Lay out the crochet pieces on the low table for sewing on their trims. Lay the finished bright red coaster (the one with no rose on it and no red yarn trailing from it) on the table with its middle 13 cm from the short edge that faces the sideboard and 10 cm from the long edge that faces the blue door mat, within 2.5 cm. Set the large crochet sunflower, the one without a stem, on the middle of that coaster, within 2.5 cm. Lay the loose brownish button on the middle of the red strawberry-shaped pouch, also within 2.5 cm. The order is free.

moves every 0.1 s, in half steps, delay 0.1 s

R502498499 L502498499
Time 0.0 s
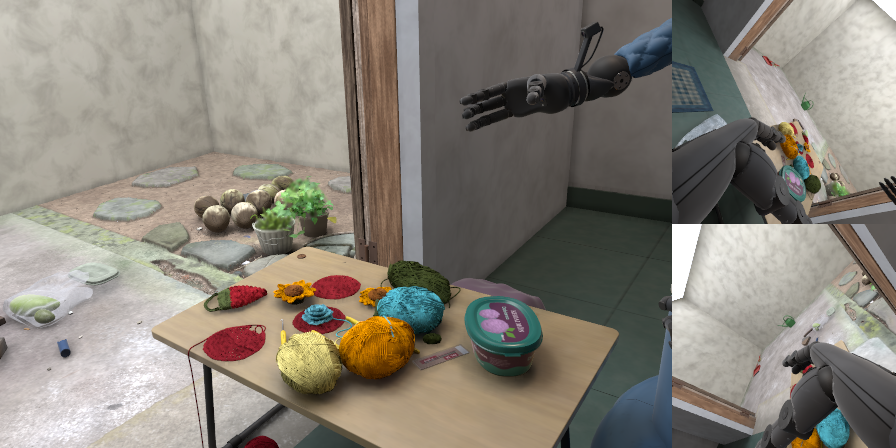C521 R563542486433509427429518568096t517487622i529606624m506607625r482607621e680500511 L592573376480511597593472522096t517513622i529394624m506393625r482393621e676513309

R502500499 L502502499
R502508499e497506503 L502510499e493508494
R500520500e494514507 L501520502e489518487
R500530500e492522507 L500530500e489526487
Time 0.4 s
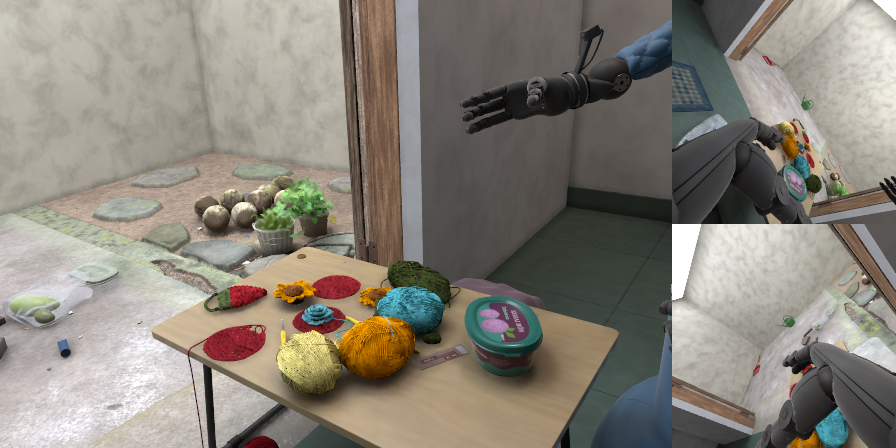C521 R564544486433509427429518568096t517487622i529606624m506607625r482607621e680501511 L592575376480511597593472522096t517513622i529394624m506393625r482393621e675513308

R502538499e491526505 L502536499500500500500e488532490
R502546499e489530504 L503546501e485536493
R503548501500500500500e487532505 L502548499500500500500e483540495
R501542502e491530503 L502542499e490538495
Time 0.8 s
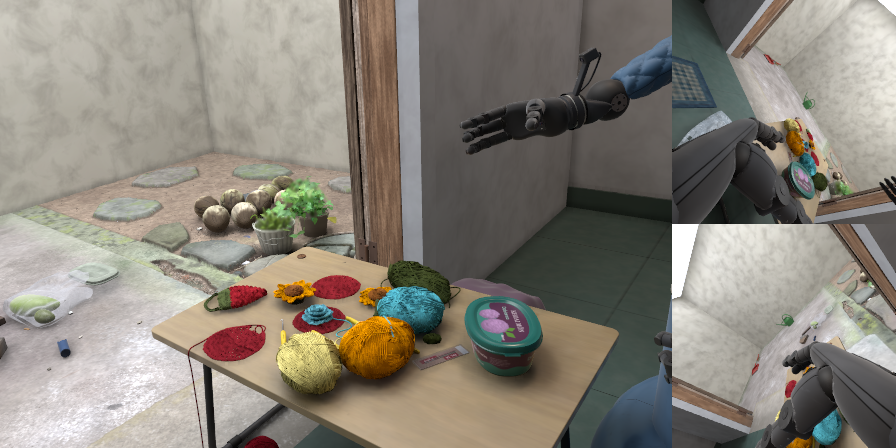C521 R563554486433509427429518568096t517487622i529606624m506607625r482607621e678507512 L592585376480512597593472522096t517513622i529394624m506393625r482393621e672521306

R502540499e491530503 L502540499e490536495
R502536499e491528503 L500536500e490534495
R502534499e492526503 L500534500e492534495
R500536500499500498500e491528503 L503536501e492534495
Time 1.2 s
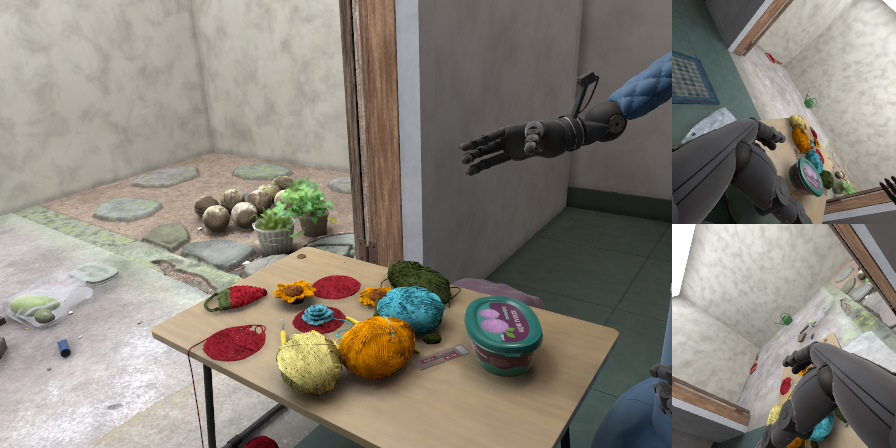C521 R564563486433509427429518568096t517487622i529606624m506607625r482607621e676513513 L593594376480511597593472522096t517513622i529394624m506393625r482393621e669529305

R500540500e489528504 L503540501e490536495
R503538501e490528502 L500538500e490536495
R503538501e490528502 L502538499e490536495
R502538499e488528502 L502538499e490536495
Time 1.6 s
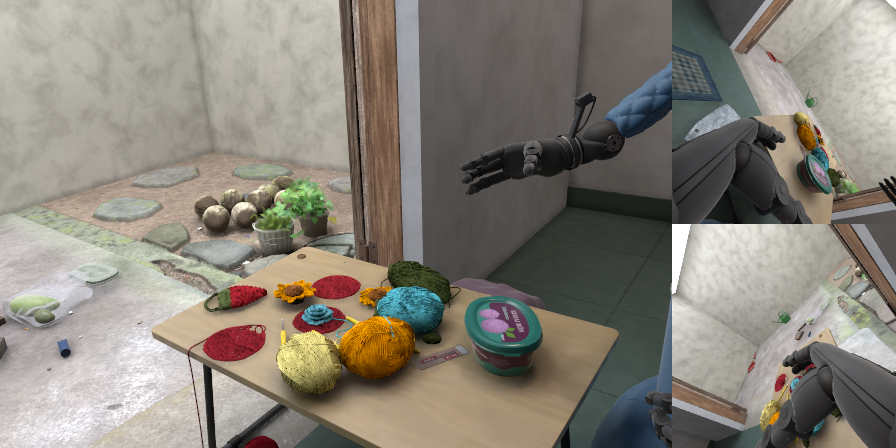C521 R564572486433510427429519568096t517487622i529606624m506607625r482607621e674519514 L593603376480511597593472522096t517513622i529394624m506393625r482393621e667537304

R502538499e486528503 L502540499e490536495
R502538499e486528503 L500538500e490536495
R500540500e486530503 L500538500e488536496
R500538500e486528503 L500538500e488536496
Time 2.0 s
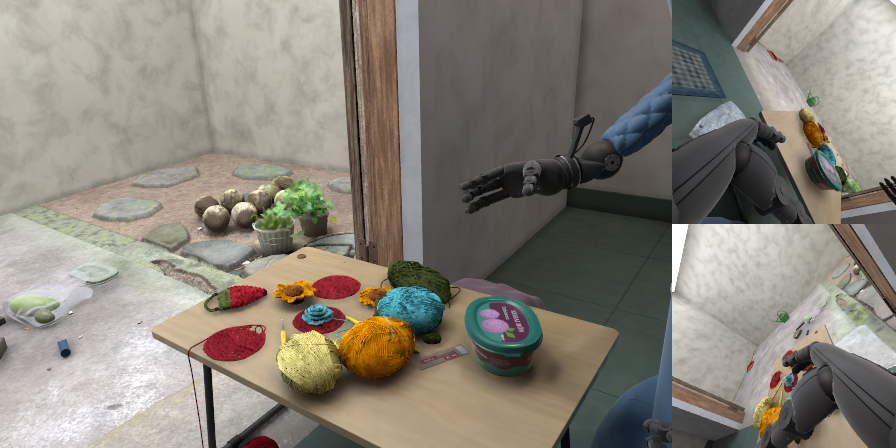C521 R564580486433510427429519568096t517487622i529606624m506607625r482607621e671525514 L593611376480512597593471522096t517513622i529394624m506393625r482393621e665545303

R502536499e486526503 L500536500e488536496
R502536499501500502500e486526503 L500536500e488536496
R500536500e484528504 L500538500e487536494
R500534500e485526506 L500536500e486536492
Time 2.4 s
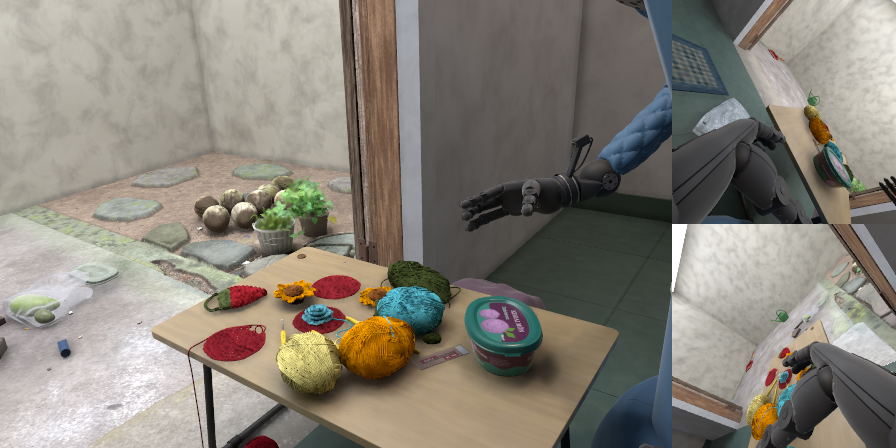C521 R564590486433510427429519568096t517487622i529606624m506607625r482607621e668531515 L593621376480511597593472522096t517513622i529394624m506393625r482393621e663552303

R502528499e485522506 L500528500e488532490
R503518501e489516506 L500518500e490522491
R501508502e491508505 L500508500e492512495
R500500500499500503500 L502502499501500502500e493506498
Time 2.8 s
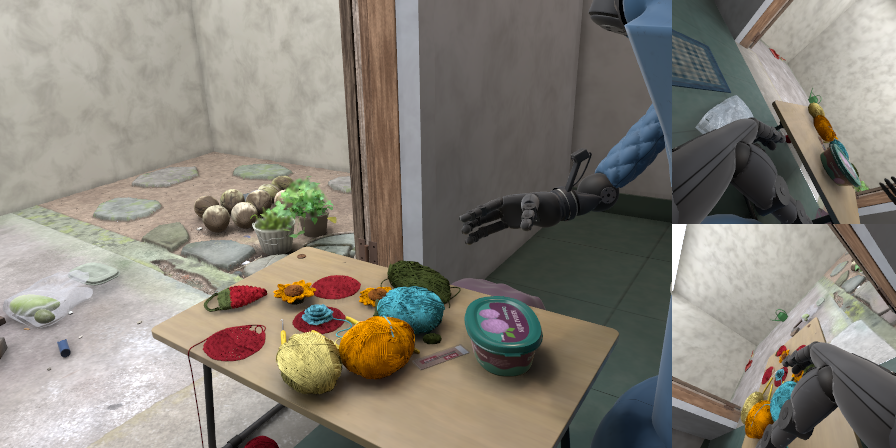C521 R563596486433509427429518568096t517487622i529606624m506607625r482607621e665535516 L592626376480511597593472522096t517513622i529394624m506393625r482393621e660559301

hold
L500500500
hold
hold
R487504505516502496500t500505501i499495501m500494500r500495500
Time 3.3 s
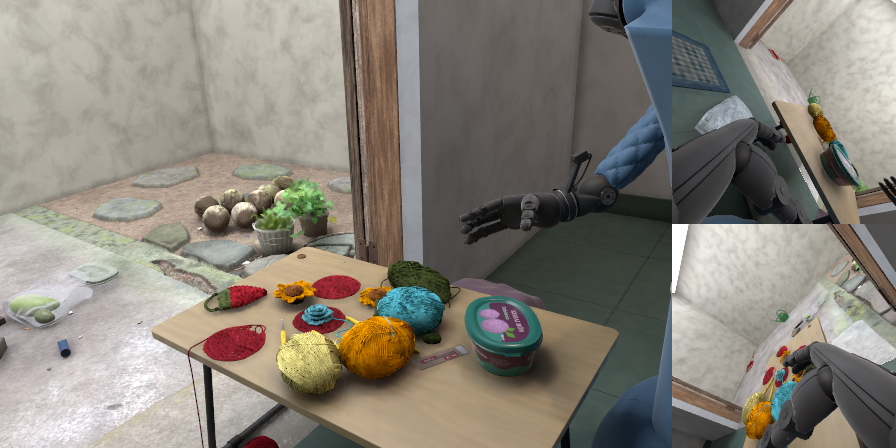C521 R563596486433508427429518568096t517487622i529606624m506607625r482607621e665536517 L592627376480511597593472522096t517513622i529394623m506393625r482393621e659560300

R471508508530502495500t500511502i499489501m500489500r501489500
R467506508535504496500i499489501m500488500r501488500
R467508510535504496500t500512500i499488500m500488500r501489500
R467508508535504496500t500511500i499488500m500488500r501488500
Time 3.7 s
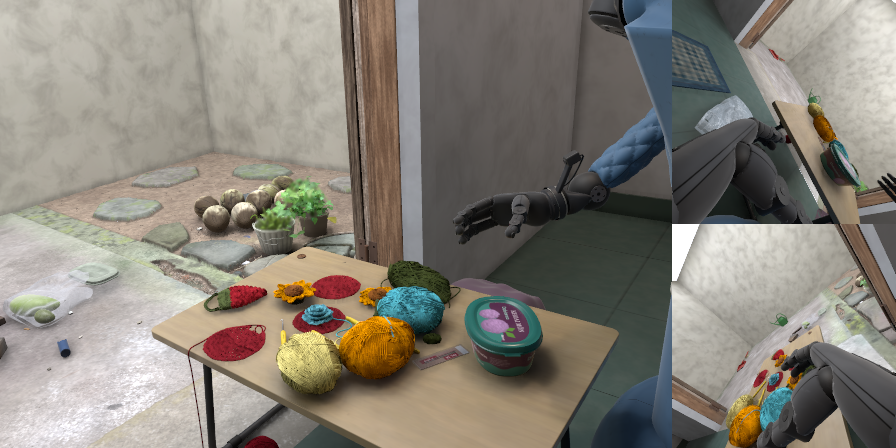C521 R559598487432520429430510570087t517495624i528597625m506599625r483599621e667539511 L592627376480511597593472522096t517513622i529394624m506393625r482393621e659560300

R467508508537504495500t500510500i499489500m500488500r501488500
R467506508535504496500t500502500i500499500m500499500r501493500
R467506508535504496500t500509500i500497500m500498500r500495500
R465506509535504496500t500501500m500498500r500498500
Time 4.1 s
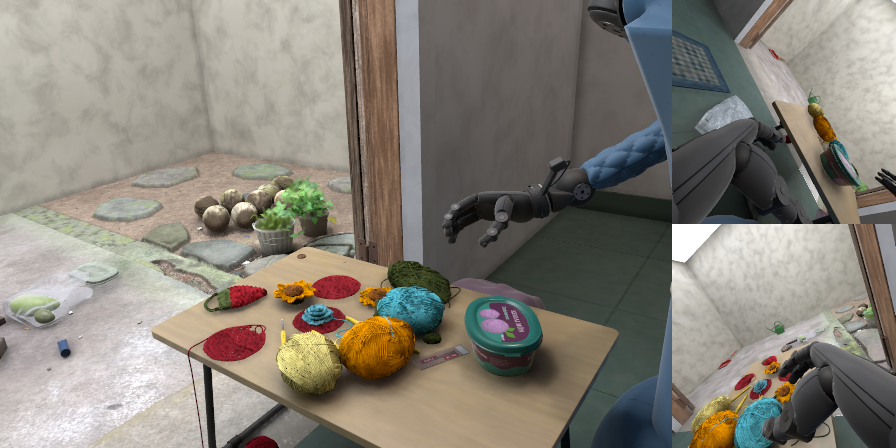C521 R551601490431543441432491573060t517507624i527584625m506585625r484584621e667548501 L592627376480511597593472522096t517513622i529394623m506393625r482393621e659560300

R465504509535504496500t500503500i500496500m500495500r500498500
R465502509535504496500t500505500i500497500m500498500
R464500507535504496500t501517498i499491499m500496499
R464498507535504498500t500501500i500499500m500499500
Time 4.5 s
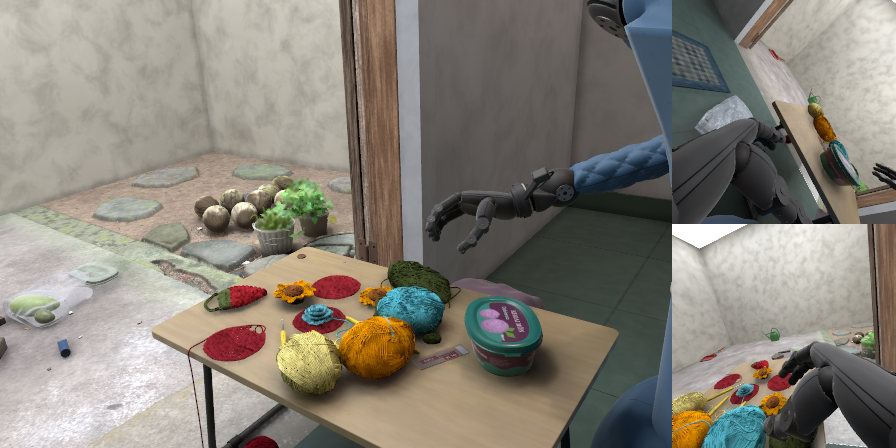C521 R542603492432559457433474570054t517511624i527581625m506582625r484581621e664558489 L592627376480511597593472522096t517513622i529394623m506393625r482393621e659560300

R464498507535504498500i500502500
R464500507535504496500
R462500508534502494500
R453498511527496486500
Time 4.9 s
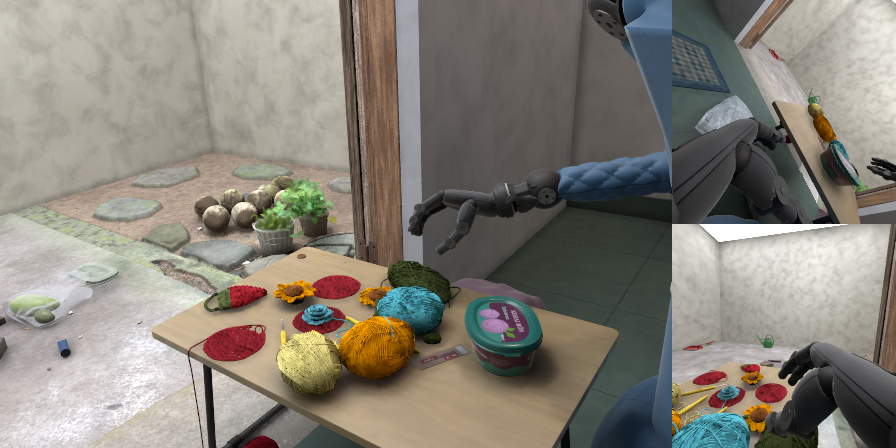C521 R534603495433570477434458562051t517514624i527580625m506581625r484581621e657567478 L592627376480511597593472522096t517513622i529394624m506393625r482393621e659560300

R442498515519492476500
R438498516515490471500e424530573
R438500516512490470500e418522585
R442508517512490468500
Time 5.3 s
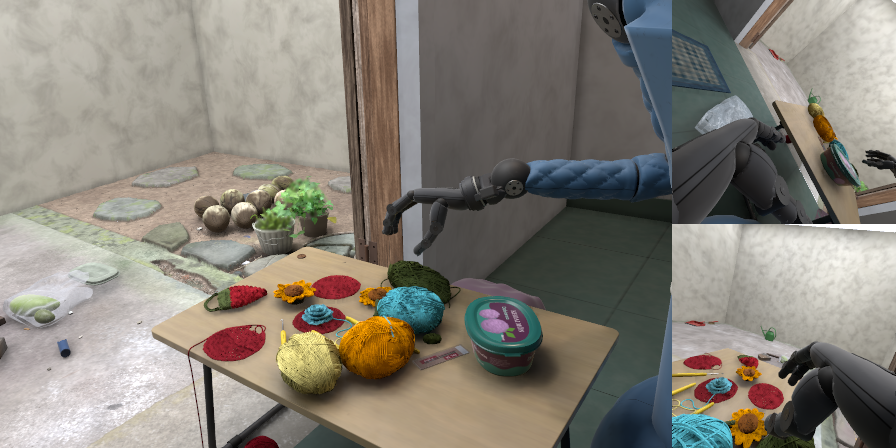C521 R522604498446583486425460552052t517513624i527581625m506581625r484581621e644574485 L592627376480511597593472522096t517513622i529394624m506393625r482393621e659560300

R446518516512490468500
R449528512512490470500
R451536512512488470500
R454540513514488469500
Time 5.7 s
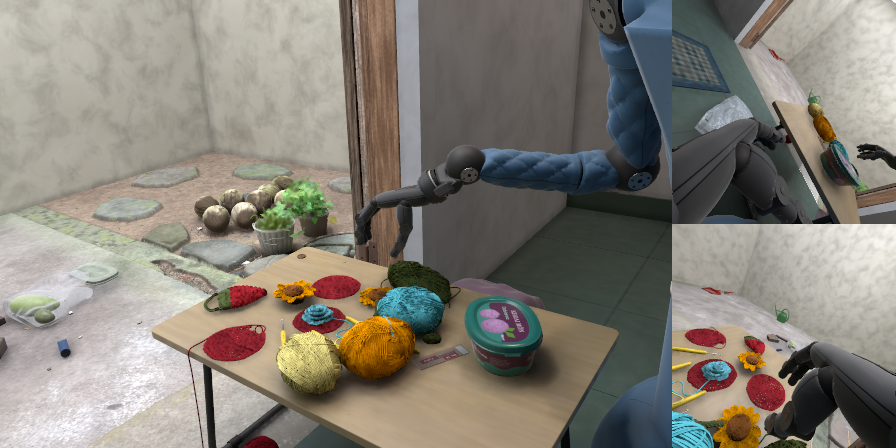C521 R511609501468594491413475542052t517513624i527581625m506581625r484581621e625577500 L592627376480511597593472522096t517513622i529394623m506393625r482393621e660560300

R454540513512490470500
R457538510510490471500
R463532509510490475500
R479516506508494486500
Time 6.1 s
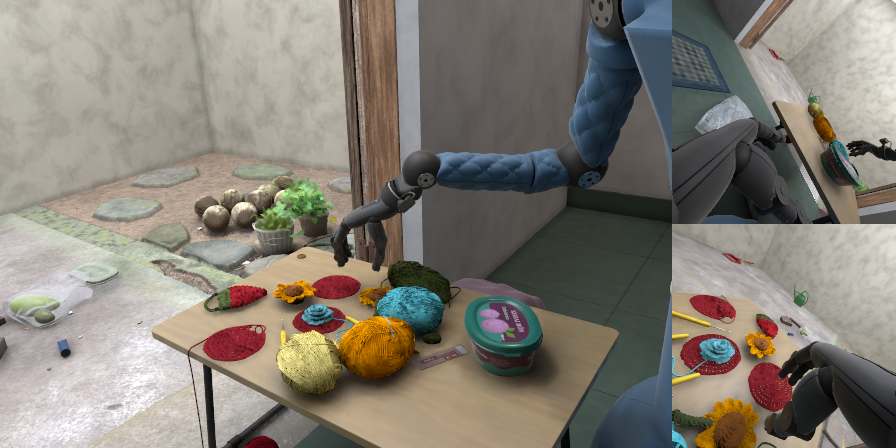C521 R501619504492600498406493533052t517513624i527581625m506581625r484581621e606576507 L592627376480511597593472522096t517513622i529394623m506393625r482393621e660560300

R494502500
R500498500500500500500
hold
R502498499
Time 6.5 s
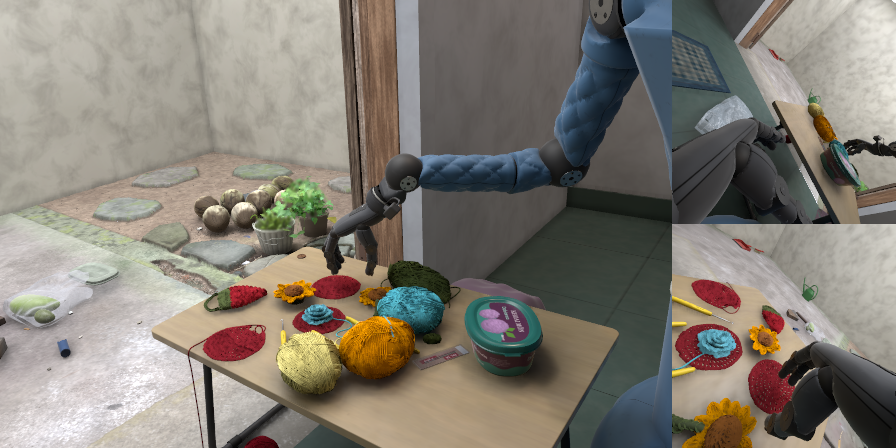C521 R498622505499600501405498530052t517513624i527581625m506581625r484581621e600575508 L592627376480511597593472522096t517513622i529394624m506393625r482393621e660560300

R501500497
R500506496
R500508496
R501508497
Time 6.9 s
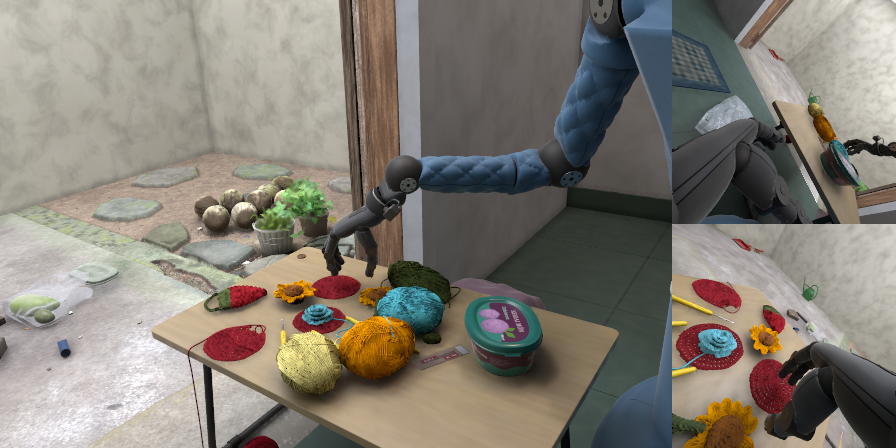C521 R498623505499600501405498531052t517513624i527581625m506581625r484581621e600575507 L592627376480511597593472522096t517513622i529394624m506393625r482393621e660560300

R501506497
R501508497
R501508497
R501508497
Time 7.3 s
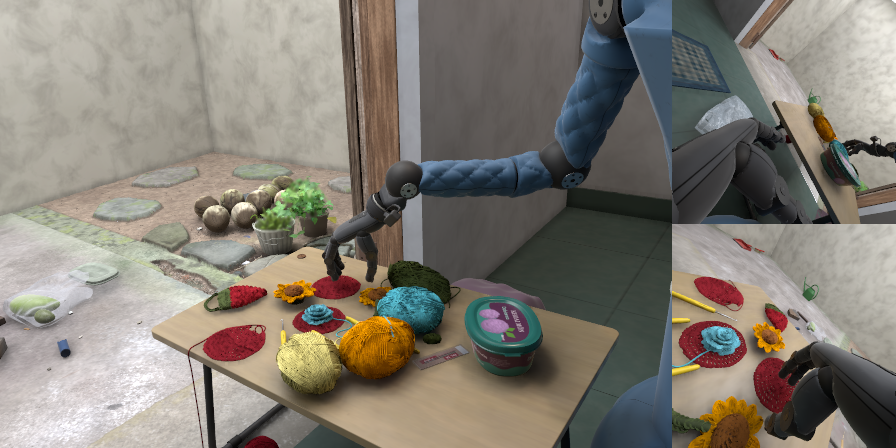C521 R498625504499600501405498531052t517513624i527581625m506581625r484581621e600576506 L592627376480511597593472522096t517513622i529394624m506393625r482393621e660560300

R501508497498502501500
R500508500
R501494502500500500500
R502488499
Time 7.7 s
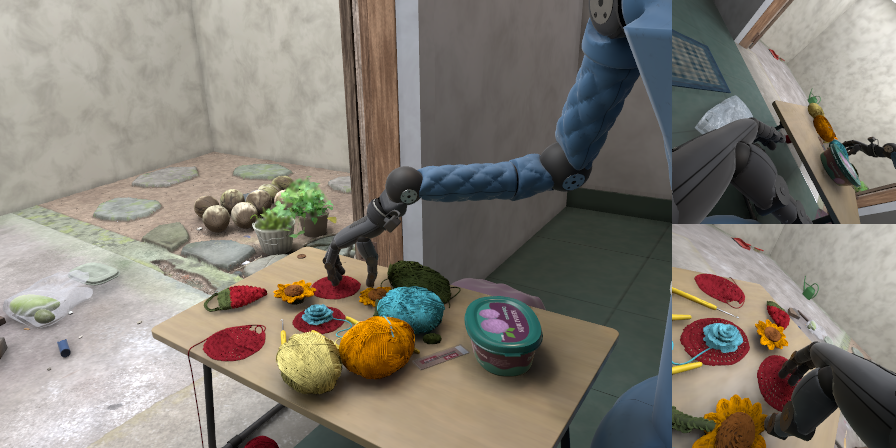C521 R498627504498600500405498531052t517513624i527581625m506581625r484581621e600576505 L592627376480511597593472522096t517513622i529394623m506393625r482393621e660560300

hold
hold
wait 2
R500502500t500505500i500496500m500495500r500495500
R500504500i500495500
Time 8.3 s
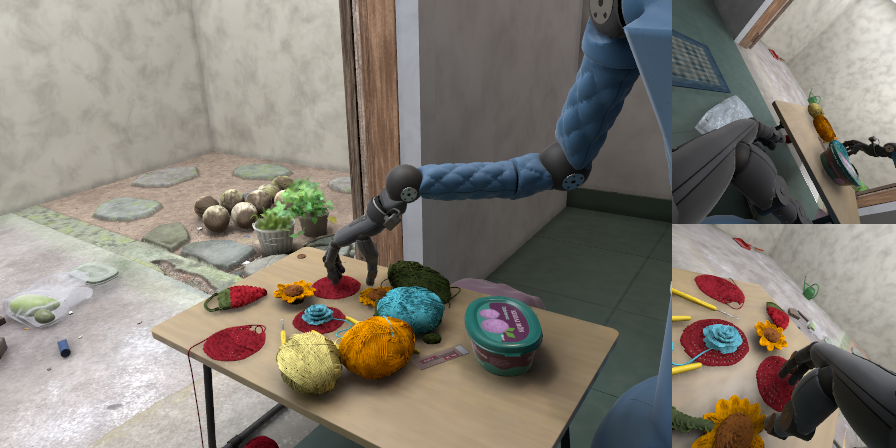C521 R498626504499600500405499531052t517513624i527581625m506581625r484581621e600576505 L592627376480511597593472522096t517513622i529394623m506393625r482393621e660560300

Rt500505500m500495500r500495500
Rt500504500i500495500m500495500r500495500
Rt500504500i500495500m500495500r500495500
Rt500504500i500495500m500495500r500495500
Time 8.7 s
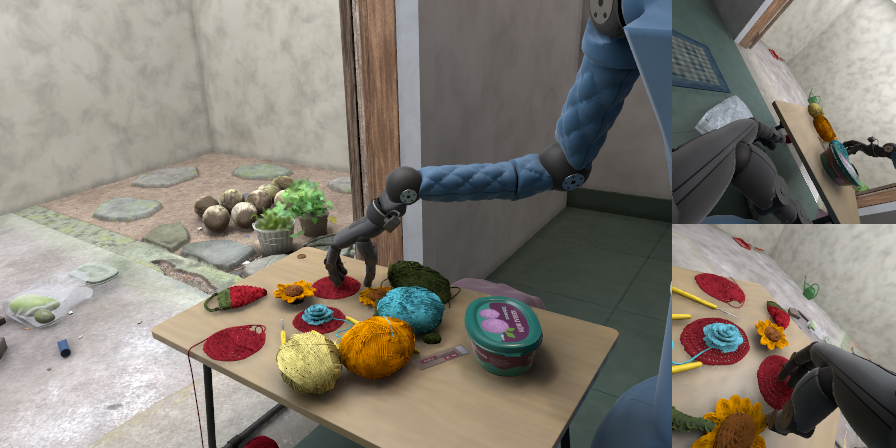C521 R498627504499600500405499531041t517518624i526576625m506575625r485575621e600576505 L592627376480511597593472522096t517513622i529394623m506393625r482393621e660560300

Rt500504500i500495500m500495500r500494500
Rt500505500i500495500m500495500r500495500
Rt500505500i500495500m500495500r500494500
Rt500505500i500495500m500495500r500494500
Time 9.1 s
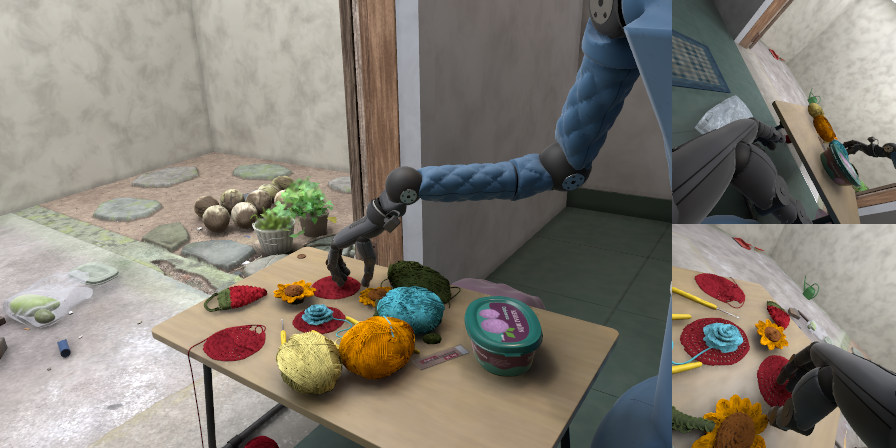C521 R498627504499600500405499531030t517522624i526569625m506569625r486568621e600576505 L592627376480511597593472522096t517513622i529394623m506393625r482393621e660560300

Rt500505500i500495500m500495500r500494500
Rt500505500i500495500m500495500r501494500
Rt500506500i500495500m500495500r501494500
Rt500506500i499495500m500495500r501494500
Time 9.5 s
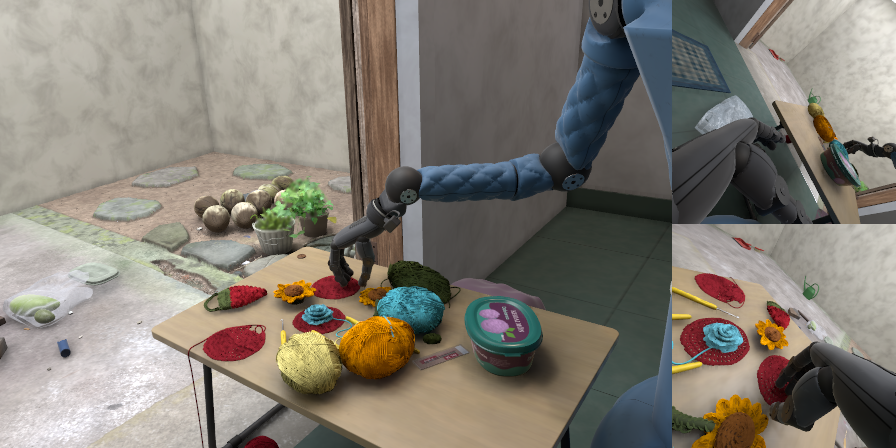C521 R498627504499600500405499531018t517528624i525563625m506563625r486561621e600576505 L592627376480511597593472522096t517513622i529394624m506393625r482393621e660560300

Rt500506500i499495500m500495500r501494500
Rt500506500i499494500m500495500r501494500
Rt500506500i499494500m500495500
Rt500506500i499494500m500494500
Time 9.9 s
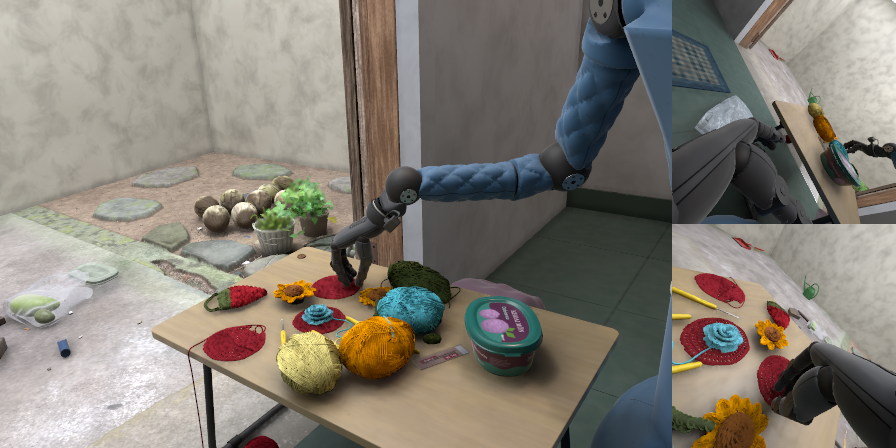C521 R498627504499600500405499531005t517535624i524557625m506557625r487554621e600576505 L592627376480511597593472522096t517513622i529394624m506393625r482393621e660560300

Rt500504499i500497499m500499499
Rt501512496i499492497m500496498
R502494499t502521492i499488495m500494497
R502490499t503524490i499486494m500492497
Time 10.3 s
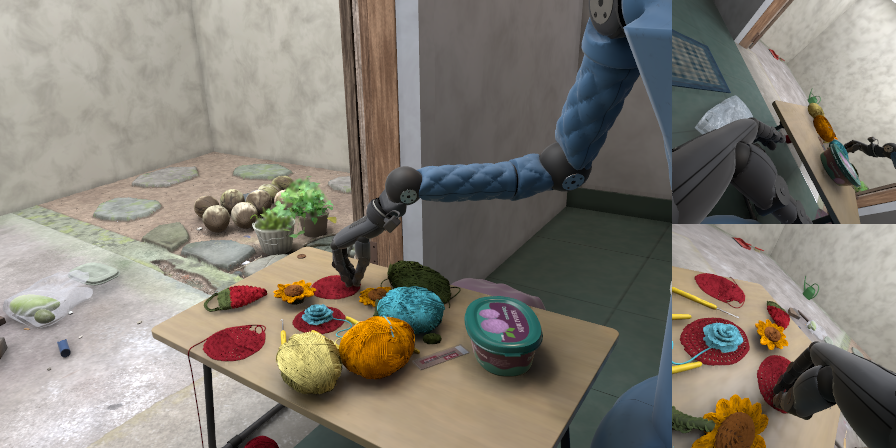C521 R498627504499600500405499531000t517541623i524552625m506552624r487552621e600576505 L592627376480511597593472522096t517513622i529394624m506393625r482393621e660560300

R501482502t502514495i499490497m500496499
R501474502t501504498i500495498m500499500
R502466499t500499499i500498499m500500501
R502456499t500500499
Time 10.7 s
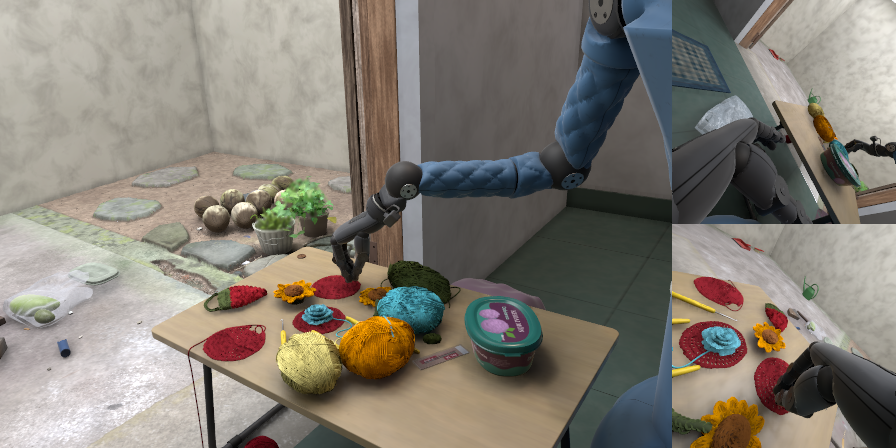C521 R498625504499600500405499531000t516544623i524552625m506551624r487552621e600576506 L592627376480511597593472522096t517513622i529394624m506393625r482393621e660560300

R500442500t500502499m500499500
R500438500
R500458500
Rt501503499
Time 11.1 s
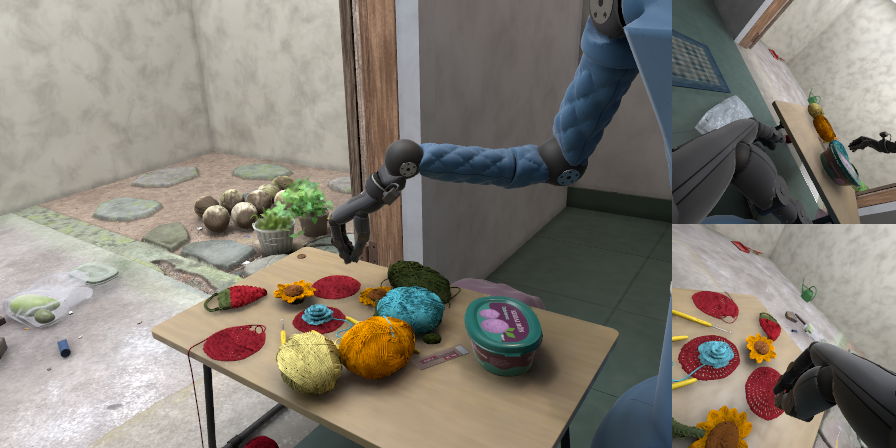C521 R498613504498600500405498531000t516541623i524552625m506551625r487552621e599574509 L592627376480511597593472522096t517513622i529394624m506393625r482393621e660560300

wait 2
R502496499
hold
R502506499t500501500i500501500m500502500r500503500
R502524495500498500500t500488501i501512501m500513501r499511501
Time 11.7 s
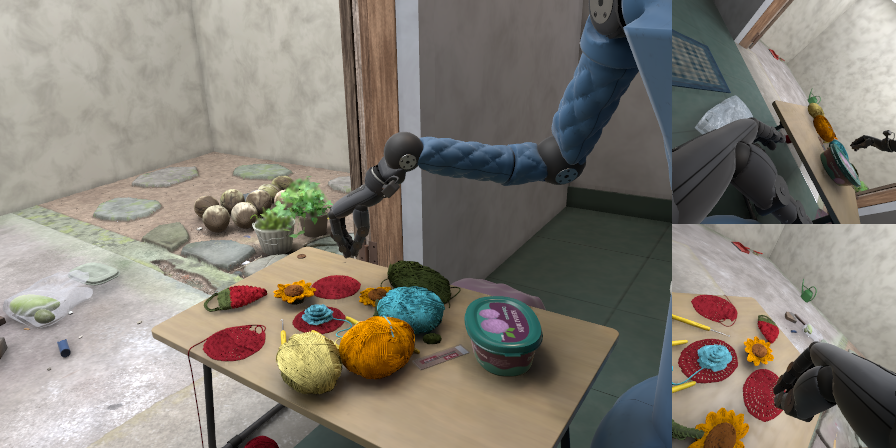C521 R498611504499600500405499531000t516541623i524552625m506550625r487552621e599574509 L592627376480511597593472522096t517513622i529394624m506393625r482393621e660560300

R504536492500496500500t500477501i502523501m500524501r498523501
R504536494501496502500t500472500i502524500m500525500r498525500
R504526494m500515499r498517499
R503510497t500490500i501509499m500510499r499509499
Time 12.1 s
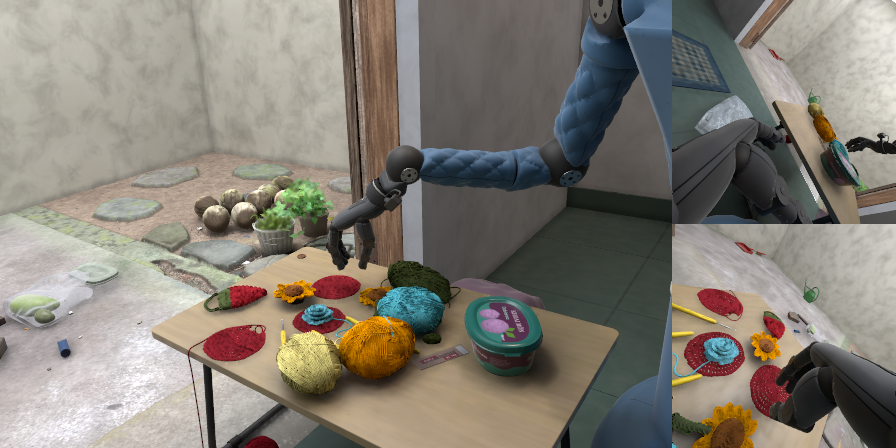C521 R499618503498600501404498529033t516522624i526572626m506571625r485572622e600575507 L592627376480511597593472522096t517513622i529394624m506393625r482393621e660560300

hold
hold
hold
hold
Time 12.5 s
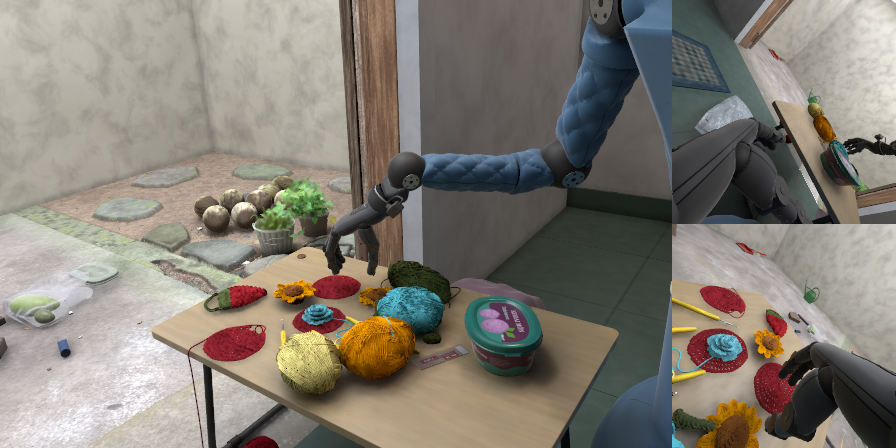C521 R499620502498600501404498529052t516512624i527580625m506581625r484580621e601576507 L592627376480511597593472522096t517513622i529394624m506393625r482393621e660560300

hold
R500494500
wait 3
R502500499
R502504499
R502506499
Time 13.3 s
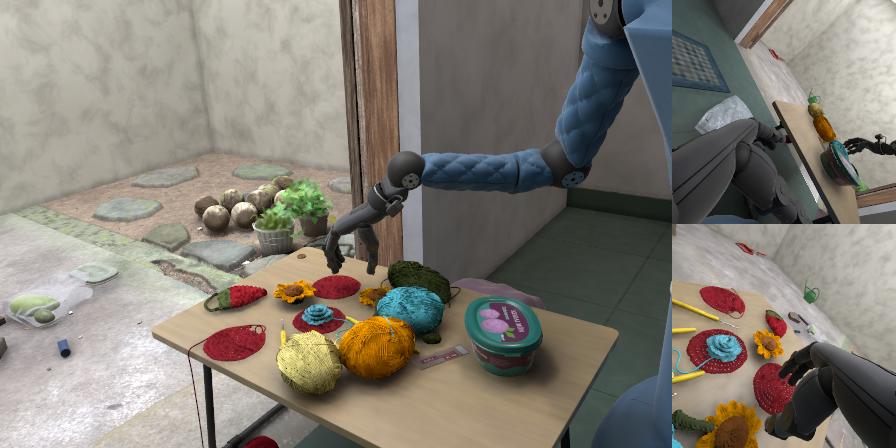C521 R499620502498600501404498529053t516512624i527581625m506581625r484581621e601575507 L592627376480511597593472522096t517513622i529394624m506393625r482393621e660560300

R502508499
R502508499500498500500
R502508499
R502506499
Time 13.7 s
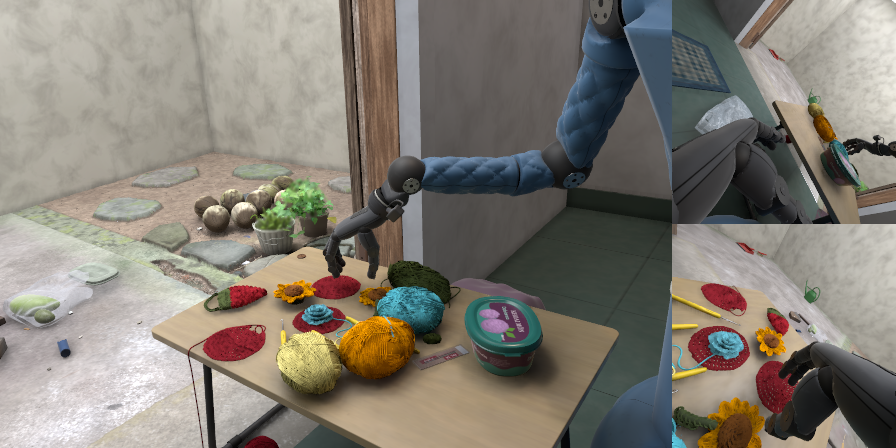C521 R499622502498600501404498528053t516512624i527581625m506581625r484581621e601576506 L592627376480511597593472522096t517513622i529394624m506393625r482393621e660560300

R502508499
R500508500
R500508500
R500506500
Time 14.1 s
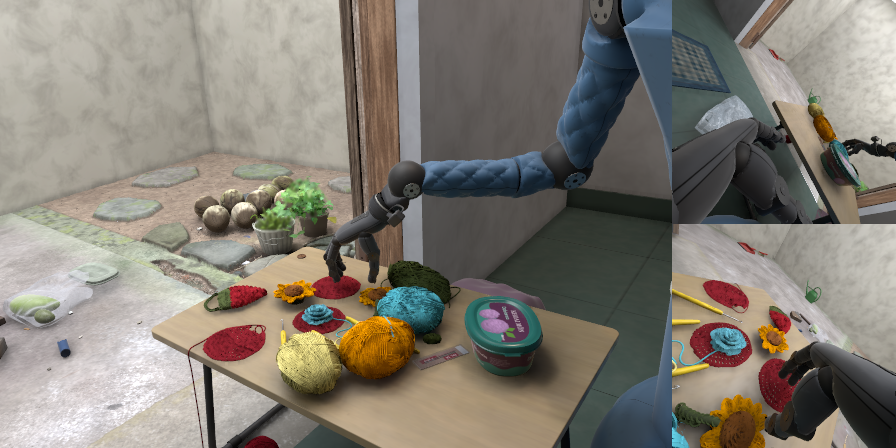C521 R499625502498600501404498528053t516512624i527581625m506581625r484581621e601576506 L592627376480511597593472522096t517513622i529394623m506393625r482393621e660560300

R502506499
R502506499
R502508499
R500508500
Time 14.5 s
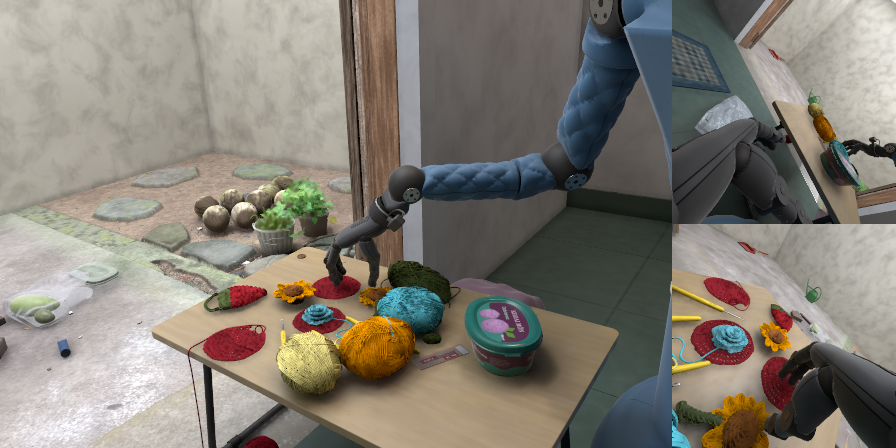C521 R499627502498600501404498528053t516512624i527581625m506581625r484581621e601576505 L592627376480511597593472522096t517513622i529394624m506393625r482393621e660560300

R500508500
R500508500
R502506499
R502506499
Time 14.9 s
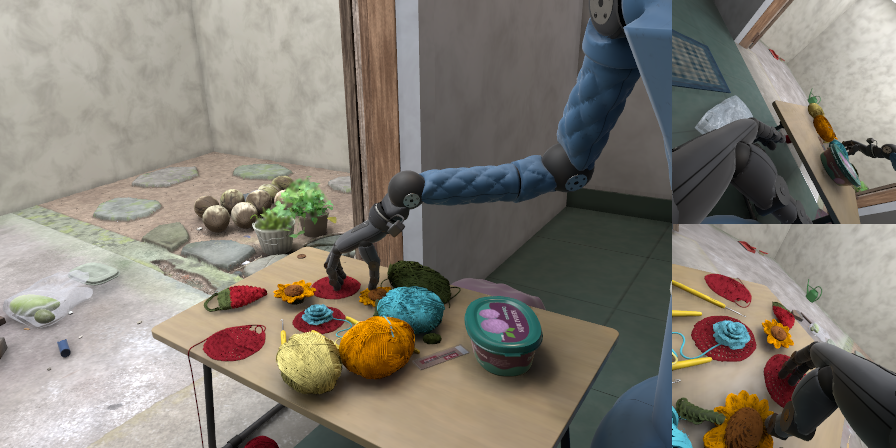C521 R499629502498600501404498528052t516512624i527581625m506581624r484581621e601577505 L592627376480511597593472522096t517513622i529394624m506393625r482393621e660560300

R502512499499500498500
R502498499499500498500
Rt501502499
Ri500501500
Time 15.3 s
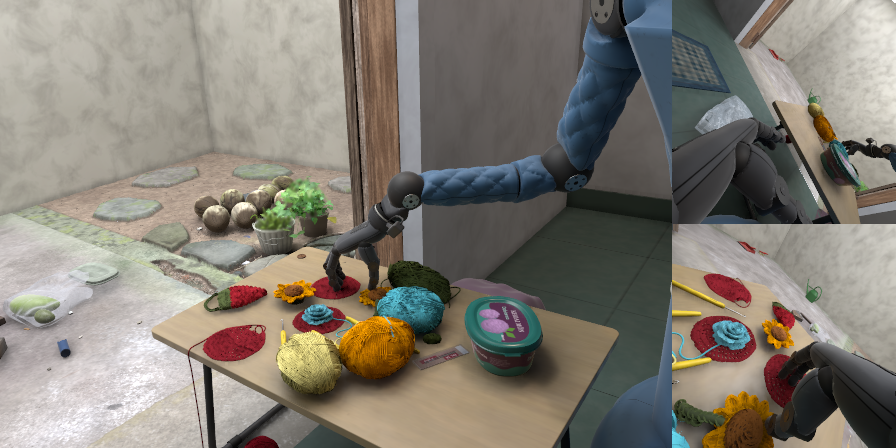C521 R499629502498600501404498528053t516511624i527580625m506581624r484581621e601577504 L592627376480511597593472522096t517513622i529394624m506393625r482393621e660560300

Rt501500500
hold
hold
R503484501m500500501
R503470501
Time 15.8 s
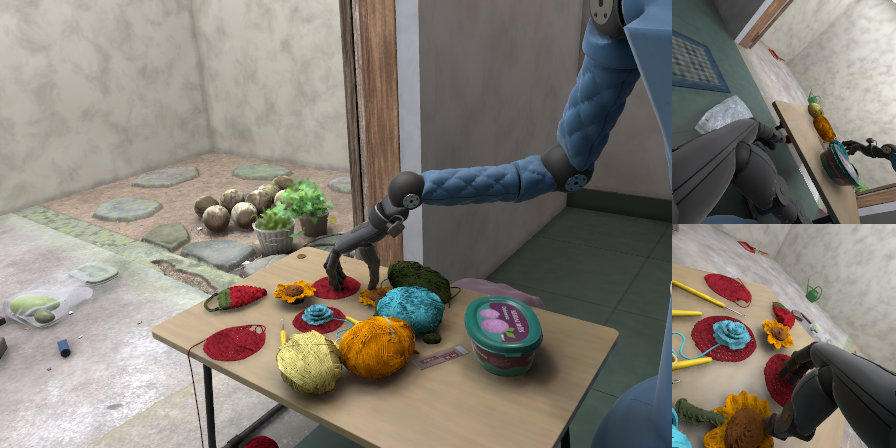C521 R499629502498600500404498528053t517512624i527581625m506581624r484581621e601577504 L592627376480511597593472522096t517513622i529394623m506393625r482393621e660560300

R498468507500490500500
R498476511500480500500
R499484515500472500500m500500499
R499492515500468500500
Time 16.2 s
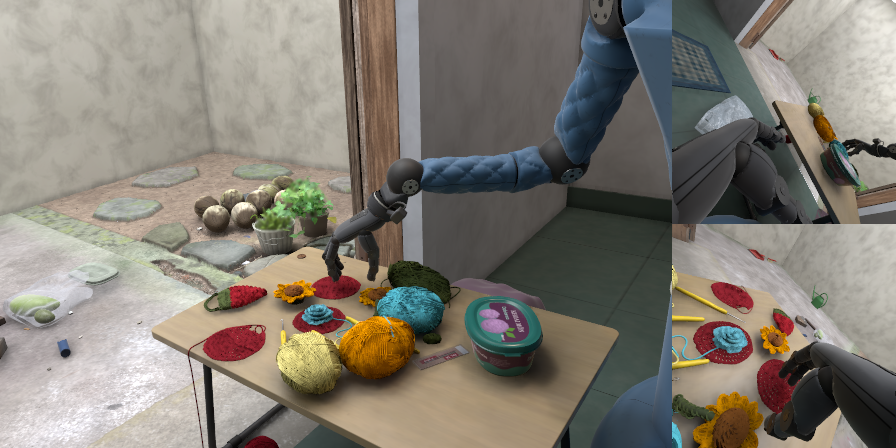C521 R499624504498600500402498518053t517512624i527581625m506581625r484581621e601574509 L592627376480511597593472522096t517513622i529394624m506393625r482393621e660560300

R499496515500466500500
R499500515498468501500
R499508513498476501500
R499516509500486500500
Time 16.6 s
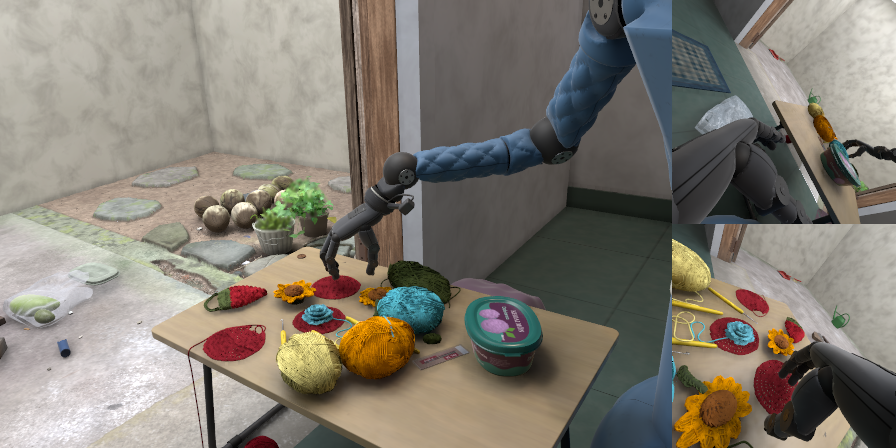C521 R498624507498600500400498494053t517512624i527581625m506581624r484581621e600567519 L592627376480511597593472522096t517513622i529394624m506393625r482393621e660560300

R501512504
hold
hold
R500496500500500500500
hold
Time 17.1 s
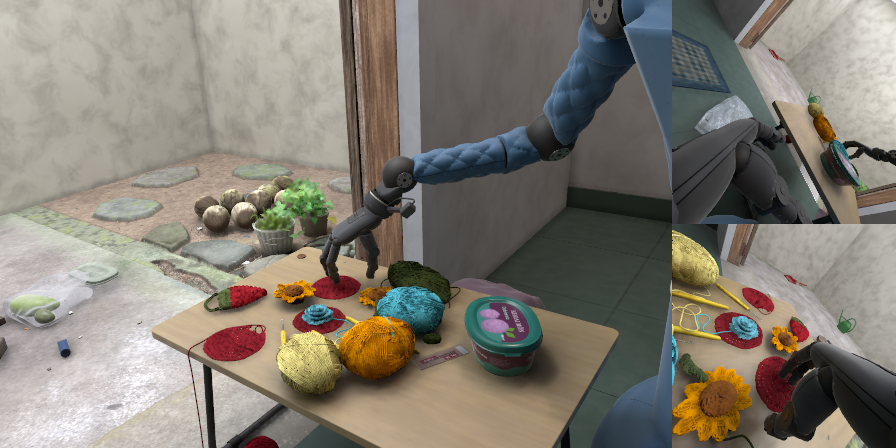C521 R498626508498600500401498490053t517512624i527581625m506581624r484581621e599566521 L592627376480511597593472522096t517513622i529394623m506393625r482393621e660560300

hold
R499500498
R499504498500498500500
R499506498
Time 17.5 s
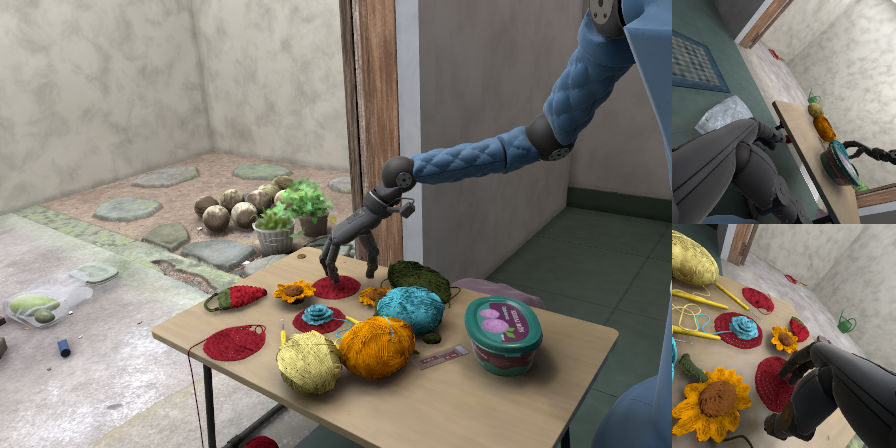C521 R498627508499600500401499490053t517512624i527581625m506581624r484581621e598566521 L592627376480511597593472522096t517513622i529394623m506393625r482393621e660560300

R500506500
R502508499
R502508499
R500506500
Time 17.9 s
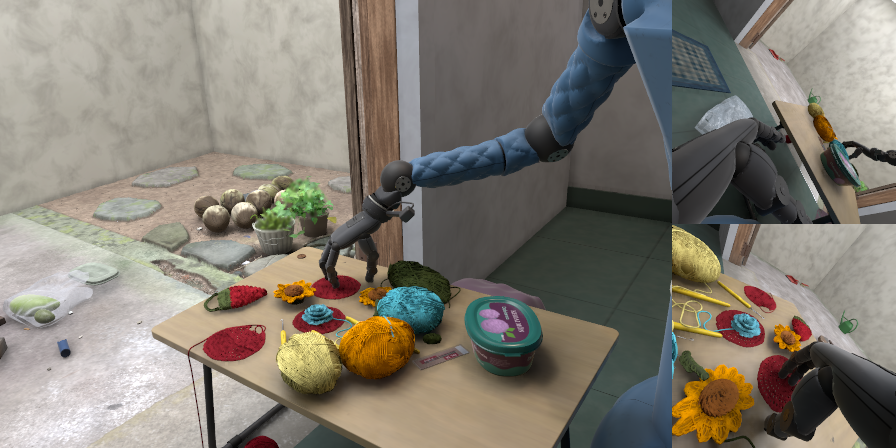C521 R498629508499600500401499489053t517512624i527581625m506581624r484581621e598566520 L592627376480511597593472522096t517513622i529394623m506393625r482393621e660560300

R502508499
R502496499
Rt500501500m500501501
hold
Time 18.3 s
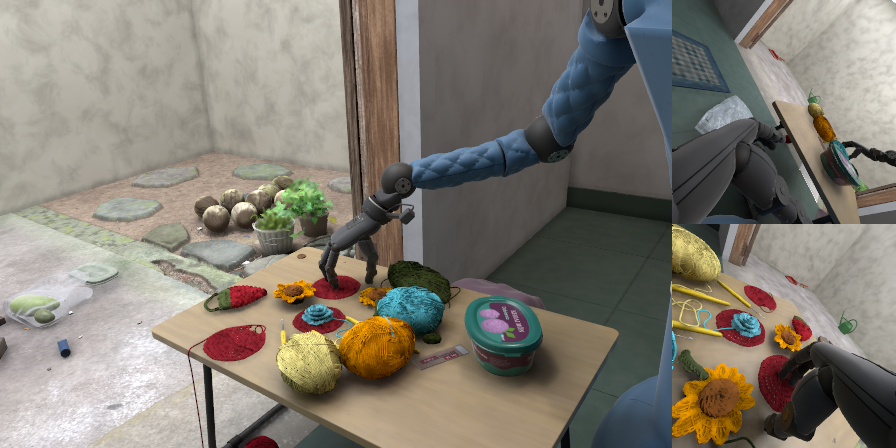C521 R498629508498600500401498489052t517512624i527581625m506581624r484581621e598567520 L592627376480511597593472522096t517513622i529394624m506393625r482393621e660560300

hold
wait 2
R502502499t500505500i500495500m500495500r500495500
R502506499
Rt500505500m500495500r500495500
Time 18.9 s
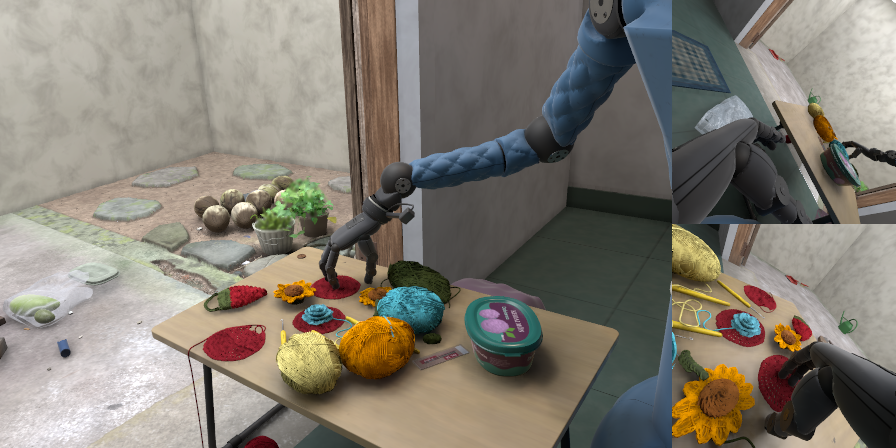C521 R497629508498600500401498489048t517515624i526579625m506579625r485578621e598567520 L592627376480511597593472522096t517513622i529394624m506393625r482393621e660560300

Rt500504500i500495500m500495500r501494500
Rt500504500m500495500r501494500
Rt500504500i500495500m500495500r501494500
Rt500504500i500495500m500495500r501494500
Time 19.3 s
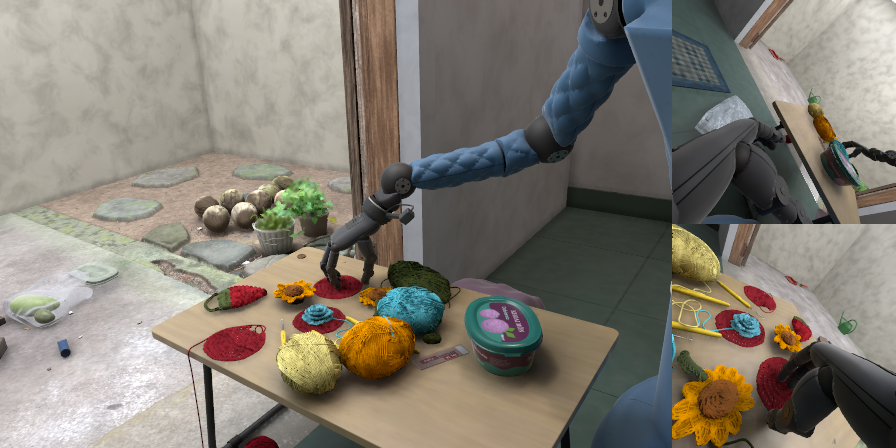C521 R497629508498600500401498489039t517519624i526575625m506574624r485571621e597567520 L592627376480511597593472522096t517513622i529394624m506393625r482393621e660560300

Rt500505500i500495500m500495500r501494500
Rt500505500i500495500m500495500r501494500
Rt500505500i500495500m500496500r501494499
Rt500506499i500495500m500495500r501494499
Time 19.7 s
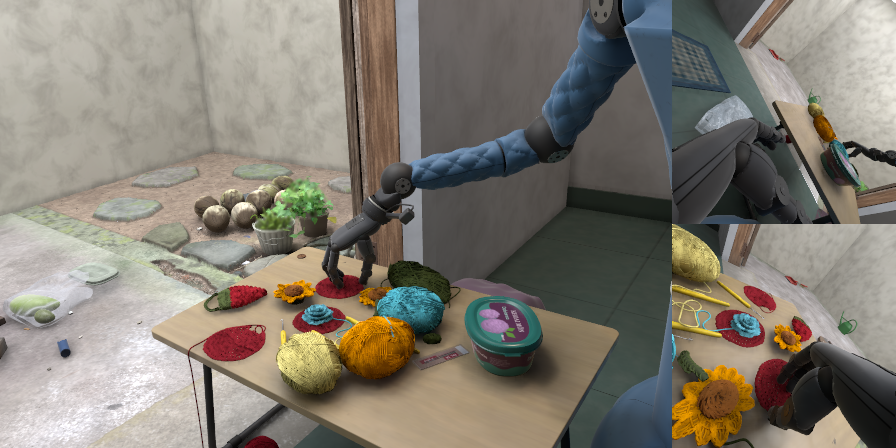C521 R497629507498600500401498489030t517523624i526570625m506568624r486564621e597567520 L592627376480511597593472522096t517513622i529394624m506393625r482393621e660560300

Rt500506499i500495500r501494500
Rt500505500i499495500m500495500
Rt500504500i499494500m500495500r500495500
Rt500504500i499494500r501494500
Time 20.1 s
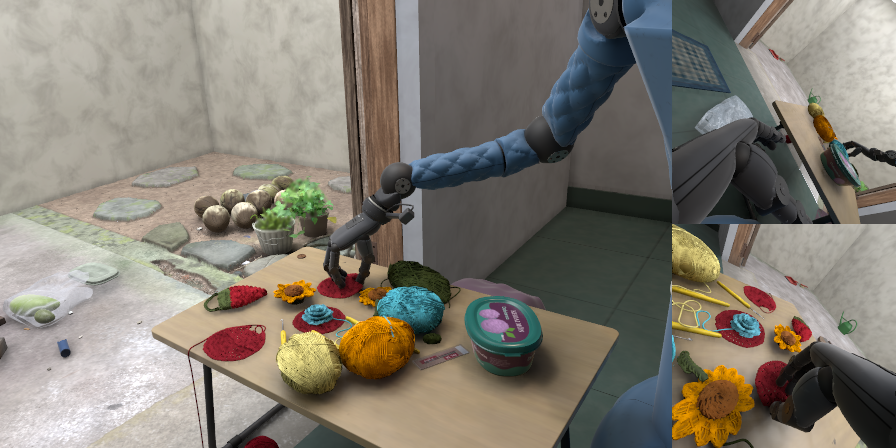C521 R497629507498600500401498489019t517529624i525566625m506564624r487557621e597567520 L592627376480511597593472522096t517513622i529394624m506393625r482393621e660560300

Rt500505500i499494500m500495500
Rt500505500i499493499m500495500r500495500
Rt500505500i499493499m500495500r500495500
Rt500505500i499493500m500495500
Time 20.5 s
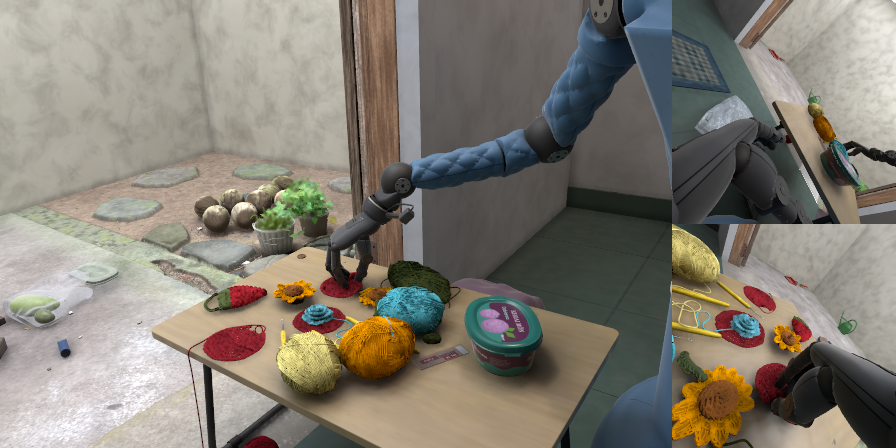C521 R497629507498600500401498489009t517533624i525560625m506558625r487551621e597567520 L592627376480511597593472522096t517513622i529394624m506393625r482393621e660560300

Rt500506500m500495500
R507502502t500506500i499494500m500495500
R507498502t500507499i500497499m500494500
R504490500t500504499m500494500
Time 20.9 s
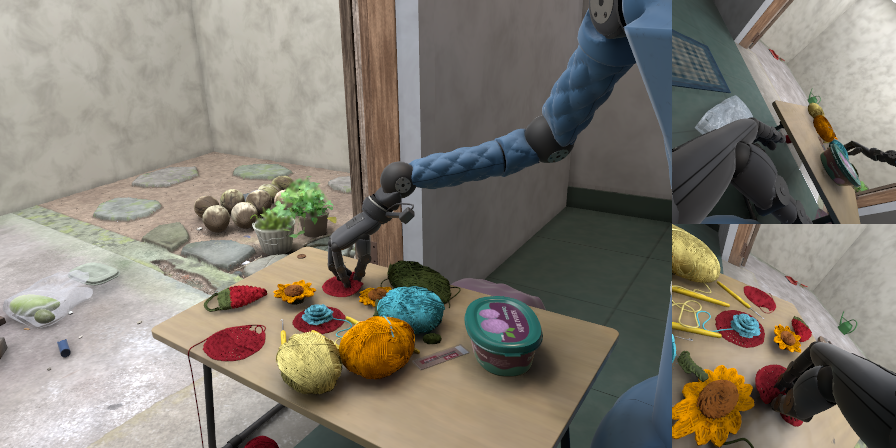C521 R497629508498600500401498489003t517536625i524556626m506554625r487548621e598567520 L592627376480511597593472522096t517513622i529394623m506393625r482393621e660560300

R503480501t500507498i500495498m500498498
R503466501t502517495i499489497m500495497
R500454500t503528489i499484494m500493495
R500442500t504534485i498480492m500490495
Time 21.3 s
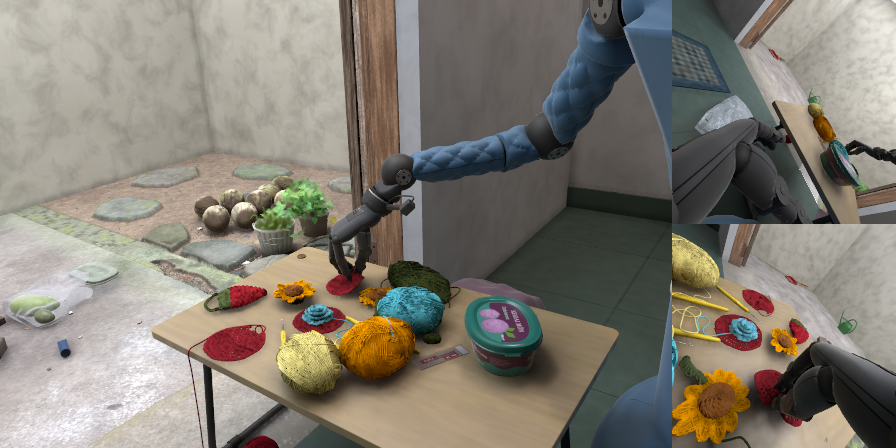C521 R498624508499600500401499489001t516536625i524554626m506554626r487548621e598565521 L592627376480511597593472522096t517513622i529394623m506393625r482393621e660560300

R500436500i498480491
R502456499
hold
hold
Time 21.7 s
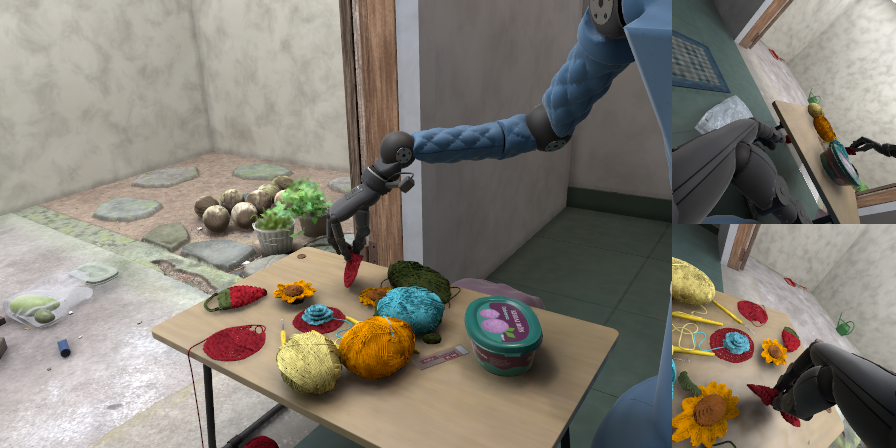C521 R498614508499600500401499489000t516537625i524553626m506554626r487548621e599562525 L592627376480511597593472522096t517513622i529394624m506393625r482393621e660560300

hold
hold
R508478482495496510500
R517458464491494521500
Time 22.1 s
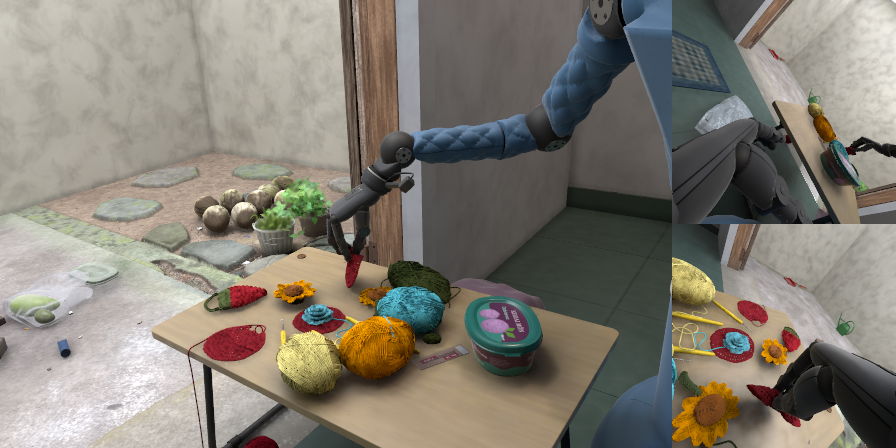C521 R498614507498600499401498488000t516537624i524553626m506554626r487548621e599562525 L592627376480511597593472522096t517513622i529394624m506393625r482393621e660560300

R523446453488492526500
R525442446487488528500
R527448439486488531500m500489494
R527458435486488531500
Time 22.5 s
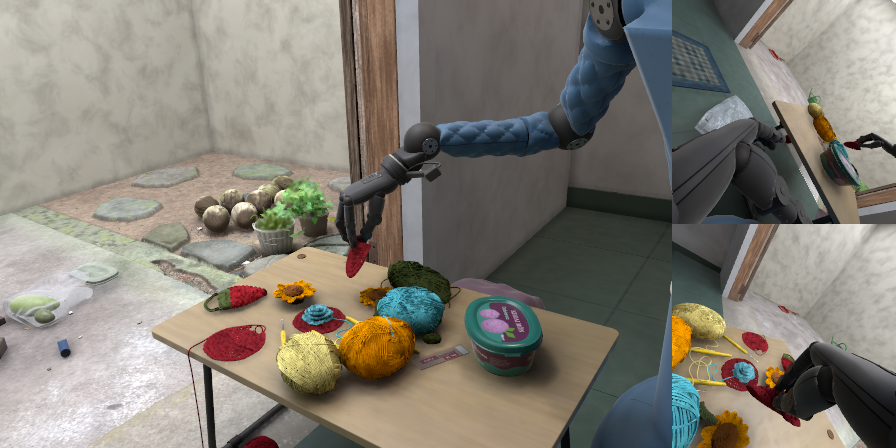C521 R502602496478597490404476482000t516538624i524554626m506554626r487548621e609562525 L592627376480511597593472522096t517513622i529394623m506393625r482393621e660560300

R529472429486488531500
R533482426484488532500
R533492422484490532500
R532498420486490531500
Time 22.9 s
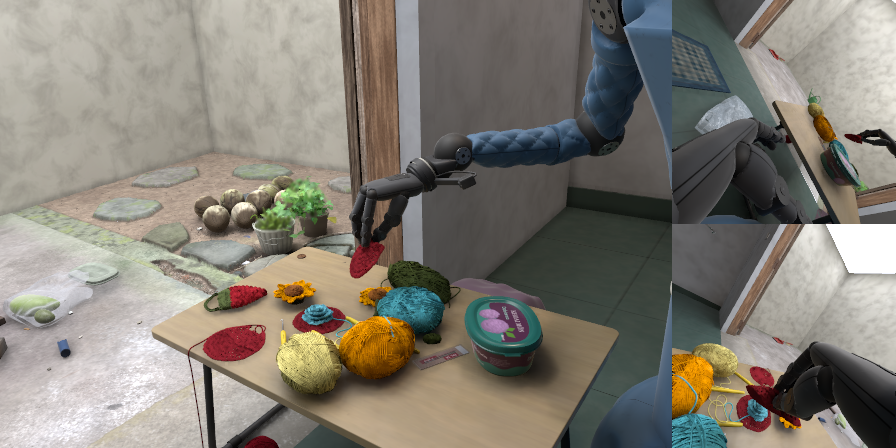C521 R508596480457587476415452479000t516538624i524554626m506554626r487548621e621565521 L592627376480511597593472522096t517513622i529394624m506393625r482393621e660560300

R534502419486488531500
R534500419486488531500
R533500415494488519500
R533500409501488504500
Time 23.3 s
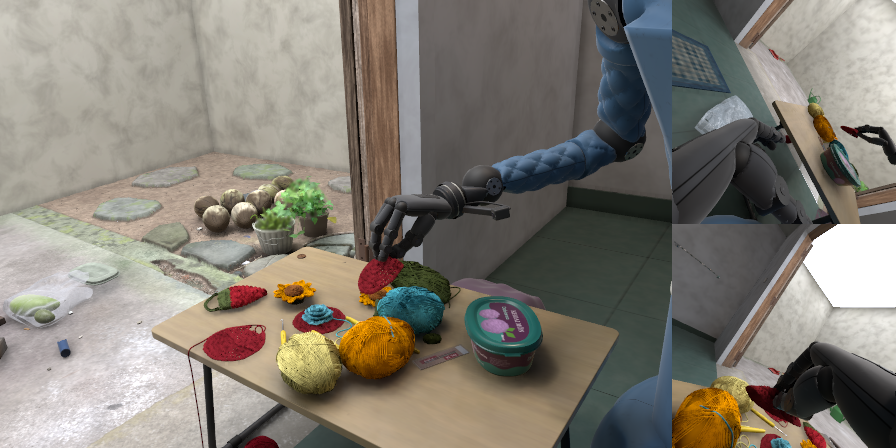C521 R514597461441573465430433478000t516539624i524554626m506554626r487548621e628567515 L592627376480511597593472522096t517513622i529394623m506393625r482393621e660560300

R532496403510486492500
R532494401515486484500
R532498401518486480500
R532504403520486480500
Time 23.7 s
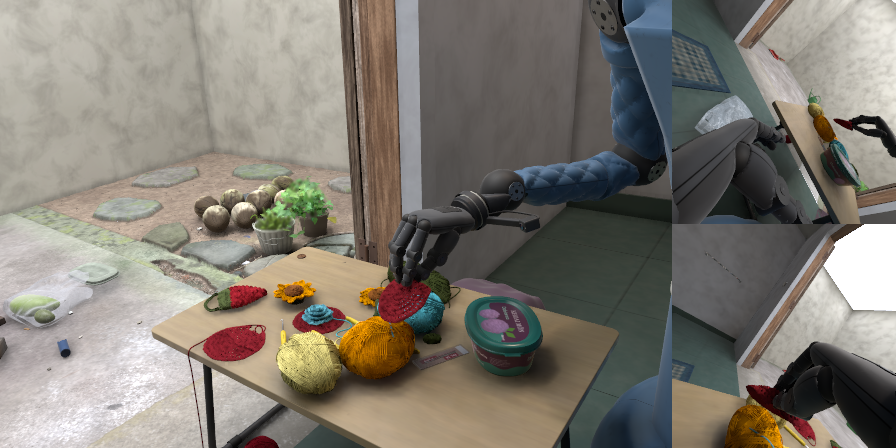C521 R521597440450580466428440465000t516539624i524554626m506554626r487548621e631575501 L592627376480511597593472522096t517513622i529394624m506393625r482393621e660560300

R529520406520486480500e479526431
R527536411520486480500e461520463
R526554420520486480500e448518485
R523566430518488480500e445516490
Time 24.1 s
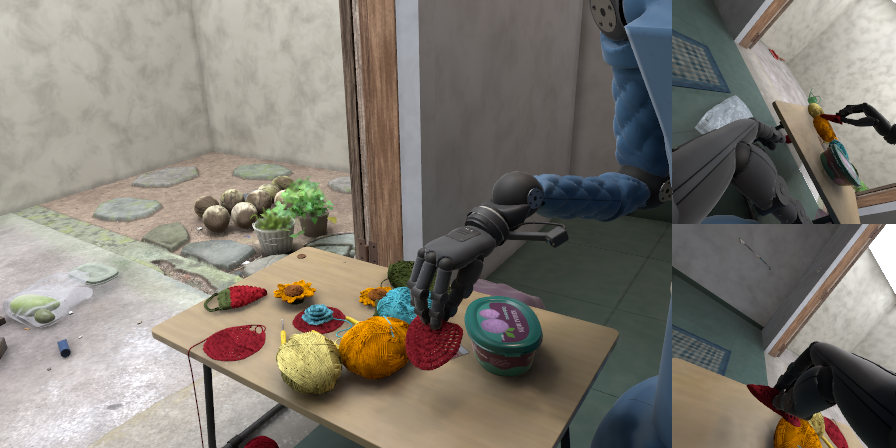C521 R528604419467591475424459449000t517539624i524554626m506554626r487548621e627581486 L592627376480511597593472522096t517513622i529394623m506393625r482393621e659560300

R520568450520490478500e447512490
R519564472521492475500e449508493
R516556490519496476500e451504501
R511548502517498477500e461502497
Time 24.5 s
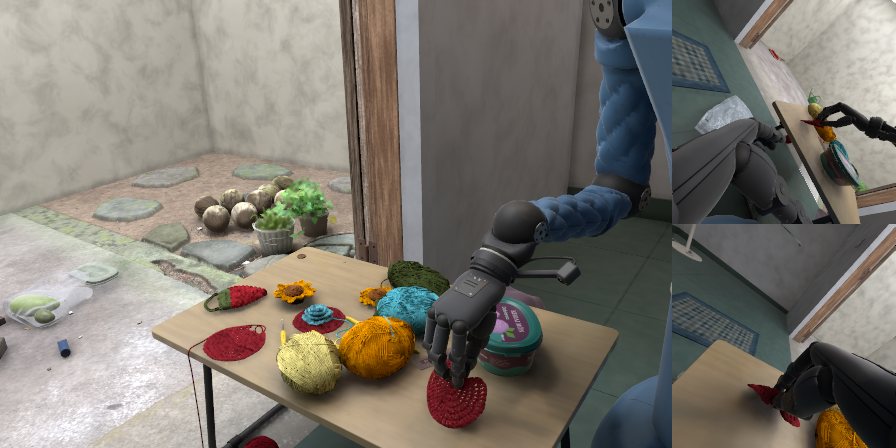C521 R533619410485598488423481440000t517539624i524554626m506554626r487548621e616583483 L592627376480511597593472522096t517513622i529394623m506393625r482393621e660560300

R509538507514500480500e469502492
R508528505512500485500e471502498
R505514502e480502503
R501502502501500497500
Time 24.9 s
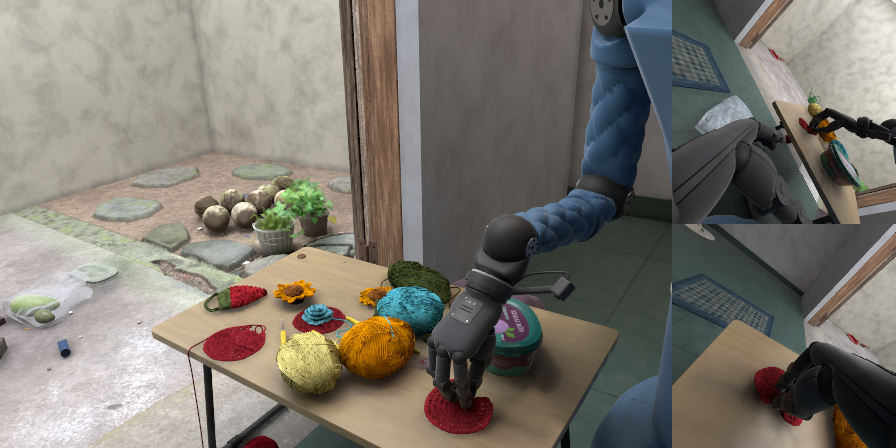C521 R535628412498600499421498438000t517538624i524554626m506554625r487548621e609584483 L592627376480511597593472522096t517513622i529394624m506393625r482393621e660560300

hold
R500496500
Rt504531486i498481492m500490495
Rt502515494i500494497m500502499r499510502
R500494500t500484501i502521501m500521501r497529503
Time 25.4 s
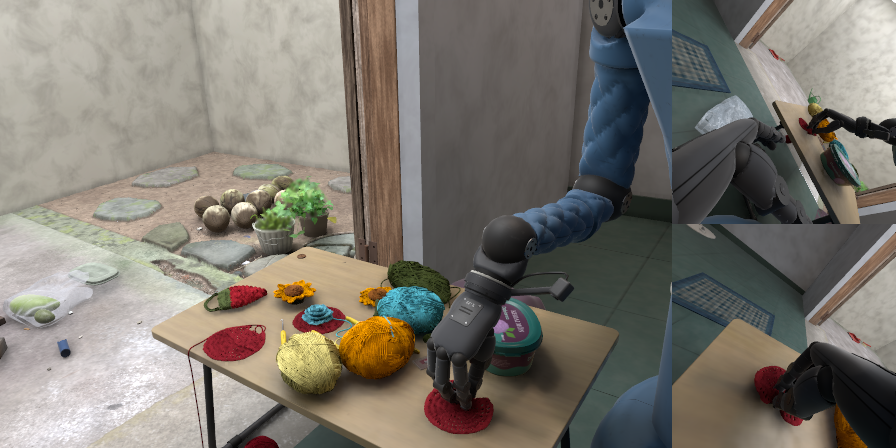C521 R535628412499600499421498439000t517538624i524554626m506554625r487548621e608584483 L592627376480511597593472522096t517513622i529394623m506393625r482393621e660560300

Rt501466501i504540500m500540500r496545500
R500494500t501460500i503536499m500536499
R503494501t500469498m500521498r498520497
R503490501t500486498i501508498m500508498r499507498
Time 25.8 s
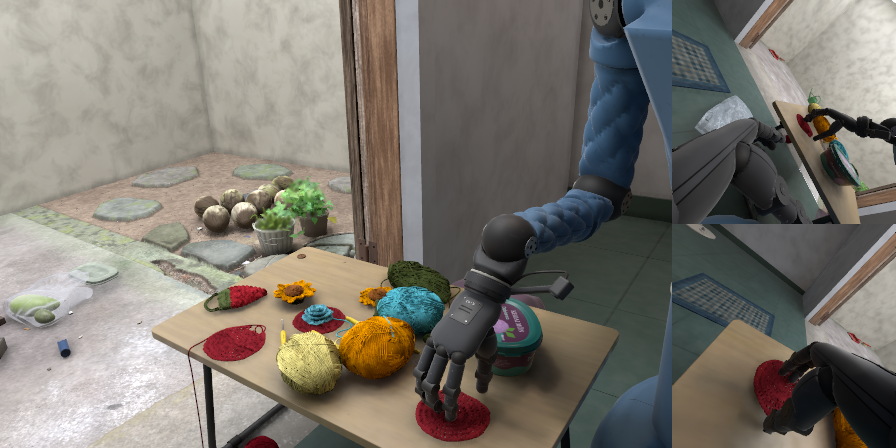C521 R535627412499600499421498439068t517506625i528591626m506591626r483592623e608584483 L592627376480511597593472522096t517513622i529394623m506393625r482393621e660560300

R501472502r500503499
R499452503t500499500
R497430510494506507500
R494416517486512514500
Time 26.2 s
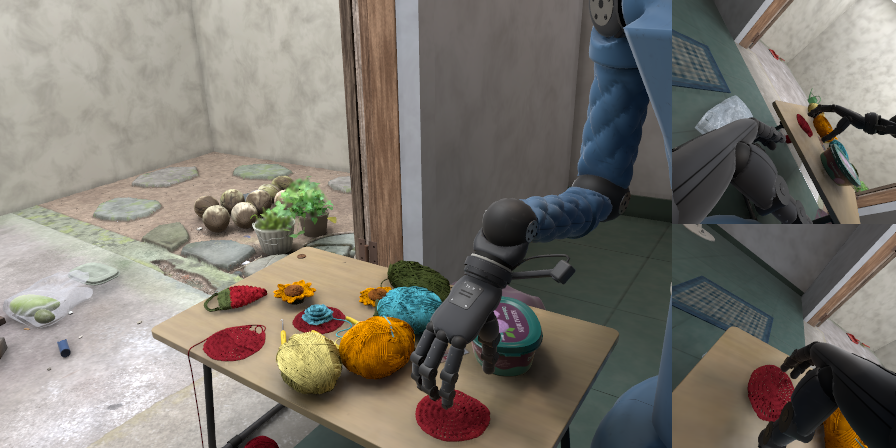C521 R535619412498600498421497439082t517497624i528595625m506596624r483596621e608584483 L592627376480511597593472522096t517513622i529394623m506393625r482393621e660560300

R490414525481514518500
R484420532478516521500
R479434542476518522500
R472450551476518522500
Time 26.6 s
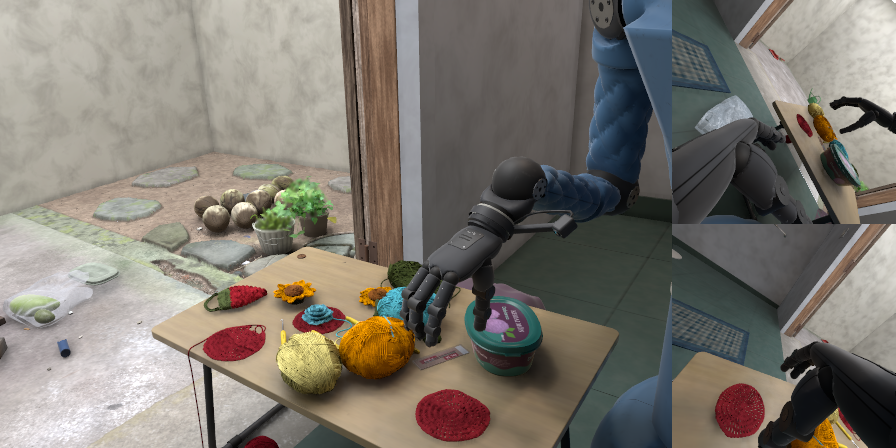C521 R531601418482597484416477451082t517497624i528595625m506596624r483596621e613583487 L592627376480511597593472522096t517513622i529394623m506393625r482393621e660560300

R463472561478518521500
R457488569478518521500
R456496576476518522500
R454500579476518522500
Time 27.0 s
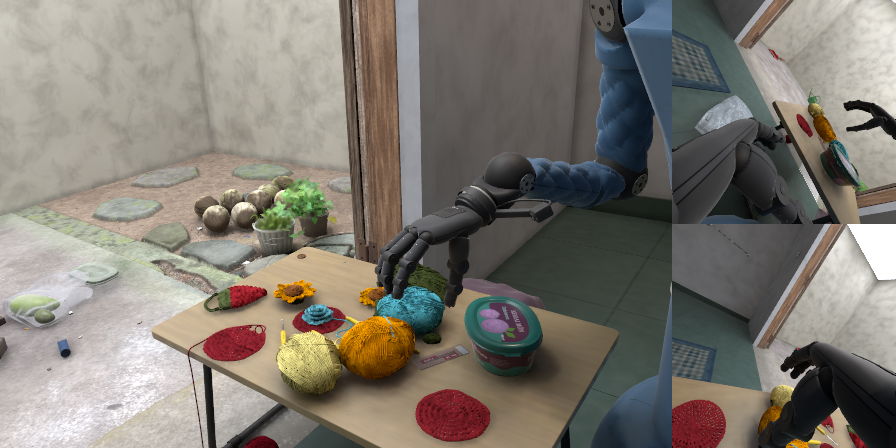C521 R522596431464589471416456468082t517497624i528595625m506596624r483596621e621579496 L592627376480511597593472522096t517513622i529394623m506393625r482393621e660560300

R452502577479518523500
R452500577479518523500
R452500577476518522500
R452500577477518519500
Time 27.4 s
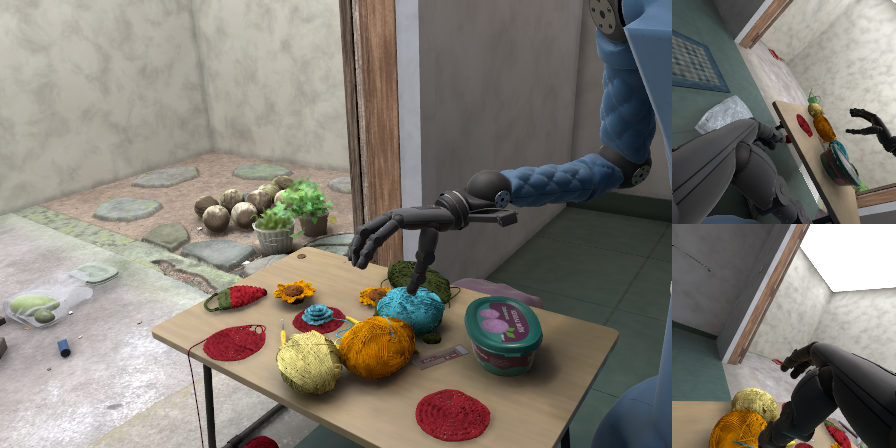C521 R511596448446576463422439488082t517497624i528595625m506596624r483596621e625576502 L592627376480511597593472522096t517513622i529394624m506393625r482393621e660560300

R446500580481518505500
R441498583483518489500
R440496586485516482500
R440496586486514480500
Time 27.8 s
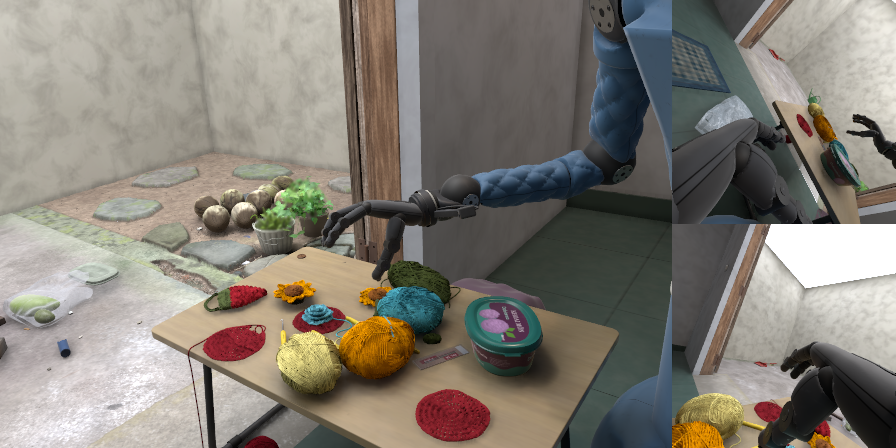C521 R498596466441570459422439508082t517497624i528595625m506596624r483596621e620575506 L592627376480511597593472522096t517513622i529394624m506393625r482393621e660560300

R440496586486514480500
R442498585486516480500
R442508585485516478500
R444522580484516478500
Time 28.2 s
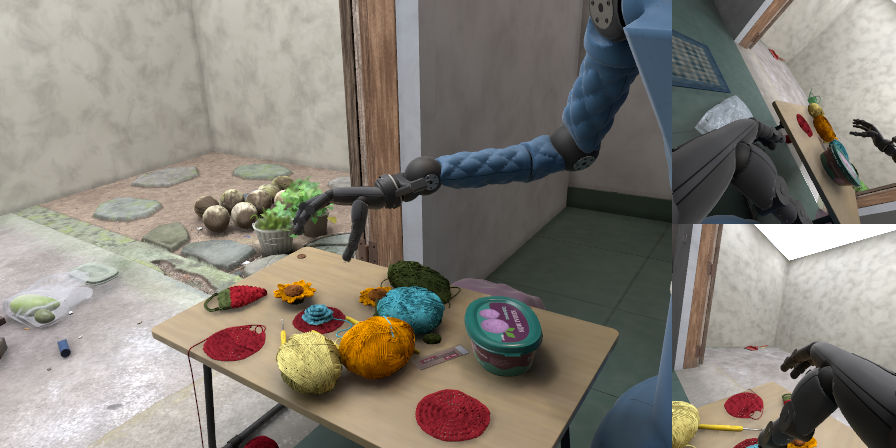C521 R485597485448574457415454524082t517497624i528595625m506596624r483596621e608570516 L592627376480511597593472522096t517513622i529394624m506393625r482393621e660560300

R458546565484516480500
R470566545486516480500
R479566531489512483500
R486552520491508488500
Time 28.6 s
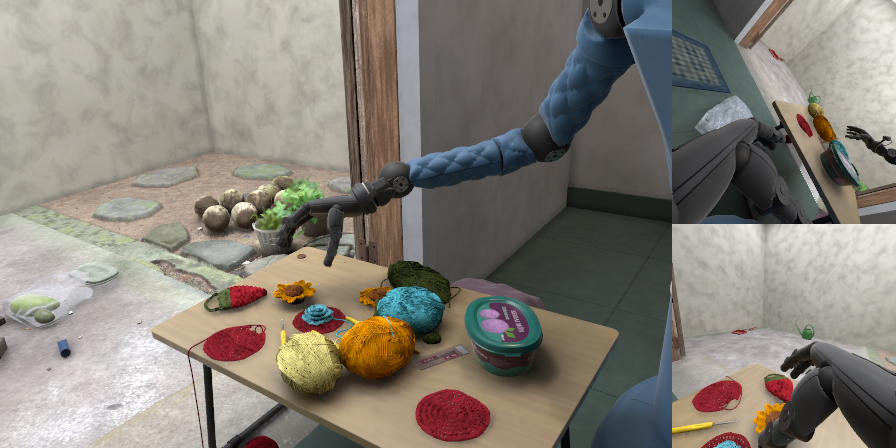C521 R476609498455576453412472538082t517497624i528595625m506596624r483596621e596566520 L592627376480511597593472522096t517513622i529394624m506393625r482393621e660560300

R495526510496506495500
R501506502
hold
hold
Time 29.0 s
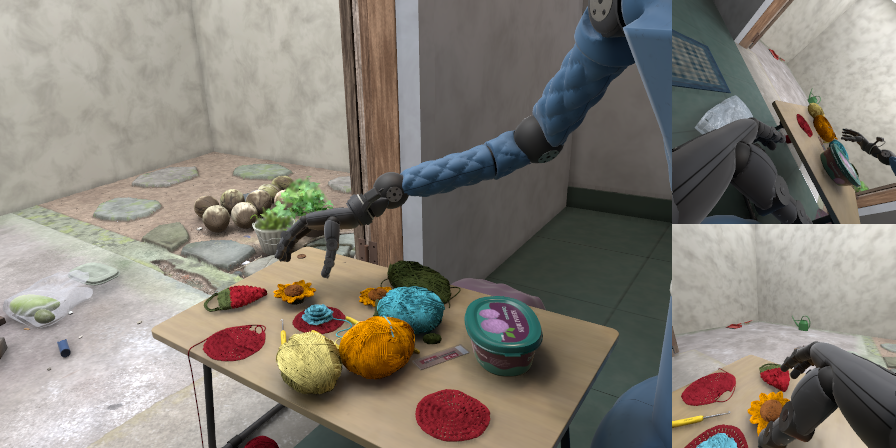C521 R475614500456576452412476542082t517497624i528595625m506596624r483596621e593566519 L592627376480511597593472522096t517513622i529394623m506393625r482393621e660560300

R490516489502500499500
R477534479
R476538477
R483532483
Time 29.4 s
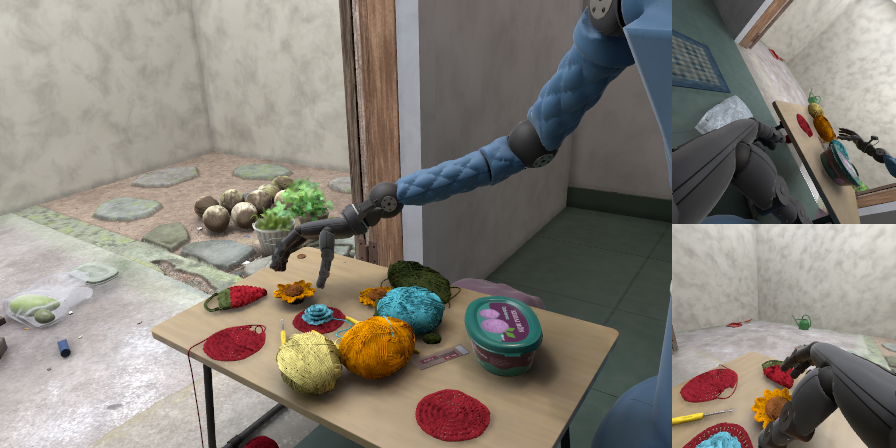C521 R472620497457577453412476541082t517497624i528595625m506596624r483596621e589567516 L592627376480511597593472522096t517513622i529394624m506393625r482393621e660560300

R488526485
R491520488
R495510493
hold
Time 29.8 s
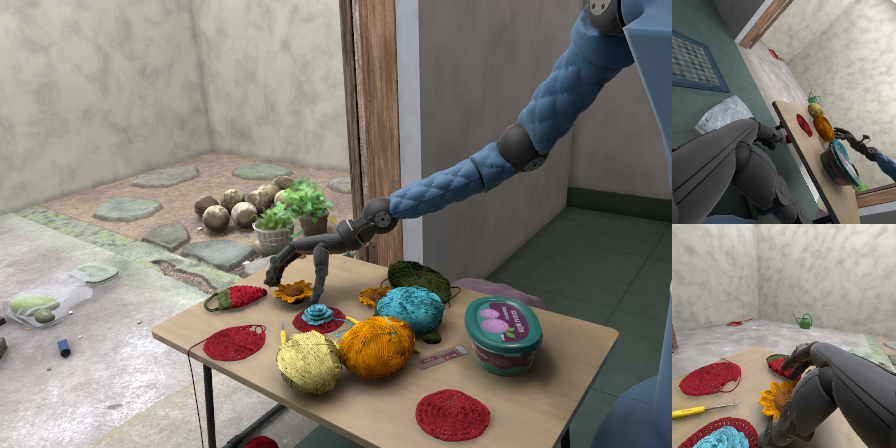C521 R469625495457577453412476541082t517497624i528595625m506596624r483596621e583568513 L592627376480511597593472522096t517513622i529394624m506393625r482393621e660560300

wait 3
Rt500502500i500497500m500497500r500497500
Rt500507500i499492500m500491500r501492500
Rt500511500i499488500m500488500r501488500
Rt500510500i499488500m500488500r501488500
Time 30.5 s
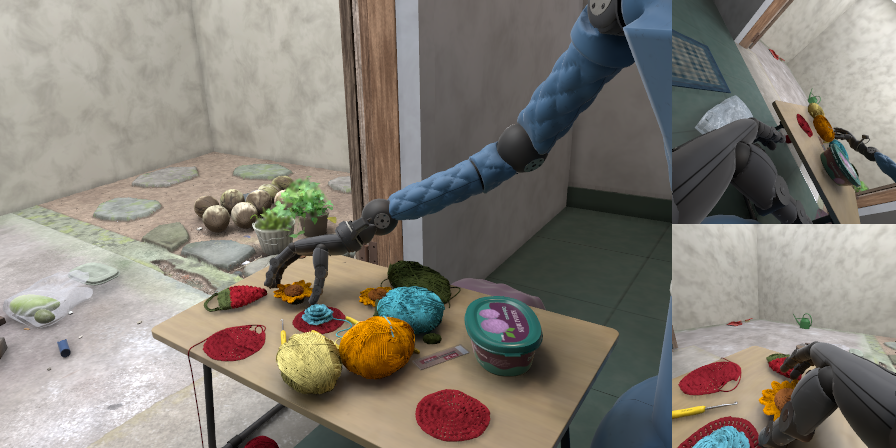C521 R469626494457577453412476542076t517500624i528592625m506593624r483593621e583568513 L592627376480511597593472522096t517513622i529394624m506393625r482393621e660560300

Rt500510500i499488500m500488500r501488500
Rt500510500i499488500m500488500r501488500
Rt500509500i499488500m500488500r501488500
Rt500509500i499488500m500488500r501488500
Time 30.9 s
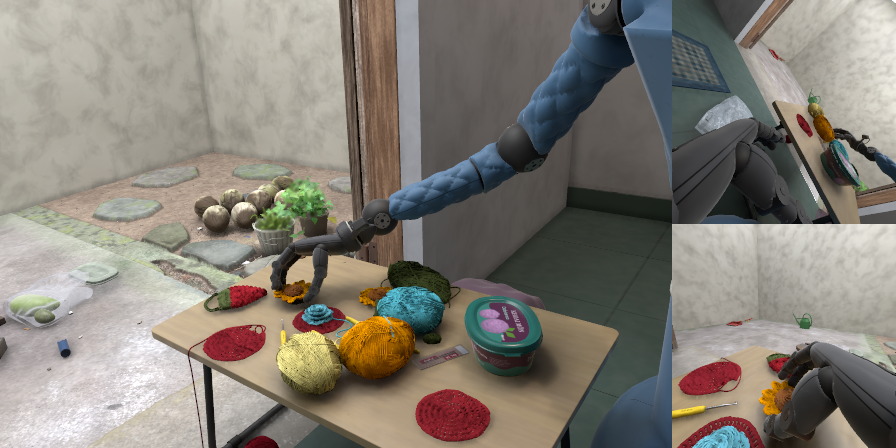C521 R469626494457577453412476542048t517513624i526577625m506577624r485577621e583568513 L592627376480511597593472522096t517513622i529394624m506393625r482393621e660560300

Rt500510500i499494500m500495500r500495500
Rt500510500i500496500m500495500r500495500
Rt500505499i500495499r501493500
Rt501516496i499488497m500492498r501491500
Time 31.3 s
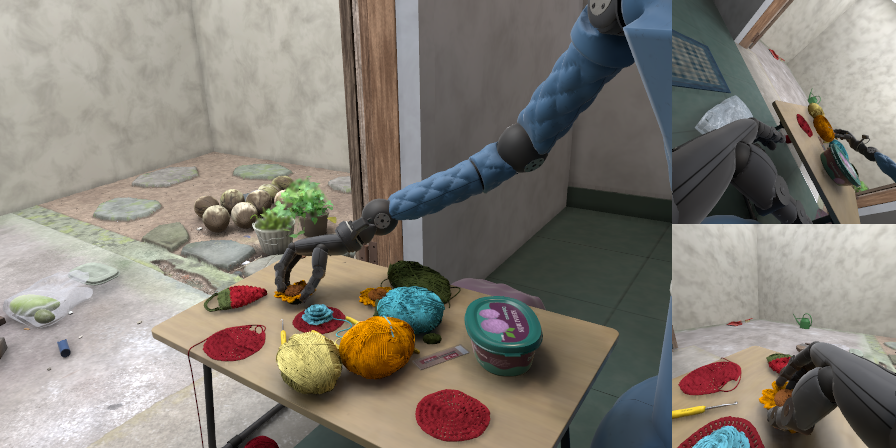C521 R469626494457577453412476542028t517523624i525566625m506568625r486567621e583568513 L592627376480511597593472522096t517513622i529394623m506393625r482393621e660560300

Rt502525492i499483495m500489497r501492500
Rt501521493i499488496
R502494499t500512496i500494498r500495499
R502488499t499503499i500498500m500494498r500495499
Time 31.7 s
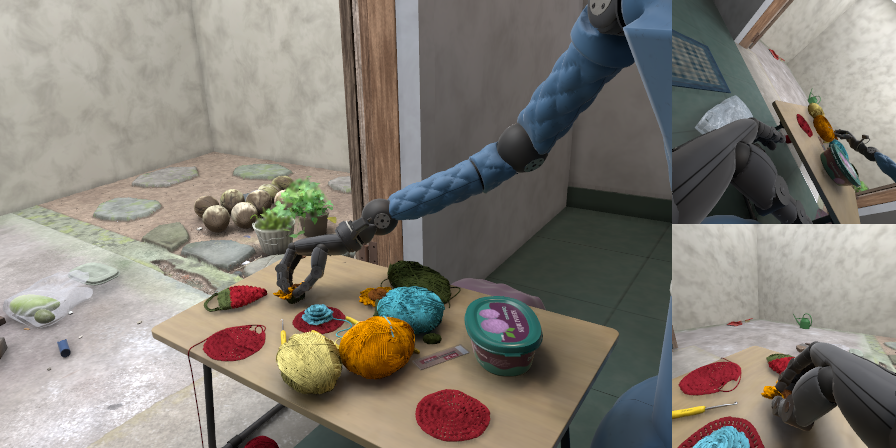C521 R469626494457577453412476542006t519536621i524554622m506563624r486559622e583568513 L592627376480511597593472522096t517513622i529394623m506393625r482393621e660560300

R502480499t499499501i500501501m500495499
R500470500t499497501
R500462500t498498501i500502502r500496499
R502452499t498499501m500496500
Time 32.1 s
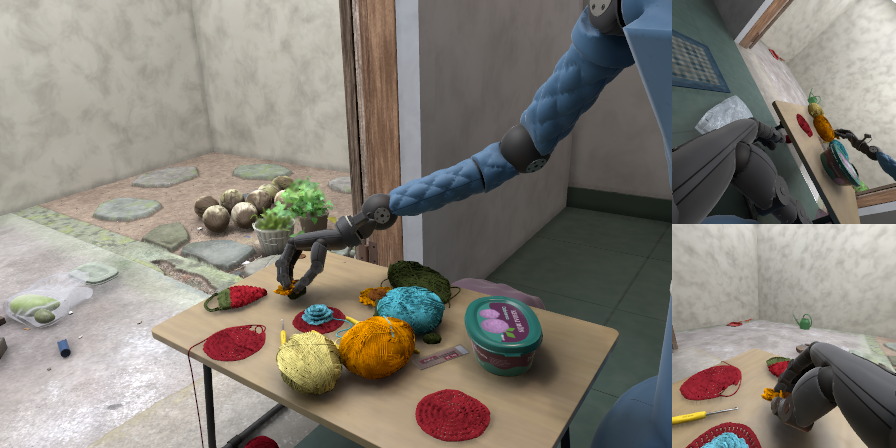C521 R469622495457577453412476542008t519533622i524553622m506561625r487556621e585569513 L592627376480511597593472522096t517513622i529394623m506393625r482393621e660560300

R502446499t498500500i500502501
R502462499i500500501r500497500
Rm500497499r500497500
Rt499503500
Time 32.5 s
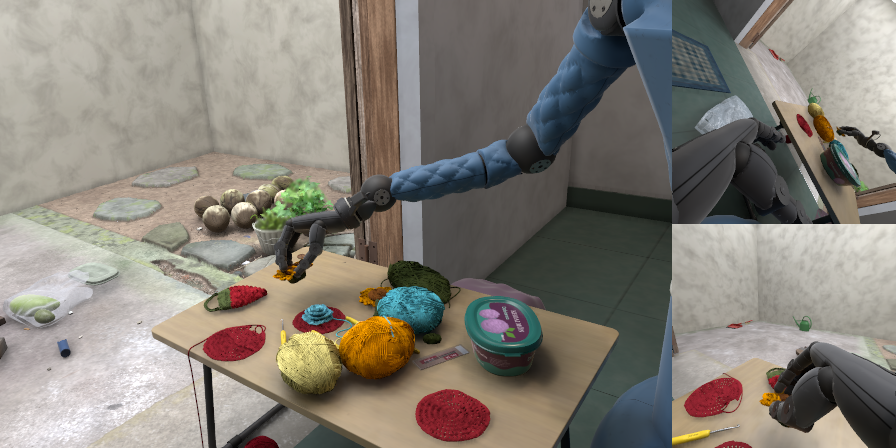C521 R469613495457577453412476542013t518528624i524556624m506560625r487554621e587569513 L592627376480511597593472522096t517513622i529394624m506393625r482393621e660560300

Rt499503500r500497499
R503494497
R514480480502498506500m500497499r500497499
R529464462506496511500
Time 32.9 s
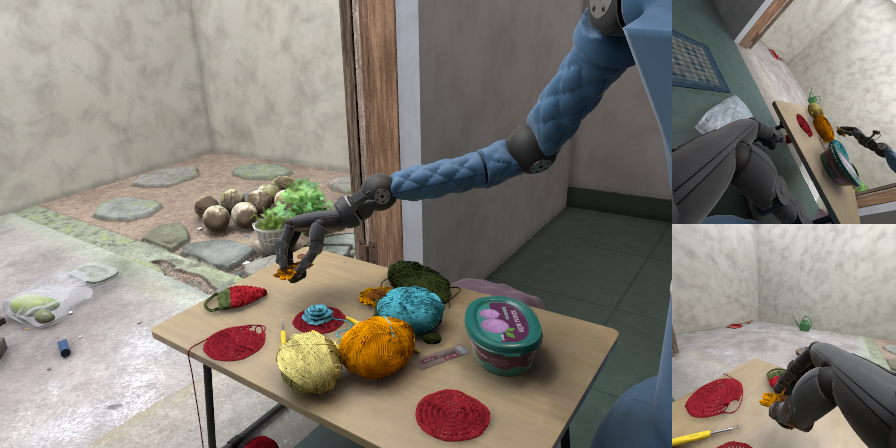C521 R469613494456577453412475541014t518527624i524555625m506559625r487553622e588569513 L592627376480511597593472522096t517513622i529394624m506393625r482393621e660560300

R544452445507494514500
R552448434508492516500
R559456423509492518500
R563470417509492520500
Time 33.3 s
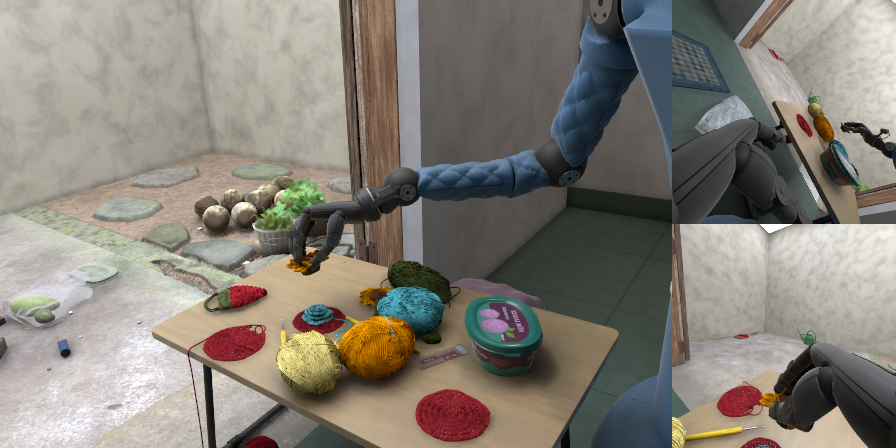C521 R479603481450574456414463535013t518527624i524555625m506559625r487552621e599575508 L592627376480511597593472522096t517513622i529394624m506393625r482393621e660560300

R567484416509492520500
R566494414509492520500
R566498414509492520500
R566500414508490516500
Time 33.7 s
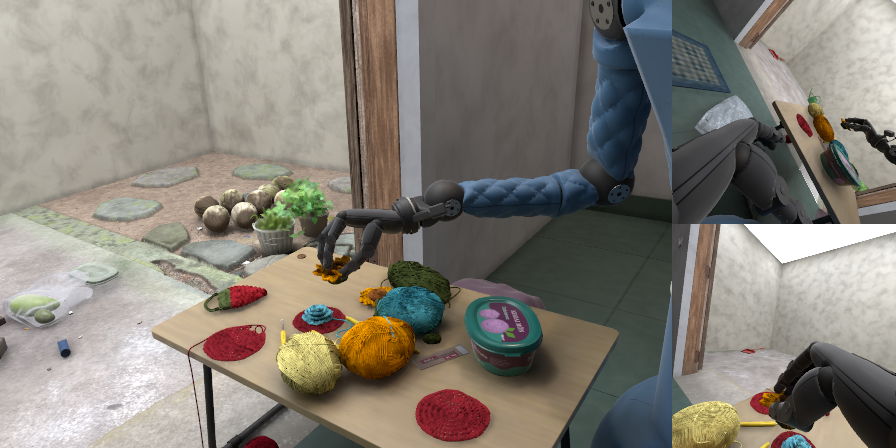C521 R493600462442570458419448527013t518527624i524555625m506559625r487552621e614581494 L592627376480511597593472522096t517513622i529394623m506393625r482393621e660560300

R566498414503486503500
R563496415498480488500
R561496418495478481500
R561498418494476479500
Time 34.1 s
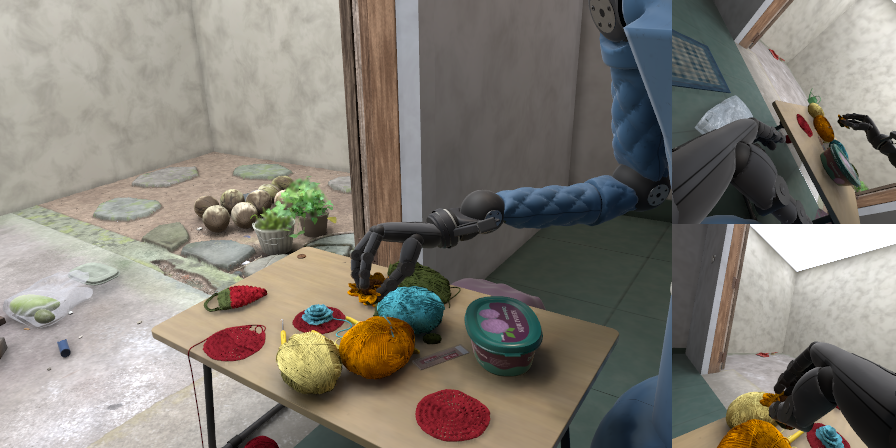C521 R505600446445570454417447518013t518527624i524555625m506559625r487552621e626581486 L592627376480511597593472522096t517513622i529394623m506393625r482393621e660560300

R561502418494476479500
R562512420494476479500
R558524421494476479500
R553538425494476479500
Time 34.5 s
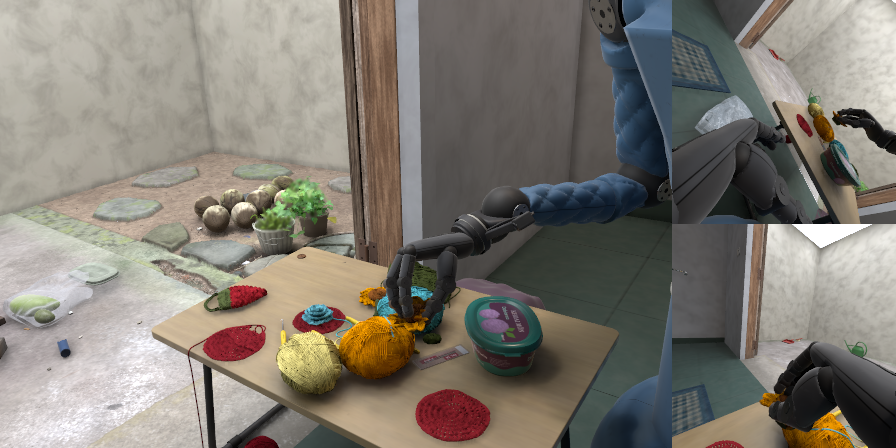C521 R521602425469576443407464503013t518527624i524555625m506559625r487552621e628580487 L592627376480511597593472522096t517513622i529394624m506393625r482393621e660560300

R544552435496478482500
R533562445497484486500
R517560464497492492500
R505552479
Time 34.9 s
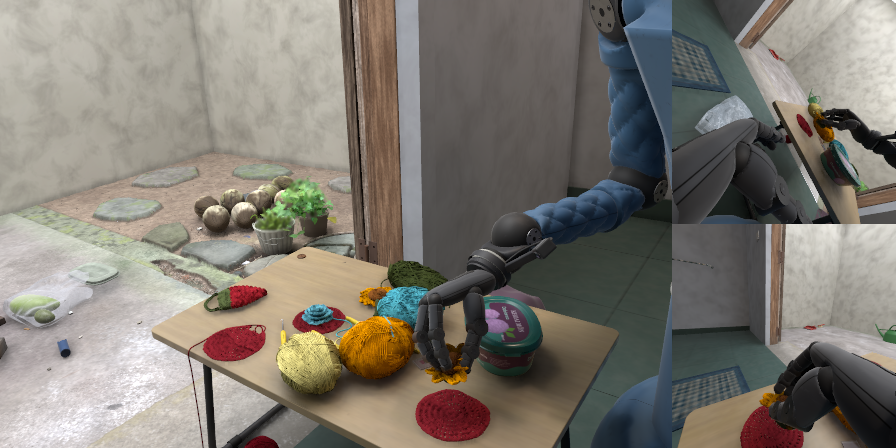C521 R530615410487577437404475490013t518527624i524555625m506559625r487552621e625581487 L592627376480511597593472522096t517513622i529394624m506393625r482393621e660560300

R500540487500498500500
R499530492
R500516496
hold
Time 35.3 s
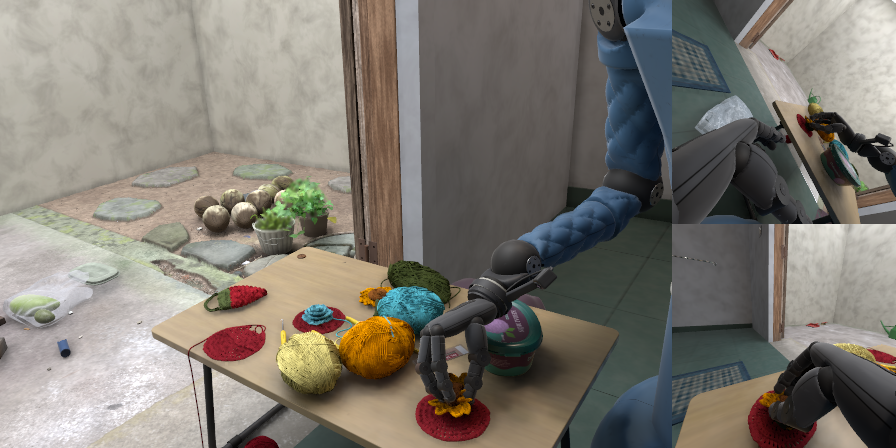C521 R530624408488577437404476489013t518527624i524555625m506559625r487552621e622582485 L592627376480511597593472522096t517513622i529394623m506393625r482393621e660560300

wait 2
Rt499501500i500503501m500501501r500502501
R500496500t499488501i502519502m500515502r499514503
Rt499474500i503535501m500528501r497533502
Rt499472499i503536499m500530499r497535500
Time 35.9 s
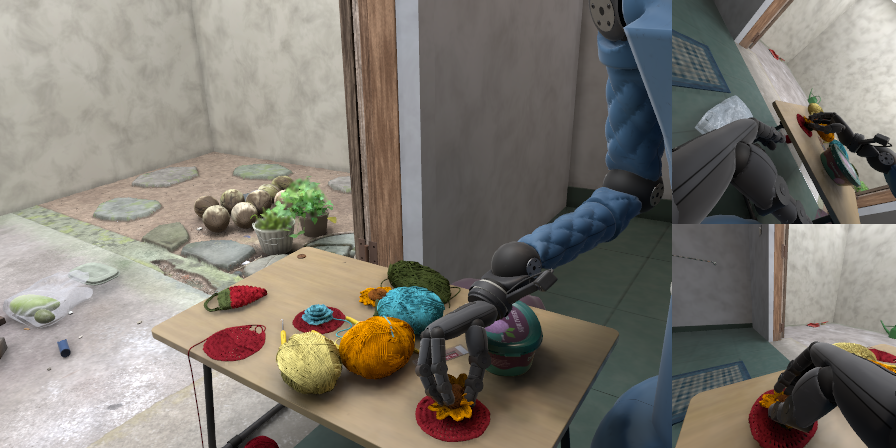C521 R530624408487577437404476489021t517524625i525560626m506563626r487556623e622582485 L592627376480511597593472522096t517513622i529394624m506393625r482393621e660560300

Rt500479498i502525497r498526498
Rt500490499i501511498m500514498r499511498
Rr499509498
Ri500501500
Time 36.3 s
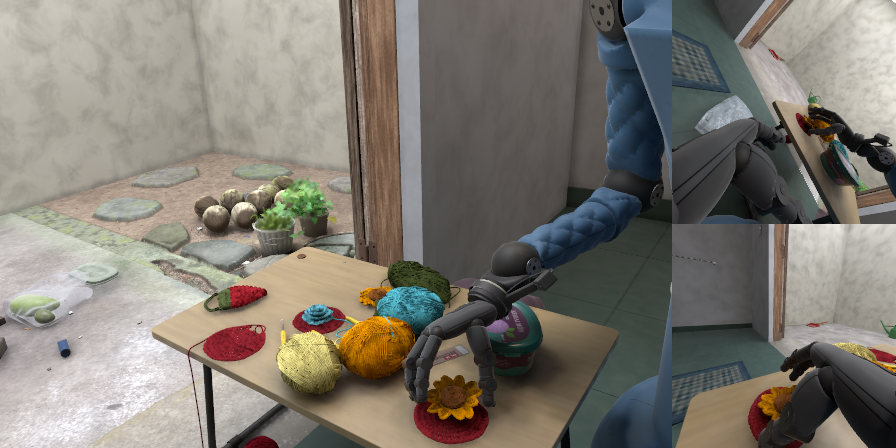C521 R530624408487577437404476489082t517496624i528596625m506593625r483591623e622582485 L592627376480511597593472522096t517513622i529394624m506393625r482393621e660560300

hold
R501496502t500501500
hold
hold
R502496499
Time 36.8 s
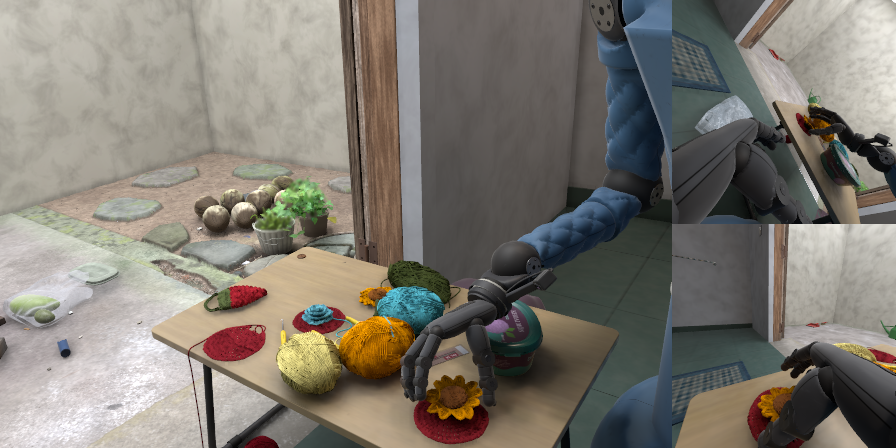C521 R530624408487577437404475489084t517496624i528597625m506597625r483597621e622582485 L592627376480511597593472522096t517513622i529394624m506393625r482393621e660560300

hold
R501486504
R502472510
R504458516
R505444519e504494522
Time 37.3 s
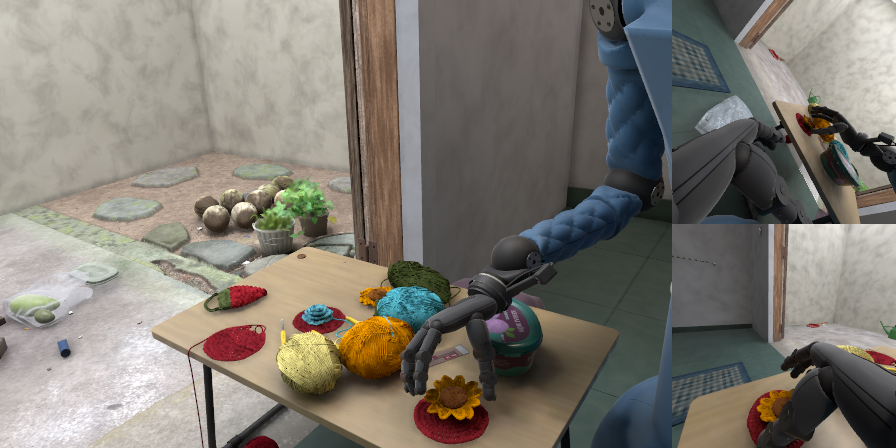C521 R530621409487577437404475489084t517496624i528597625m506597625r483597621e623582486 L592627376480511597593472522096t517513622i529394624m506393625r482393621e660560300

R506438521e503492525
R504436522
R504450516
R503476508
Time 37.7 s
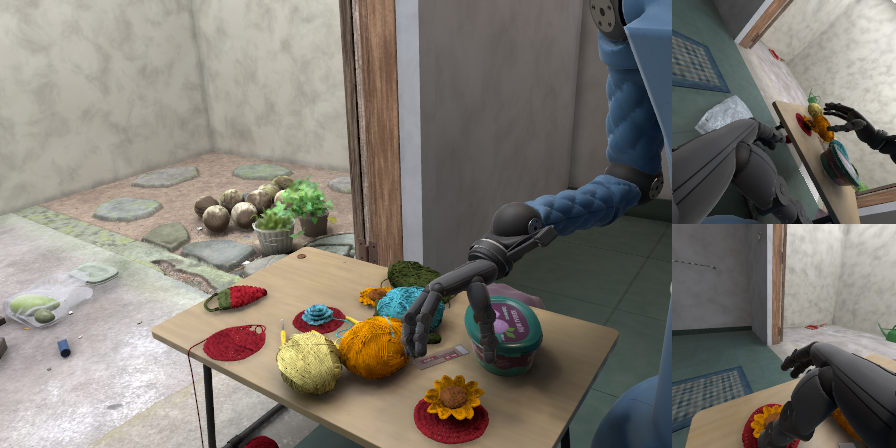C521 R531608413487577437404475490084t517496624i528597625m506597625r483597621e625580490 L592627376480511597593472522096t517513622i529394624m506393625r482393621e660560300

hold
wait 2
Rt500499500i500501500m500494499r500499500
Rt500496499i500504500m500473492r502482498
Rt500493499i500507500m500453472r504454482
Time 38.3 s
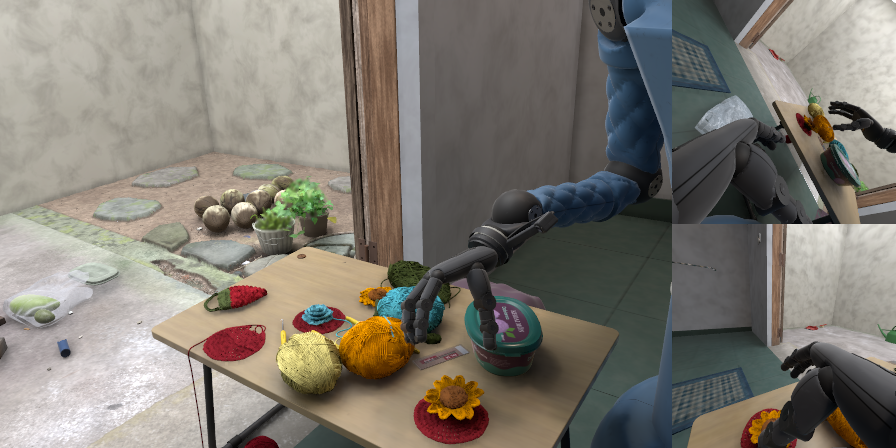C521 R531605414487577437404476489084t517496624i528597625m506596625r483597621e625580491 L592627376480511597593472522096t517513622i529394623m506393625r482393621e660560300

Rt500492498i500506499m500456456r504447457
Ri500504499r502464451
Rr500487465
Rm500498493
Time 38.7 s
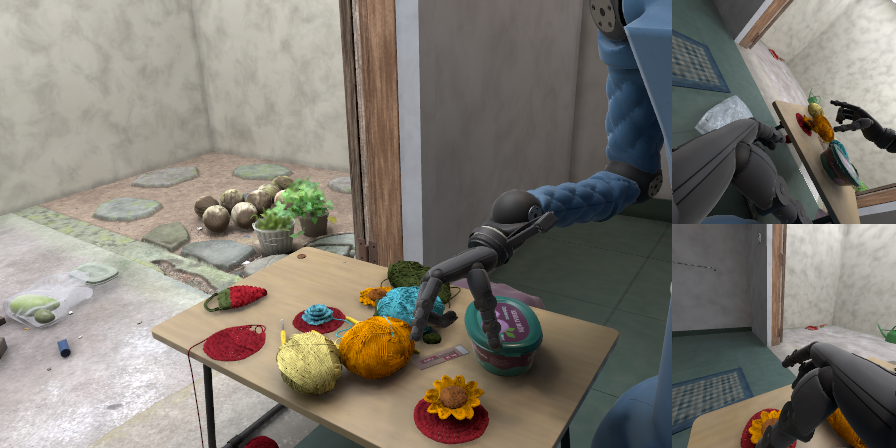C521 R531605414487577437404476489070t517488622i529604624m506545584r487542583e625580491 L592627376480511597593472522096t517513622i529394624m506393625r482393621e660560300

Rm500499495r500500495
Rm500500496
hold
hold
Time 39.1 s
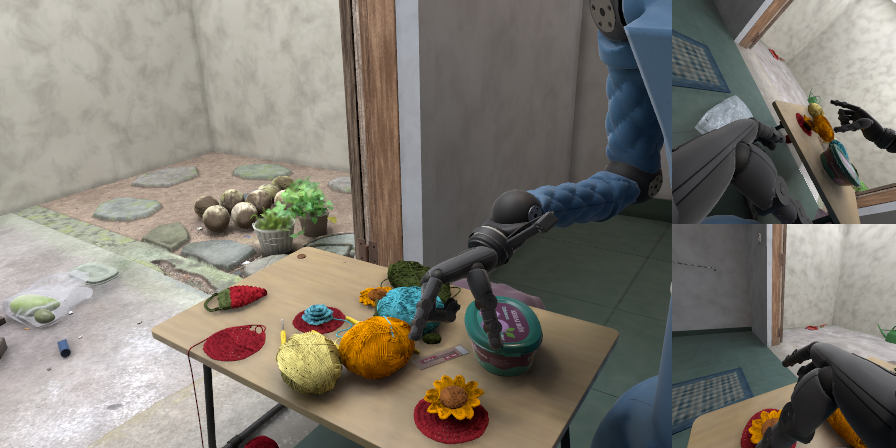C521 R531605414487577437404476489071t516487622i529605624m506544575r487540567e625580491 L592627376480511597593472522096t517513622i529394624m506393625r482393621e660560300

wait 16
R492496524501506504500t500512502i499490502
R480496550503512509500t500517500i498484501
R472496570507516512500t500517497i498485499
R468496582508518516500t500513490i499489493
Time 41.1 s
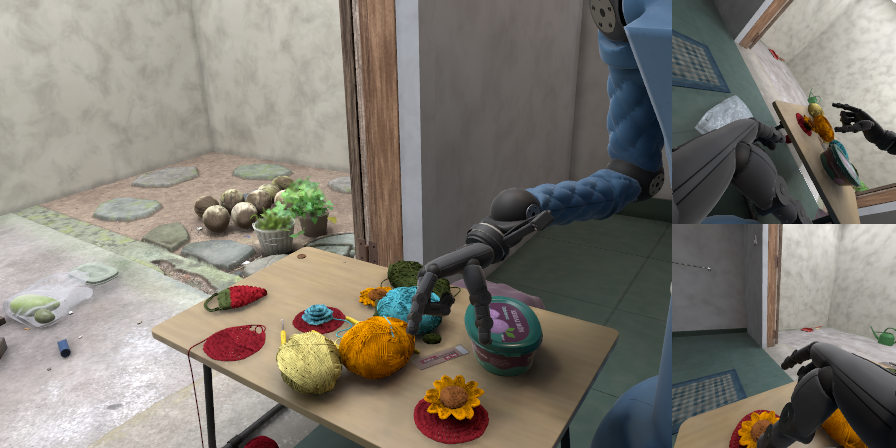C521 R529605419482577439404473493057t517497623i528596625m506544575r487540567e626579493 L592627376480511597593472522096t517513622i529394624m506393625r482393621e660560300

R464498588509520518500t500512485i499490486
R463500590509522518500t500511488i499489486
R463498590508522516500t500510493i499490491
R464498588508522516500t501501500i500499500r500500499
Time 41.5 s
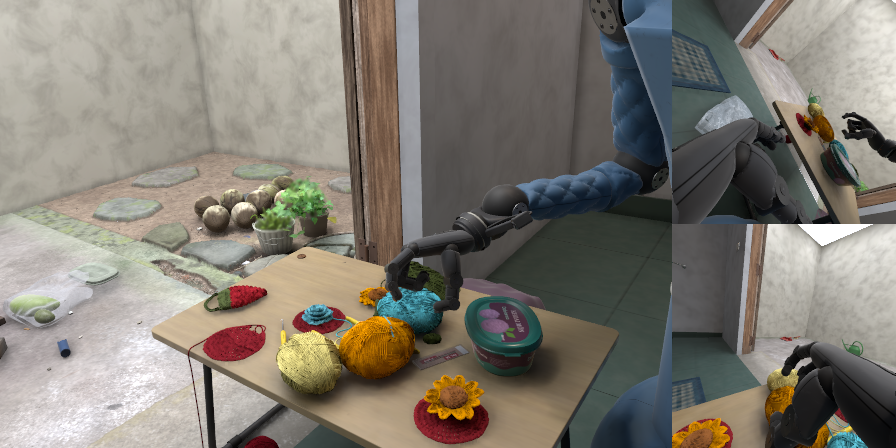C521 R521605439464577448408461505030t517515609i527579612m506544575r487540567e630577496 L592627376480511597593472522096t517513622i529394623m506393625r482393621e660560300

R462498588509522518500t501508498i499492497m500500498r500500497
R462498588509522518500t501500500i500498499m500499500r500500499
R463500590509520518500t500507498i499492496m500500499r500500499
R463500590509520518500t500499500i500501500m500500501r500500502
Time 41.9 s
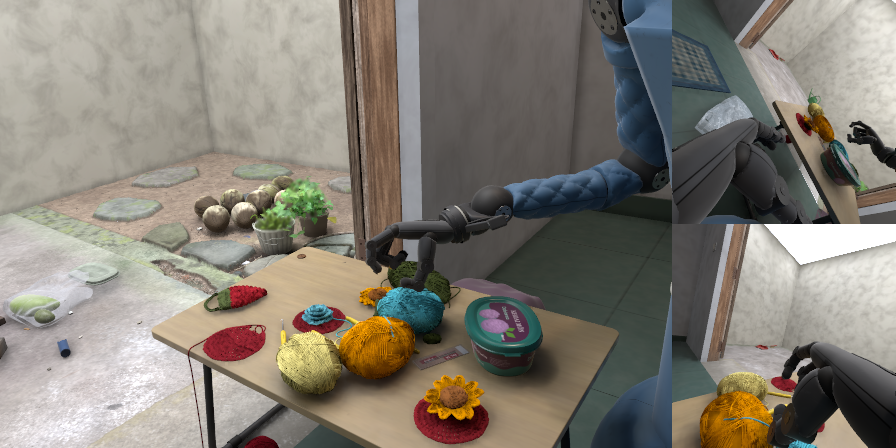C521 R512605459447574460416449517020t518521607i526571608m506544574r487540565e632577495 L592627376480511597593472522096t517513622i529394623m506393625r482393621e659560300

R462498588509522518500t500501500i500497500m500501500r500500501
R462498587508522516500t500498501i500503502m500500501r500500501
R460498589506518500500i500502501
R459494590506514483500
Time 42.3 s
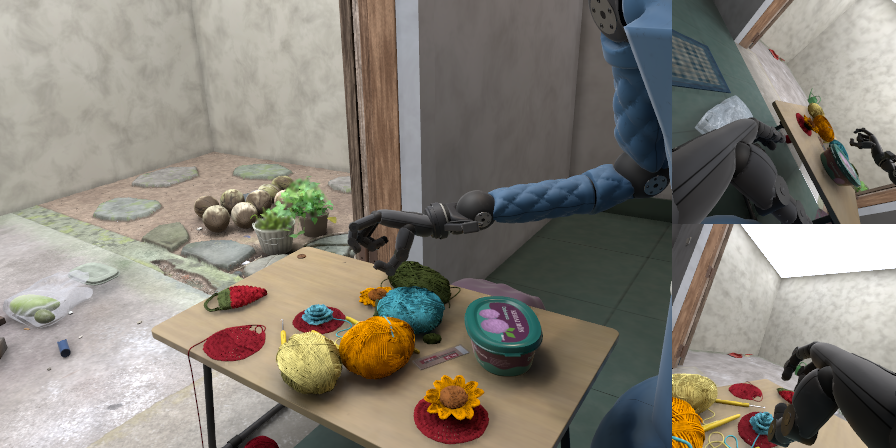C521 R503605479432569474427437525019t518522607i526570608m506544574r487540566e629578493 L592627376480511597593472522096t517513622i529394623m506393625r482393621e659560300

R457492591506514476500
R457494591506514475500
R457494591507512472500
R457494591507512472500
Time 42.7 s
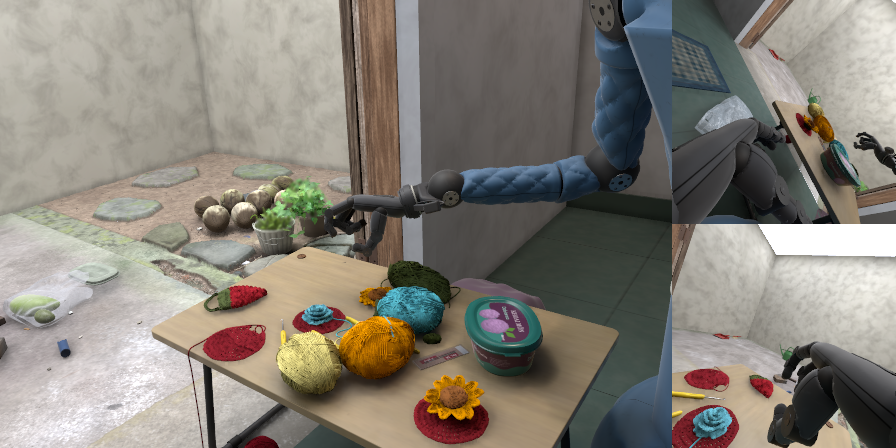C521 R493605500442579483420448531020t518521608i526572609m506544575r487540566e618577503 L592627376480511597593472522096t517513622i529394624m506393625r482393621e660560300

R459494590506512475500
R459496590506512475500
R456504589507512472500
R457514586507512472500e416460537
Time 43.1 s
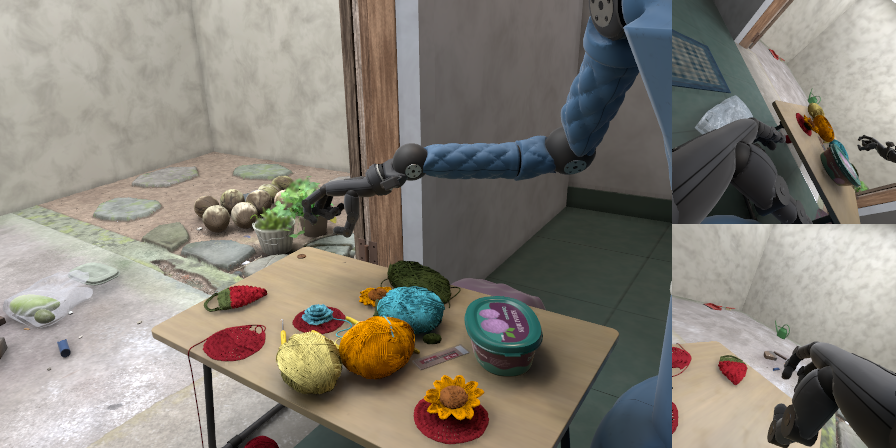C521 R484605520458590491414464537021t518521608i526572609m506544575r487540566e603570516 L592627376480511597593472522096t517513622i529394624m506393625r482393621e660560300

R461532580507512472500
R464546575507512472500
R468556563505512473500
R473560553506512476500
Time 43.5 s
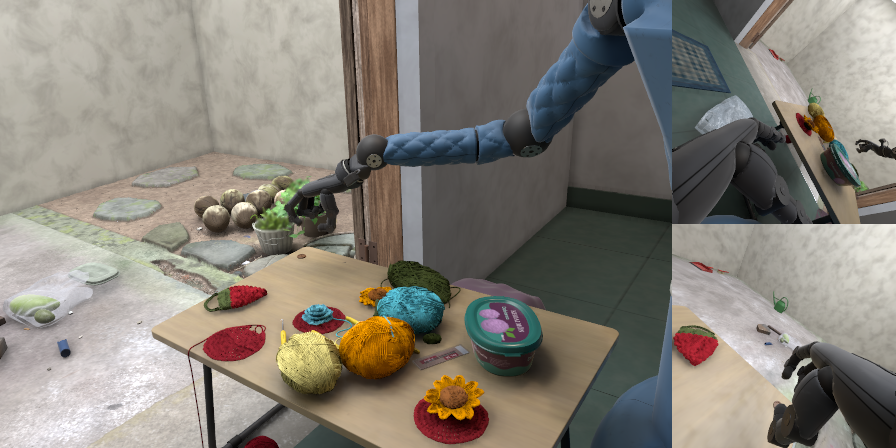C521 R476613539479598498412482543021t518521608i526572609m506544575r487540566e585563521 L592627376480511597593472522096t517513622i529394623m506393625r482393621e660560300

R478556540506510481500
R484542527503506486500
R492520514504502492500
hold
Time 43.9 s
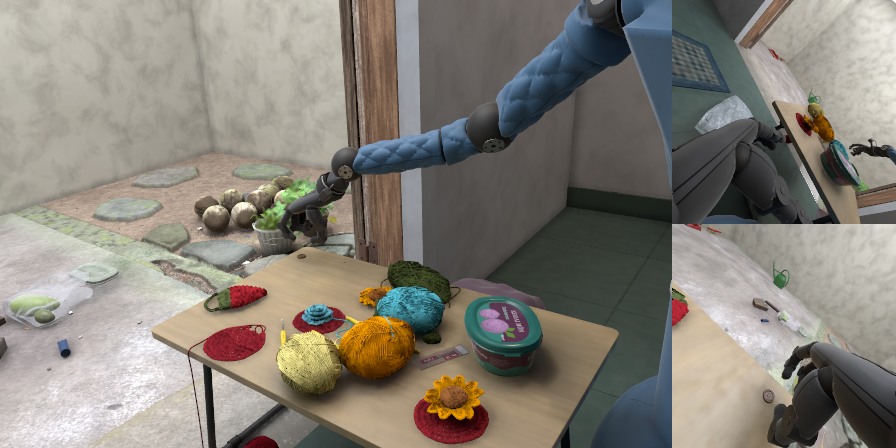C521 R471626549494600501413495549021t518521608i526572609m506544575r487540566e567558515 L592627376480511597593472522096t517513622i529394624m506393625r482393621e660560300

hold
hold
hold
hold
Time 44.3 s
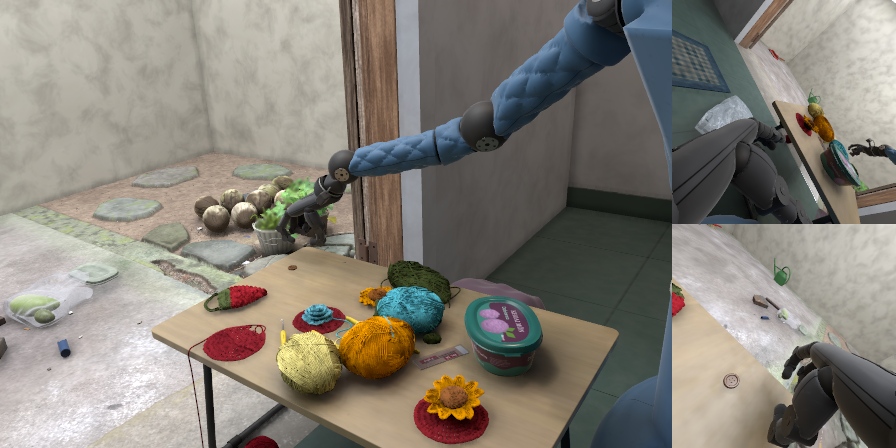C521 R471626550495600503413495549021t518521608i526572609m506544575r487540566e566557514 L592627376480511597593472522096t517513622i529394624m506393625r482393621e660560300

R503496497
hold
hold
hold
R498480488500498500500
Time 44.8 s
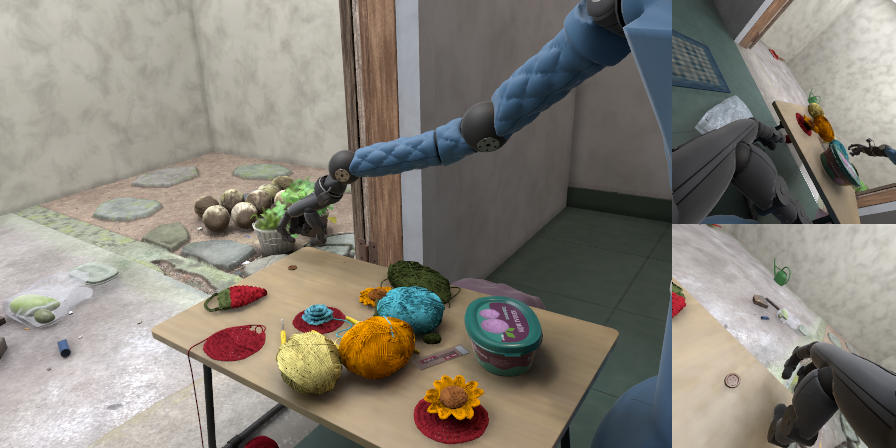C521 R471626549495600503413495549021t518521608i526572609m506544575r487540566e566557514 L592627376480511597593472522096t517513622i529394624m506393625r482393621e660560300

R494462477500496500500
R487452464500494500500
R483456455500492500500
R483490453500492500500
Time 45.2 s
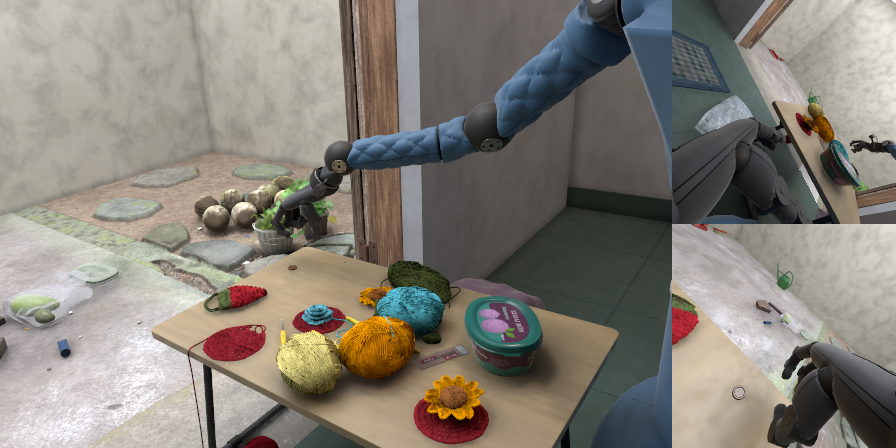C521 R469619543495600503411495546021t518521608i526572609m506544575r487540566e568558515 L592627376480511597593472522096t517513622i529394623m506393625r482393621e660560300

R484526457500492500500
R487538464498492501500
R493532475
R497516486501498502500
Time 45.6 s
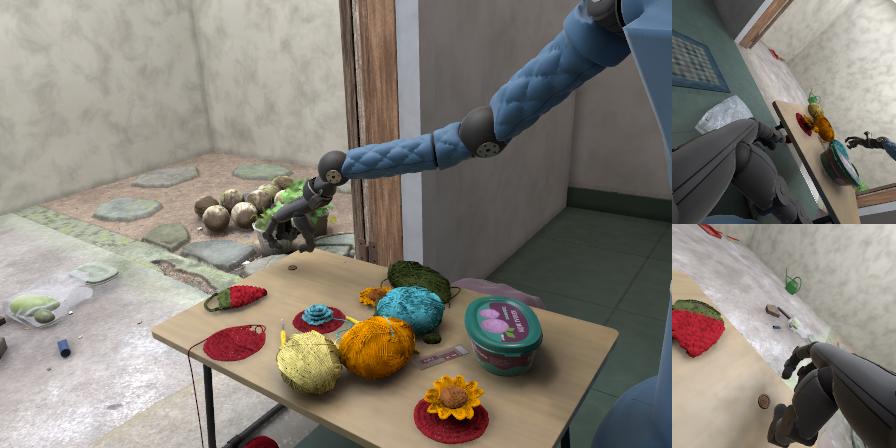C521 R465625535495600502409495541021t518521608i526572609m506544575r487540566e565559511 L592627376480511597593472522096t517513622i529394623m506393625r482393621e660560300

R500502496
hold
hold
R503512501499500498500
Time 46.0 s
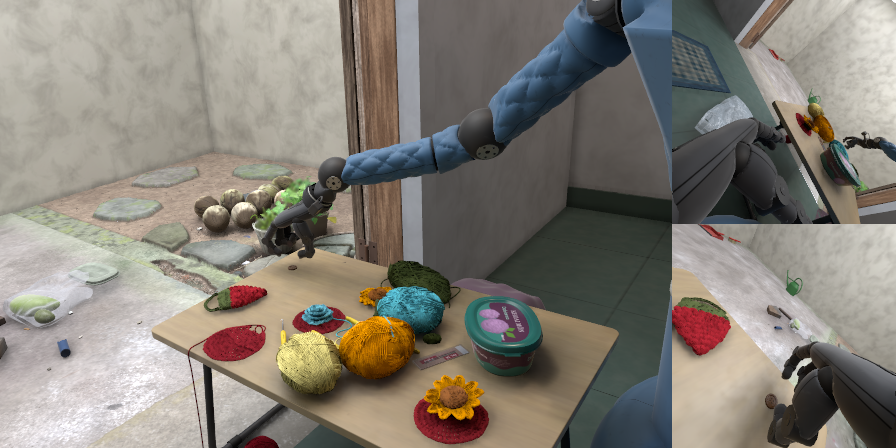C521 R465626534495600502409494541021t518521608i526572609m506544575r487540566e564559509 L592627376480511597593472522096t517513622i529394624m506393625r482393621e660560300

R505528502
R504530500500498500500
R502520499
R502508499
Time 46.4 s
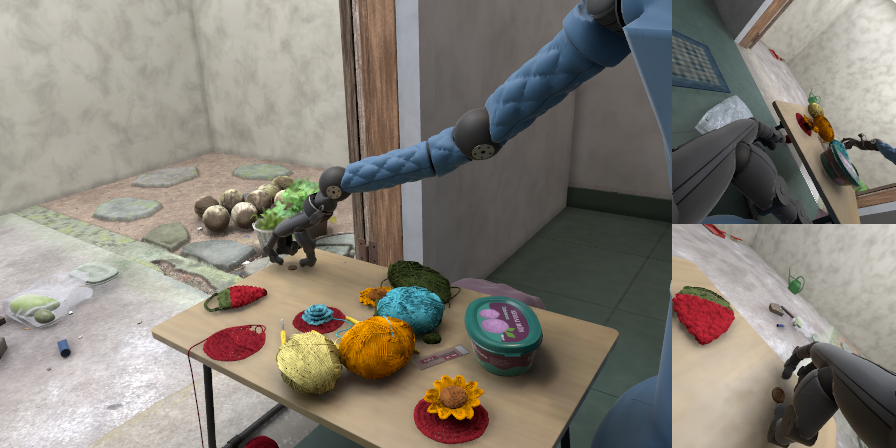C521 R465632534496600502408495540021t518521608i526572609m506544575r487540566e561559507 L592627376480511597593472522096t517513622i529394624m506393625r482393621e660560300

R504500499
hold
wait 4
R501496502
hold
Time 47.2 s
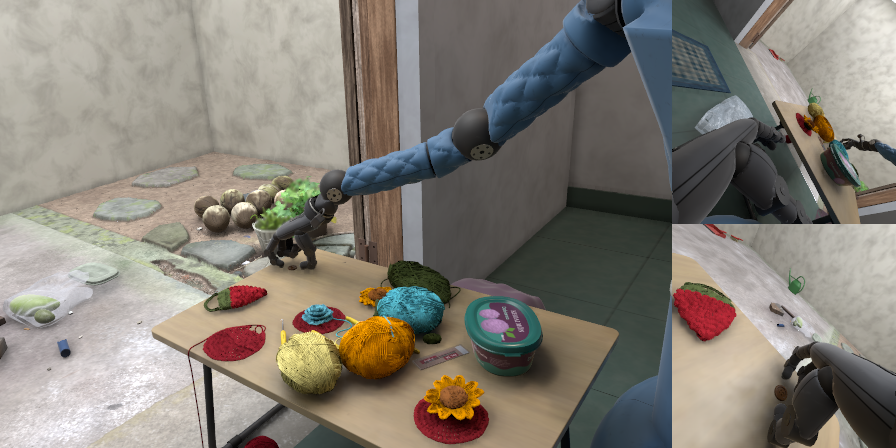C521 R465633534495600502408495540021t518521608i526572609m506544575r487540566e561559507 L592627376480511597593472522096t517513622i529394623m506393625r482393621e660560300

hold
hold
Rt500505500i500495500
hold
Ri500495500
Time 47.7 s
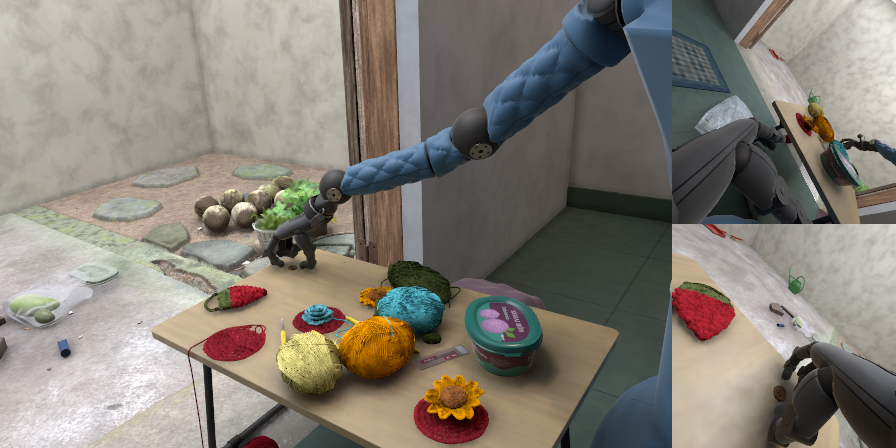C521 R465633535495600502408495540017t518523608i526570609m506544575r487540566e560558506 L592627376480511597593472522096t517513622i529394624m506393625r482393621e660560300

Ri500495500
Ri500495500
Rt500501500i500495500
Rt500503500i500495500
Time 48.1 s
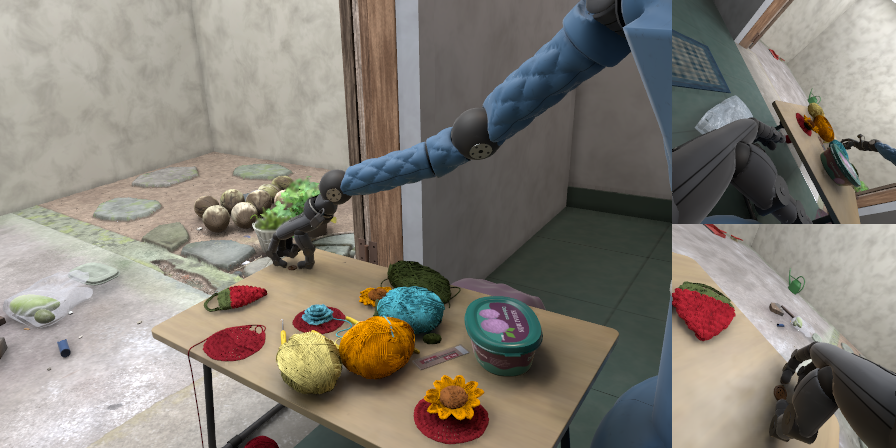C521 R465633535495600502408495540011t518526608i525564609m506544575r487540566e560558506 L592627376480511597593472522096t517513622i529394624m506393625r482393621e660560300

Rt500504500i500495500
Ri500495500
Rt500499499i500499499
Rt500501499i500497498m500500498r500500499
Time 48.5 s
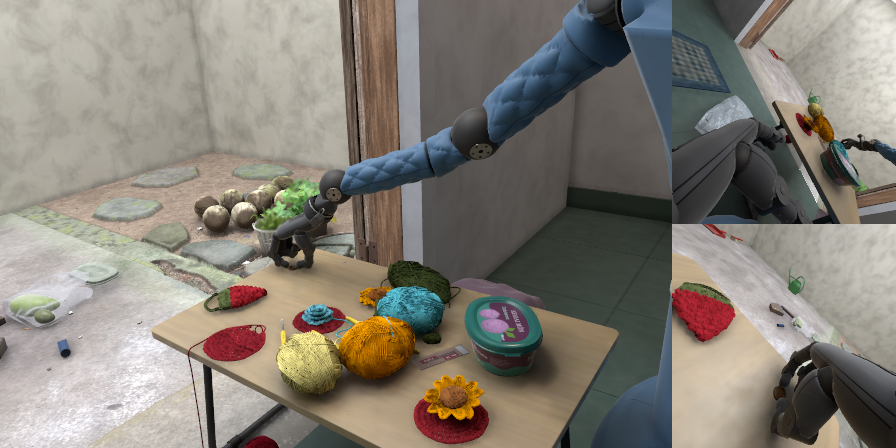C521 R465633535495600502408495540007t517528608i525560610m506544575r487540566e560558506 L592627376480511597593472522096t517513622i529394623m506393625r482393621e660560300

Rt501503498i500497497m500500497r500500497
R503492497t501504499
R503484497i500496498m500500497r500500497
R503476501m500500497r500500497
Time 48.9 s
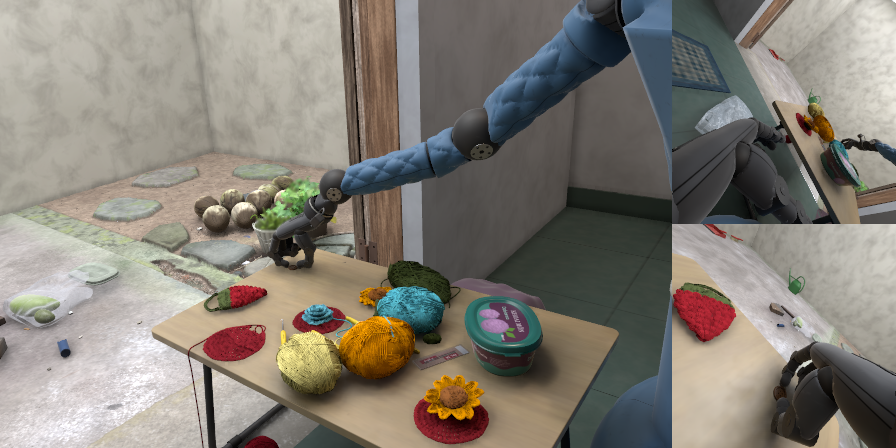C521 R465633534495600502408495540007t518528608i525560609m506544572r487540564e561559507 L592627376480511597593472522096t517513622i529394623m506393625r482393621e660560300

R503472501t500504498m500500497r500500497
R502466499m500500497r500500497
R502456499
R502462499m500500497r500501498
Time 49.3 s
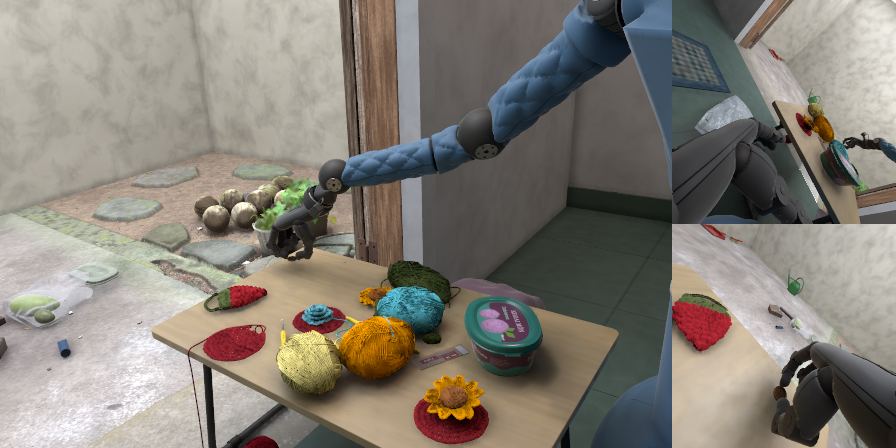C521 R465627534495600502408495540007t517529608i525560609m506544568r487540560e563559509 L592627376480511597593472522096t517513622i529394624m506393625r482393621e660560300

R502480499
hold
hold
hold
R493482486499498513500
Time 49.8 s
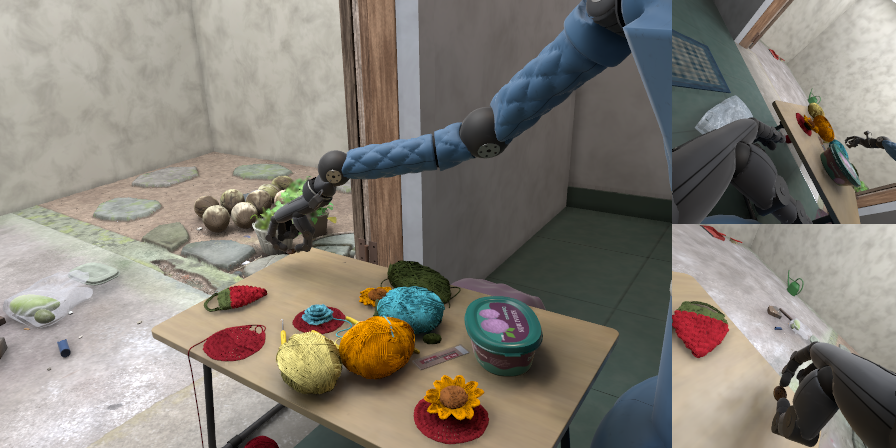C521 R465623534495600502408495540007t517529608i525560609m506544566r487541559e565559511 L592627376480511597593472522096t517513622i529394624m506393625r482393621e660560300

R483468472499494526500
R481464465499492532500
R480464463497492533500
R479472461497492533500
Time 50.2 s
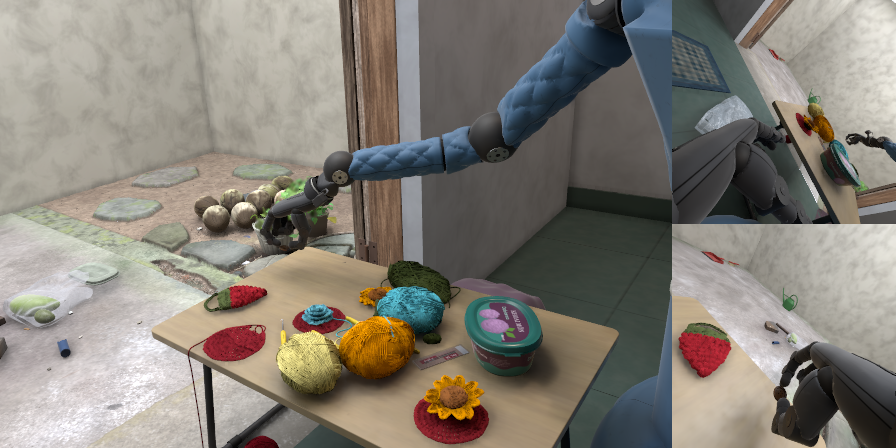C521 R462618529480598501409481537007t517529608i525560609m506544566r487541559e570562511 L592627376480511597593472522096t517513622i529394624m506393625r482393621e660560300

R477478460497492533500
R473488455498492530500
R469494452500492523500
R460502442508490504500
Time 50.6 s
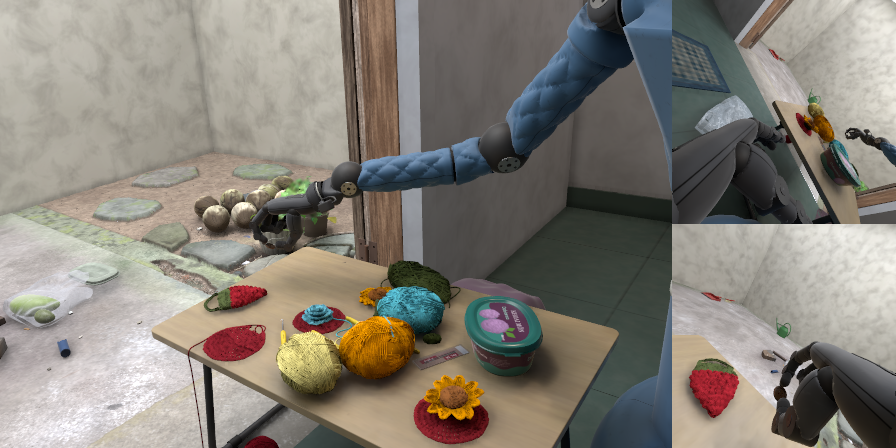C521 R455614520457590497414460532007t517529608i525560609m506544566r487541559e573567507 L592627376480511597593472522096t517513622i529394624m506393625r482393621e660560300

R451508435513490483500
R450518433514490474500
R457530441514492474500
R470536460510494481500
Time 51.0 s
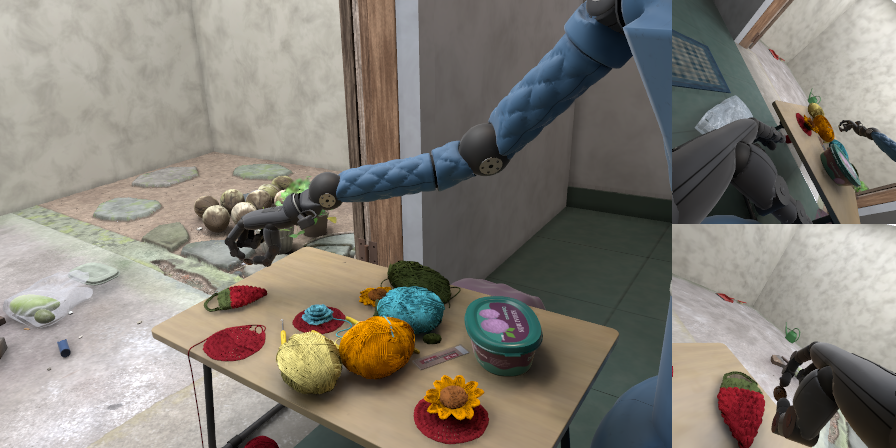C521 R445617507464593501409465522007t517529608i525560609m506544566r487541559e560563498 L592627376480511597593472522096t517513622i529394623m506393625r482393621e660560300

R485536476507496489500
R497530491
R502522493500498500500
R506512500500500500500e457454471
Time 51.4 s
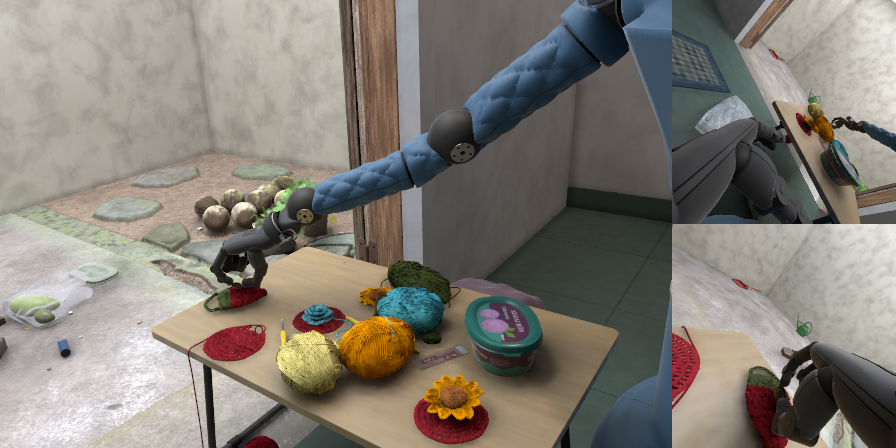C521 R440626501473596505405473517007t517529608i525560609m506544566r487541559e546554488 L592627376480511597593472522096t517513622i529394624m506393625r482393621e660560300

Re474470482
hold
hold
hold
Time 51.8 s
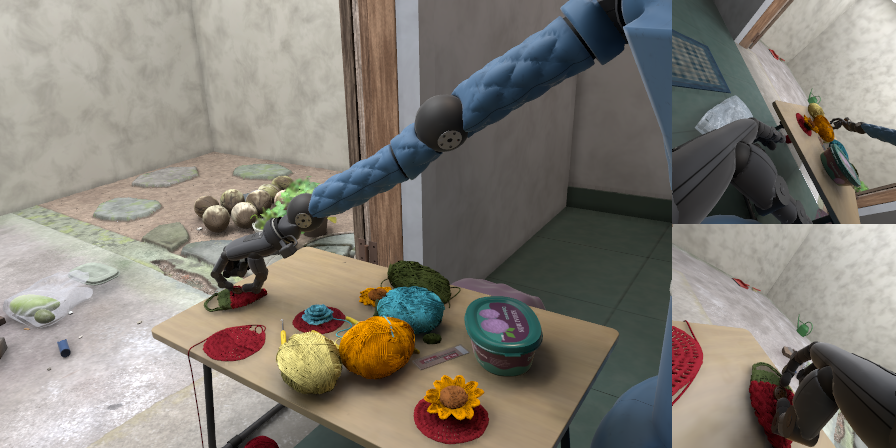C521 R440628501473596505405473517007t517529608i525560609m506544566r487541559e541548485 L592627376480511597593472522096t517513622i529394624m506393625r482393621e660560300

hold
Ri500495498m500501499r500501499
R504492499t501501500i500499499m500500501r500500501e505506502
Rt500496501i500506500m500500506r500499505
R507492502t500493500i501511500m500500506r500498507
R504482500t500492501i501512500m500500506r500499506
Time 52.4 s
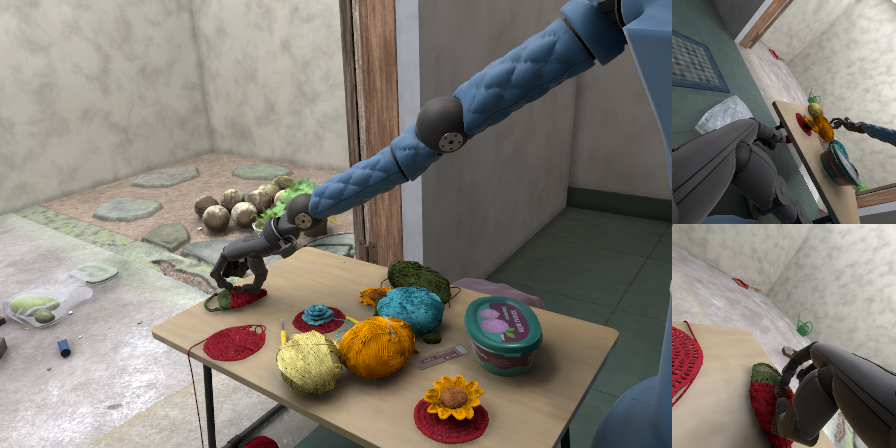C521 R440628501473596505405473517008t517528608i525561609m506544567r487541560e542549485 L592627376480511597593472522096t517513622i529394624m506393625r482393621e660560300

R506472500i501507500m500500505r500500504
R510462498499500503500t500498499
R514456497498500507500
R522448496496498512500t500500499
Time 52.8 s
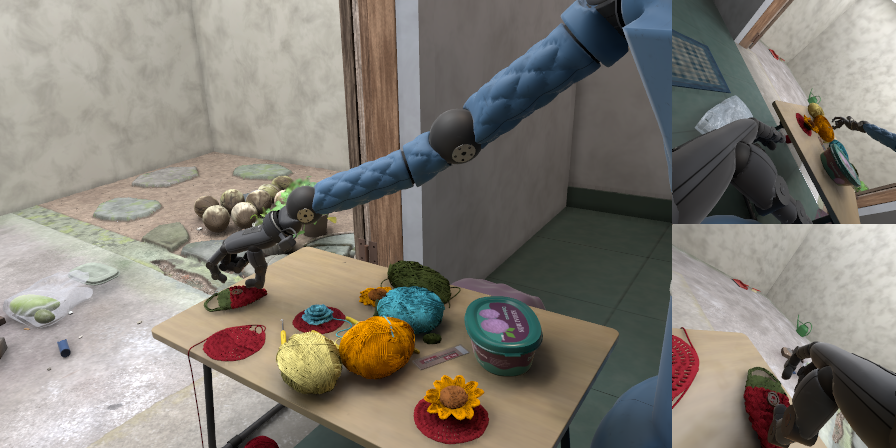C521 R441623501473596505405472517021t517521609i526572609m506544575r487540566e549556491 L592627376480511597593472522096t517513622i529394624m506393625r482393621e660560300

R532442495494498517500
R540434494492498524500
R546424492490498529500
R548418493490498529500
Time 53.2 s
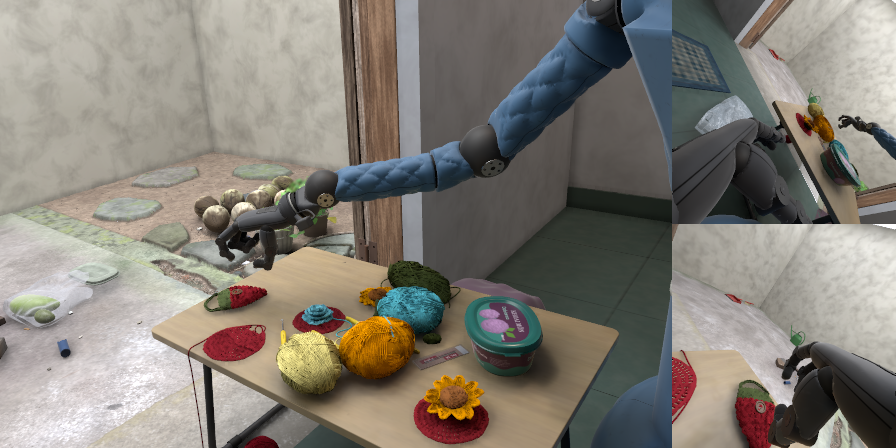C521 R447611500461592501410461518020t517521607i526572609m506544575r487540567e565566500 L592627376480511597593472522096t517513622i529394624m506393625r482393621e660560300

R546424492491498527500
R532444495493498522500
R514472497
hold
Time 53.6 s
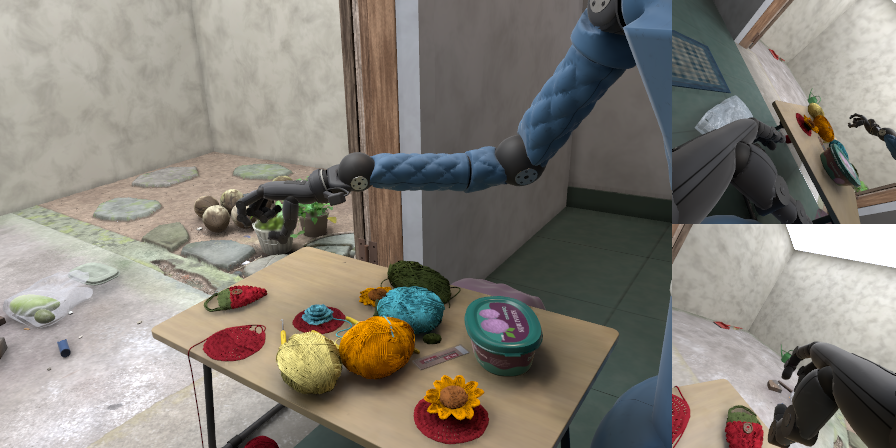C521 R456596499444583495418446520020t517521607i526572609m506544575r487540567e580572504 L592627376480511597593472522096t517513622i529394624m506393625r482393621e660560300

hold
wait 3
R499498498
hold
hold
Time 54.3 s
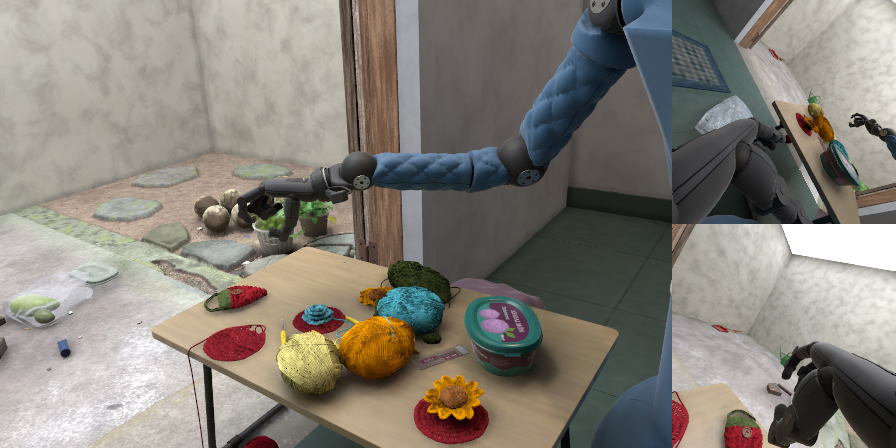C521 R455596498443582495419445520020t517521607i526572609m506544575r487540567e580572504 L592627376480511597593472522096t517513622i529394624m506393625r482393621e660560300

hold
hold
hold
hold
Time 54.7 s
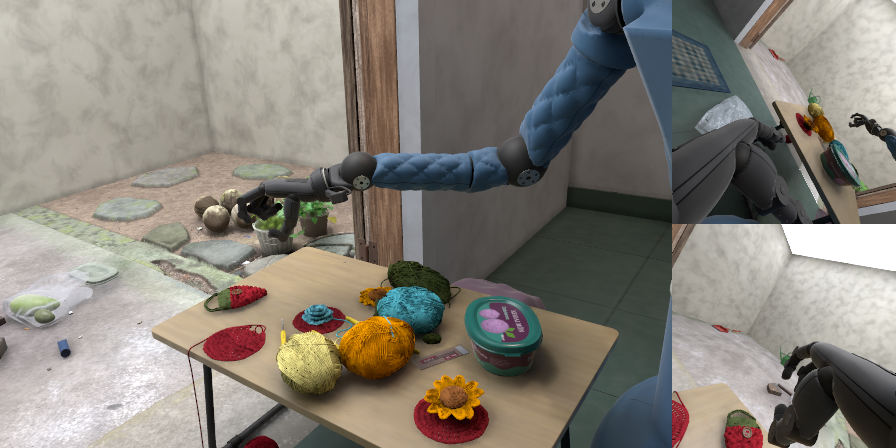C521 R455596498443582495419445520020t517521607i526572609m506544575r487540567e580572504 L592627376480511597593472522096t517513622i529394624m506393625r482393621e660560300

hold
hold
hold
hold
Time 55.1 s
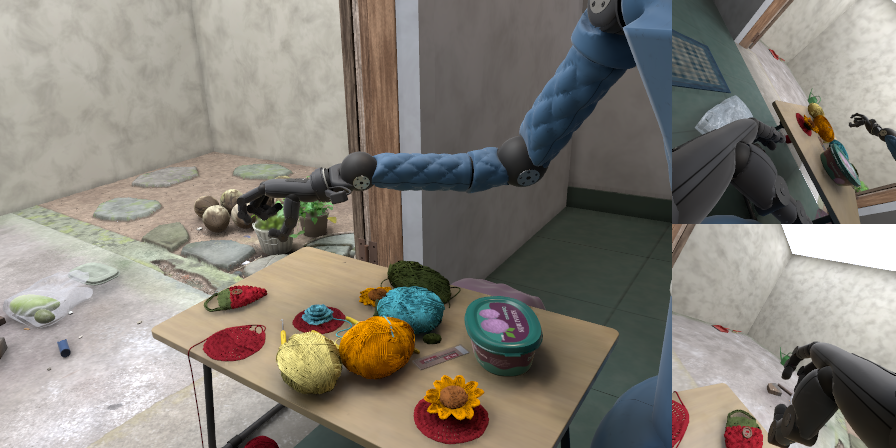C521 R455596498443582495419445520020t517521607i526572609m506544575r487540567e580572504 L592627376480511597593472522096t517513622i529394624m506393625r482393621e660560300

done
